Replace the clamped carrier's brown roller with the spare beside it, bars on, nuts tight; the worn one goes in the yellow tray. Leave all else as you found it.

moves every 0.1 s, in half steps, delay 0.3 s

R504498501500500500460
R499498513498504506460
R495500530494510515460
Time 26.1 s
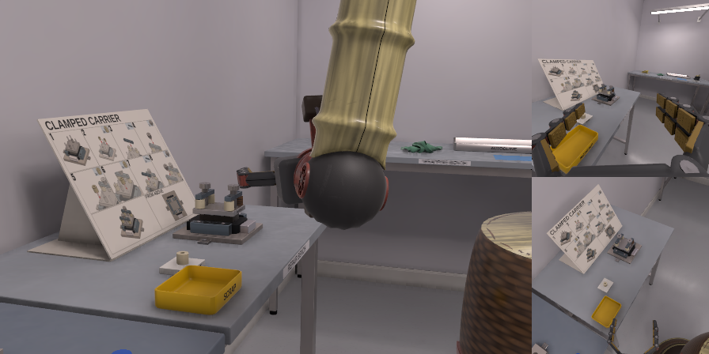C510 R510534455489507599598487512132e545428400

R489504554490522530500
R487506572486532546460
R484504578487540555460
R486502574487542559460
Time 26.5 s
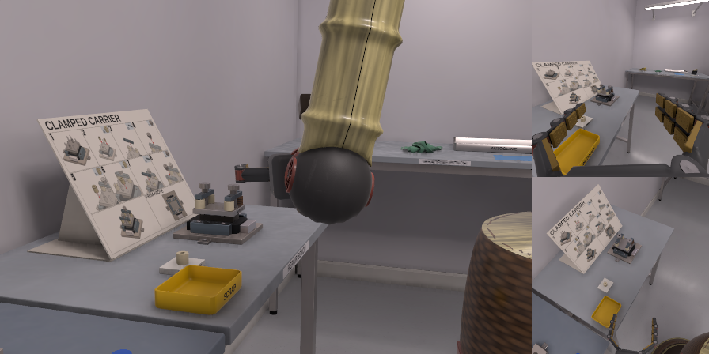C510 R509534459494509599600495506128e544428402

R488504568491544561460
R490502563494546560460
R490502558496546559460
R488500558499548558460
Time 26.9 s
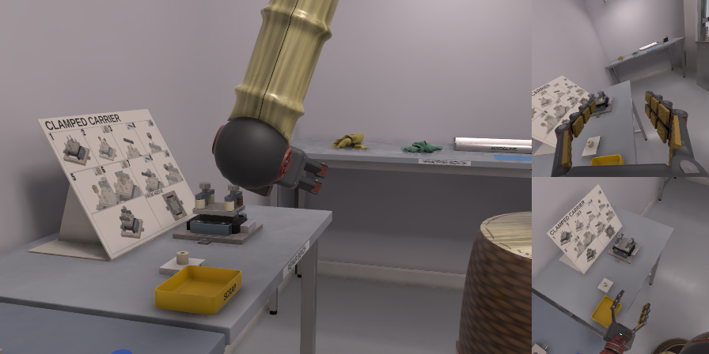C510 R506536476518521596590536475094e539428416

R491502556501550556500
R489502554505550558500
R490502552508552557500
R490500552508554555500
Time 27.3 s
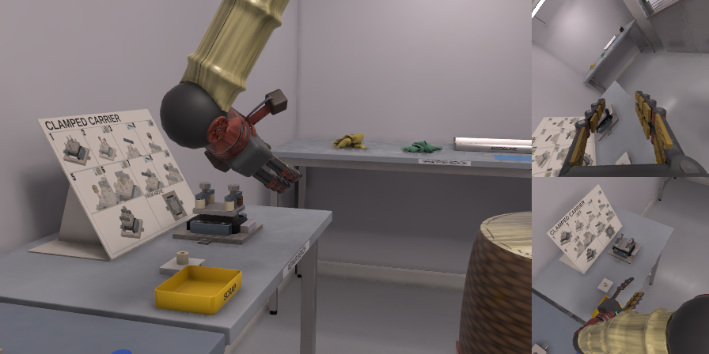C510 R503537488540535585551569448057e537428429

R490502552509556553500
R491502550512556552500
R491502550514558551500
R491500550515560549500
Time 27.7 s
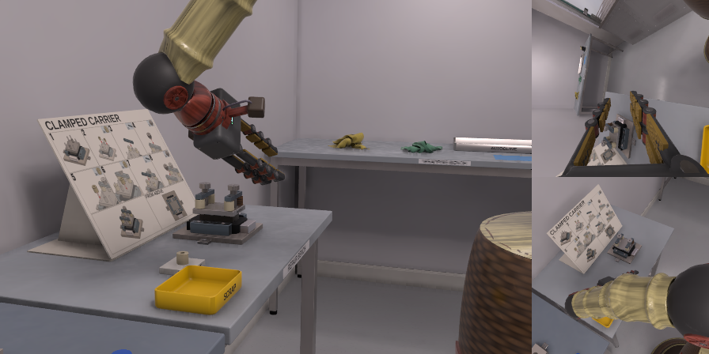C510 R501538500554550568495583444040e536429441

R489500549516562547500
R490502548517564545500
R489502549517566543500
R489500549518566542500
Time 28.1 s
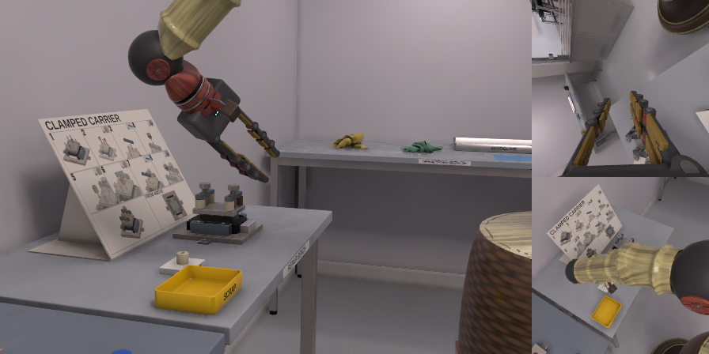C510 R498539510559564548443576469040e537430452

R489500549518568542500
R489500549519570540500
R488500551519572538500
R488502551518572535500
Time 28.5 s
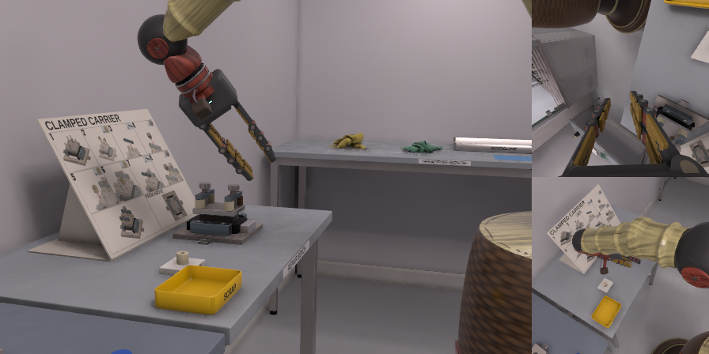C510 R495541521556578529417554515040e538431463

R488502553516572534500
R486502552516574534500
R485502554515576534500
R486502557513576531500
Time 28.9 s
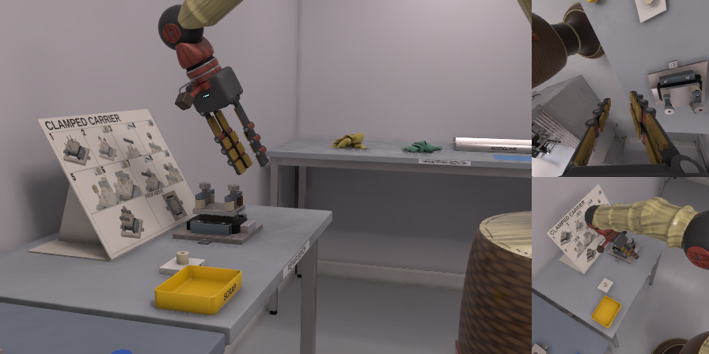C510 R492542533545589512429526566040e541433473

R484504562512576530500
R482504566512578530500
R480506572510578530500
R481512576508576529500
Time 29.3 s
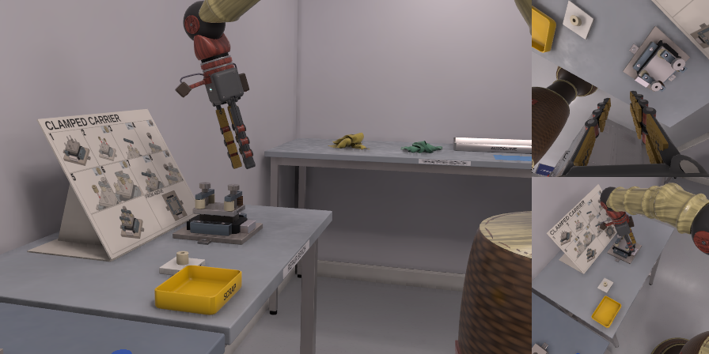C510 R489543546527596502475505597040e545435482

R482516566506562524500
R489518545504542517500
R494512521504522510500
R499504504502508505500
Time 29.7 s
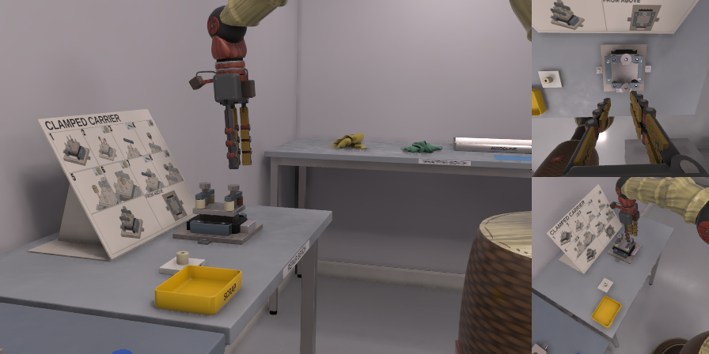C510 R484546563506600499533499595040e549439492

hold
hold
R503498497
hold
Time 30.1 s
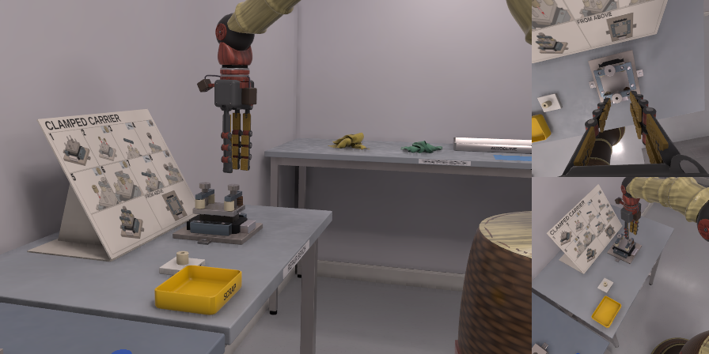C510 R483549567500600499547501588040e550442496

hold
R504494495
hold
hold
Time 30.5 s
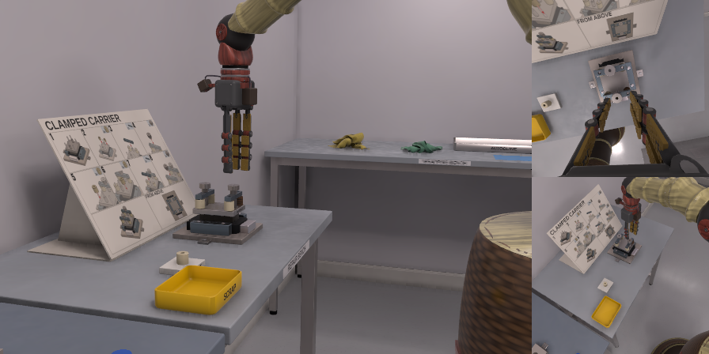C510 R483549567500600500546500589040e550442496

hold
R502506490
R501516486
R500530485
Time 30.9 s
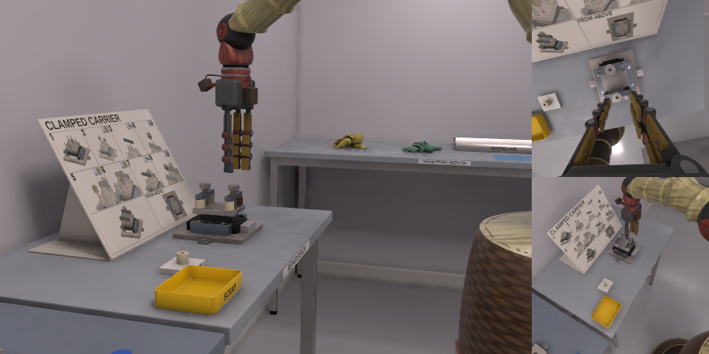C510 R483549567500600500546500589040e550441495

R499536491502500501474
R502536494
R501524496
R503510497500500500500
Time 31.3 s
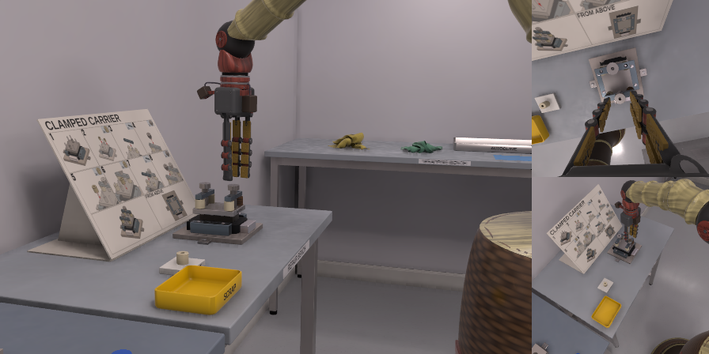C510 R483554565500600500546500589040e550442495

R503500497
hold
hold
hold
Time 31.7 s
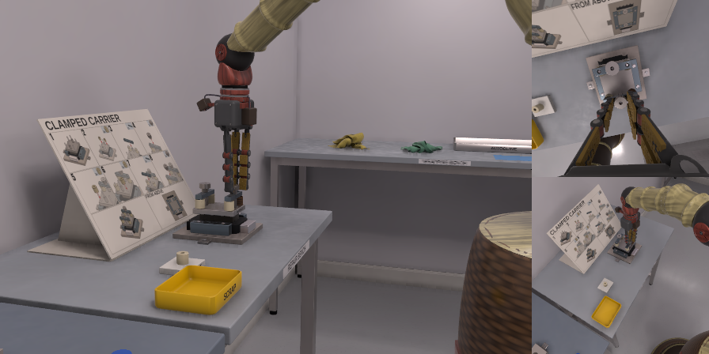C510 R483560565500600500546500589025e549444496

hold
R501496496500454500500
R501496496501406498500
R501496496503390499500
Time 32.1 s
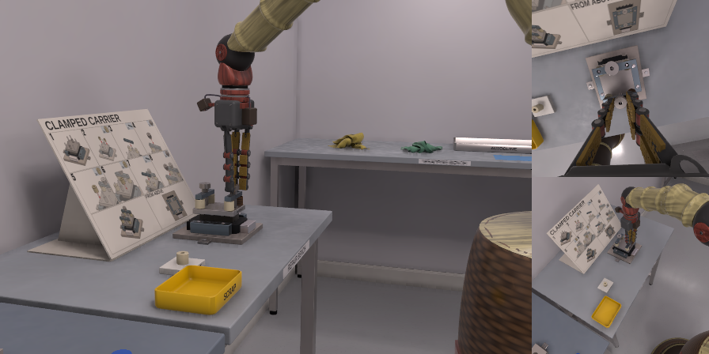C510 R483560565500600500546500589024e549444496

R501496496503390499500
R501496496503390499500
R502496494501390498500
R502496494500388500500
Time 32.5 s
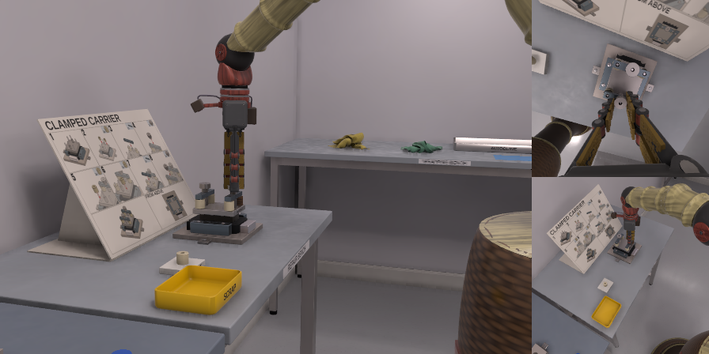C510 R483560565500600500493500600024e549444496

R502496494500388500500
R502496494501390498500
R503496493501390498500
R503496493501390498500
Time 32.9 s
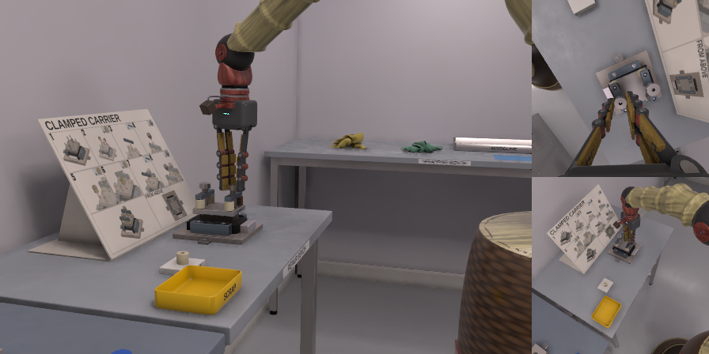C510 R483559565500600500415500553024e549444496

R503494493499388497500
R503494493499388497500
R505494493501390498500
R505494493501390496500
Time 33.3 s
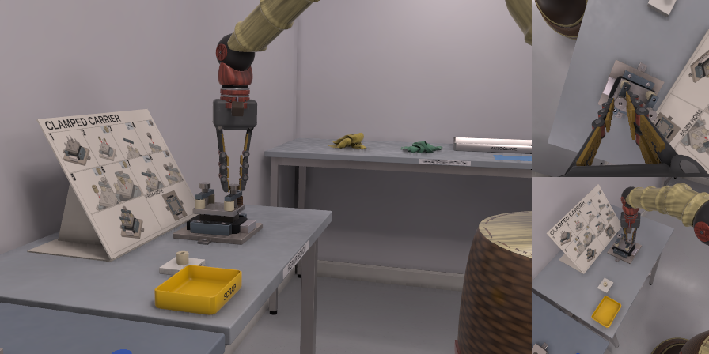C510 R482559565499600501404500474024e549444496

R505494493501388496500
R505496493501388496500
R505496493501390496500
R505496493501390496500
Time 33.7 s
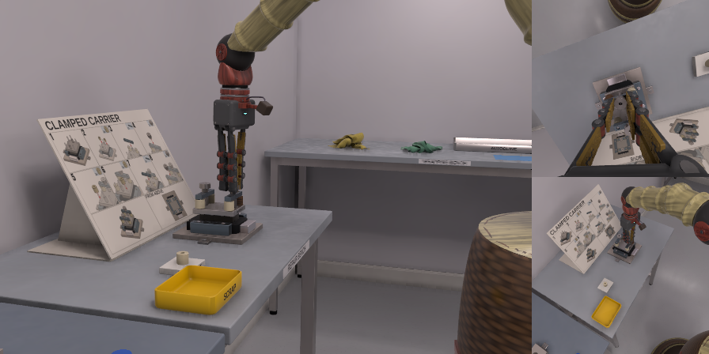C510 R482559565499600500446500416023e549444496

R505496493501390498500
R505494493501390498500
R504494495503388499515
R506494496503388499510
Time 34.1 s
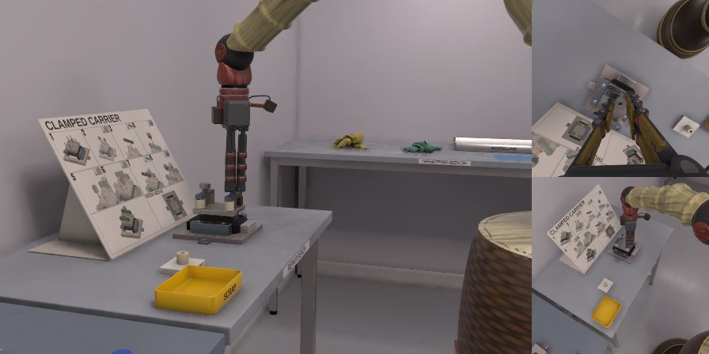C510 R482559565500600500536500407023e549444496

R506494496501396498500
R504496495501436498500
hold
hold
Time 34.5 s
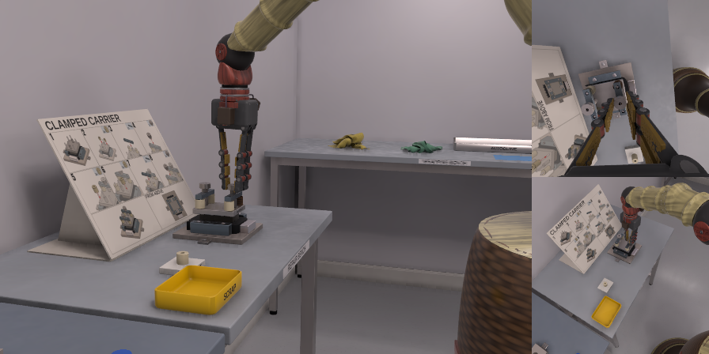C510 R483559565500600500593500464028e549444496

R500496500500506500500
R503494499500546500500
R503494499499588502500
R501496496499606502500
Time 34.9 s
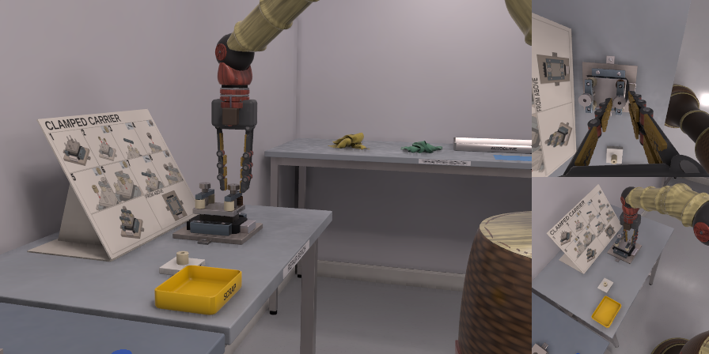C510 R483559565500600500598500481034e548444496

R501496496499610502500
R501496496499610502500
R503496499500610500500
R503496499500610500500
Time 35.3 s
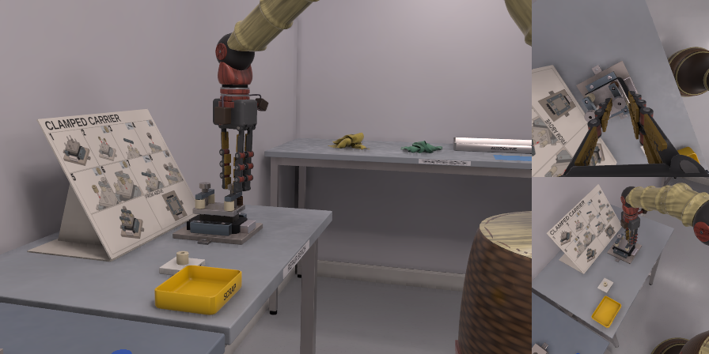C510 R483559565500600500574500433034e549444496

R501496498499608502500
R501496496499608502500
R503496497499610502500
R503496497499610502500
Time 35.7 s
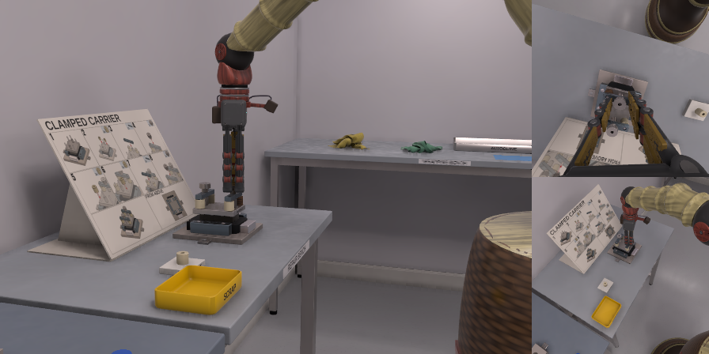C510 R483559565500600500489500401034e548444496

R503496497499610502500
R501496498499610502500
R501496498499608502500
R501496496497608501500
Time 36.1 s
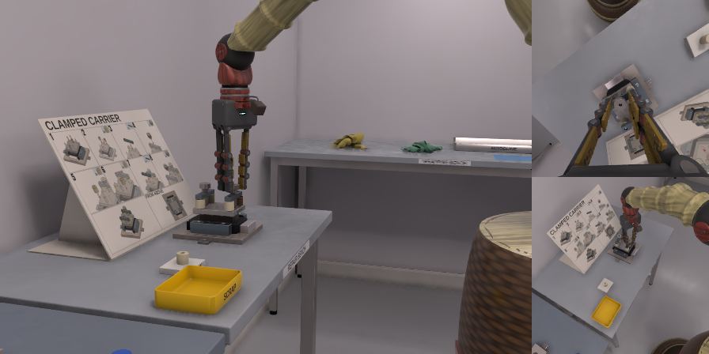C510 R483559565500600500419500441034e549444496

R503496497499610502500
R503496499499610502500
R501494496499610502500
R501494496499610502500
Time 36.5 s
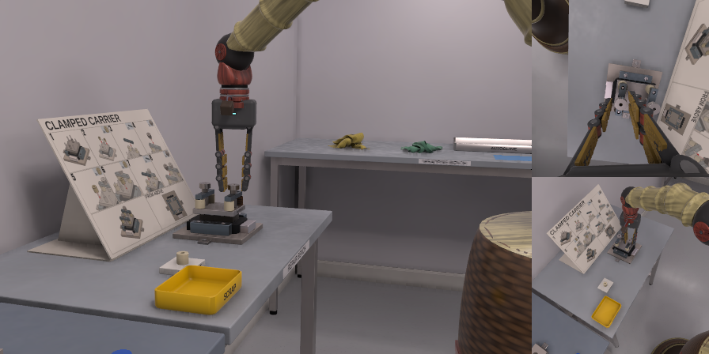C510 R483559565500600500402500520034e548444496

R501496496499608502500
R503496499499608502500
R503496499499610502480
R501496496499610502500
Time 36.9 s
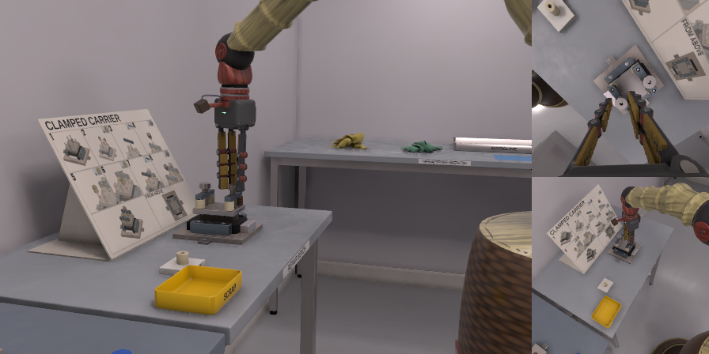C510 R483559565500600500441500581034e548444496

R501496496499602502500
R501496496500562500500
R503496497500522500500
hold
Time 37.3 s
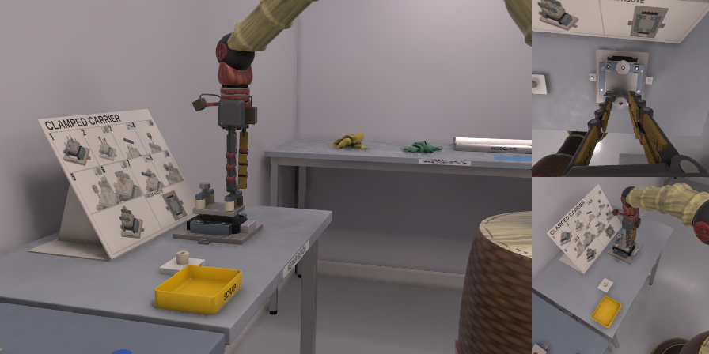C510 R483559565500600500529500596034e549444496

R501496496
hold
hold
R501496496500452500500
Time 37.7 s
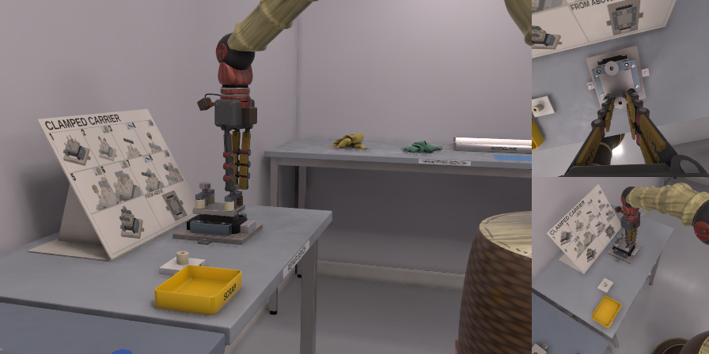C510 R483559565500600500547500588025e549444496

R501496496501406498500
R501496496501392498500
R501496496501390498500
R502496494502388501500
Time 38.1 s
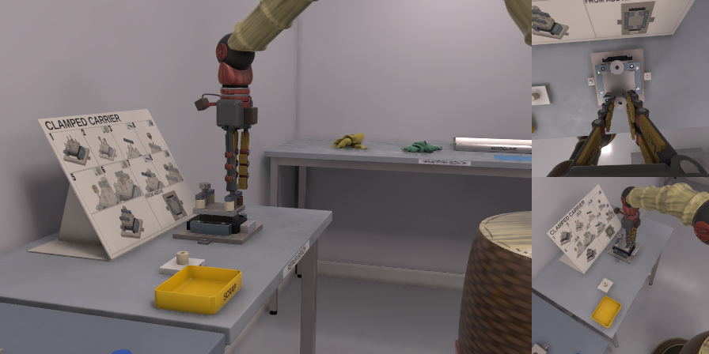C510 R483559565500600500533500594024e549444496

R500496494502388501500
R500496494501390498500
R502496494501390498500
R503496493500388500500
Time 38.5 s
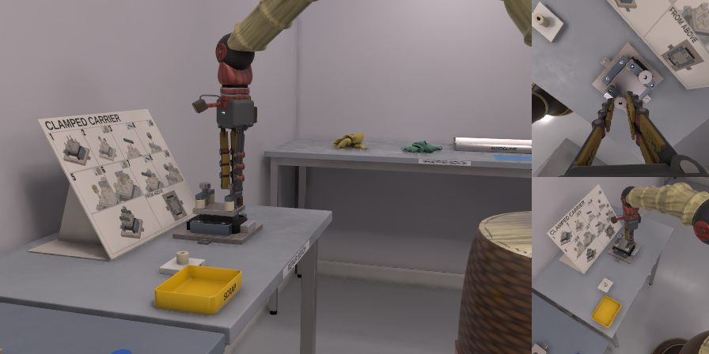C510 R483559565500600500444500583024e549444496

R503496493500388500500
R503496493501388498500
R503496493501388498500
R505496493499390497500
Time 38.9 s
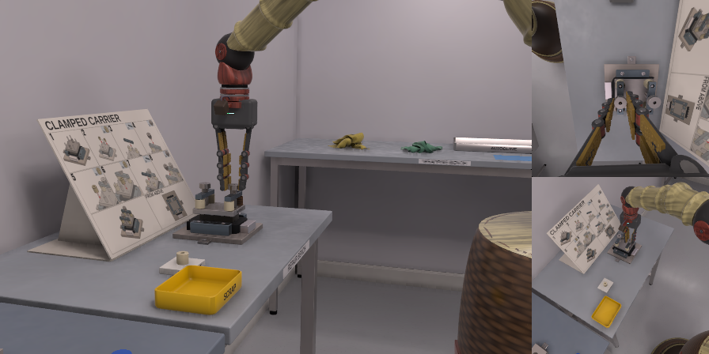C510 R483559565500600501401500515024e549443496

R505494493499390497500
R505494493501388498500
R505494493501388496500
R505494493501390496500
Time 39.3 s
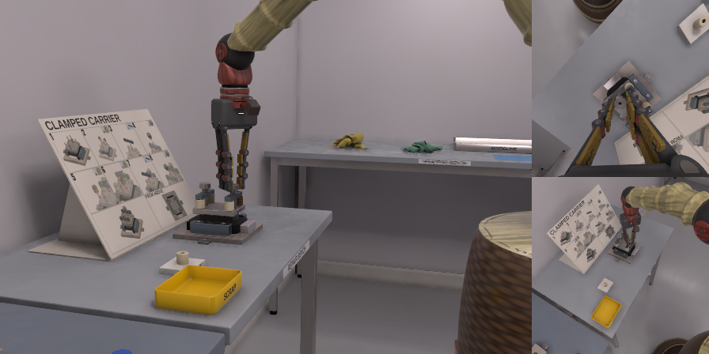C510 R482559565499600501423500437024e549443496

R507494494501390496500
R507494494501388496500
R507494494501388496500
R506494496501390498500
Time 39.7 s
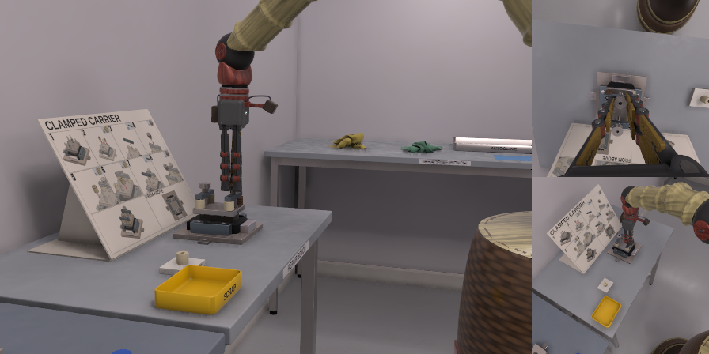C510 R482559565499600500495500400024e549443496

R506494496501390498515
R506494496503388499510
R506494496503396499500
R506494496501436498500
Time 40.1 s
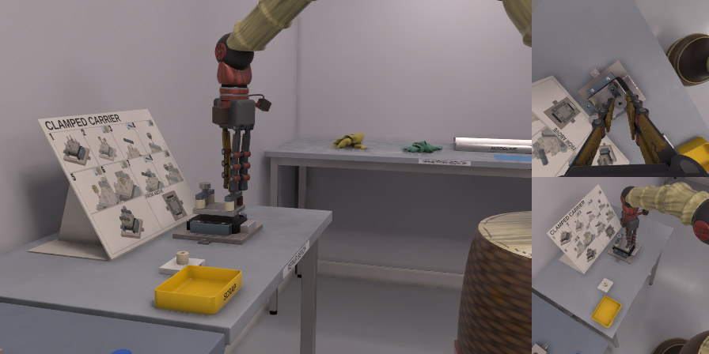C510 R482559565500600500563500422024e549443496

R505494498501476498500
R503496497
R501496498500508500500
R501498498500546500500
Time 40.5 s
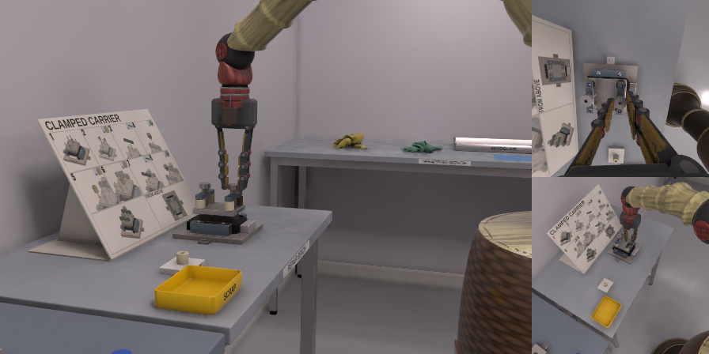C510 R483559565500600500598500481028e549443496

R501496498499588502500
R501496498499606502500
R503496499499610502500
R503496497500610500500
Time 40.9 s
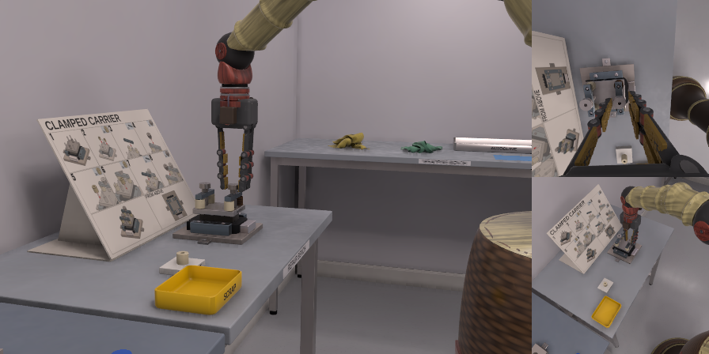C510 R483559565500600500591500459034e548444496

R503496497500610500500
R501496496499608502500
R501496496499608502500
R503496499499610502500
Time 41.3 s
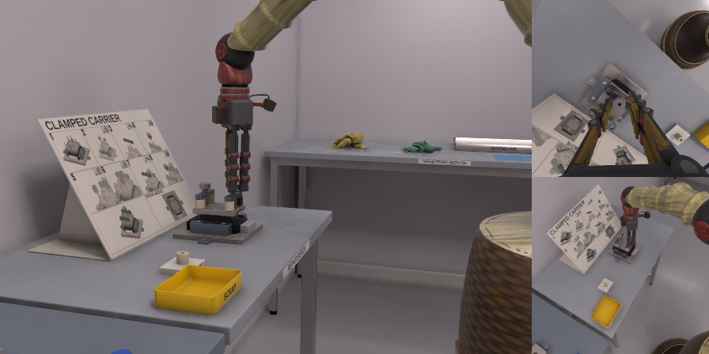C510 R483559565500600500541500409034e548443496

R503496499499610502500
R503496499499610502500
R501494496499610502500
R501494496499610502500
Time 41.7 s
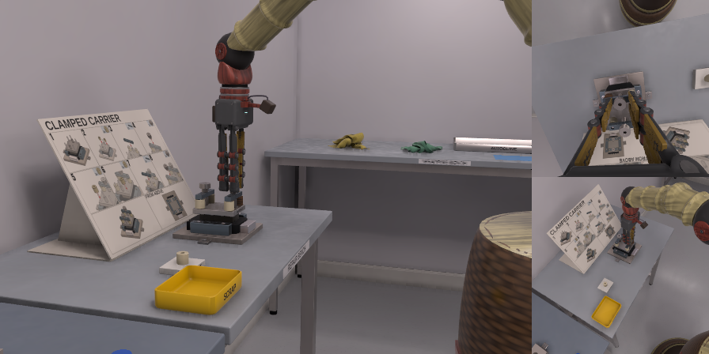C510 R483559565500600500460500408034e548443496

R501496496499608502500
R501496498499608502500
R503496499499610502500
R503496497499610502500
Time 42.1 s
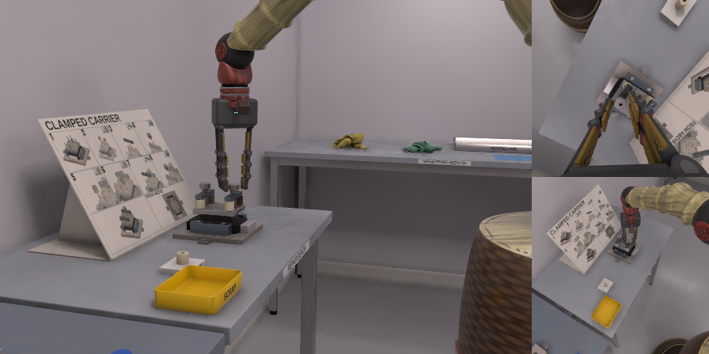C510 R483559565500600501405500469034e548443496

R503496497499610502500
R501496496499610502500
R501496496499608502500
R501496496499608502500
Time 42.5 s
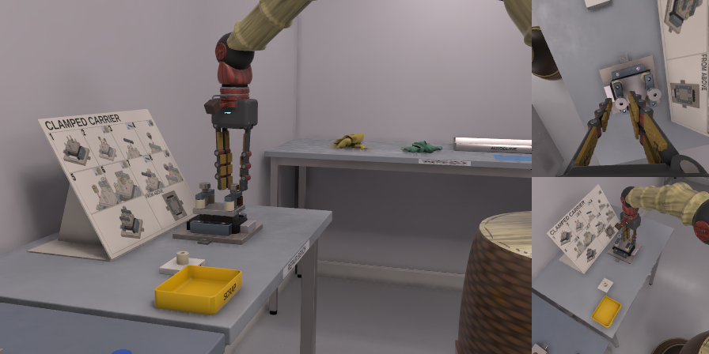C510 R483559565500600500419500558034e548443496

R501496498499610502480
R503496499499610502500
R503496499499602502500
R501496496499562502500
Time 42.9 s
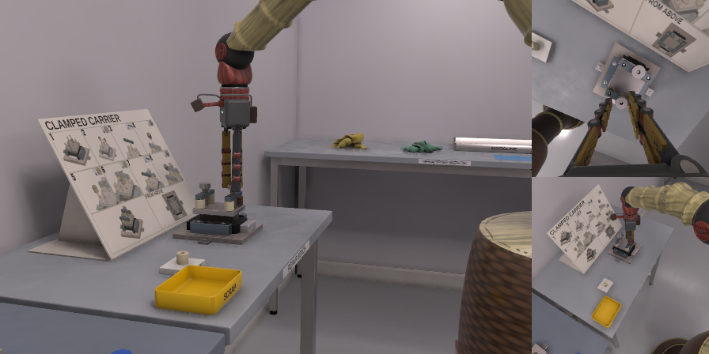C510 R483559565500600500478500598034e548443496

R501496496500522500500
hold
hold
hold
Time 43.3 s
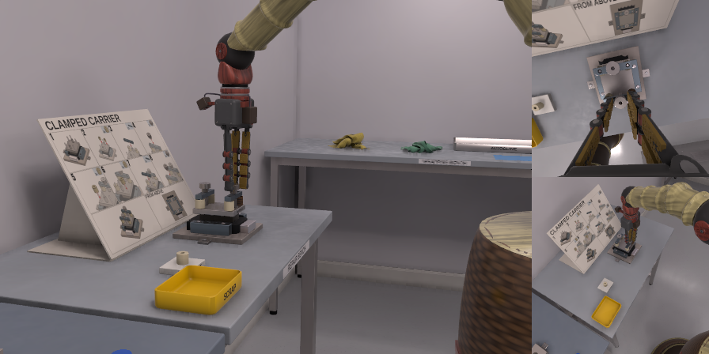C510 R483559565500600500546500589025e548443496

hold
hold
hold
R501494496
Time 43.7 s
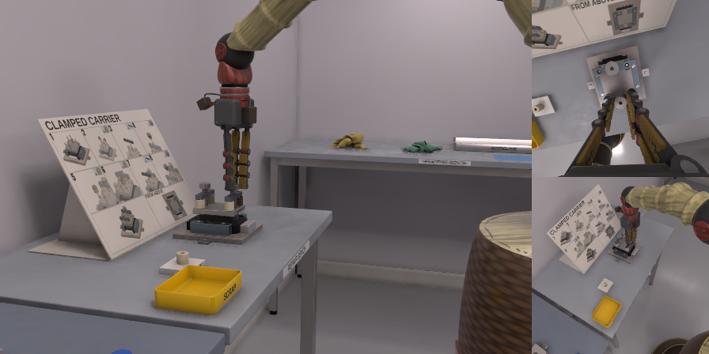C510 R483559565500600500546500589024e548443496

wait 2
R501494496500454500500
R501494496502406501500
R501494496503390499500
R500494496503390499500
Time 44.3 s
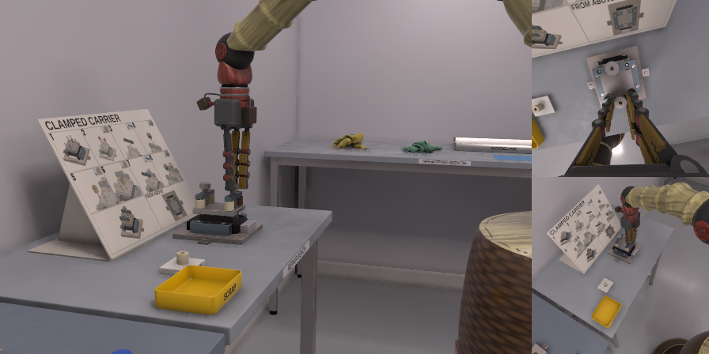C510 R483559565500600500546500589024e548443496

R500494496501390498500
R500494496501388498500
R500494494500388500500
R500494494500390500500
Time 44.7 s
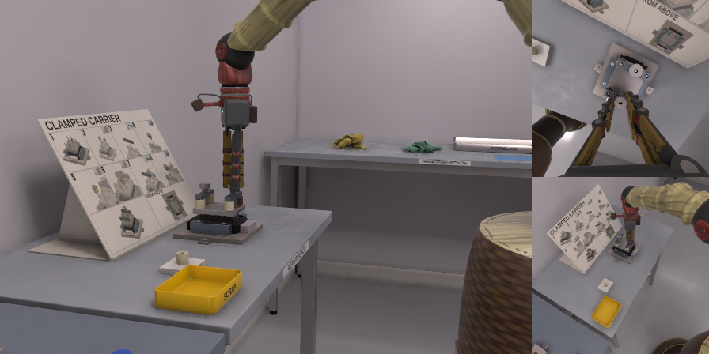C510 R483559565500600500473500596024e548443496

R500494494500390500500
R501494492500388500500
R503494493501388498500
R503494493501390498500
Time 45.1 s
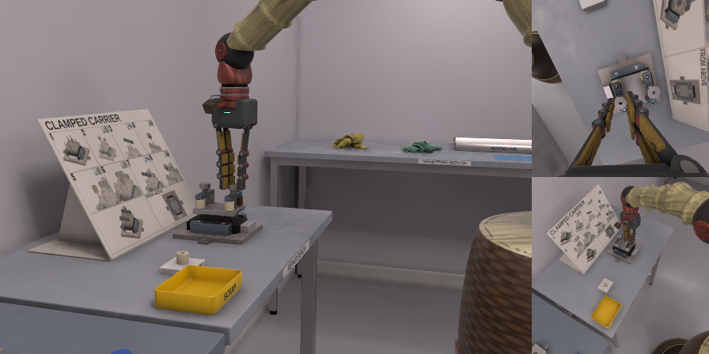C510 R483559565500600500411500545024e548443496

R503494493499390497500
R503494493499388497500
R503494493501388496500
R503494493501390496500
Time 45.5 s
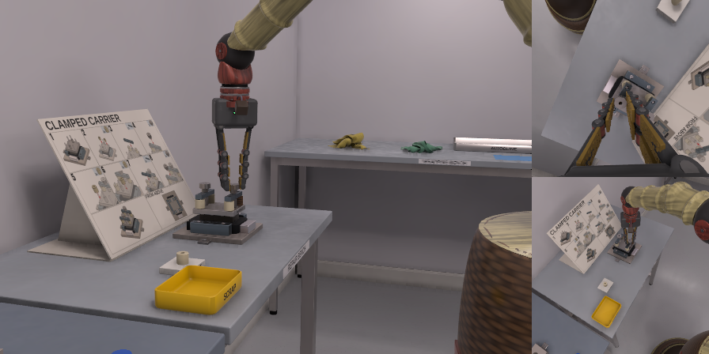C510 R482559565499600501407500464024e549443496

R505494493501390496500
R505494493501388496500
R505494493501388496500
R505494493501390498500
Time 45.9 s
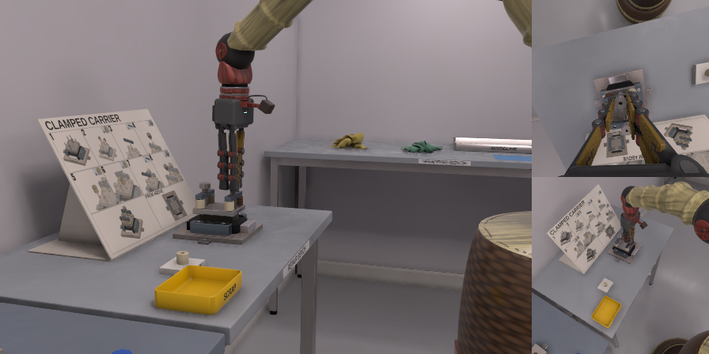C510 R482559565499600500464500407024e549443496

R505494493501390498500
R504494495503388499515
R504494495503388499510
R504494495501398498500
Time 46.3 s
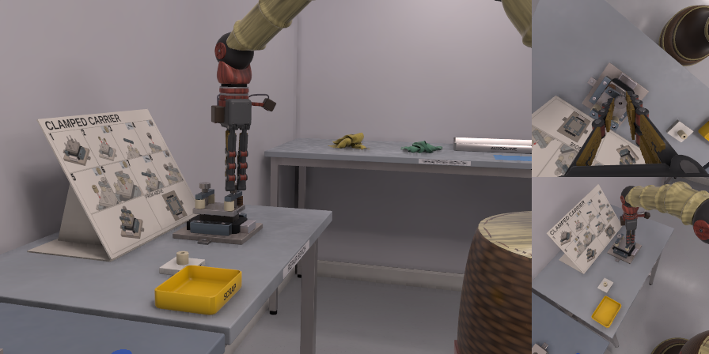C510 R482559565500600500545500411024e549443496

R504494495501436498500
hold
R503494499502496501500
R502496501500506500500
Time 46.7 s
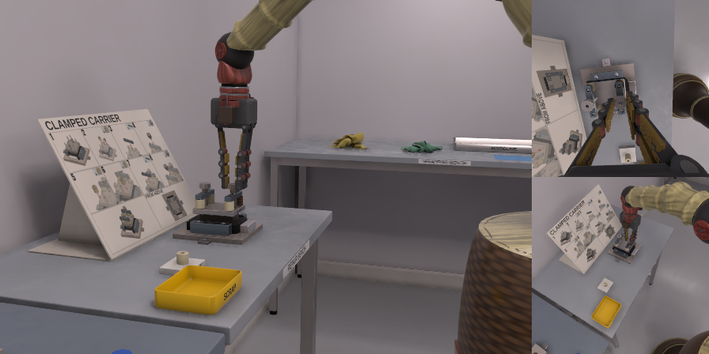C510 R482559565500600500596500472024e548443496

R503498499500546500500
R501498498500588500500
R501496496499606502500
R501496496499610502500
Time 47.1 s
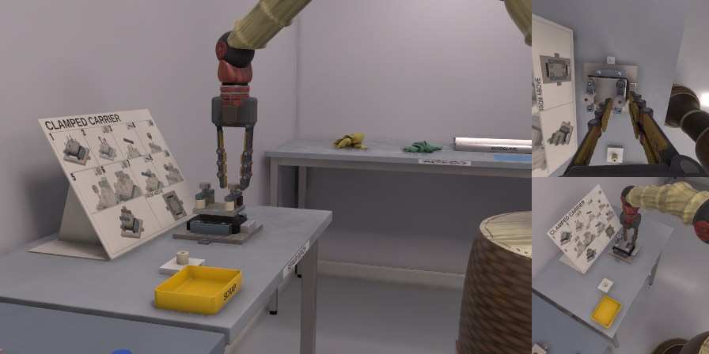C510 R483558565500600500598500481034e548443496

R503496497499610502500
R503496499499610502500
R503496499499610502500
R501496498499608502500
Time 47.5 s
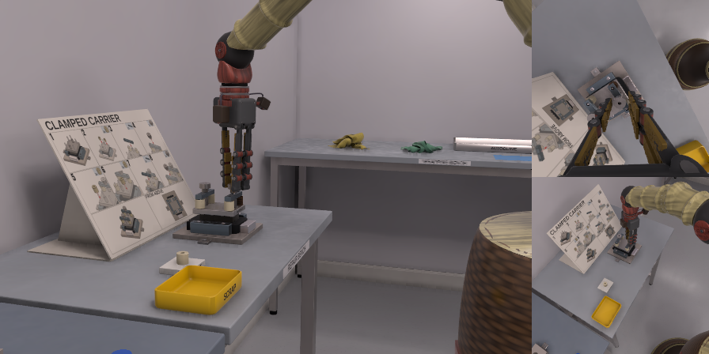C510 R483558565500600500559500419034e548443496

R501496496499608502500
R501494496497610501500
R503494497497610501500
R503496499499610502500
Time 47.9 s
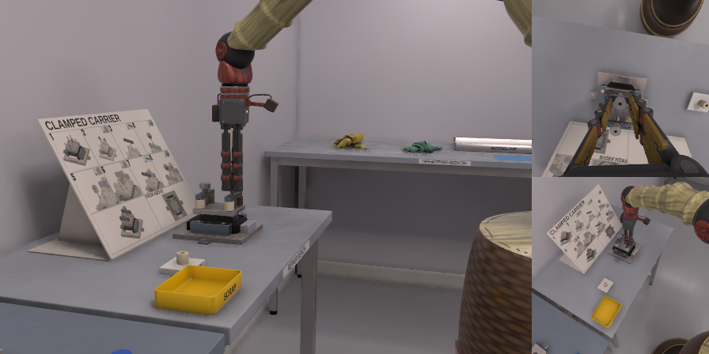C510 R483559565500600500479500402034e548443496

R503498497499610502500
R501496496499608502500
R501494496500608500500
R501496498499610502500
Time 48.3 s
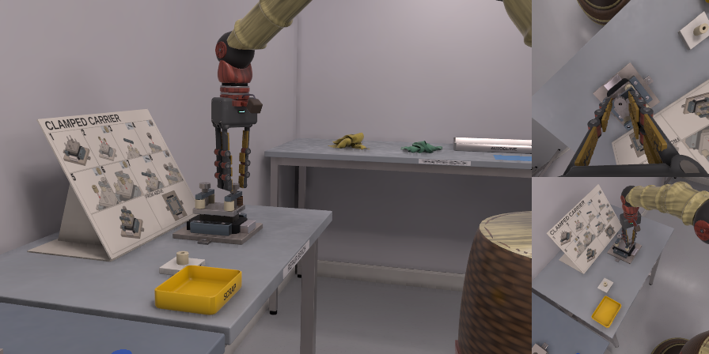C510 R483558565500600500414500450034e549443496

R501496498499610502500
R503496497497610501500
R503496497499610502500
R503496499499608502500
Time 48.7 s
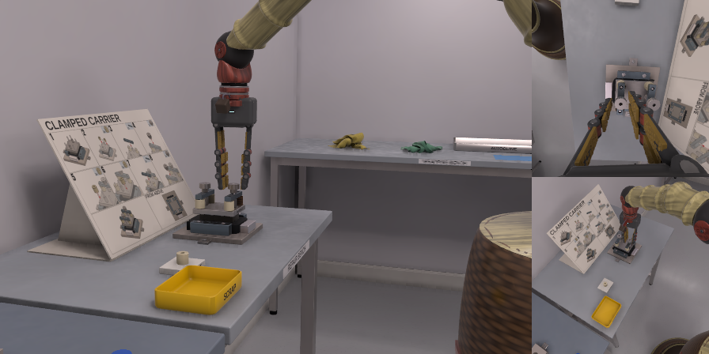C510 R482558565500600501405500530034e548443496

R501494498499608502500
R501496496499610502480
R501496496499610502500
R501496496499602502500
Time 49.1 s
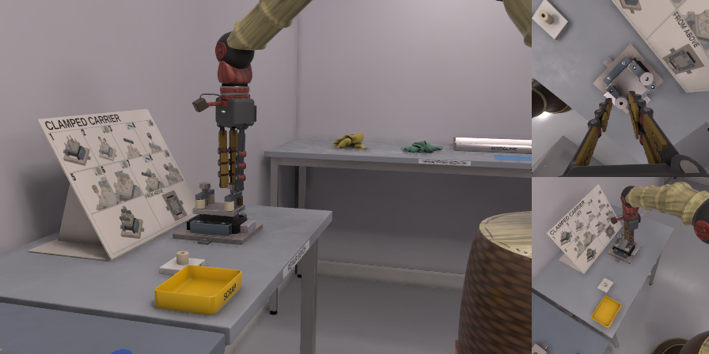C510 R483558565500600500458500591034e548443496

R501496498500562500500
R503496499500522500500
hold
R501496496
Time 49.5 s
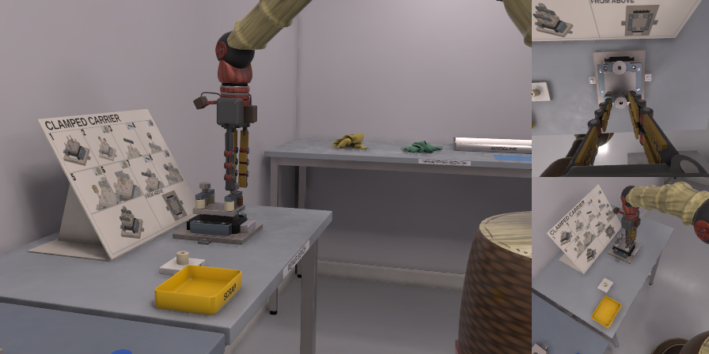C510 R483558565500600500529500596034e549443496

hold
hold
R501496496501452498500
R501496496501406498500
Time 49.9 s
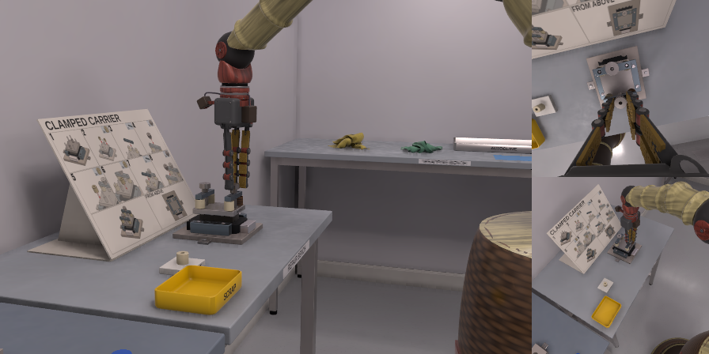C510 R483558565500600500547500589024e548443496

R501496496503392499500
R501496496502390501500
R501496496500390500500
R502496494501390498500
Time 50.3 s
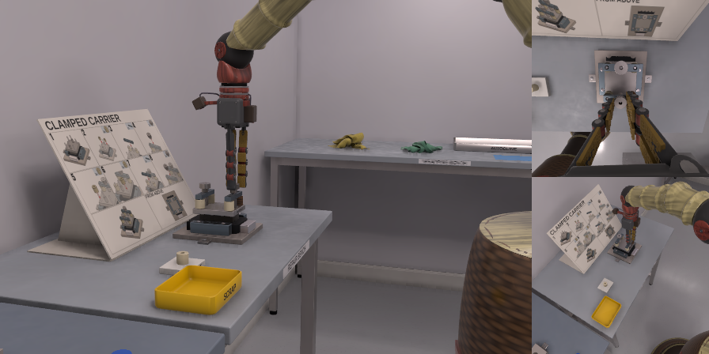C510 R483558565501600500514500599024e548443496

R502496494503390499500
R502496494500390500500
R502496494500388500500
R502496494501388498500
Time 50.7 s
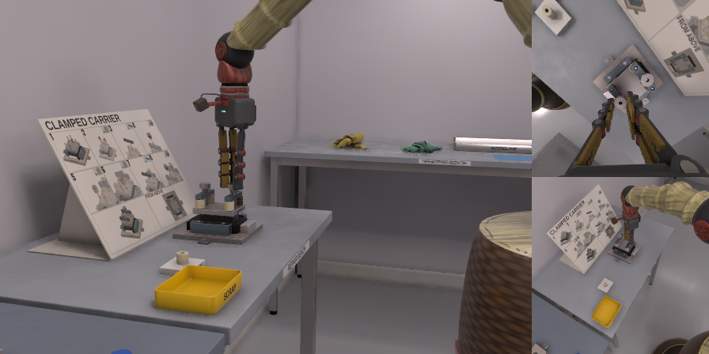C510 R483558565500600500436500577023e548443496

R502496494501390498500
R502496494501390498500
R502496494501390498500
R503496493501390496500
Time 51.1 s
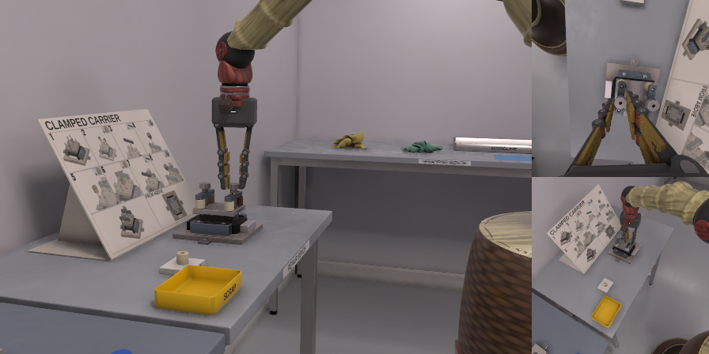C510 R483558565500600501400500504023e548443496

R503496493501390496500
R503496493501390496500
R504496495501390498500
R504496495501388498500
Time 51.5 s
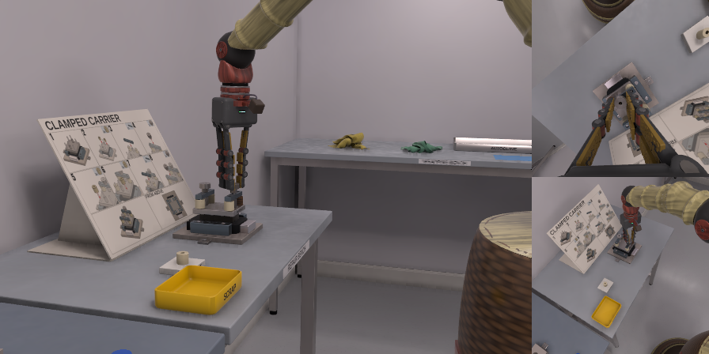C510 R482558565499600501430500429023e549443496

R504496495501388496500
R504496495503390497500
R504496495503390499500
R504496495501390498500
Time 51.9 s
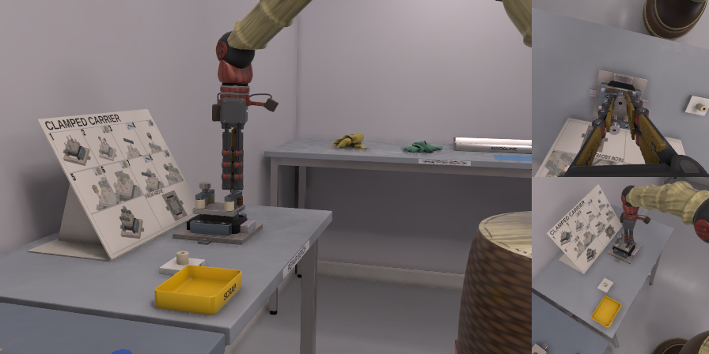C510 R482558565499600500506500400023e549443496

R504496495501390498500
R504494495501394498500
R504492495501420498500
R503488497500452500500
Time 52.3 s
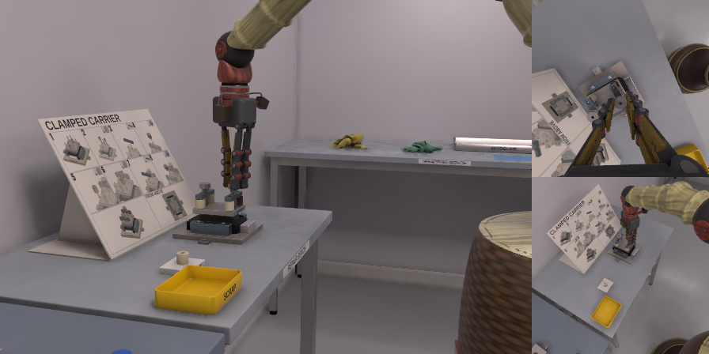C510 R482558565500600500571500430023e548443496

R503490497500478500500
R503492497500492500500
hold
hold
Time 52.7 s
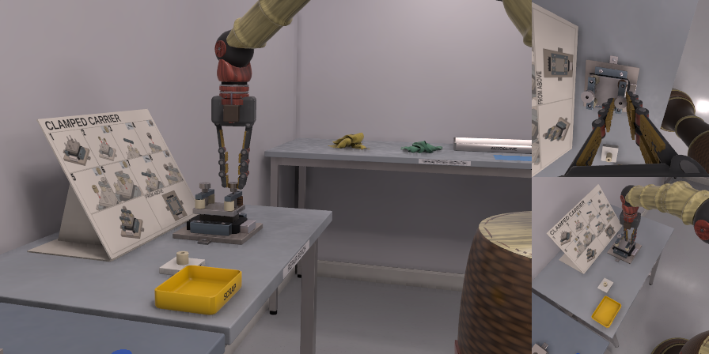C510 R482558565500600500599500490023e549442496

R503480497
R504466495500504500500
R514460486500518500500
R525468475500536500500
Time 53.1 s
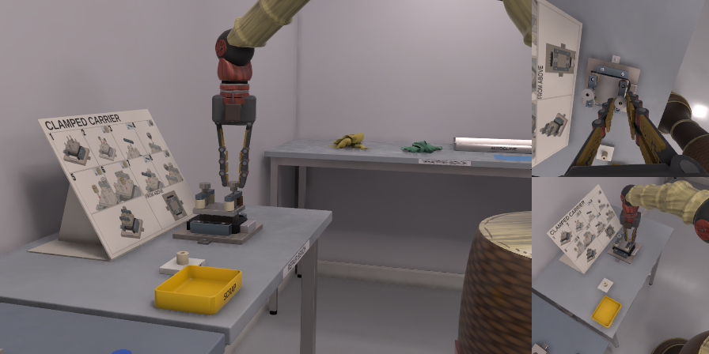C510 R482557565500600500600500496023e549442496

R540494460500562500500
R550522449498584499500
R548542450497594501500
R540546458497596501500
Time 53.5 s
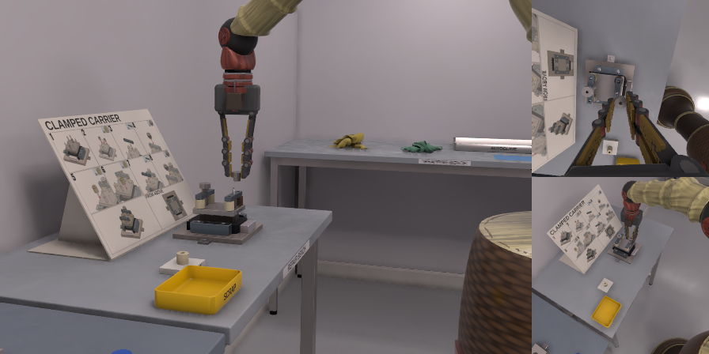C510 R485551562500600500598500482023e552437493

R536552465498596499500
R531558469500594500500
R526570474500592500500
R519572480499588502500
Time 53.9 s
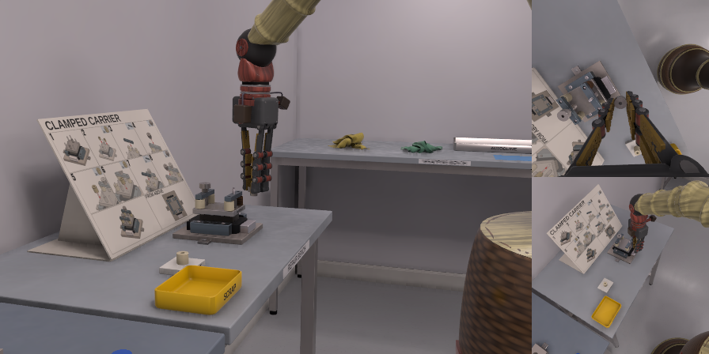C510 R494558553500600500572500430023e556432488

R514562486499564502500
R507544492500538500514
R503526497500518500512
R501514498
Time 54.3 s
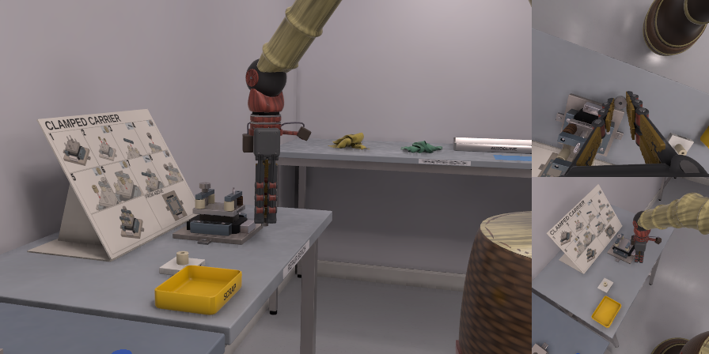C510 R500574547500600500501500400023e555436489

Re500516500
R503498497502500501500
hold
hold
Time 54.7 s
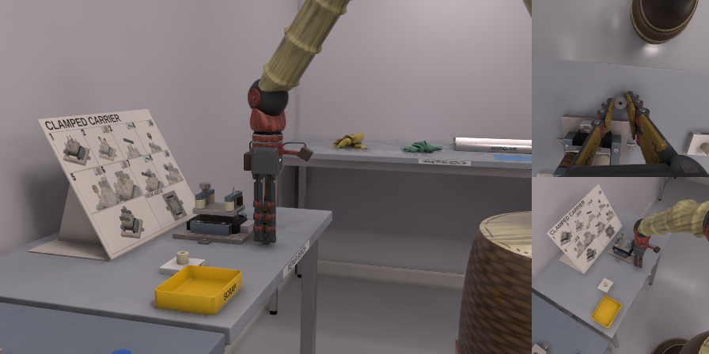C510 R501582546501600500483500401025e553440491

R501496498
hold
hold
hold
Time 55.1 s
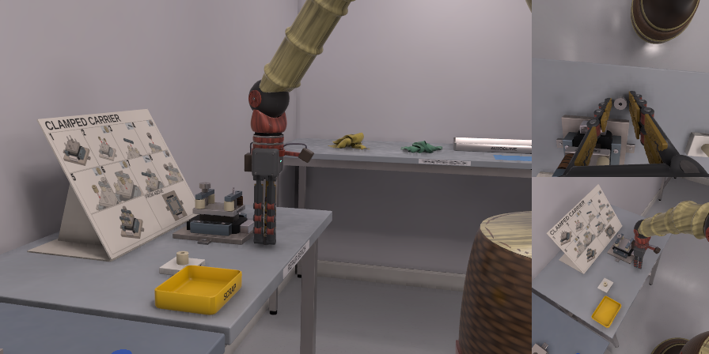C510 R501582546500600500483500401036e553440491

R501484498
R501470498500502500492
R500454500500518500500
R499444502499538502500
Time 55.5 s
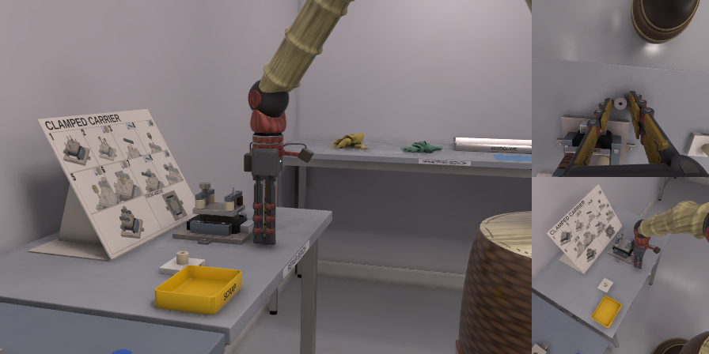C510 R501582546500600500483500401036e553440491

R493430508499562502500
R483422515499582502500
R477430521498592499500
R472440528498596499500
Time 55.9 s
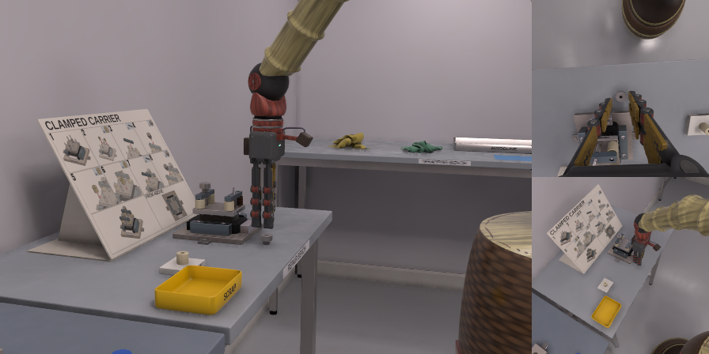C510 R500572547500600500463500407032e556436489

R465450534497596501500
R461454538499594502500
R454466546499592502500
R450480549499588502500
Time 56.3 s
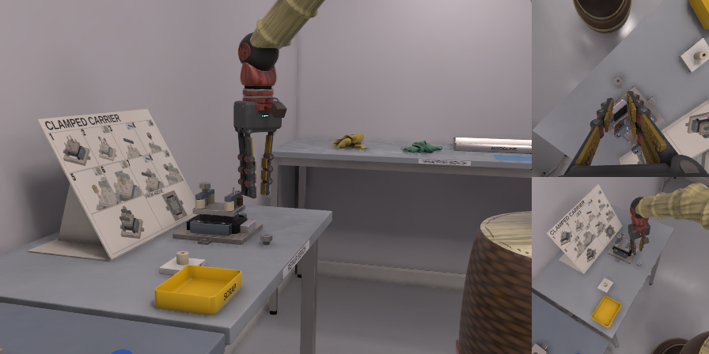C510 R494558552500600500412500453028e556433488

R464504535500566500500
R482520519502538501500
R494514504501518503500
hold
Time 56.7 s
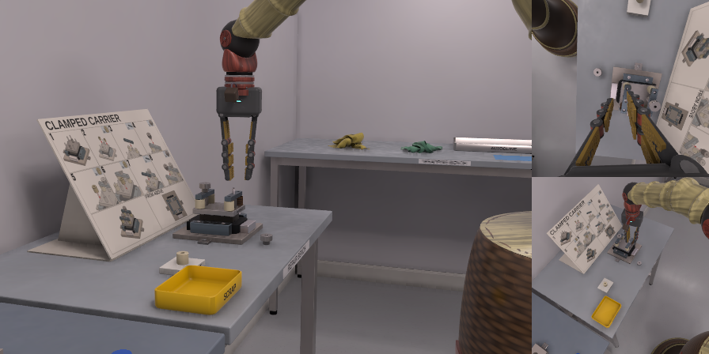C510 R485553562500600499401500512028e551438493

R503494497502500501500
hold
hold
hold
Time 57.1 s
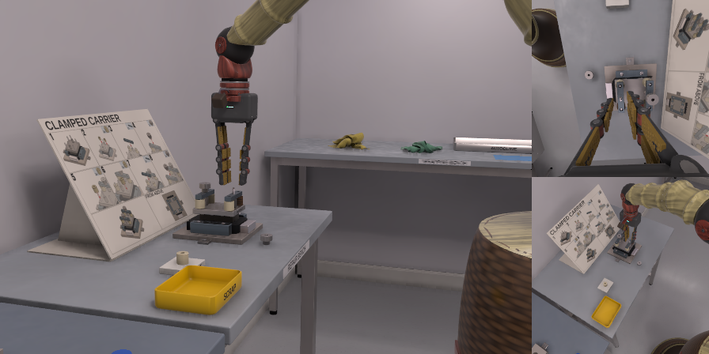C510 R483556565500600500405500530028e549442495

hold
R501504498
R501512498
R501522498
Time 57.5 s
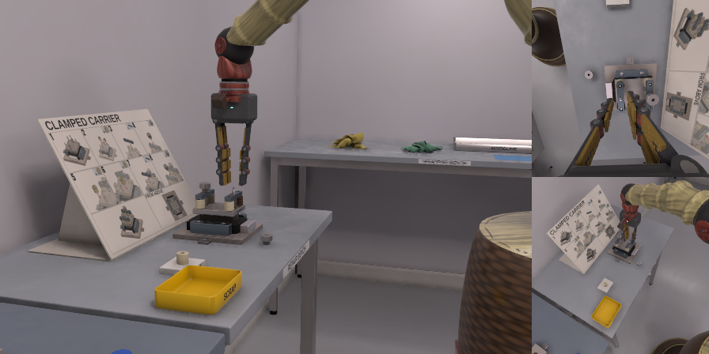C510 R483556565500600500405500530028e549442495

R500526500
R503524499
R503516499
hold
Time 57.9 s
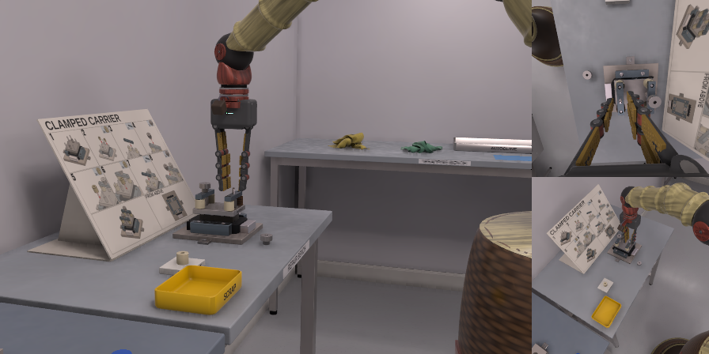C510 R482560565500600500404500530028e548444496

R501498496
R501496496502498501480
hold
R501496498500500500500
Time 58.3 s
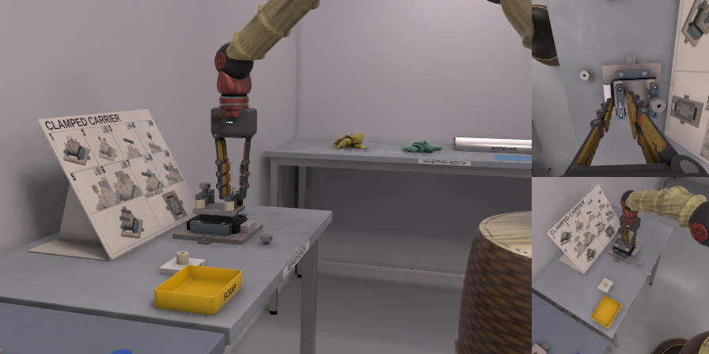C510 R482564565500600500404500530028e547446497

hold
R503496499
hold
hold
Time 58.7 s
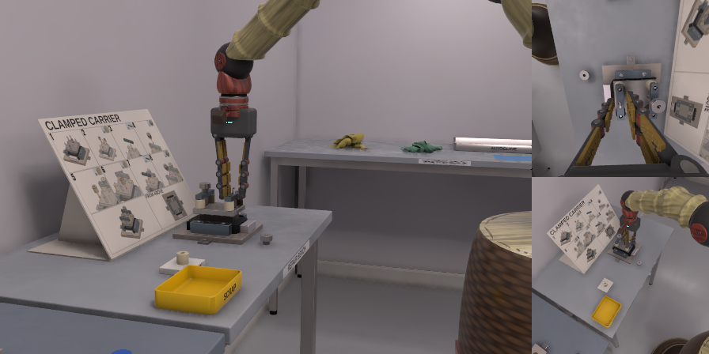C510 R482564565500600500404500529022e547446497

hold
hold
hold
R501492496
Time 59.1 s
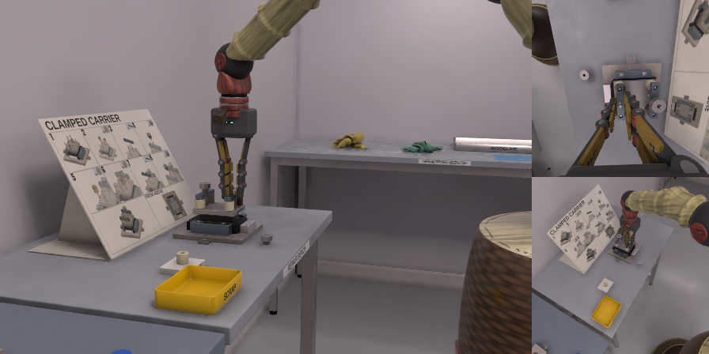C510 R482564565500600500404500529015e547446497

R501482496
R501468498
R503460499
R505458498
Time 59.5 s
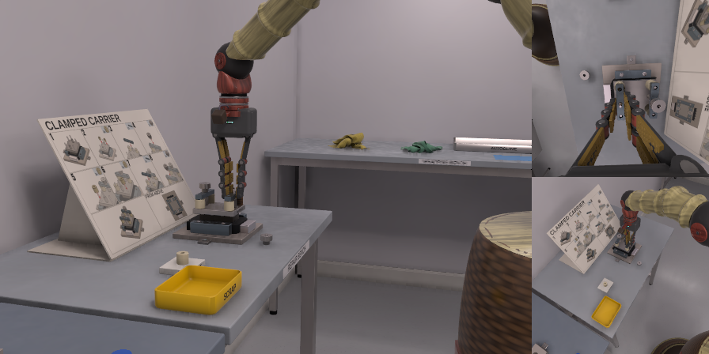C510 R482564565500600500404500529014e547446497

R518460498
R534468501
R562500505
R582534511
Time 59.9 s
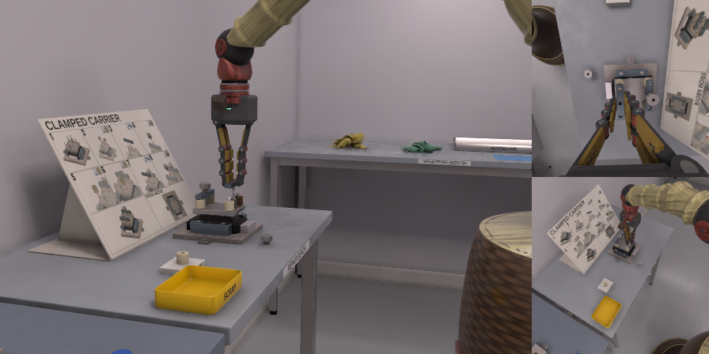C510 R483557565500600500404500529014e549443496

R582562511
R568576508
R551588503
R534586501
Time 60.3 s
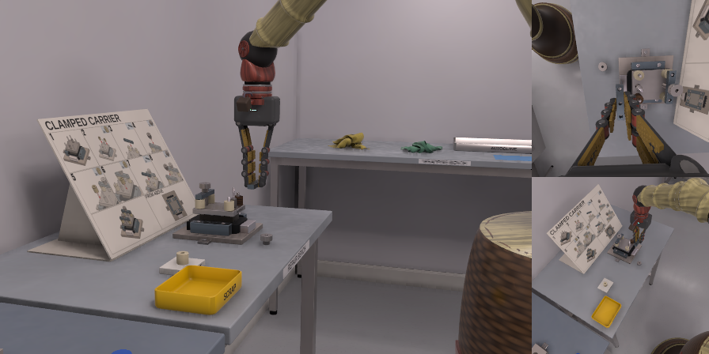C510 R497559567500600500404500529014e555438496

R520568499
R509546499502500501515
R505526498502500501512
R503512499
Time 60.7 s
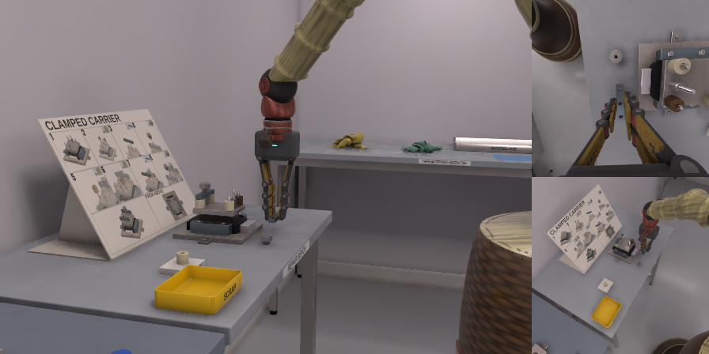C510 R506578568500600500404500529014e557444501

R501502498
hold
hold
hold
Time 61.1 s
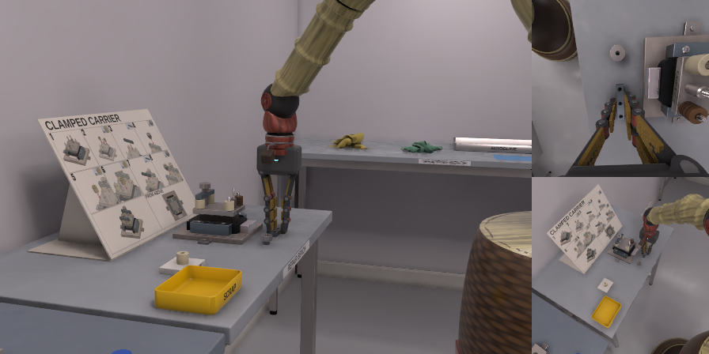C510 R507585568500600500404500529014e556448503

R503498497
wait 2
R501488496500500500508
R501474496497502501500
R498456499490510504500
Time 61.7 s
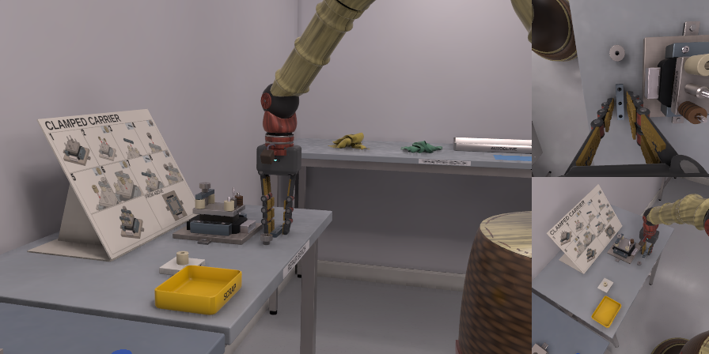C510 R507584568500600500404500529026e556448503

R496444500477518508500
R488438502467526513500
R481438505460534519500
R476442508459536522500
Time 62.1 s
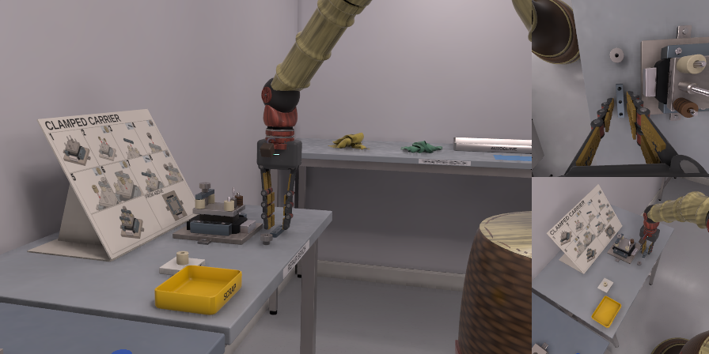C510 R507581568500600498405500531026e557446503

R474450507461534523500
R469456507464534527500
R467458508467534528500
R461460512469532531500
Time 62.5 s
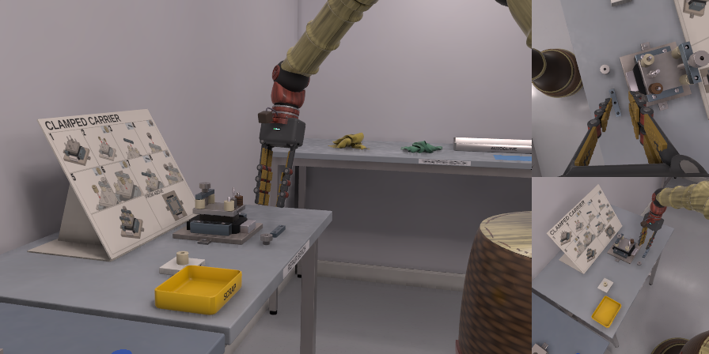C510 R503567569483595473415500553034e562449510

R457468517472530532500
R464492514479526526500
R476512508484520519500
R488514502491510512500
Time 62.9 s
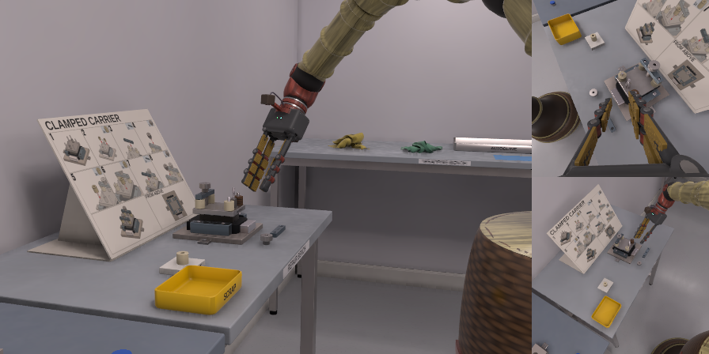C510 R495559572457580459431500573034e567454517

R498502499498504506500
hold
hold
R496502494
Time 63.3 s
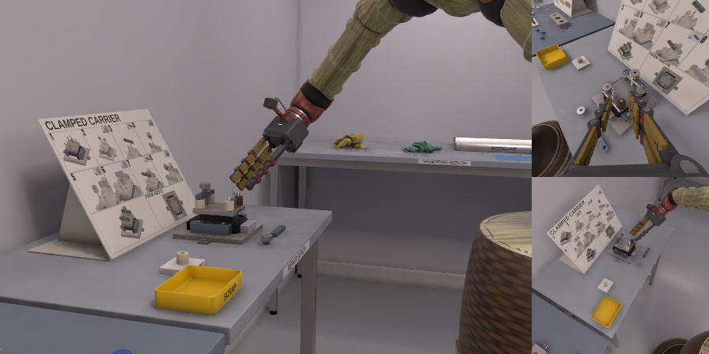C510 R489560575440568457442501581034e569460521

R489508489
R484518485
R484522485
R492522488
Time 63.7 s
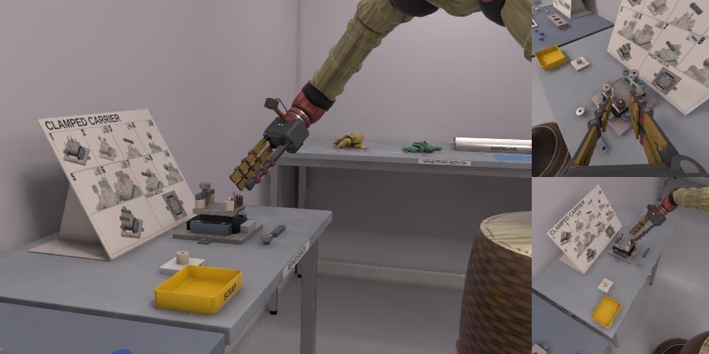C510 R488560575439567458443500582034e569460521

R500514496
R503506497
hold
hold
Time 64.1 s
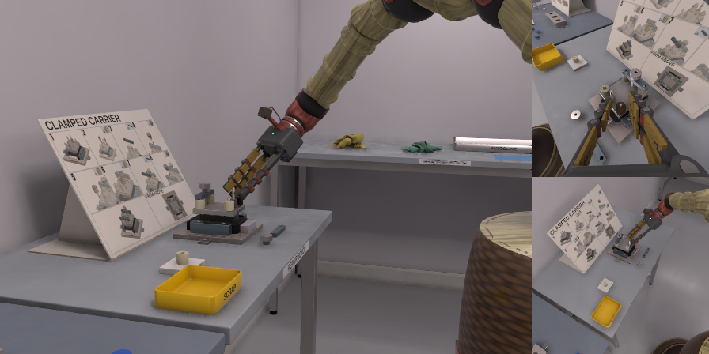C510 R485565572439567457442500582034e566463521

R501496498500500500477
hold
hold
hold
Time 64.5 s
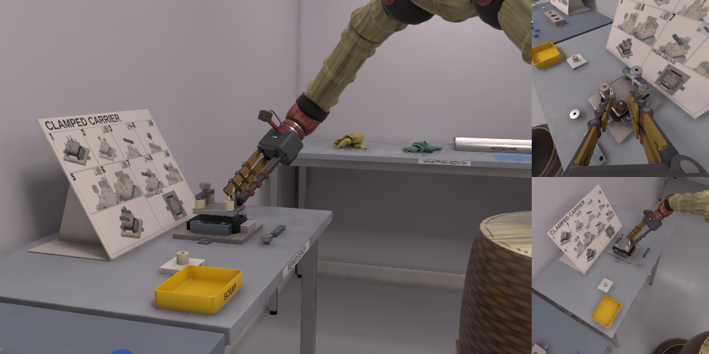C510 R485567572439567457443500582034e566464522

hold
hold
hold
hold
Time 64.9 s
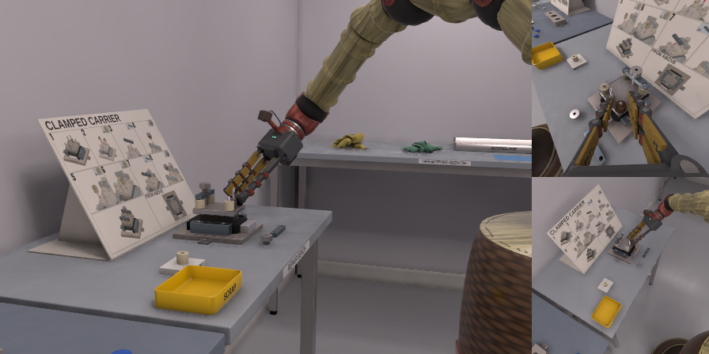C510 R485567573439567457443500582028e566464522

hold
hold
R501494496
R501480496
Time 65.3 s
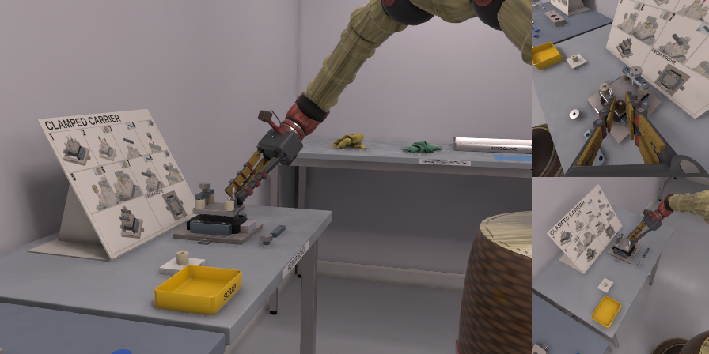C510 R485567573439567457443500582021e566464522

R501464496
R503452497
R502452494
R505454483500500500500
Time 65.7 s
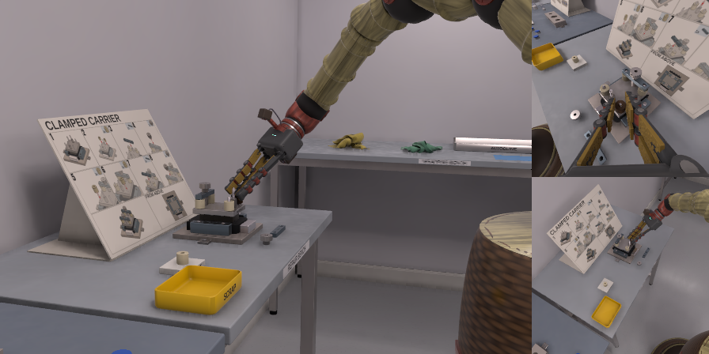C510 R485565573439567457443500582020e566463521

R507456466500502500500
R512464436500504500500
R514474411500506500500
R515484396500506500500
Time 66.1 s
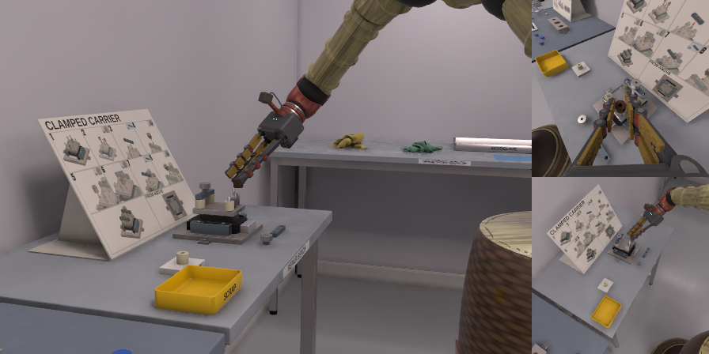C510 R486555570439567458443500582020e568456518

R512492393500508500500
R508500393498508499500
R503504394498508499500
R501506395498510499500
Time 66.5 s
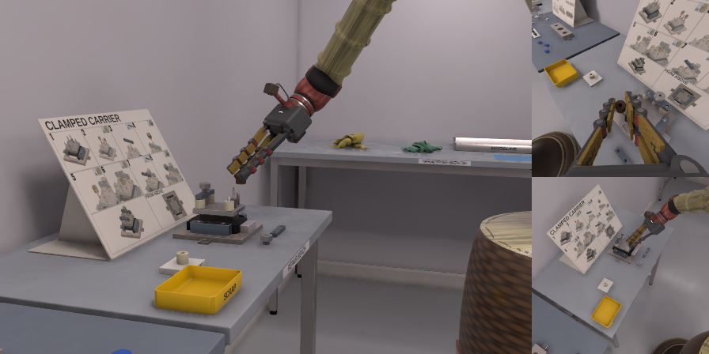C510 R488551551436567462448499585020e570441506

R500508392498510499500
R498510392500510500500
R494512395500510500500
R490514395500510500500
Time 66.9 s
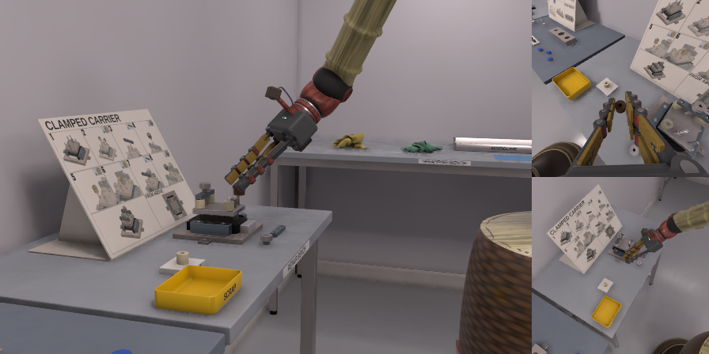C510 R488553528434567467455500589020e572430492

R488516394498510499500
R485516395498510499500
R483518396500510500500
R480520398499510502500
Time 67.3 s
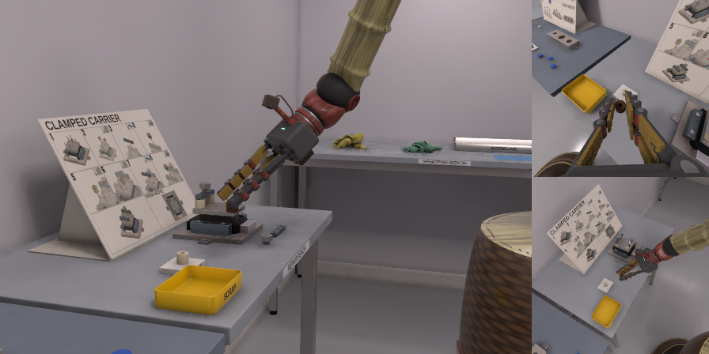C510 R485557505431567473463500593020e572425479

R478524399499510502500
R474528404500508500500
R474532412500506500500
R481532439
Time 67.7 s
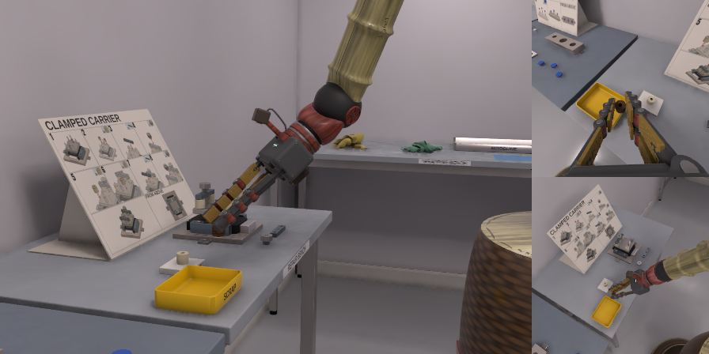C510 R481562482429567478470500596020e570424466

R490526466499502502500
R494512489
hold
R502496501
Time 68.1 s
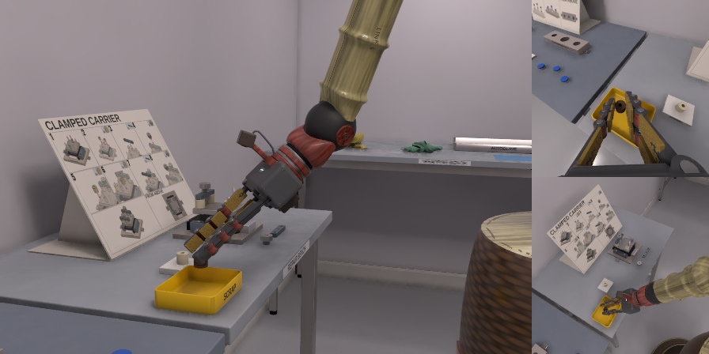C510 R476569467429568481474500597020e565428457

hold
hold
hold
R499496502
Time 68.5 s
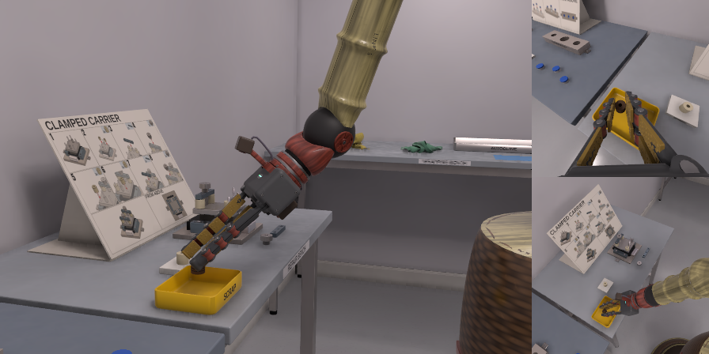C510 R475571466428567481475500597020e564430457

hold
hold
R502498501
hold
hold
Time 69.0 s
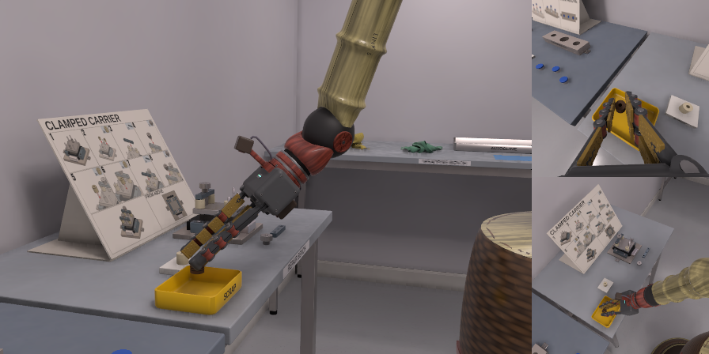C510 R475570466428567481475500597020e564430457

R502506507
R502516512
R503532510
R502540505500500500514
R501536503500500500513
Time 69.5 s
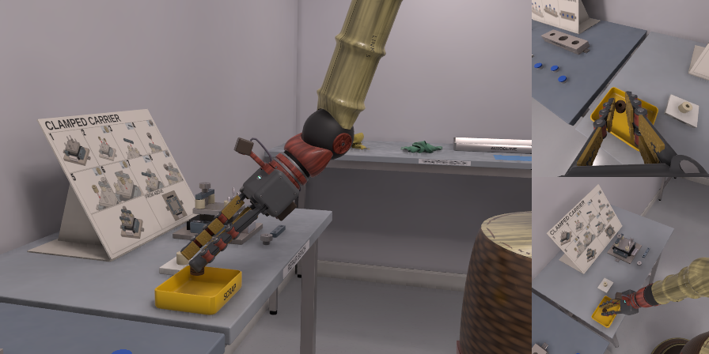C510 R474571467428567482475500597020e563430458

R502524501
R505512498
hold
R503500499500502500500
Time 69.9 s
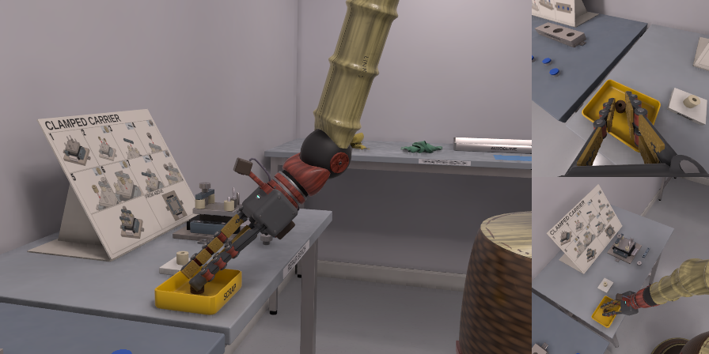C510 R474580468429567481474500597021e559436461

hold
hold
hold
R501494498
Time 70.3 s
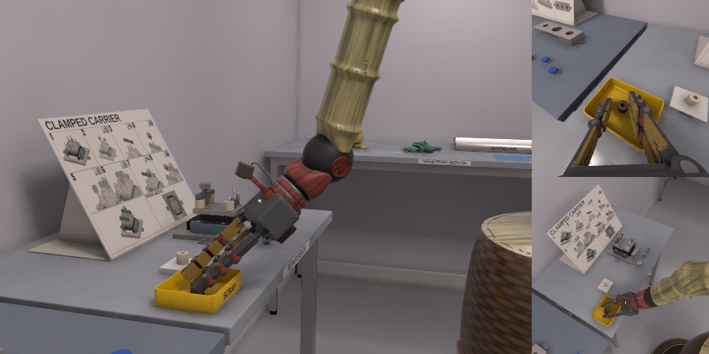C510 R475581468428567482475500597033e559438461

R501486498
R503474499
R504464501500500500505
R498456510
R494454521
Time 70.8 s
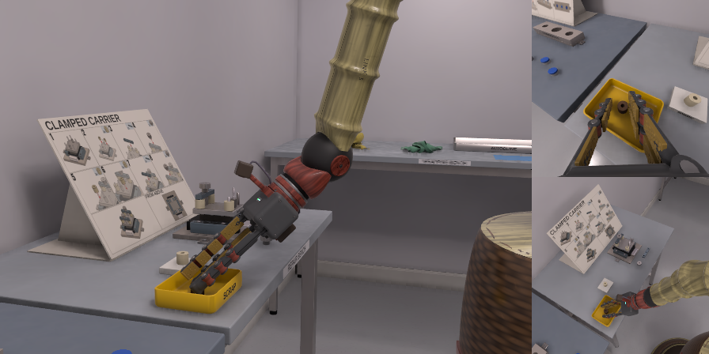C510 R474580468428567482475500597033e559437461

R486456551499502502500
R478460577499504502500e506492528
R474470593499504502500e494504536
R473480595499504502500e487510544
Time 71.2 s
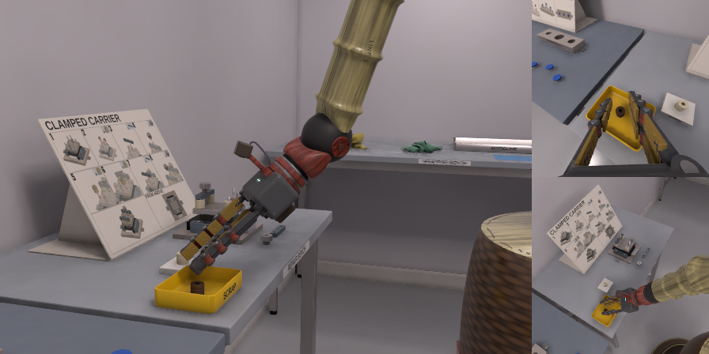C510 R474572470428567482475500597033e563431460

R474494593500504500500
R478510584502504501500
R484522556
R494524526
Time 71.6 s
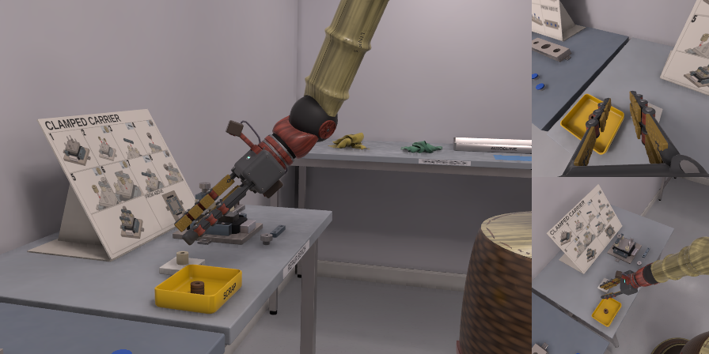C510 R468566489427566483478500598038e563431468

R500514506
hold
R501496496500502500500
hold
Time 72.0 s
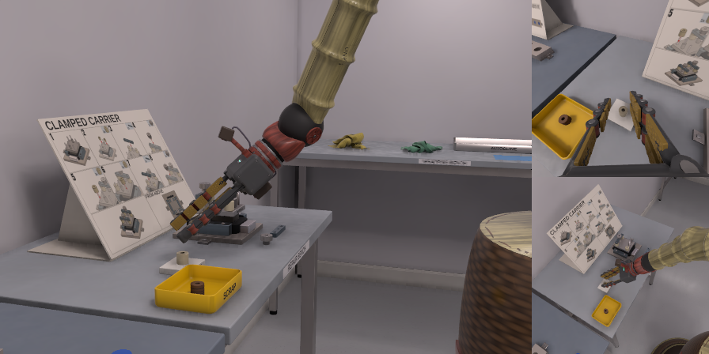C510 R465570503427566484479500598038e559436476

hold
hold
hold
R504496495
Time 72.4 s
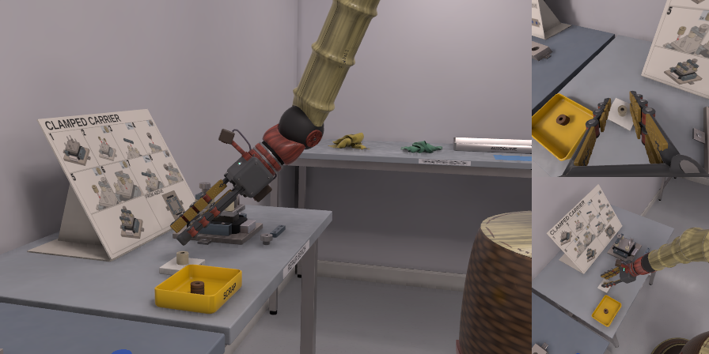C510 R464571503426566485480500598038e558437476

hold
hold
hold
R500504500
R499514502
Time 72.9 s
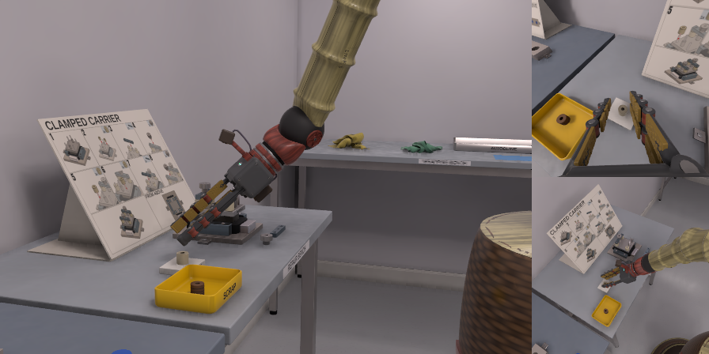C510 R465571502427566485480500598038e559437476

R499524502
R500528500
R501524498
R501516496
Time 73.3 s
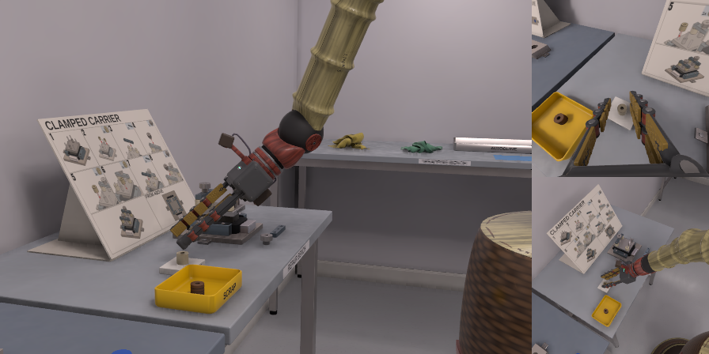C510 R464573503427566485480500598038e558438477

R503506497
hold
hold
R501498498502500501473
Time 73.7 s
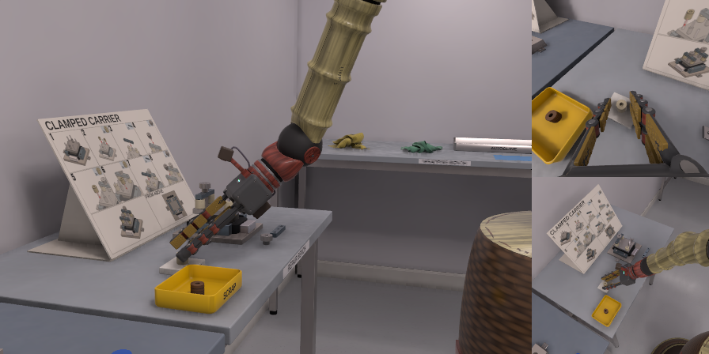C510 R464579503427566485480500598038e556443479

hold
hold
hold
hold
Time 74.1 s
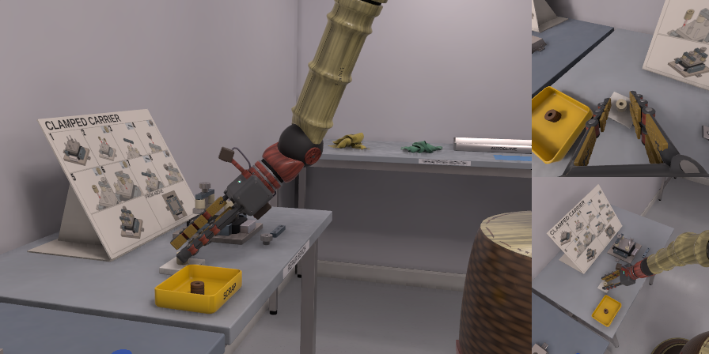C510 R464579503426566485480499598038e556443479

hold
R501496496
hold
hold
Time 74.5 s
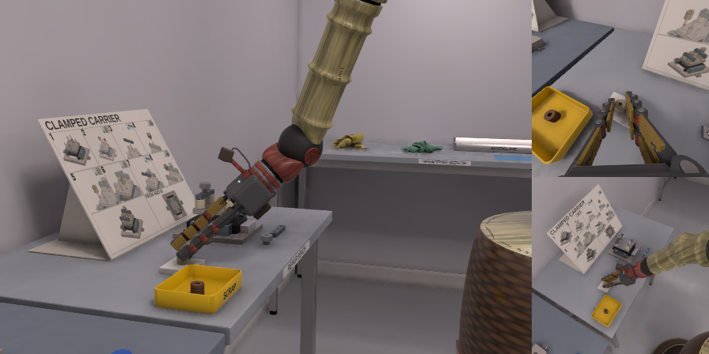C510 R464579503426566485480499598022e556443479

hold
R501494496
R501486496
R501478496
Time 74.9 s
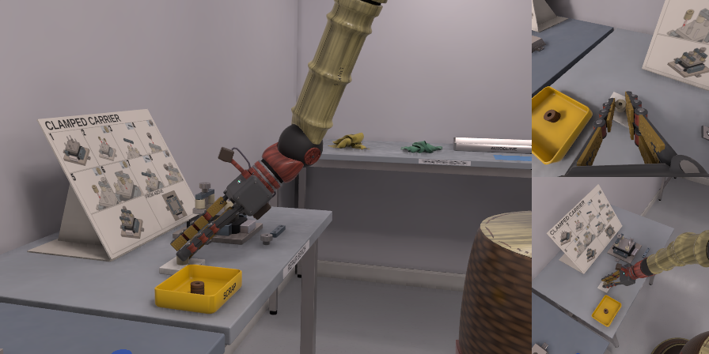C510 R464579503426566486480499598021e556443478

R501472496
R503466499
R506460513500498500500
R510456530500496500500
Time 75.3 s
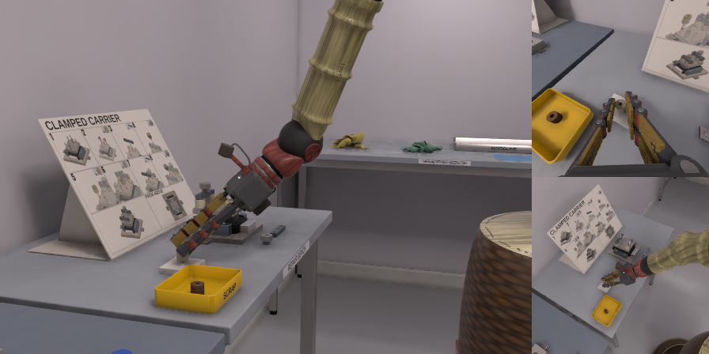C510 R464576503426566485480500598020e556441478

R517450556500492500500
R525448579500488500500
R528452593498484499500
R528458597500482500500
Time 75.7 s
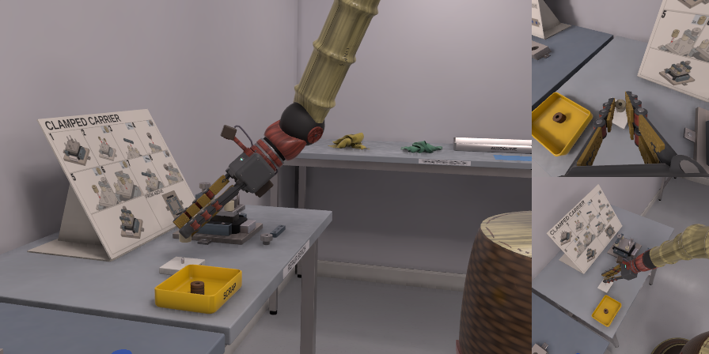C510 R466568508427566484478499598020e559436478

R528464597500482500500
R530466598500482500500
R531468596500480500500
R530472598502480501500
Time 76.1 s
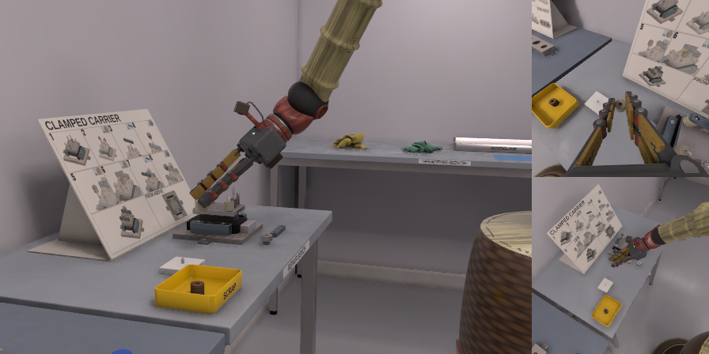C510 R471559525429566476468500595020e564435488

R530478598502482501500
R530482598500484500500
R529496595500486500500
R528510586502488501500
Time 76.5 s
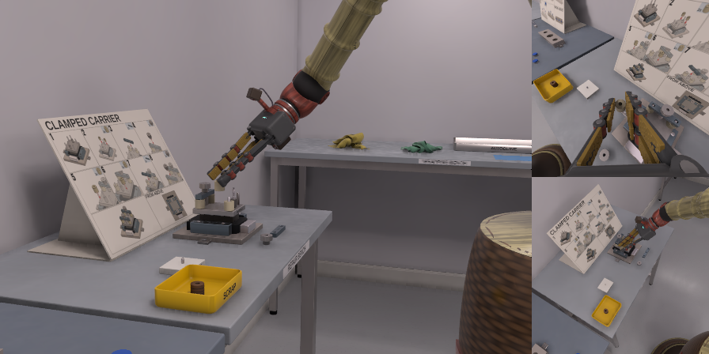C510 R478553550434566464452500588020e566441502

R518524557
R509526527502498501500
R502516505
R501500496502500501500
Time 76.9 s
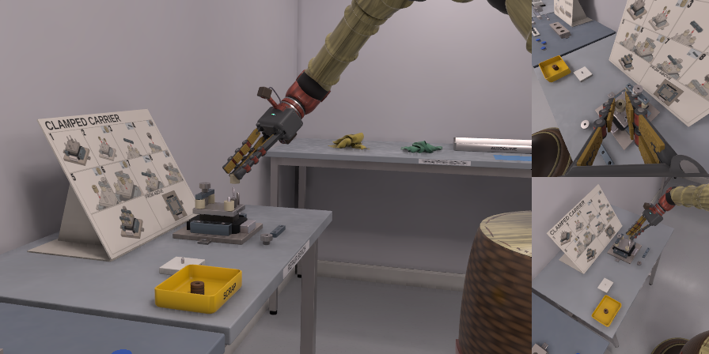C510 R485554571438566457443500582020e568454517

R502496494
hold
hold
hold
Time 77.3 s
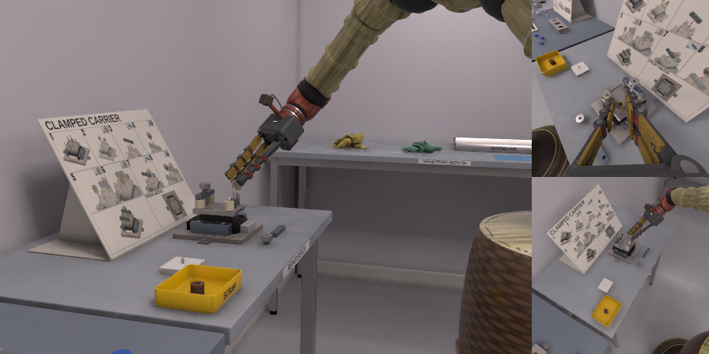C510 R485557572438566457443500582020e568459519

R503502499
R504506501
R504510501
R503512499
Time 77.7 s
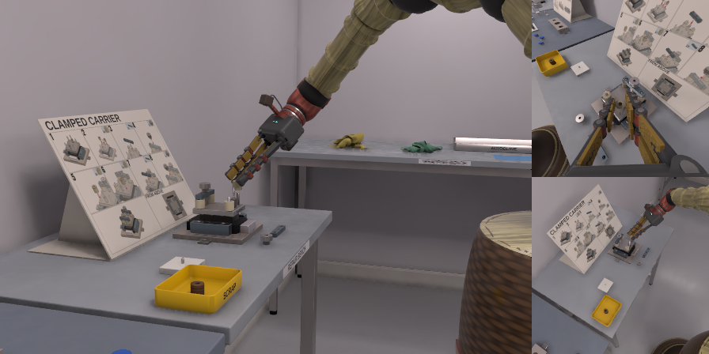C510 R485558573438566457443500582020e568459520

R503518497
R501524496
R501524498
R501520498
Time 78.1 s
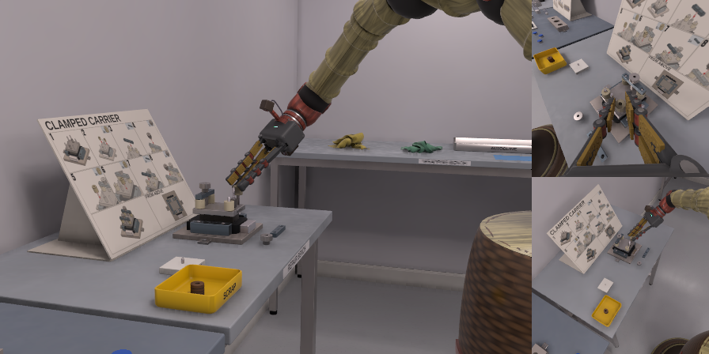C510 R486561573438566457443500582020e568461521

R503508497
hold
R501498496500500500500
hold
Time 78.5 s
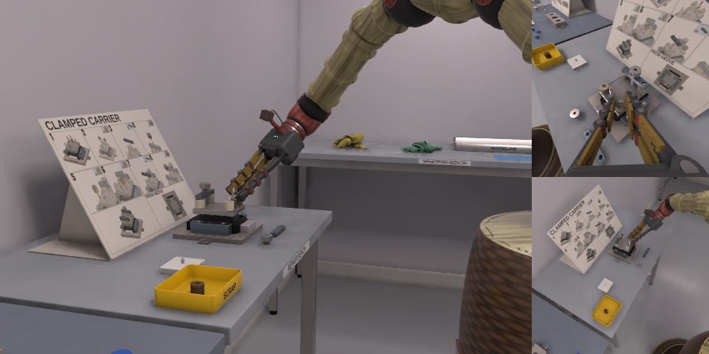C510 R486566573438566457443500582020e567465522

R501498496500500500515
R501498496500500500509
hold
hold
hold
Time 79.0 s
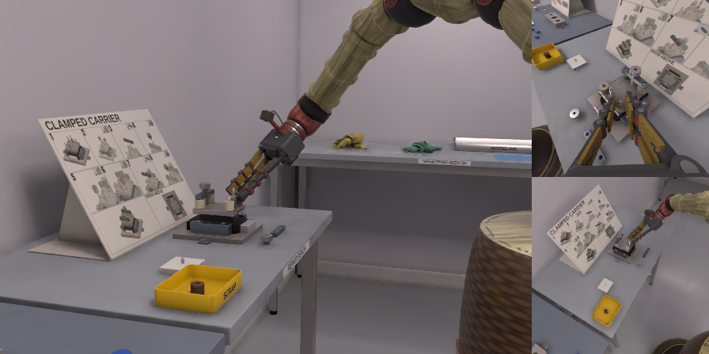C510 R486566573438566457443500582020e567465522

hold
R503492497
R503476497
R503460497503498499500
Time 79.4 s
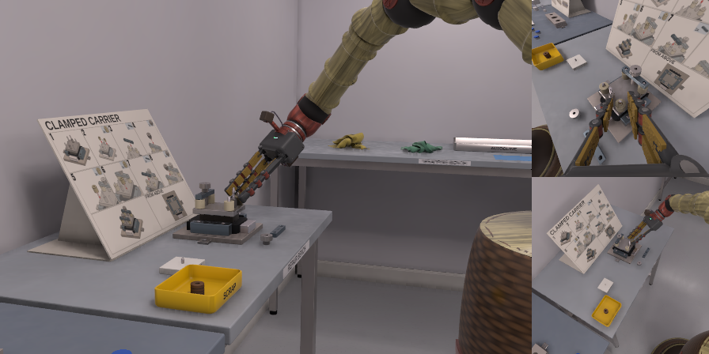C510 R486567573438566457443500582030e567465522

R513456494508490490500
R527466491514482482500
R539488489522476477500
R546510488528470472500
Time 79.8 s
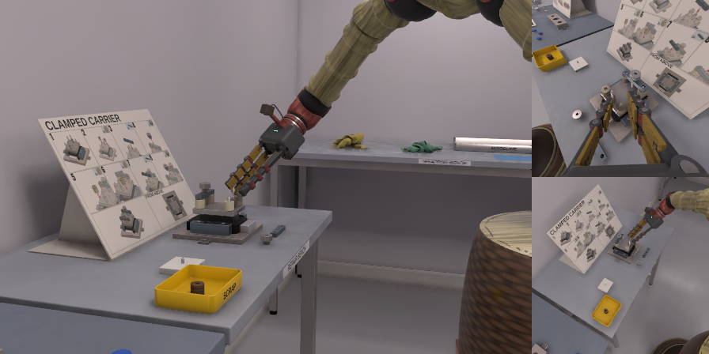C510 R486562573440567457441500581030e567462521

R544524487529468471500
R540526490533468472500
R538528491536466473500
R538530491538466474500
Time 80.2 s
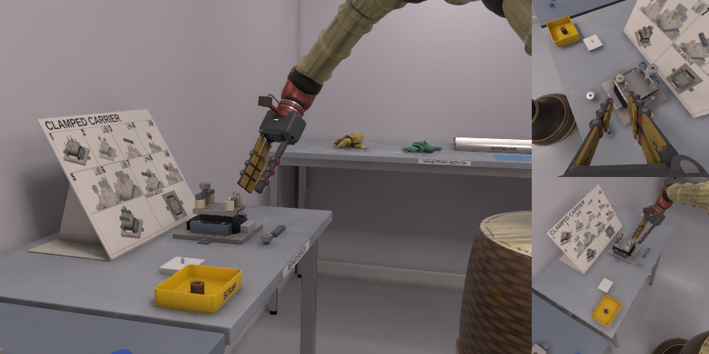C510 R495562571462583460427499568030e566455517

R536536491542466476500
R533542494543464478500
R524542494534470484500
R515538495525480491500
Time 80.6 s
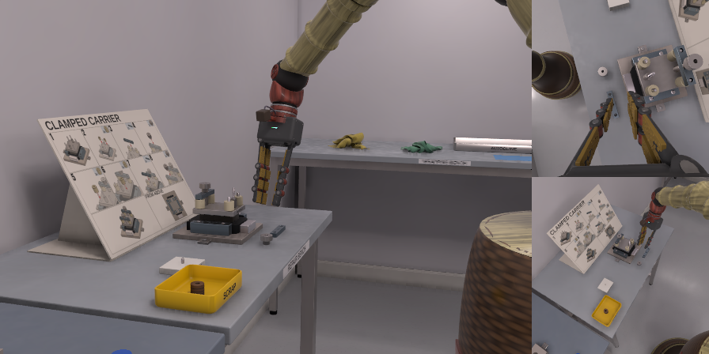C510 R503569569487597478412499548030e561449509

R509522499515490495500
R503506499505496498500
hold
hold
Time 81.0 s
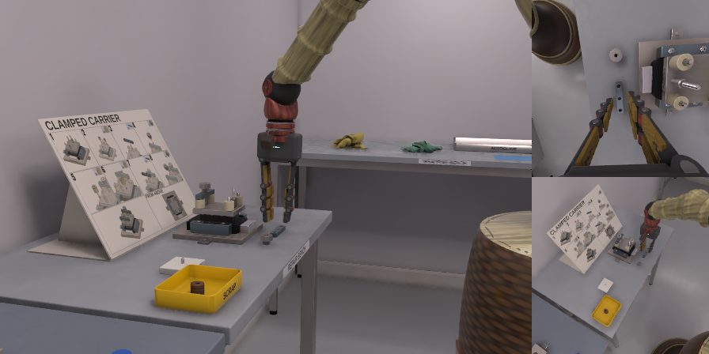C510 R507578568499600499405500530030e558445502

R504508495
R505518493
R502524494
R501522498
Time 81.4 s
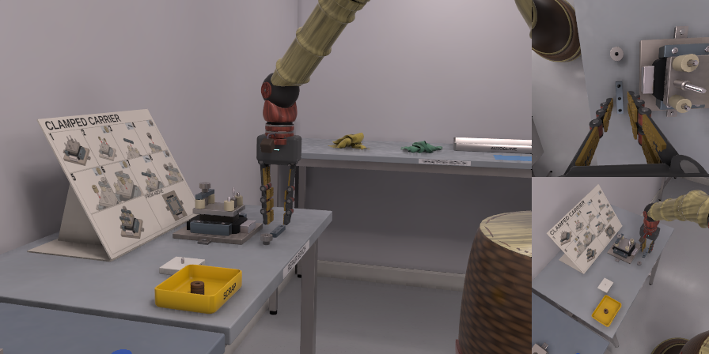C510 R507579569500600500404500529030e557446502

R501512498
hold
R503498499502500501478
hold
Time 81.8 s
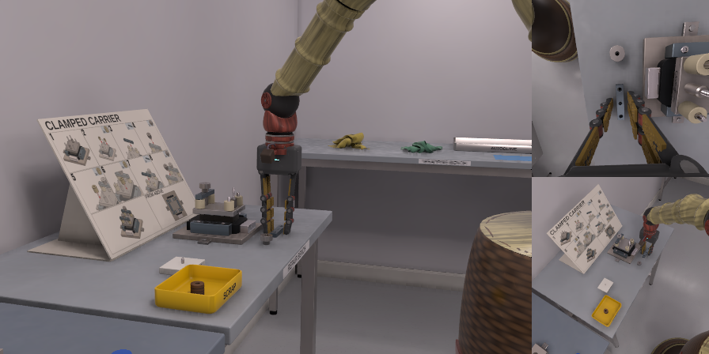C510 R507584568500600500404500529030e556448503

hold
hold
hold
R501498498
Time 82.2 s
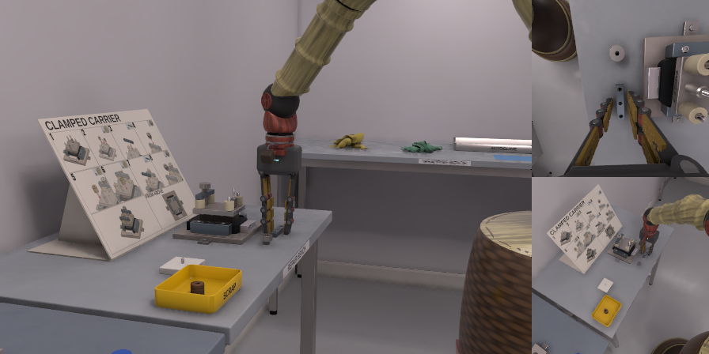C510 R507584568500600500404500530030e556448503

hold
hold
hold
hold
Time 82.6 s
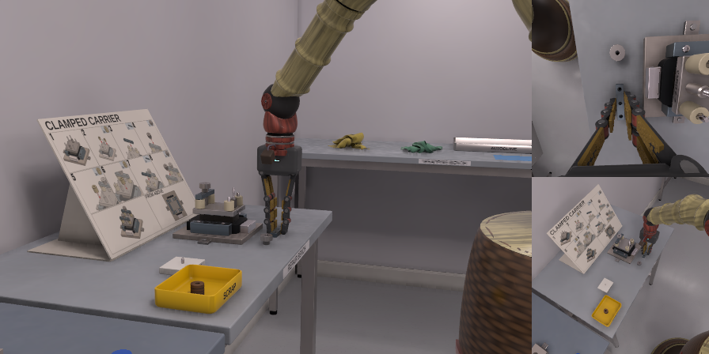C510 R507585568500600500404500530015e556449503

hold
hold
hold
R501482496
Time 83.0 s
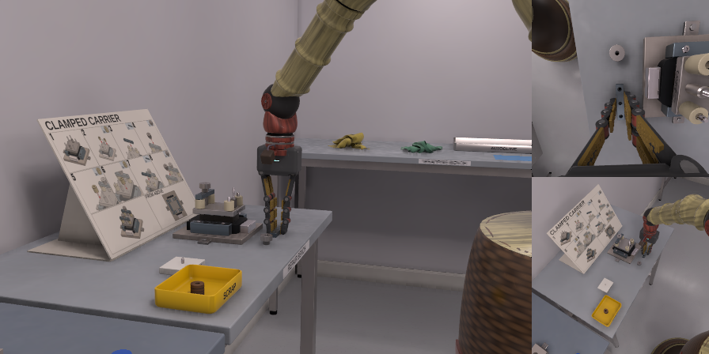C510 R507585568500600500404500529014e556449503

R501464498
R494438498
R487420495
R472412493
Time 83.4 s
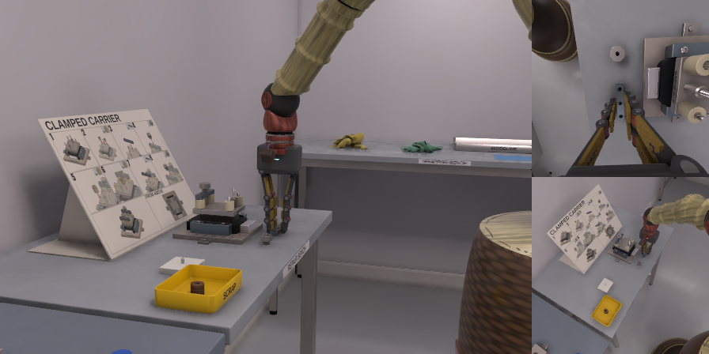C510 R507584568500600500404500530014e557448502

R458414492
R444422491
R433432489
R428450487
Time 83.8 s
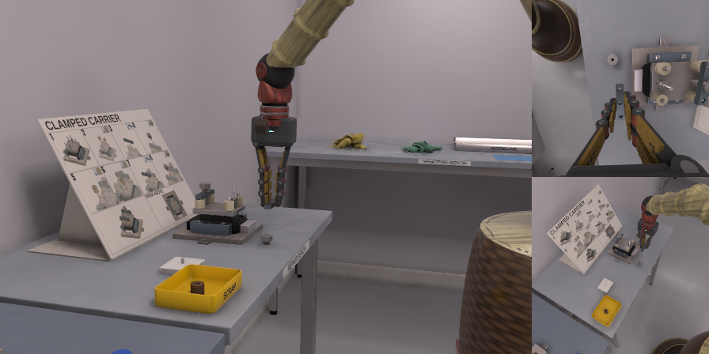C510 R503566567500600501404499530014e558440498

R432470486
R452496490
R478514496
R494512498
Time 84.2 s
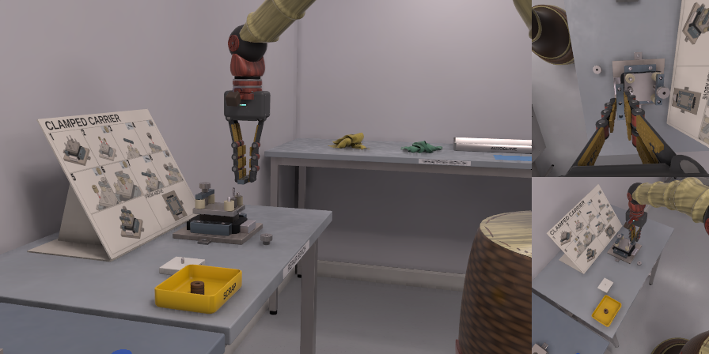C510 R490555566500600501404500530014e553439495

hold
hold
hold
R501502496
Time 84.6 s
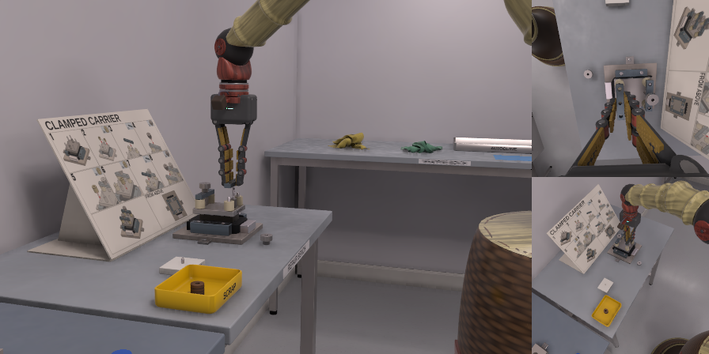C510 R482557565500600500404500530014e549443496

R501508496500498500500
R501510496
R501510498500500500500
R503516497
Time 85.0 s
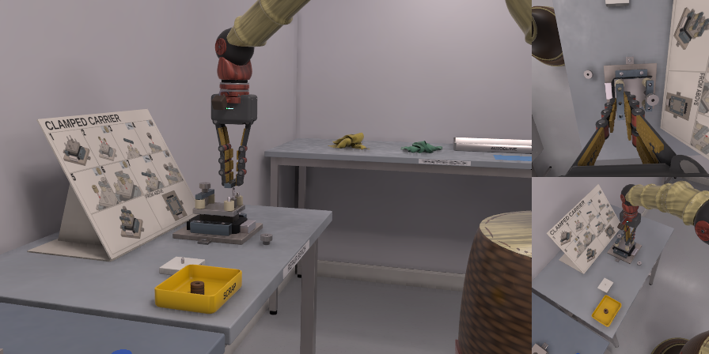C510 R482557565500600500404500529014e549443495

R503520497
R503518497
R501514498
R501506496
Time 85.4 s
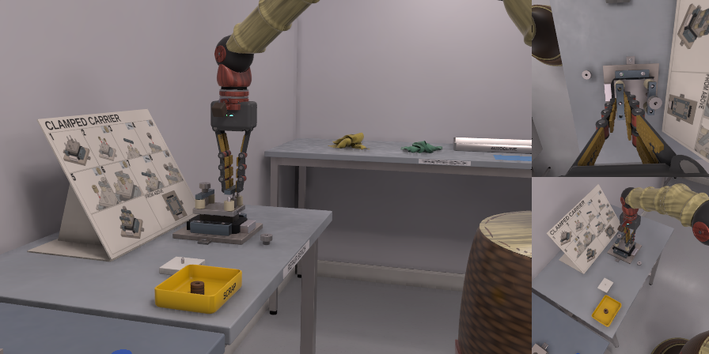C510 R482560565500600500404500529014e548444496

hold
hold
R501498496500500500514
R501498496500500500510
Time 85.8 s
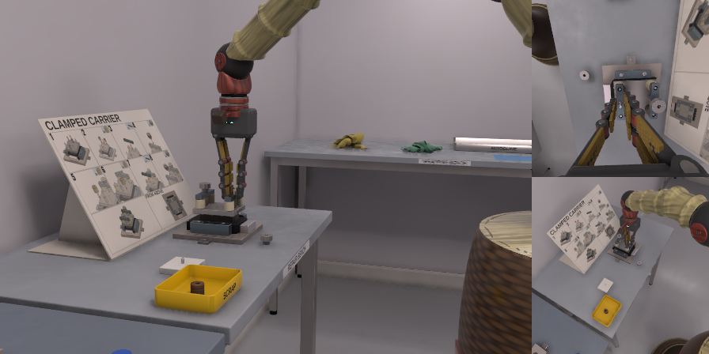C510 R482564565500600500404500529014e547446497

hold
hold
hold
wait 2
R503494499
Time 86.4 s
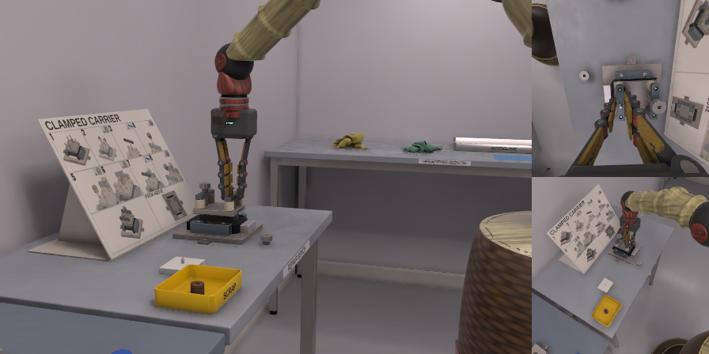C510 R482564565500600500404500529020e547446497

R503488499500500500514
R503478499
R503466497500490500500
R507456492500474500500
R516458481500452500500
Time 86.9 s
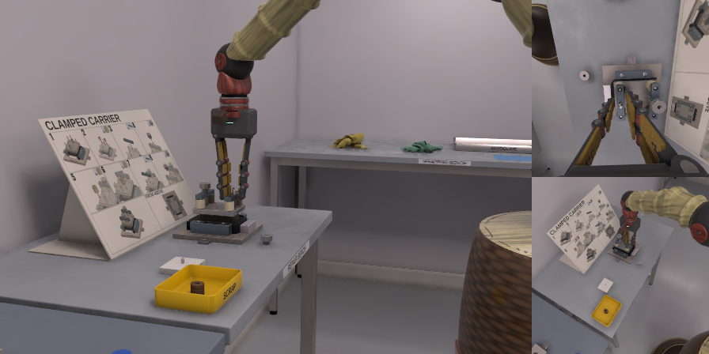C510 R482564565500600500404500529024e547446497

R533470466500428500500
R541488456501416498500
R540504458501412498500
R536520463501412498500
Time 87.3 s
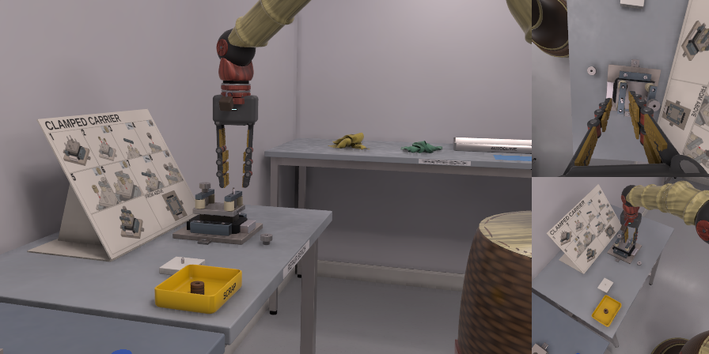C510 R484556563500600500400500509038e550441494

R535528466501412498500
R532532468501412498500
R530534469501412498500
R526542472501412498500
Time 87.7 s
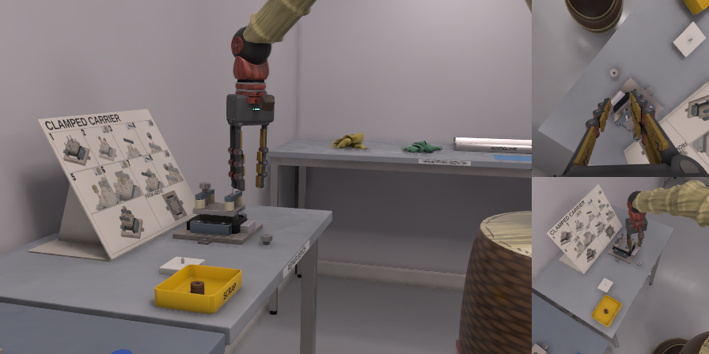C510 R492557555500600500416500446038e555434489

R523552475501414498500
R518552481500428500500
R511542489500450500500
R507526494500472500500
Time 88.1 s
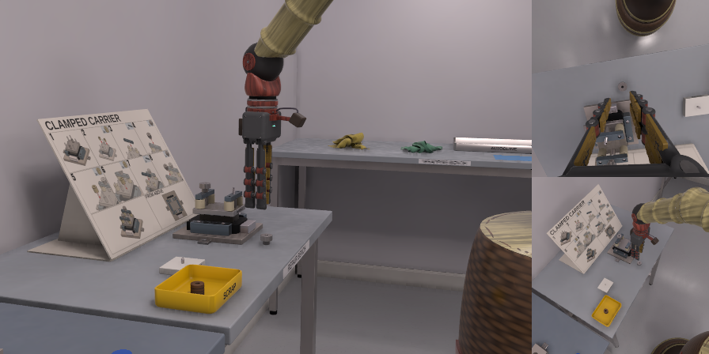C510 R498566548500600500468500405038e556433487

R503508497500488500500
hold
hold
hold
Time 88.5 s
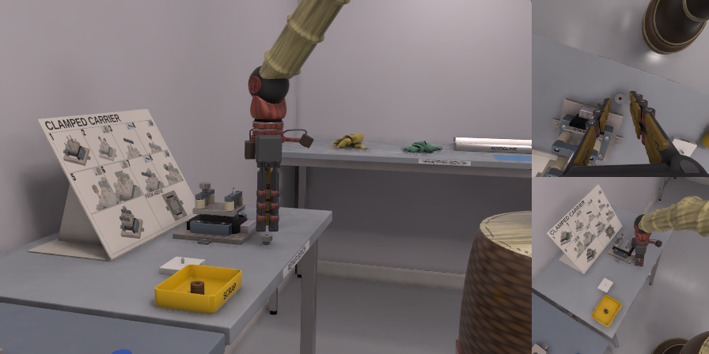C510 R501576546500600500506500400038e555437489

R501504498
R501510496
R501518496
R501522498
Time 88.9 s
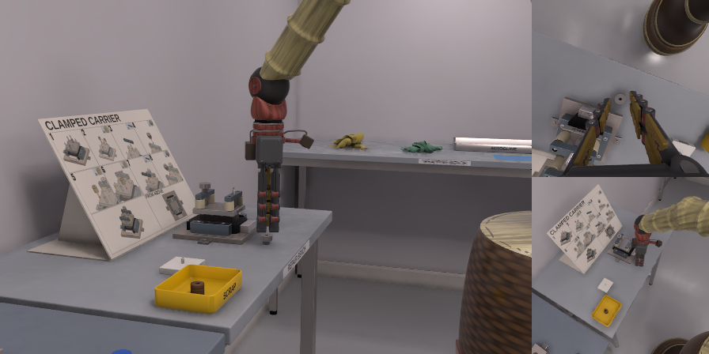C510 R501576546500600500509500400038e555437489

R501520496
R501512496502500501476
R503504499
hold
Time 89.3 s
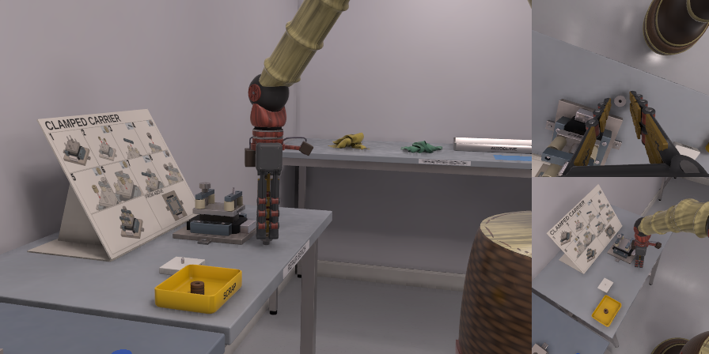C510 R501580546500600500509500400038e554439490

hold
hold
hold
hold
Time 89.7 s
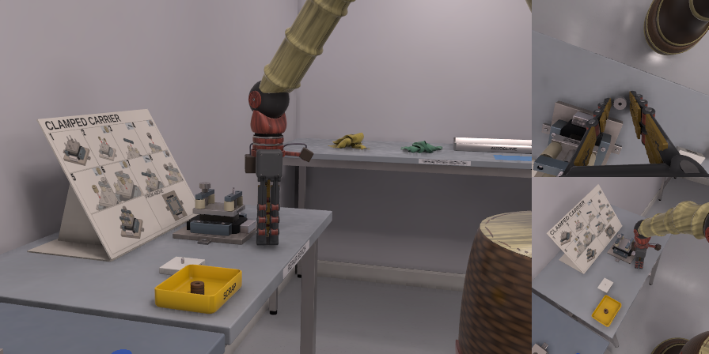C510 R501583546500600500509500400036e553440491

hold
hold
hold
R501492498
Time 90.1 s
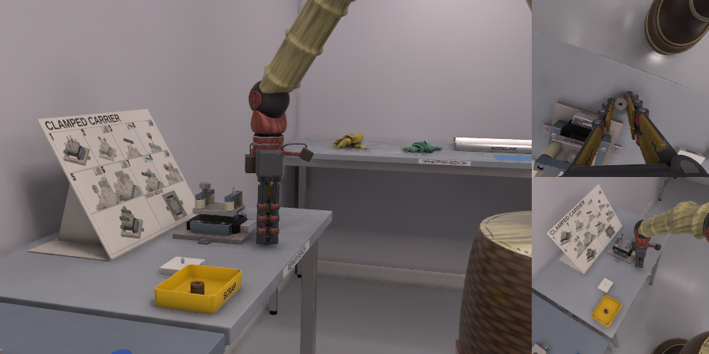C510 R501583546500600500509500400024e553440491

R501478498500490500500
R498460499500476500500
R493442506500450500500
R486432514501424498500
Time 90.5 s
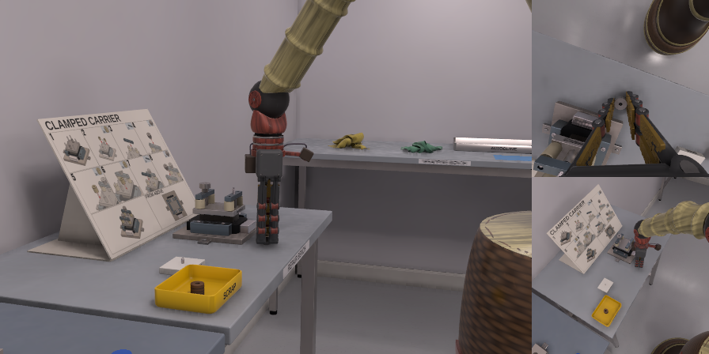C510 R501583546500600500509500400023e553440491

R479432520501412498500
R476442523501410498500
R475450525503408499500
R474452526502408501500
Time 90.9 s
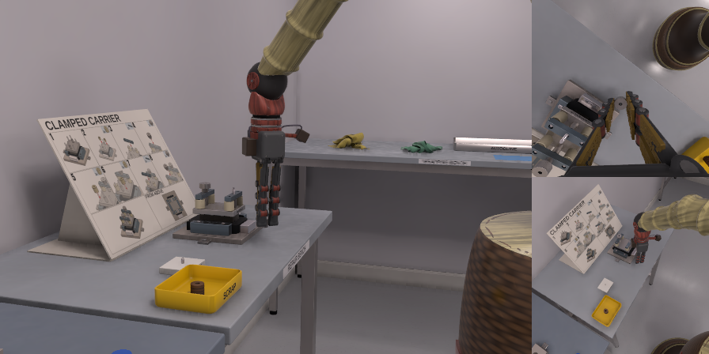C510 R499572548500600500544500410023e555436489

R474454528500408500500
R470456531501408498500
R464458537503408499500
R459466540502414501500
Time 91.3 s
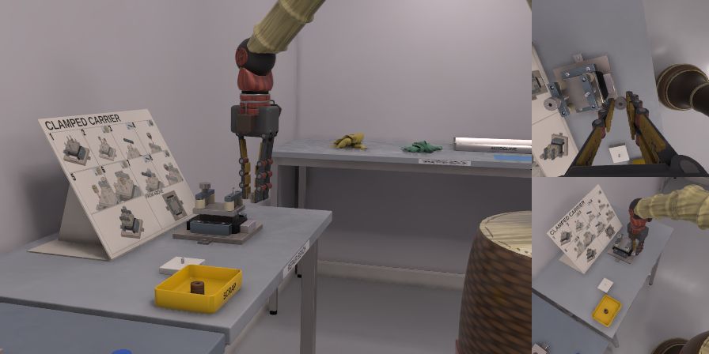C510 R493561554500600500592500460023e555435489

R469488531502434501500
R482510519502458501500
R493510506502480501500
hold
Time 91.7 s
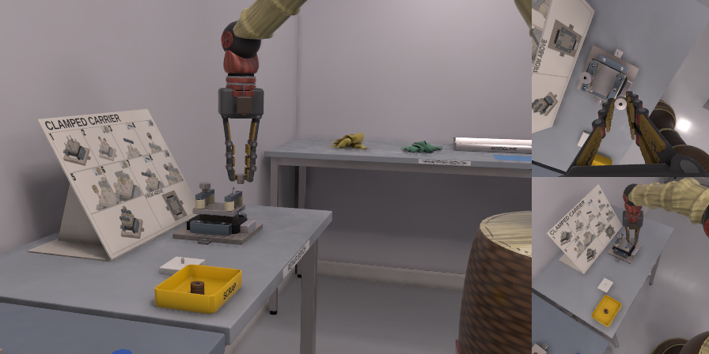C510 R485553562500600500596500527023e551438493

R503494497
hold
hold
R501502498
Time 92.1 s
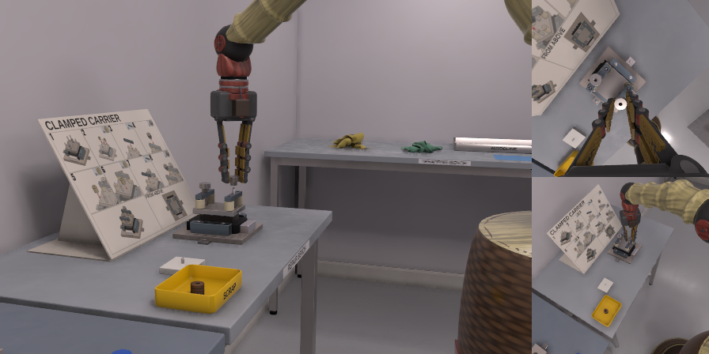C510 R482555565500600500589500545023e549442495

R501508496
R501510496
R501510496
R501512496
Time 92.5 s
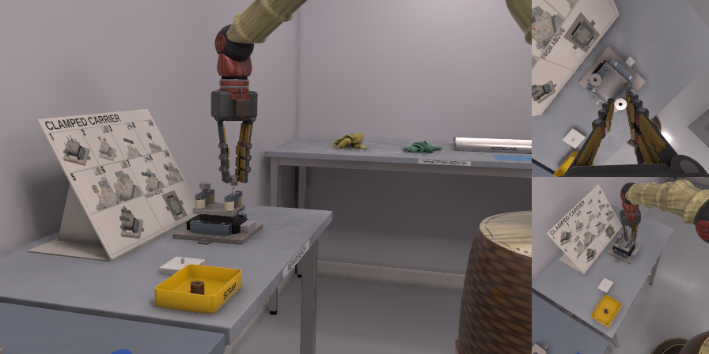C510 R482555565500600501589500545023e549442495

R501512496
R503506499
hold
hold
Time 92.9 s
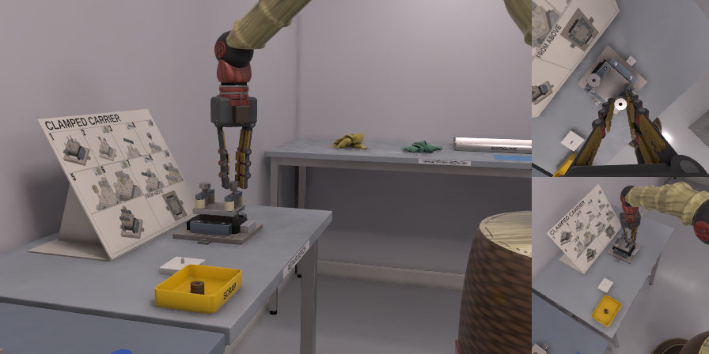C510 R482559565500600501589500545023e548443496

R501502496499546502500
R501502496499592502500
R501502496497608501500
R503502497497610503500
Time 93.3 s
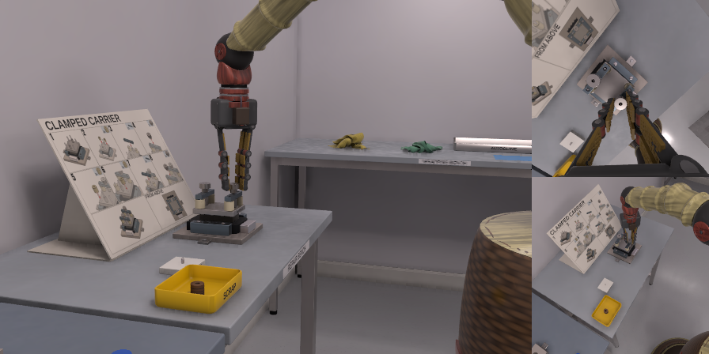C510 R482559565500600501589500545023e548444496

R503502497499612504500
R503502497499612502500
R501502496499612502500
R502502494499612502500
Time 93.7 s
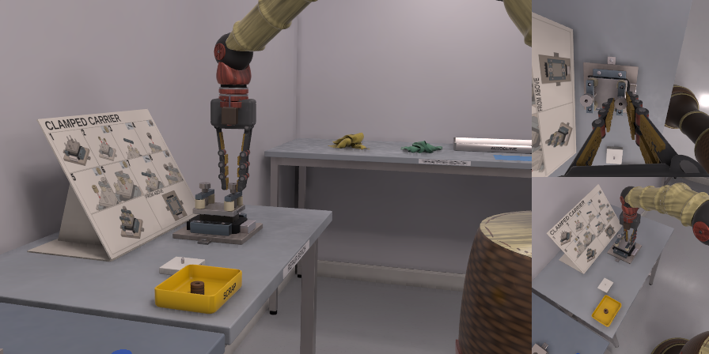C510 R482559565500600500596500472023e548444496

R502502494499610504500
R502502494499610504500
R502502494499612502500
R502502494499612502500
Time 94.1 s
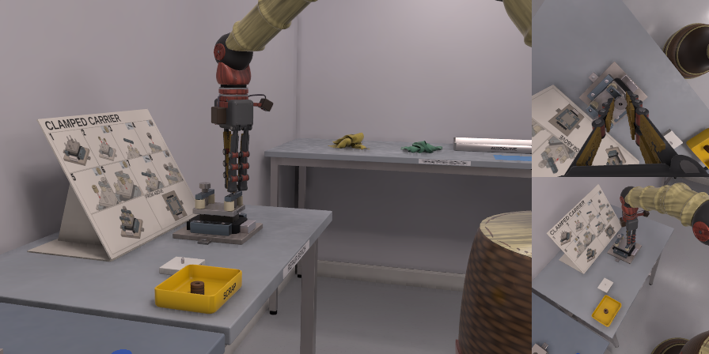C510 R482559565501600500543500410023e548444496

R502502494499610502500
R502502494499610504500
R502502494499612504500
R501502496497612503500
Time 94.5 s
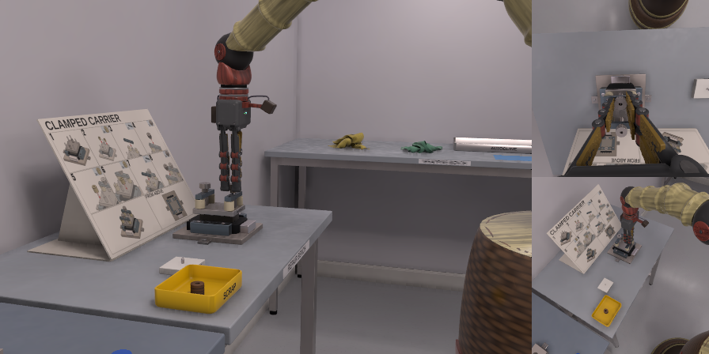C510 R482559565500600501462501407023e548444496

R501500496497610503500
R501500496499610502500
R500500496499612502500
R500500496499612504500
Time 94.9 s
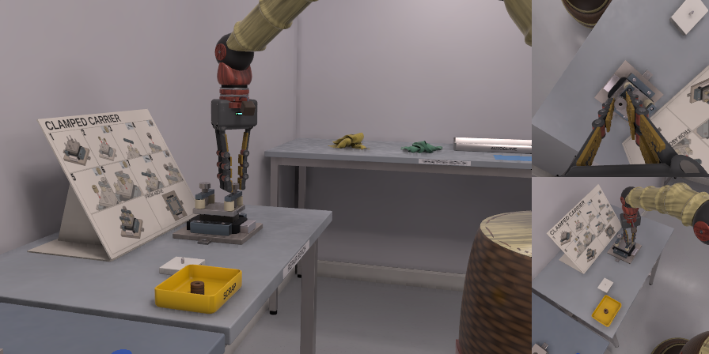C510 R483559565500600501406500466023e548444496

R501500496499610504500
R501500496499610504514
R501500496499612502511
R501500496499604502500
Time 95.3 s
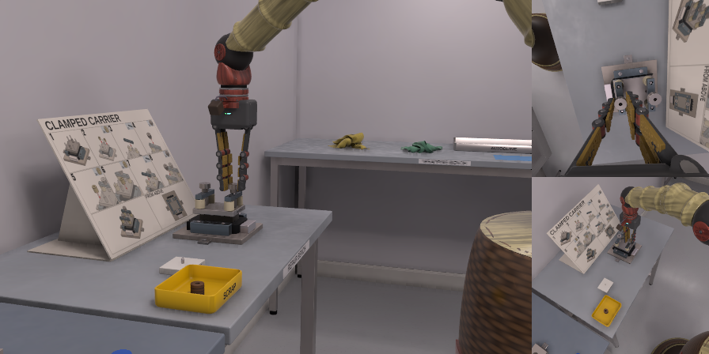C510 R483559565501600500412500547023e548444496

R501500496499564502500
R501500496499524502500
hold
R503494499502492501500
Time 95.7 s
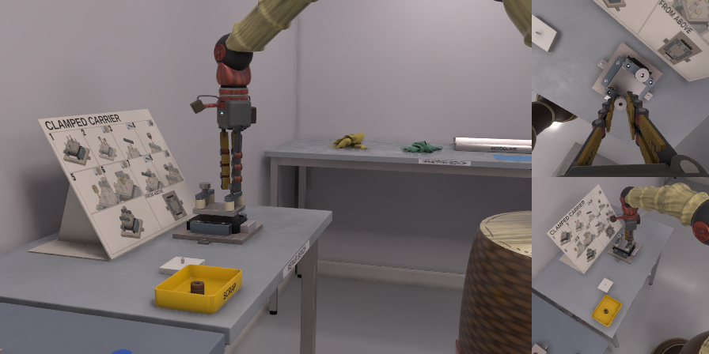C510 R482559565501600500473500596023e548444496

R503494497502454501500
R501496496500412500500
R501496496501394498500
R503496499503390499500
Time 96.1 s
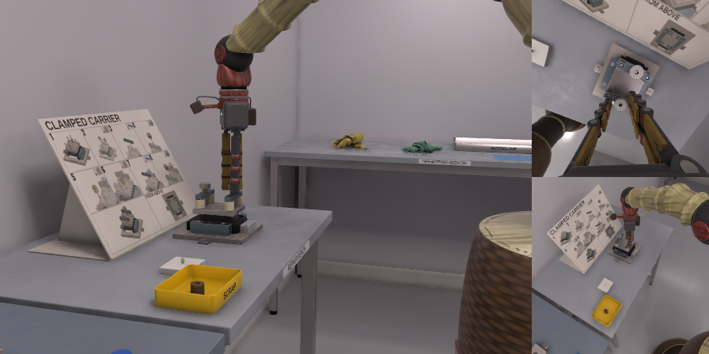C510 R482560565500600500481500598034e548444496

R503496497500390500500
R503494497501390498500
R501494498503390499500
R501496496501390498500
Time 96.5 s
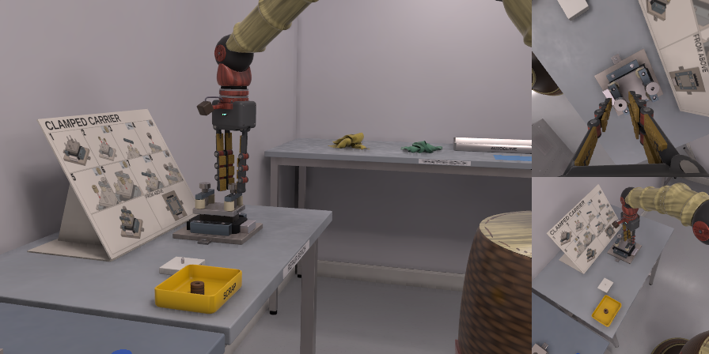C510 R482560565500600500420500560034e548444496

R503498497501392498500
R503496499500392500500
R503494499500390500500
R501494496503390499500
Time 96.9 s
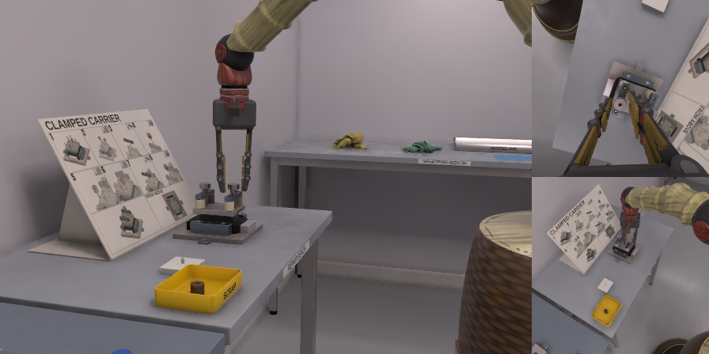C510 R482560565500600500400500490034e548444496

R501496496503390499500
R501496496503390499500
R503496499501392498500
R503496497501392498500
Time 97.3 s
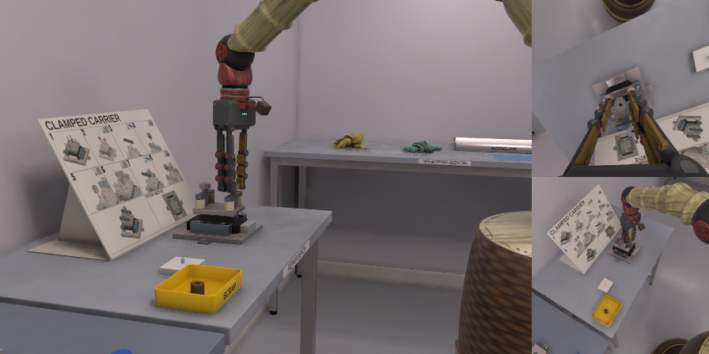C510 R483560565500600500449500414034e548444496

R501496496502390501500
R501496496502390501500
R503494497503390499500
R503496499501390498500
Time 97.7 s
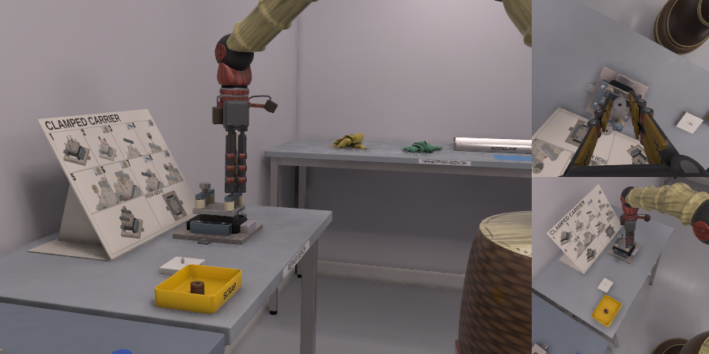C510 R483559565500600500519500402034e548444496

R501496498501392498500
R501496498503392499480
R501494496502390501500
R504494495500398500500
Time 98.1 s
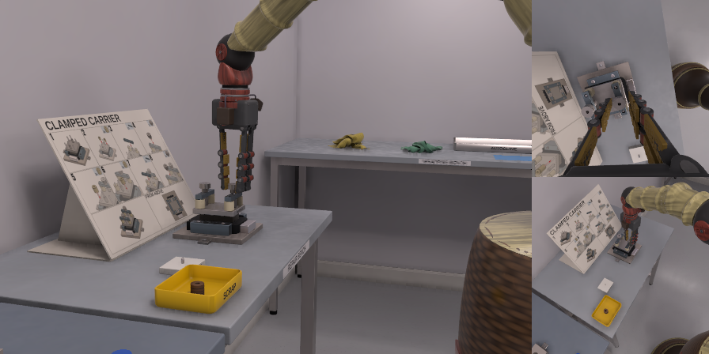C510 R483559565500600500591500458034e548443496

R503496497501438498500
R503496499500478500500
R503496499500496500500
hold
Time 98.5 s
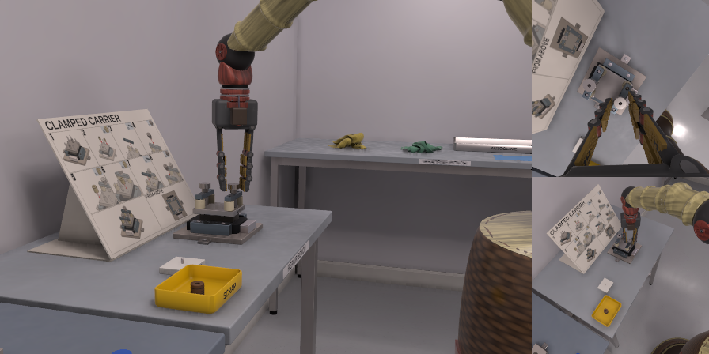C510 R483559565500600500593500536031e548443496

hold
hold
R503496499500548500500
R503496499500594500500
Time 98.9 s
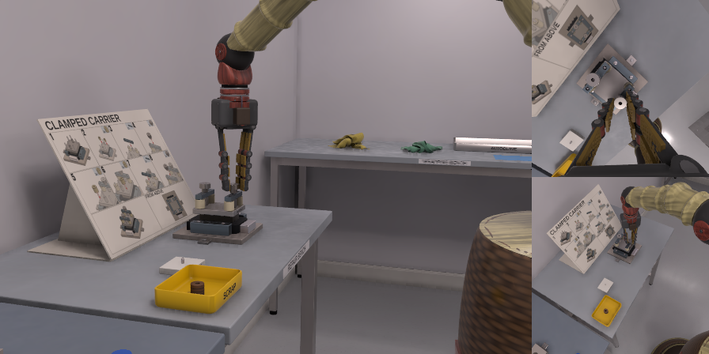C510 R483559565500600500589500546024e548443496

R503496499499608502500
R503496499499610502500
R503496499499612502500
R505496498499612502500
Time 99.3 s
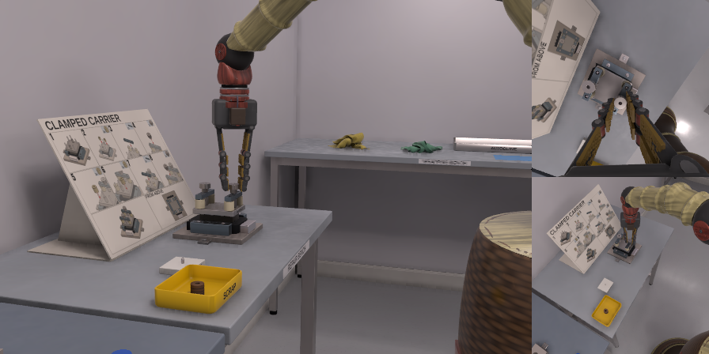C510 R482559565500600500599500513024e548443496

R505496498499612502500
R505496498499610502500
R507496498499610502500
R508496497499612502500
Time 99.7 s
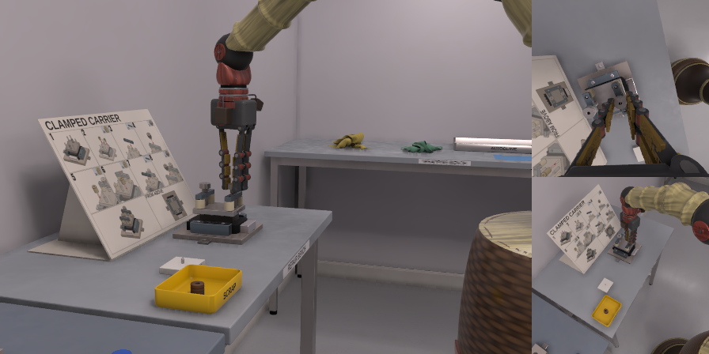C510 R482559565500600500576500435024e548443496

R508496497500612500500
R506496496498612499500
R507496494498612499500
R507496494497610501500
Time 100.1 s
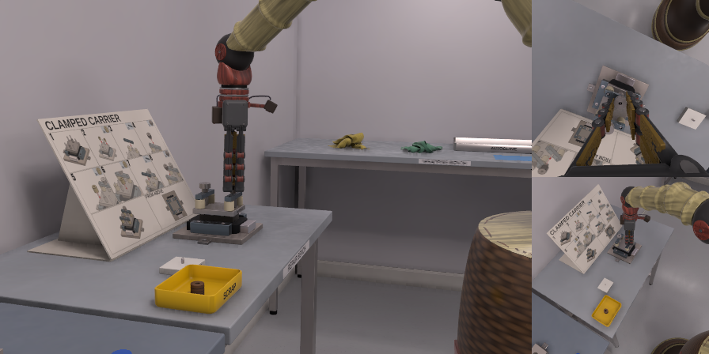C510 R482559565499600500503500400024e548443496

R507496494497610501500
R507496494497612501500
R505496493497612501500
R505496493497610501500
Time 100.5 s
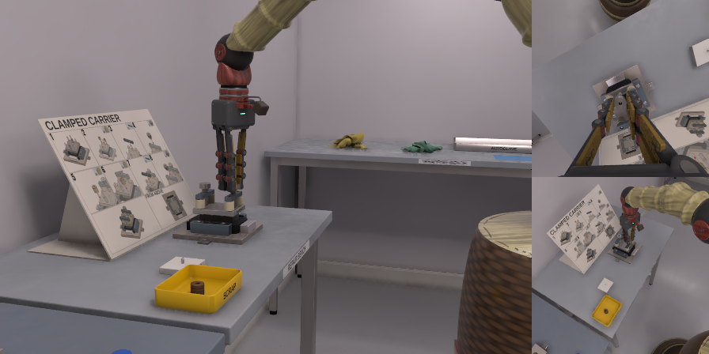C510 R482559565500600501428500430024e548443496

R505496493497610503500
R503494493497612503500
R503494493497612503500
R503494493499612502515
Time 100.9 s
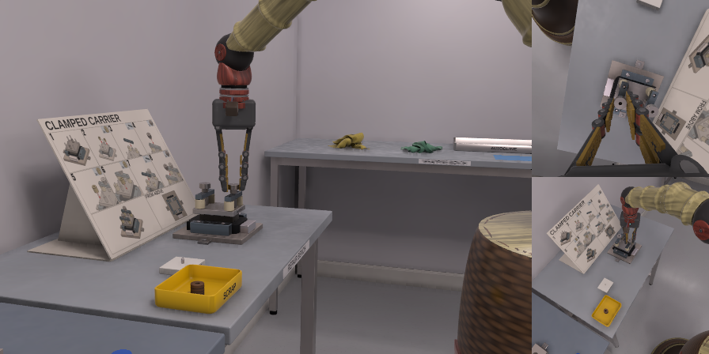C510 R482559565500600501400500506024e548443496

R503494493499610502510
R502494494499602504500
R502494494499566502500
R501494496
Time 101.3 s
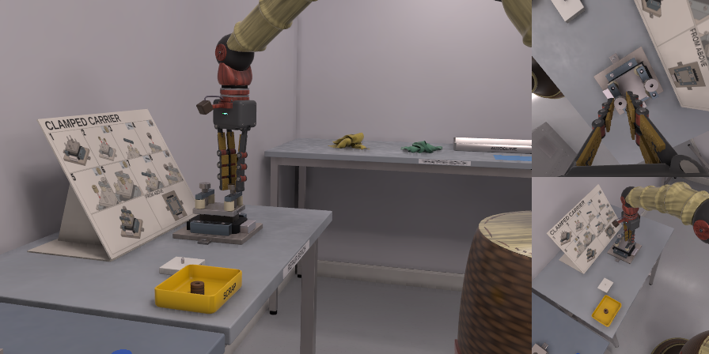C510 R483560565500600500438500579024e548443496

hold
R501498498500492500500
R501496498500454500500
R501496496500412500500
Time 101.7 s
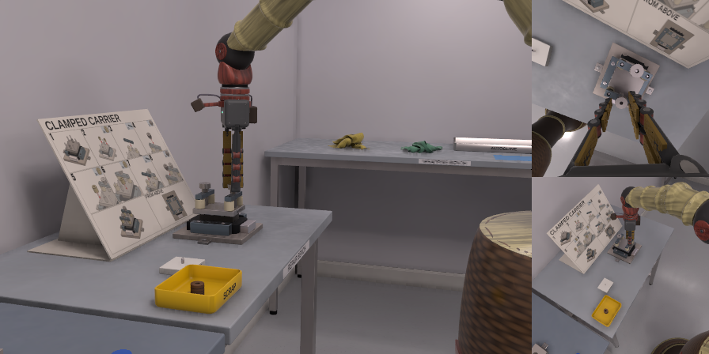C510 R483559565500600500483500599034e548443496

R503496497500394500500
R503496497503392499500
R503496499503390499500
R501496498501390498500
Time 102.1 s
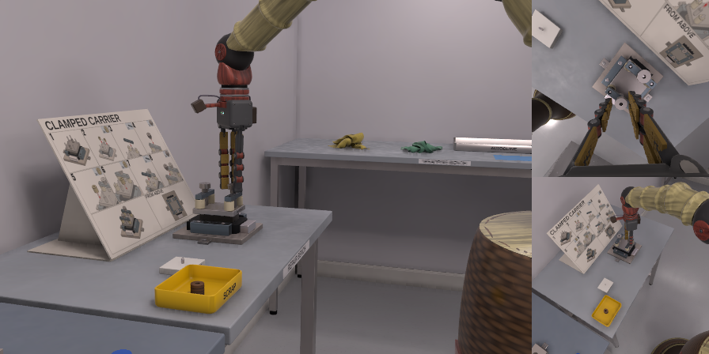C510 R483559565500600500460500592034e548443496

R501496498501390498500
R501496496501390498500
R503496497500392500500
R503496497500392500500
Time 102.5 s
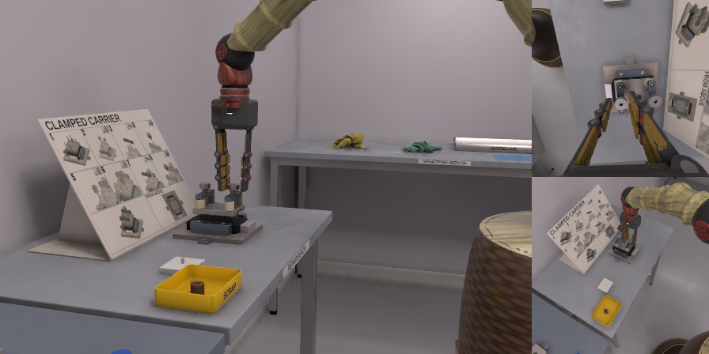C510 R483559565500600500402500522034e548443496

R503494499503390499500
R501496498503390499500
R501496496501390498500
R501496496501390498500
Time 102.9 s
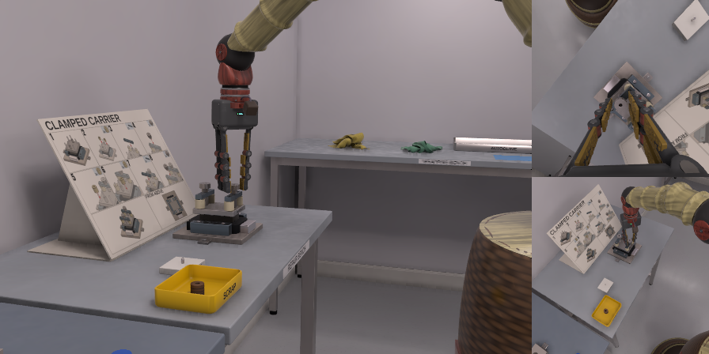C510 R483559565500600500418500443034e548443496

R501496498502390501500
R501496498502392501500
R503496497503392499500
R503496497501390498500
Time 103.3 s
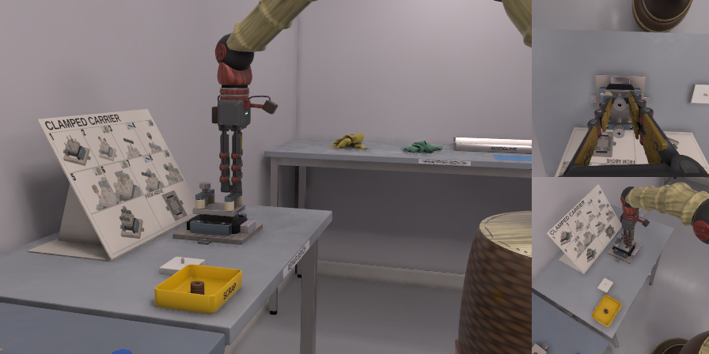C510 R483559565500600500488500401034e548443496

R501496496501390498500
R501496498503390499500
R501494498502390501500
R503494497500392500480
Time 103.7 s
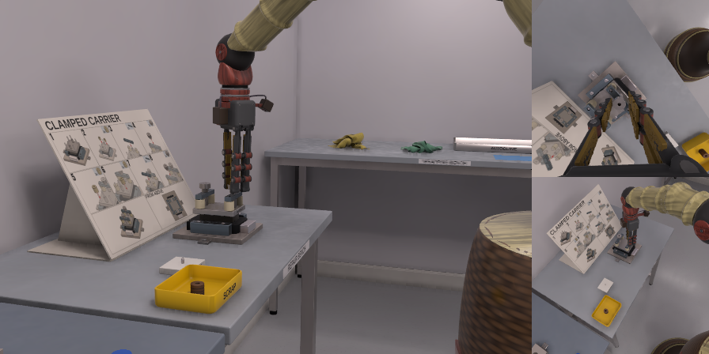C510 R483559565500600500565500424034e548443496

R503496497501392498500
R501498498503398499500
R501496498502436501500
R503494497500478500500
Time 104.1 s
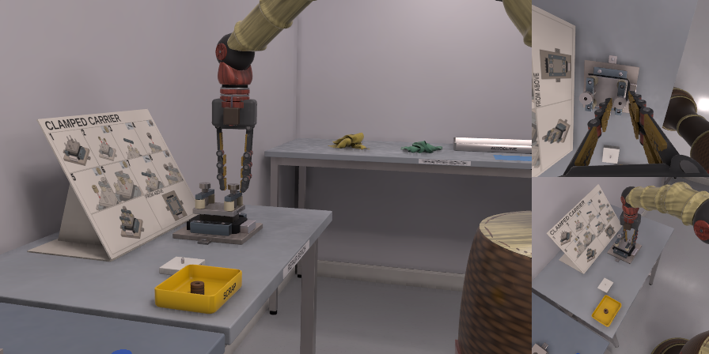C510 R483559565500600500600500498034e548443496

hold
hold
hold
hold
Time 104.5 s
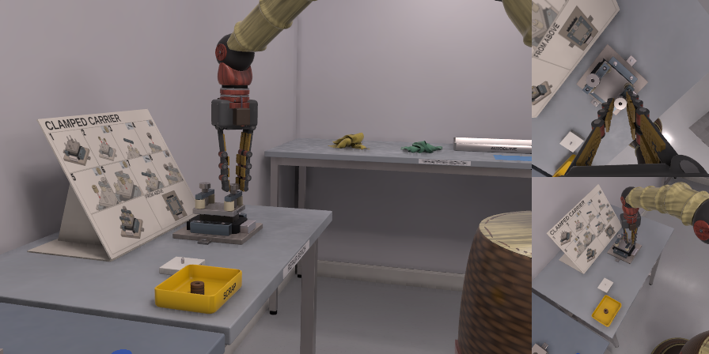C510 R483559565500600500589500545025e548443496

R503494497500546500500
R503494497499592502500
R503494497499610502500
R503494497499612502500
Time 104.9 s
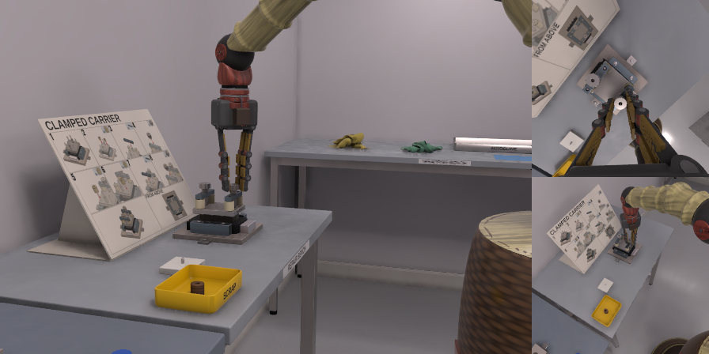C510 R483559565500600500589500545024e548443496

R503494497499612502500
R505494498497612501500
R505494498497612501500
R506494496499612502500
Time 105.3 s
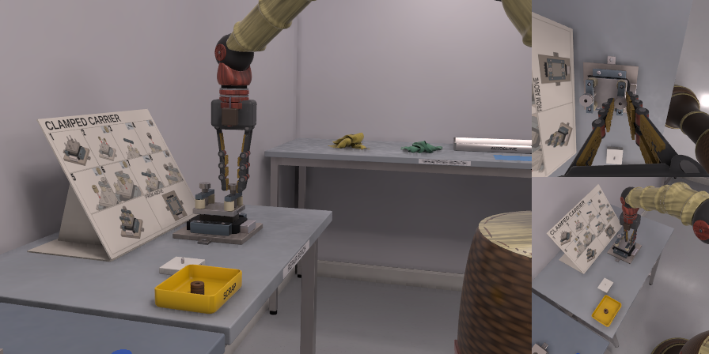C510 R482560565500600500598500482023e548443496

R506494496499610502500
R506494496499610502500
R506494496499612502500
R506494496498612499500
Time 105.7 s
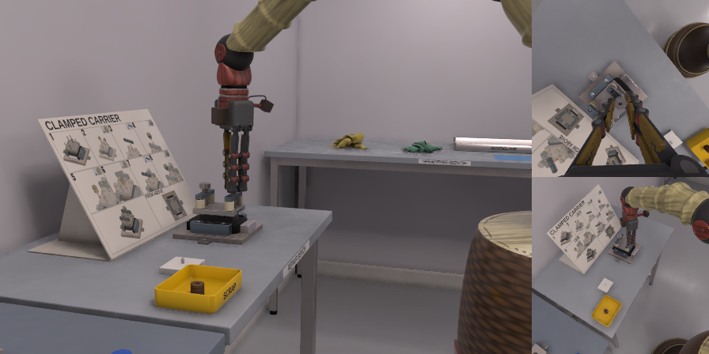C510 R482560565500600500543500410023e548443496

R504494495498612499500
R505494493497612501500
R505494493497612501500
R505494493497612501500
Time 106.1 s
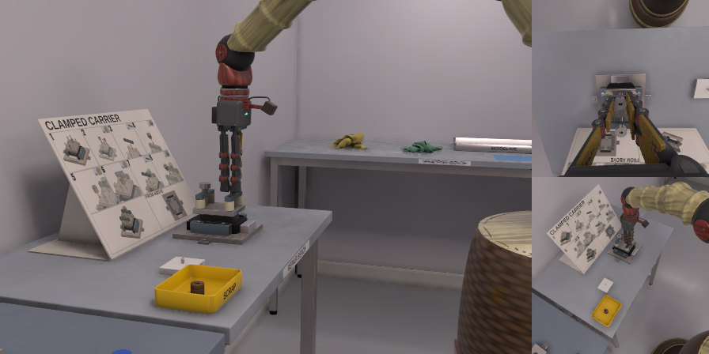C510 R482560565500600501463500407023e548443496

R504494495497610501500
R504492495497610503500
R504492495499612504500
R504492495499612502500
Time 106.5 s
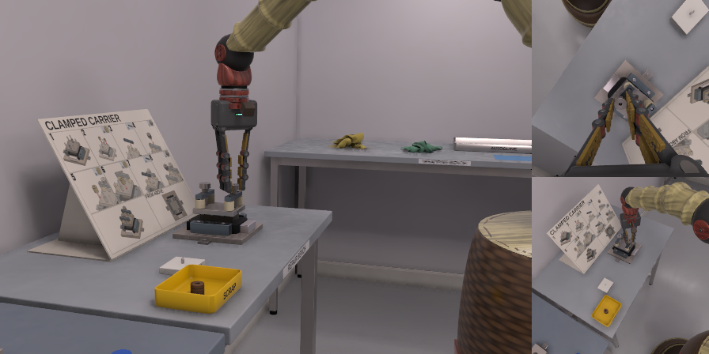C510 R482560565500600501406501466023e548443496

R502492494499612502500
R502492494499612504515
R504492495499612504511
R504492495499604504500
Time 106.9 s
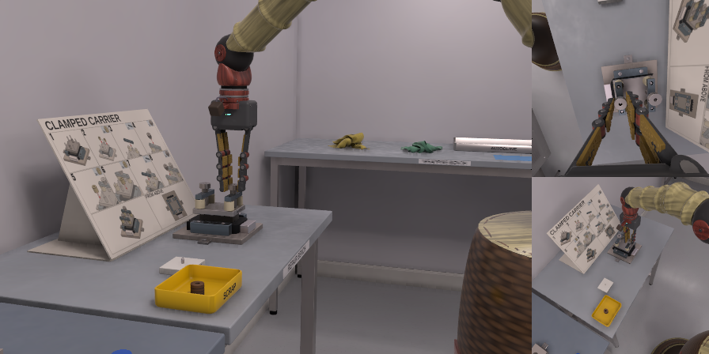C510 R483560565501600501411500546023e548443496

R504492495499564502500
R503492497499524502500
hold
R501496498500492500500
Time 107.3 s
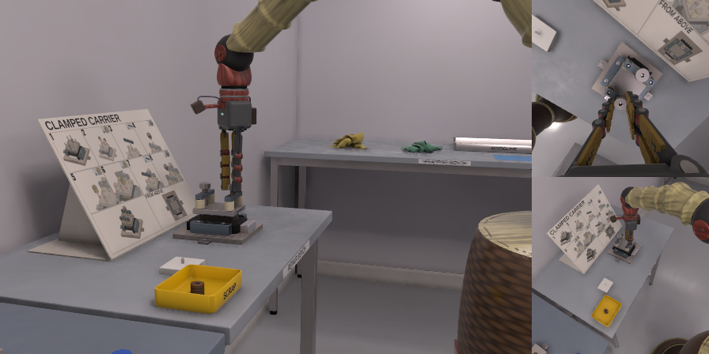C510 R483560565500600500473500596024e548443496

R499500497501454498500
R499498497503412499500
R501496496502394501500
R503494497500392500500
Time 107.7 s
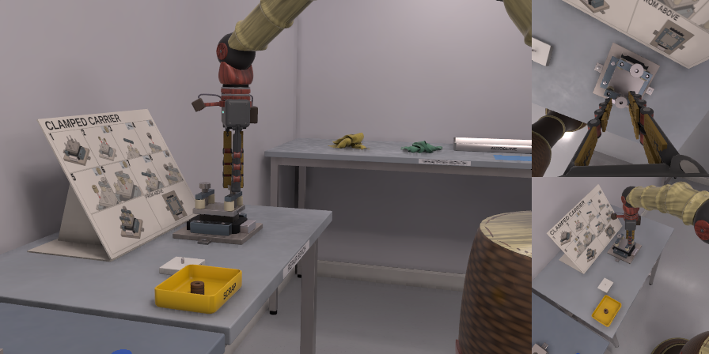C510 R483559565500600500482500598034e548443496

R505494498501390498500
R503496499503390499500
R501496498503390499500
R501496496501390498500
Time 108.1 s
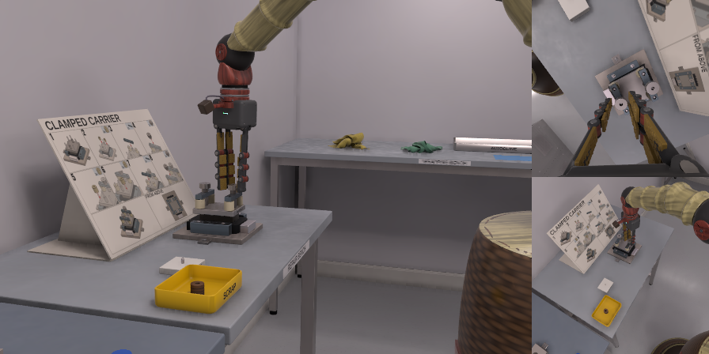C510 R483559565500600500420500560034e548443496

R501496496501390498500
R503496499501392498500
R503496499503392499500
R501496498502390501500
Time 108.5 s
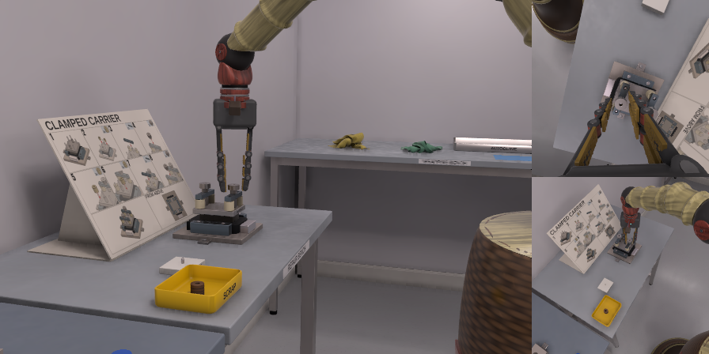C510 R483559565500600500402500480034e548443496

R501496496500390500500
R503496497501390498500
R503496497503390499500
R501494498503392499500
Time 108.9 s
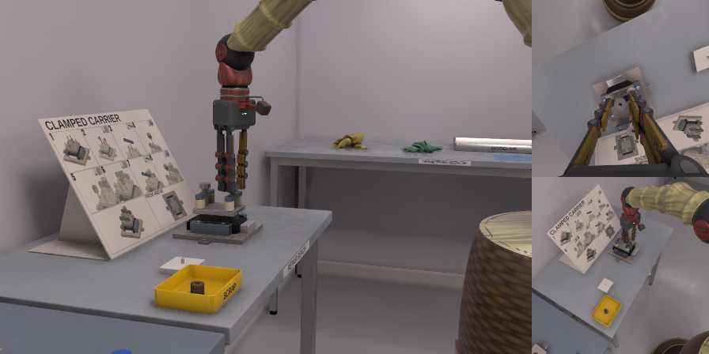C510 R483559565500600500440500420034e548443496

R501496496501392498500
R501496496501390498500
R501496498503390499500
R501494498502390501500
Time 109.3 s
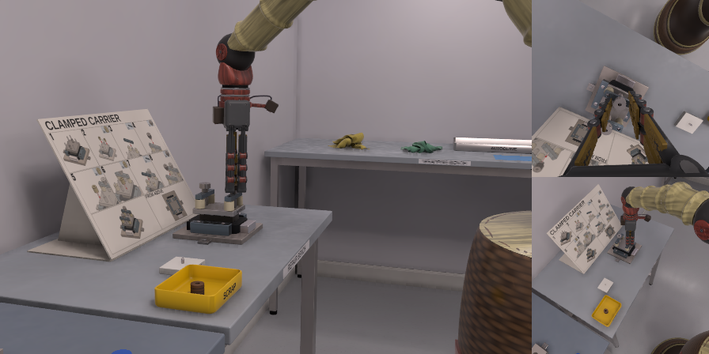C510 R483559565500600500529500404034e548443496

R503496497500390500500
R503496497501392498480
R501496498503392499500
R501496498502398501500
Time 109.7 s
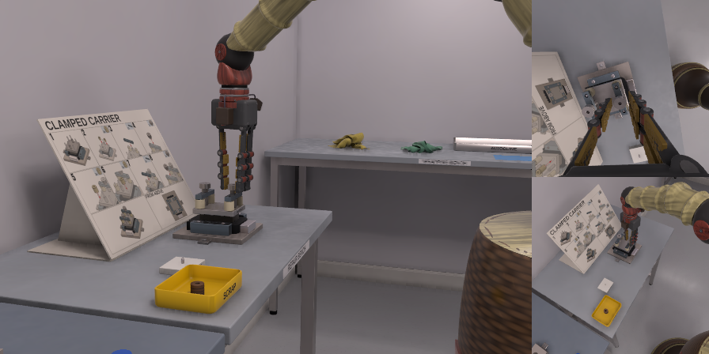C510 R482559565500600500591500458034e548443496

R503496497500436500500
R503496497500478500500
hold
hold
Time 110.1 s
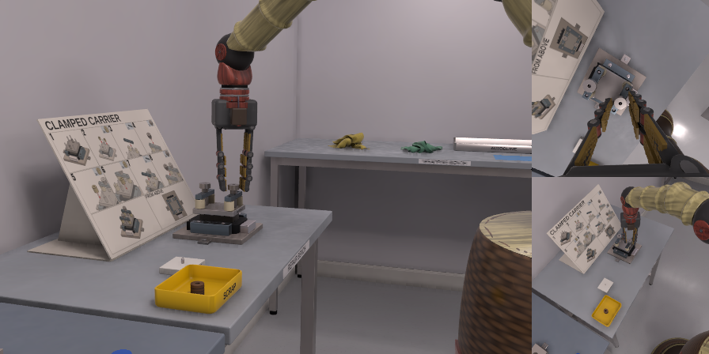C510 R482559565500600500596500528034e548443496

hold
hold
R503496499500546500500
R503496499500592500500
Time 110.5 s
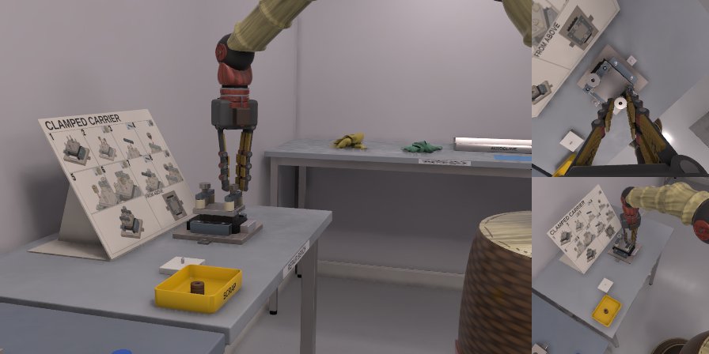C510 R483559565500600500589500545024e548443496

R503496497499610502500
R503496497499612502500
R505496498499612502500
R505496498499610502500
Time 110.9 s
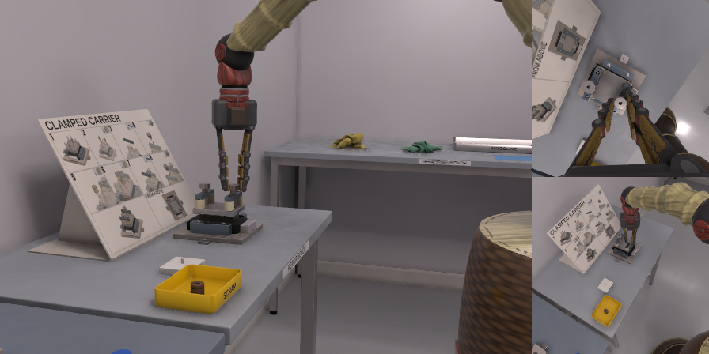C510 R482559565500600500599500513024e548443496

R505496498499610502500
R506496496499612502500
R506496496499612502500
R506494496499612502500
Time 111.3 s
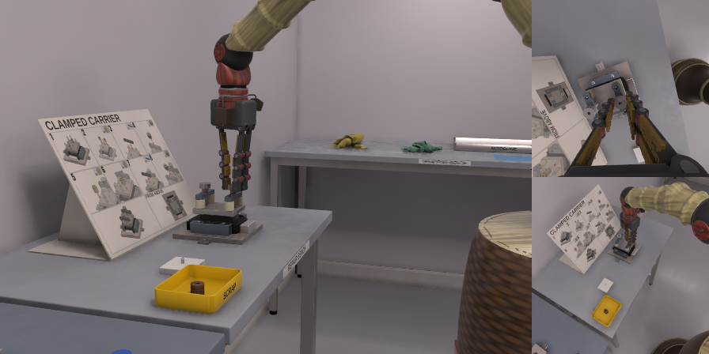C510 R482559565500600500576500435024e548443496

R506494496499612502500
R507494494499610502500
R507494494497610501500
R507494494497612501500
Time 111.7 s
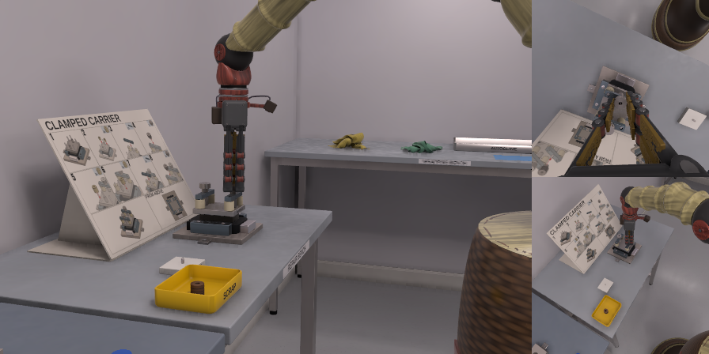C510 R482559565500600500503500400024e548443496

R505494493497612501500
R505494493497610501500
R505494493497610501500
R505494493497612503500
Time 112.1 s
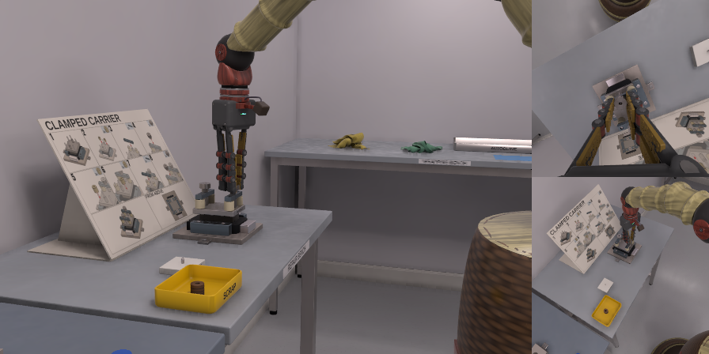C510 R482559565500600501428500431024e548443496

R503494493497612503500
R503494493497612503500
R502494494499610504500
R502494494499610504500
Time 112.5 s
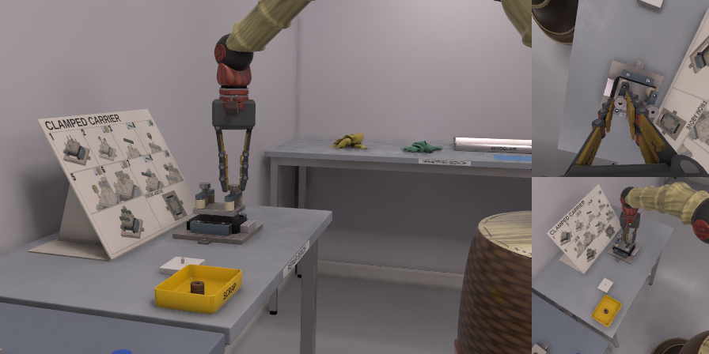C510 R483559565501600501400501496024e548443496

R502494494499612504500
R502494494499612502500
R503494497497614501500
R504494495499606502500
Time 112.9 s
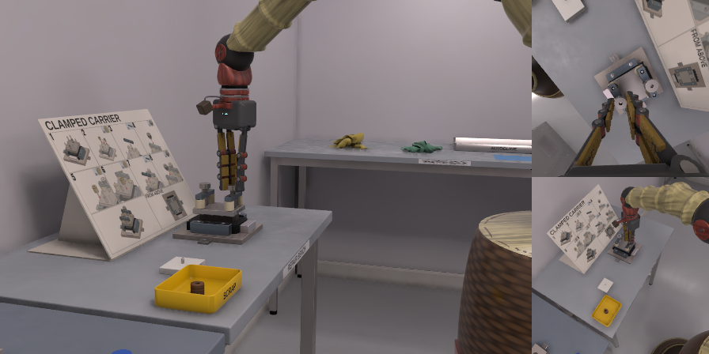C510 R483560565500600501437500578024e548443496

R504494495499568502500
R506494496500528500500
hold
hold
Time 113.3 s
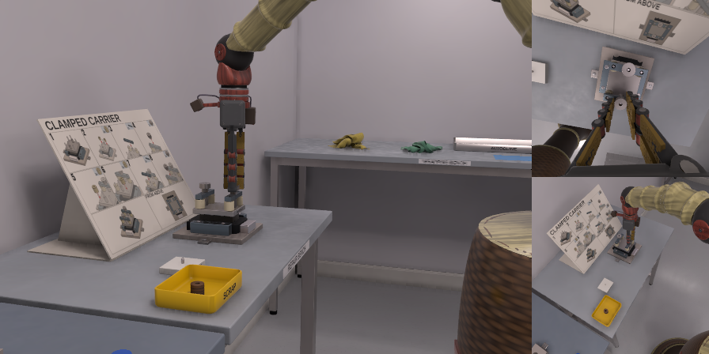C510 R482559565500600500513500599024e548443496

R504494495500502500516
Re492520503
hold
hold
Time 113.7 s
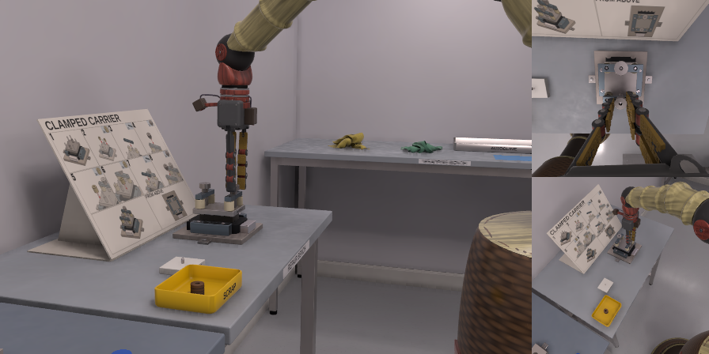C510 R482559565500600500524500597024e548443496

hold
R501498498
hold
hold
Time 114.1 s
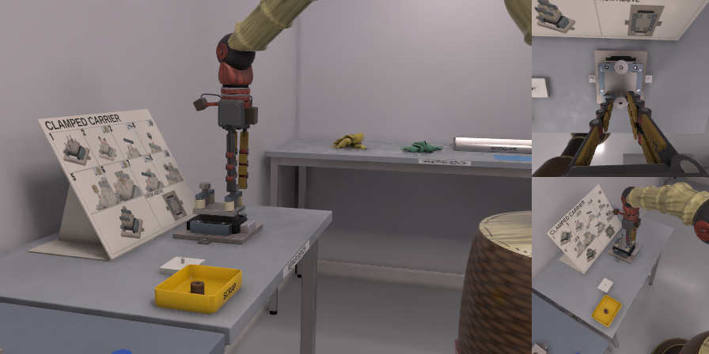C510 R483559565500600500524500597033e549443496

R501492496
R503480497
R503468497501500503540
R506454496504498512540
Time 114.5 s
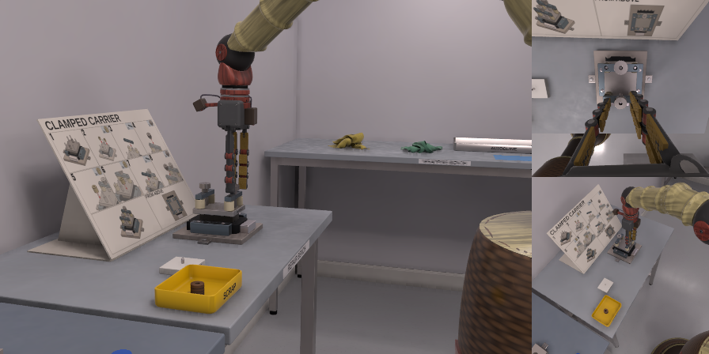C510 R483559565500600500525500597040e548444496

R509446493506496524540
R518440488507492537540
R526444482509490547540
R533448483510490551540
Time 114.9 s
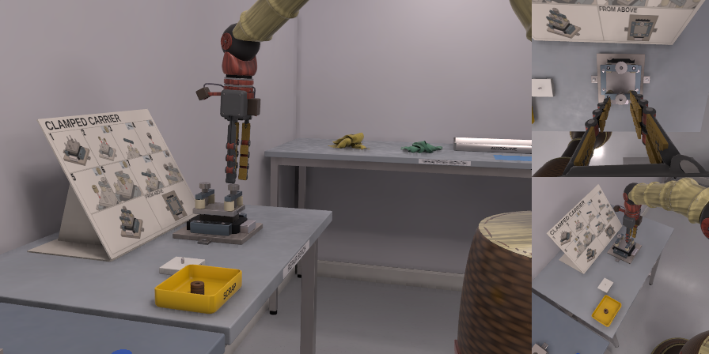C510 R483553564493600502524500597040e551439494

R535454482508492550533
R540462479506492550500
R544472476505492547500
R536494480504492538500
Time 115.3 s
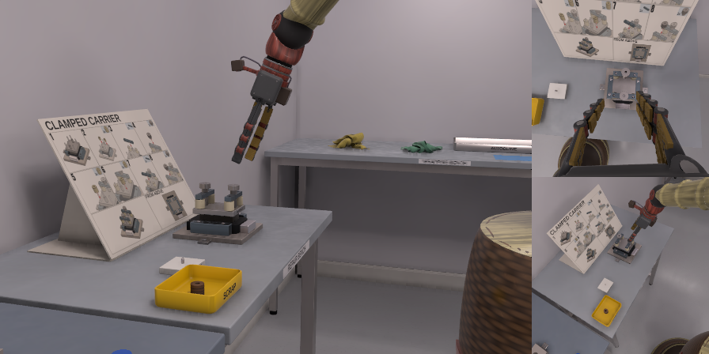C510 R488541561459591507517500599070e568424485

R524514488502494527500
R511518494501498513500
Re502520501
R501496496499500502500
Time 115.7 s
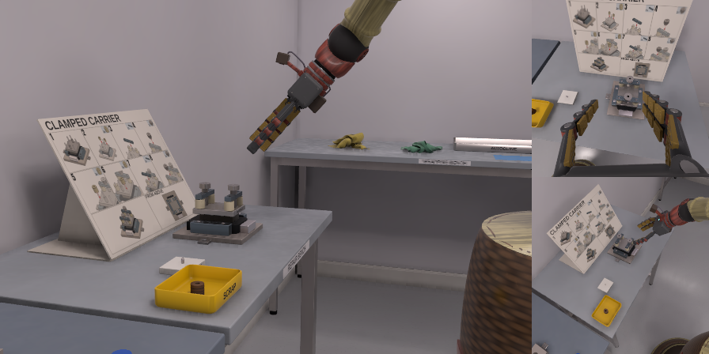C510 R496538556433573508511499599090e582422479

hold
R503496497
hold
hold
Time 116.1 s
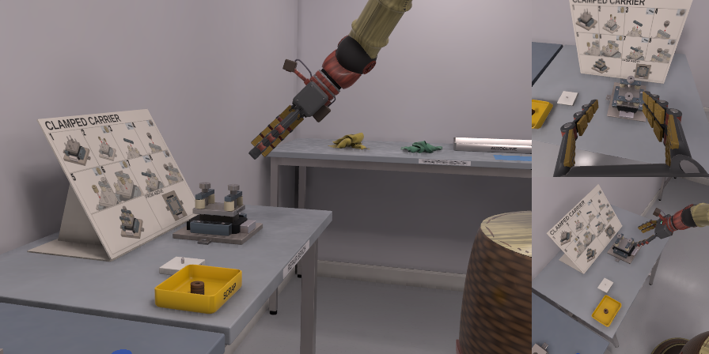C510 R496540556430571508511500599090e584425479

hold
hold
hold
hold
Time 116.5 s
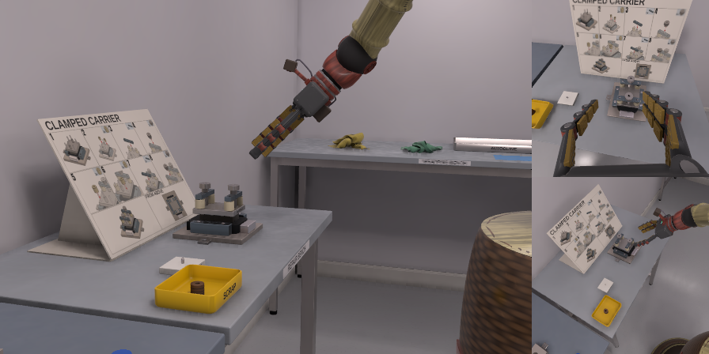C510 R496540556430571508511500599090e584425479

hold
hold
hold
hold
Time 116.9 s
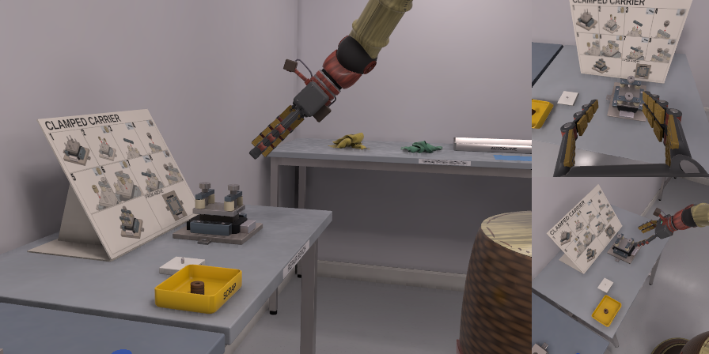C510 R496540556430571508511500599090e584425479

done
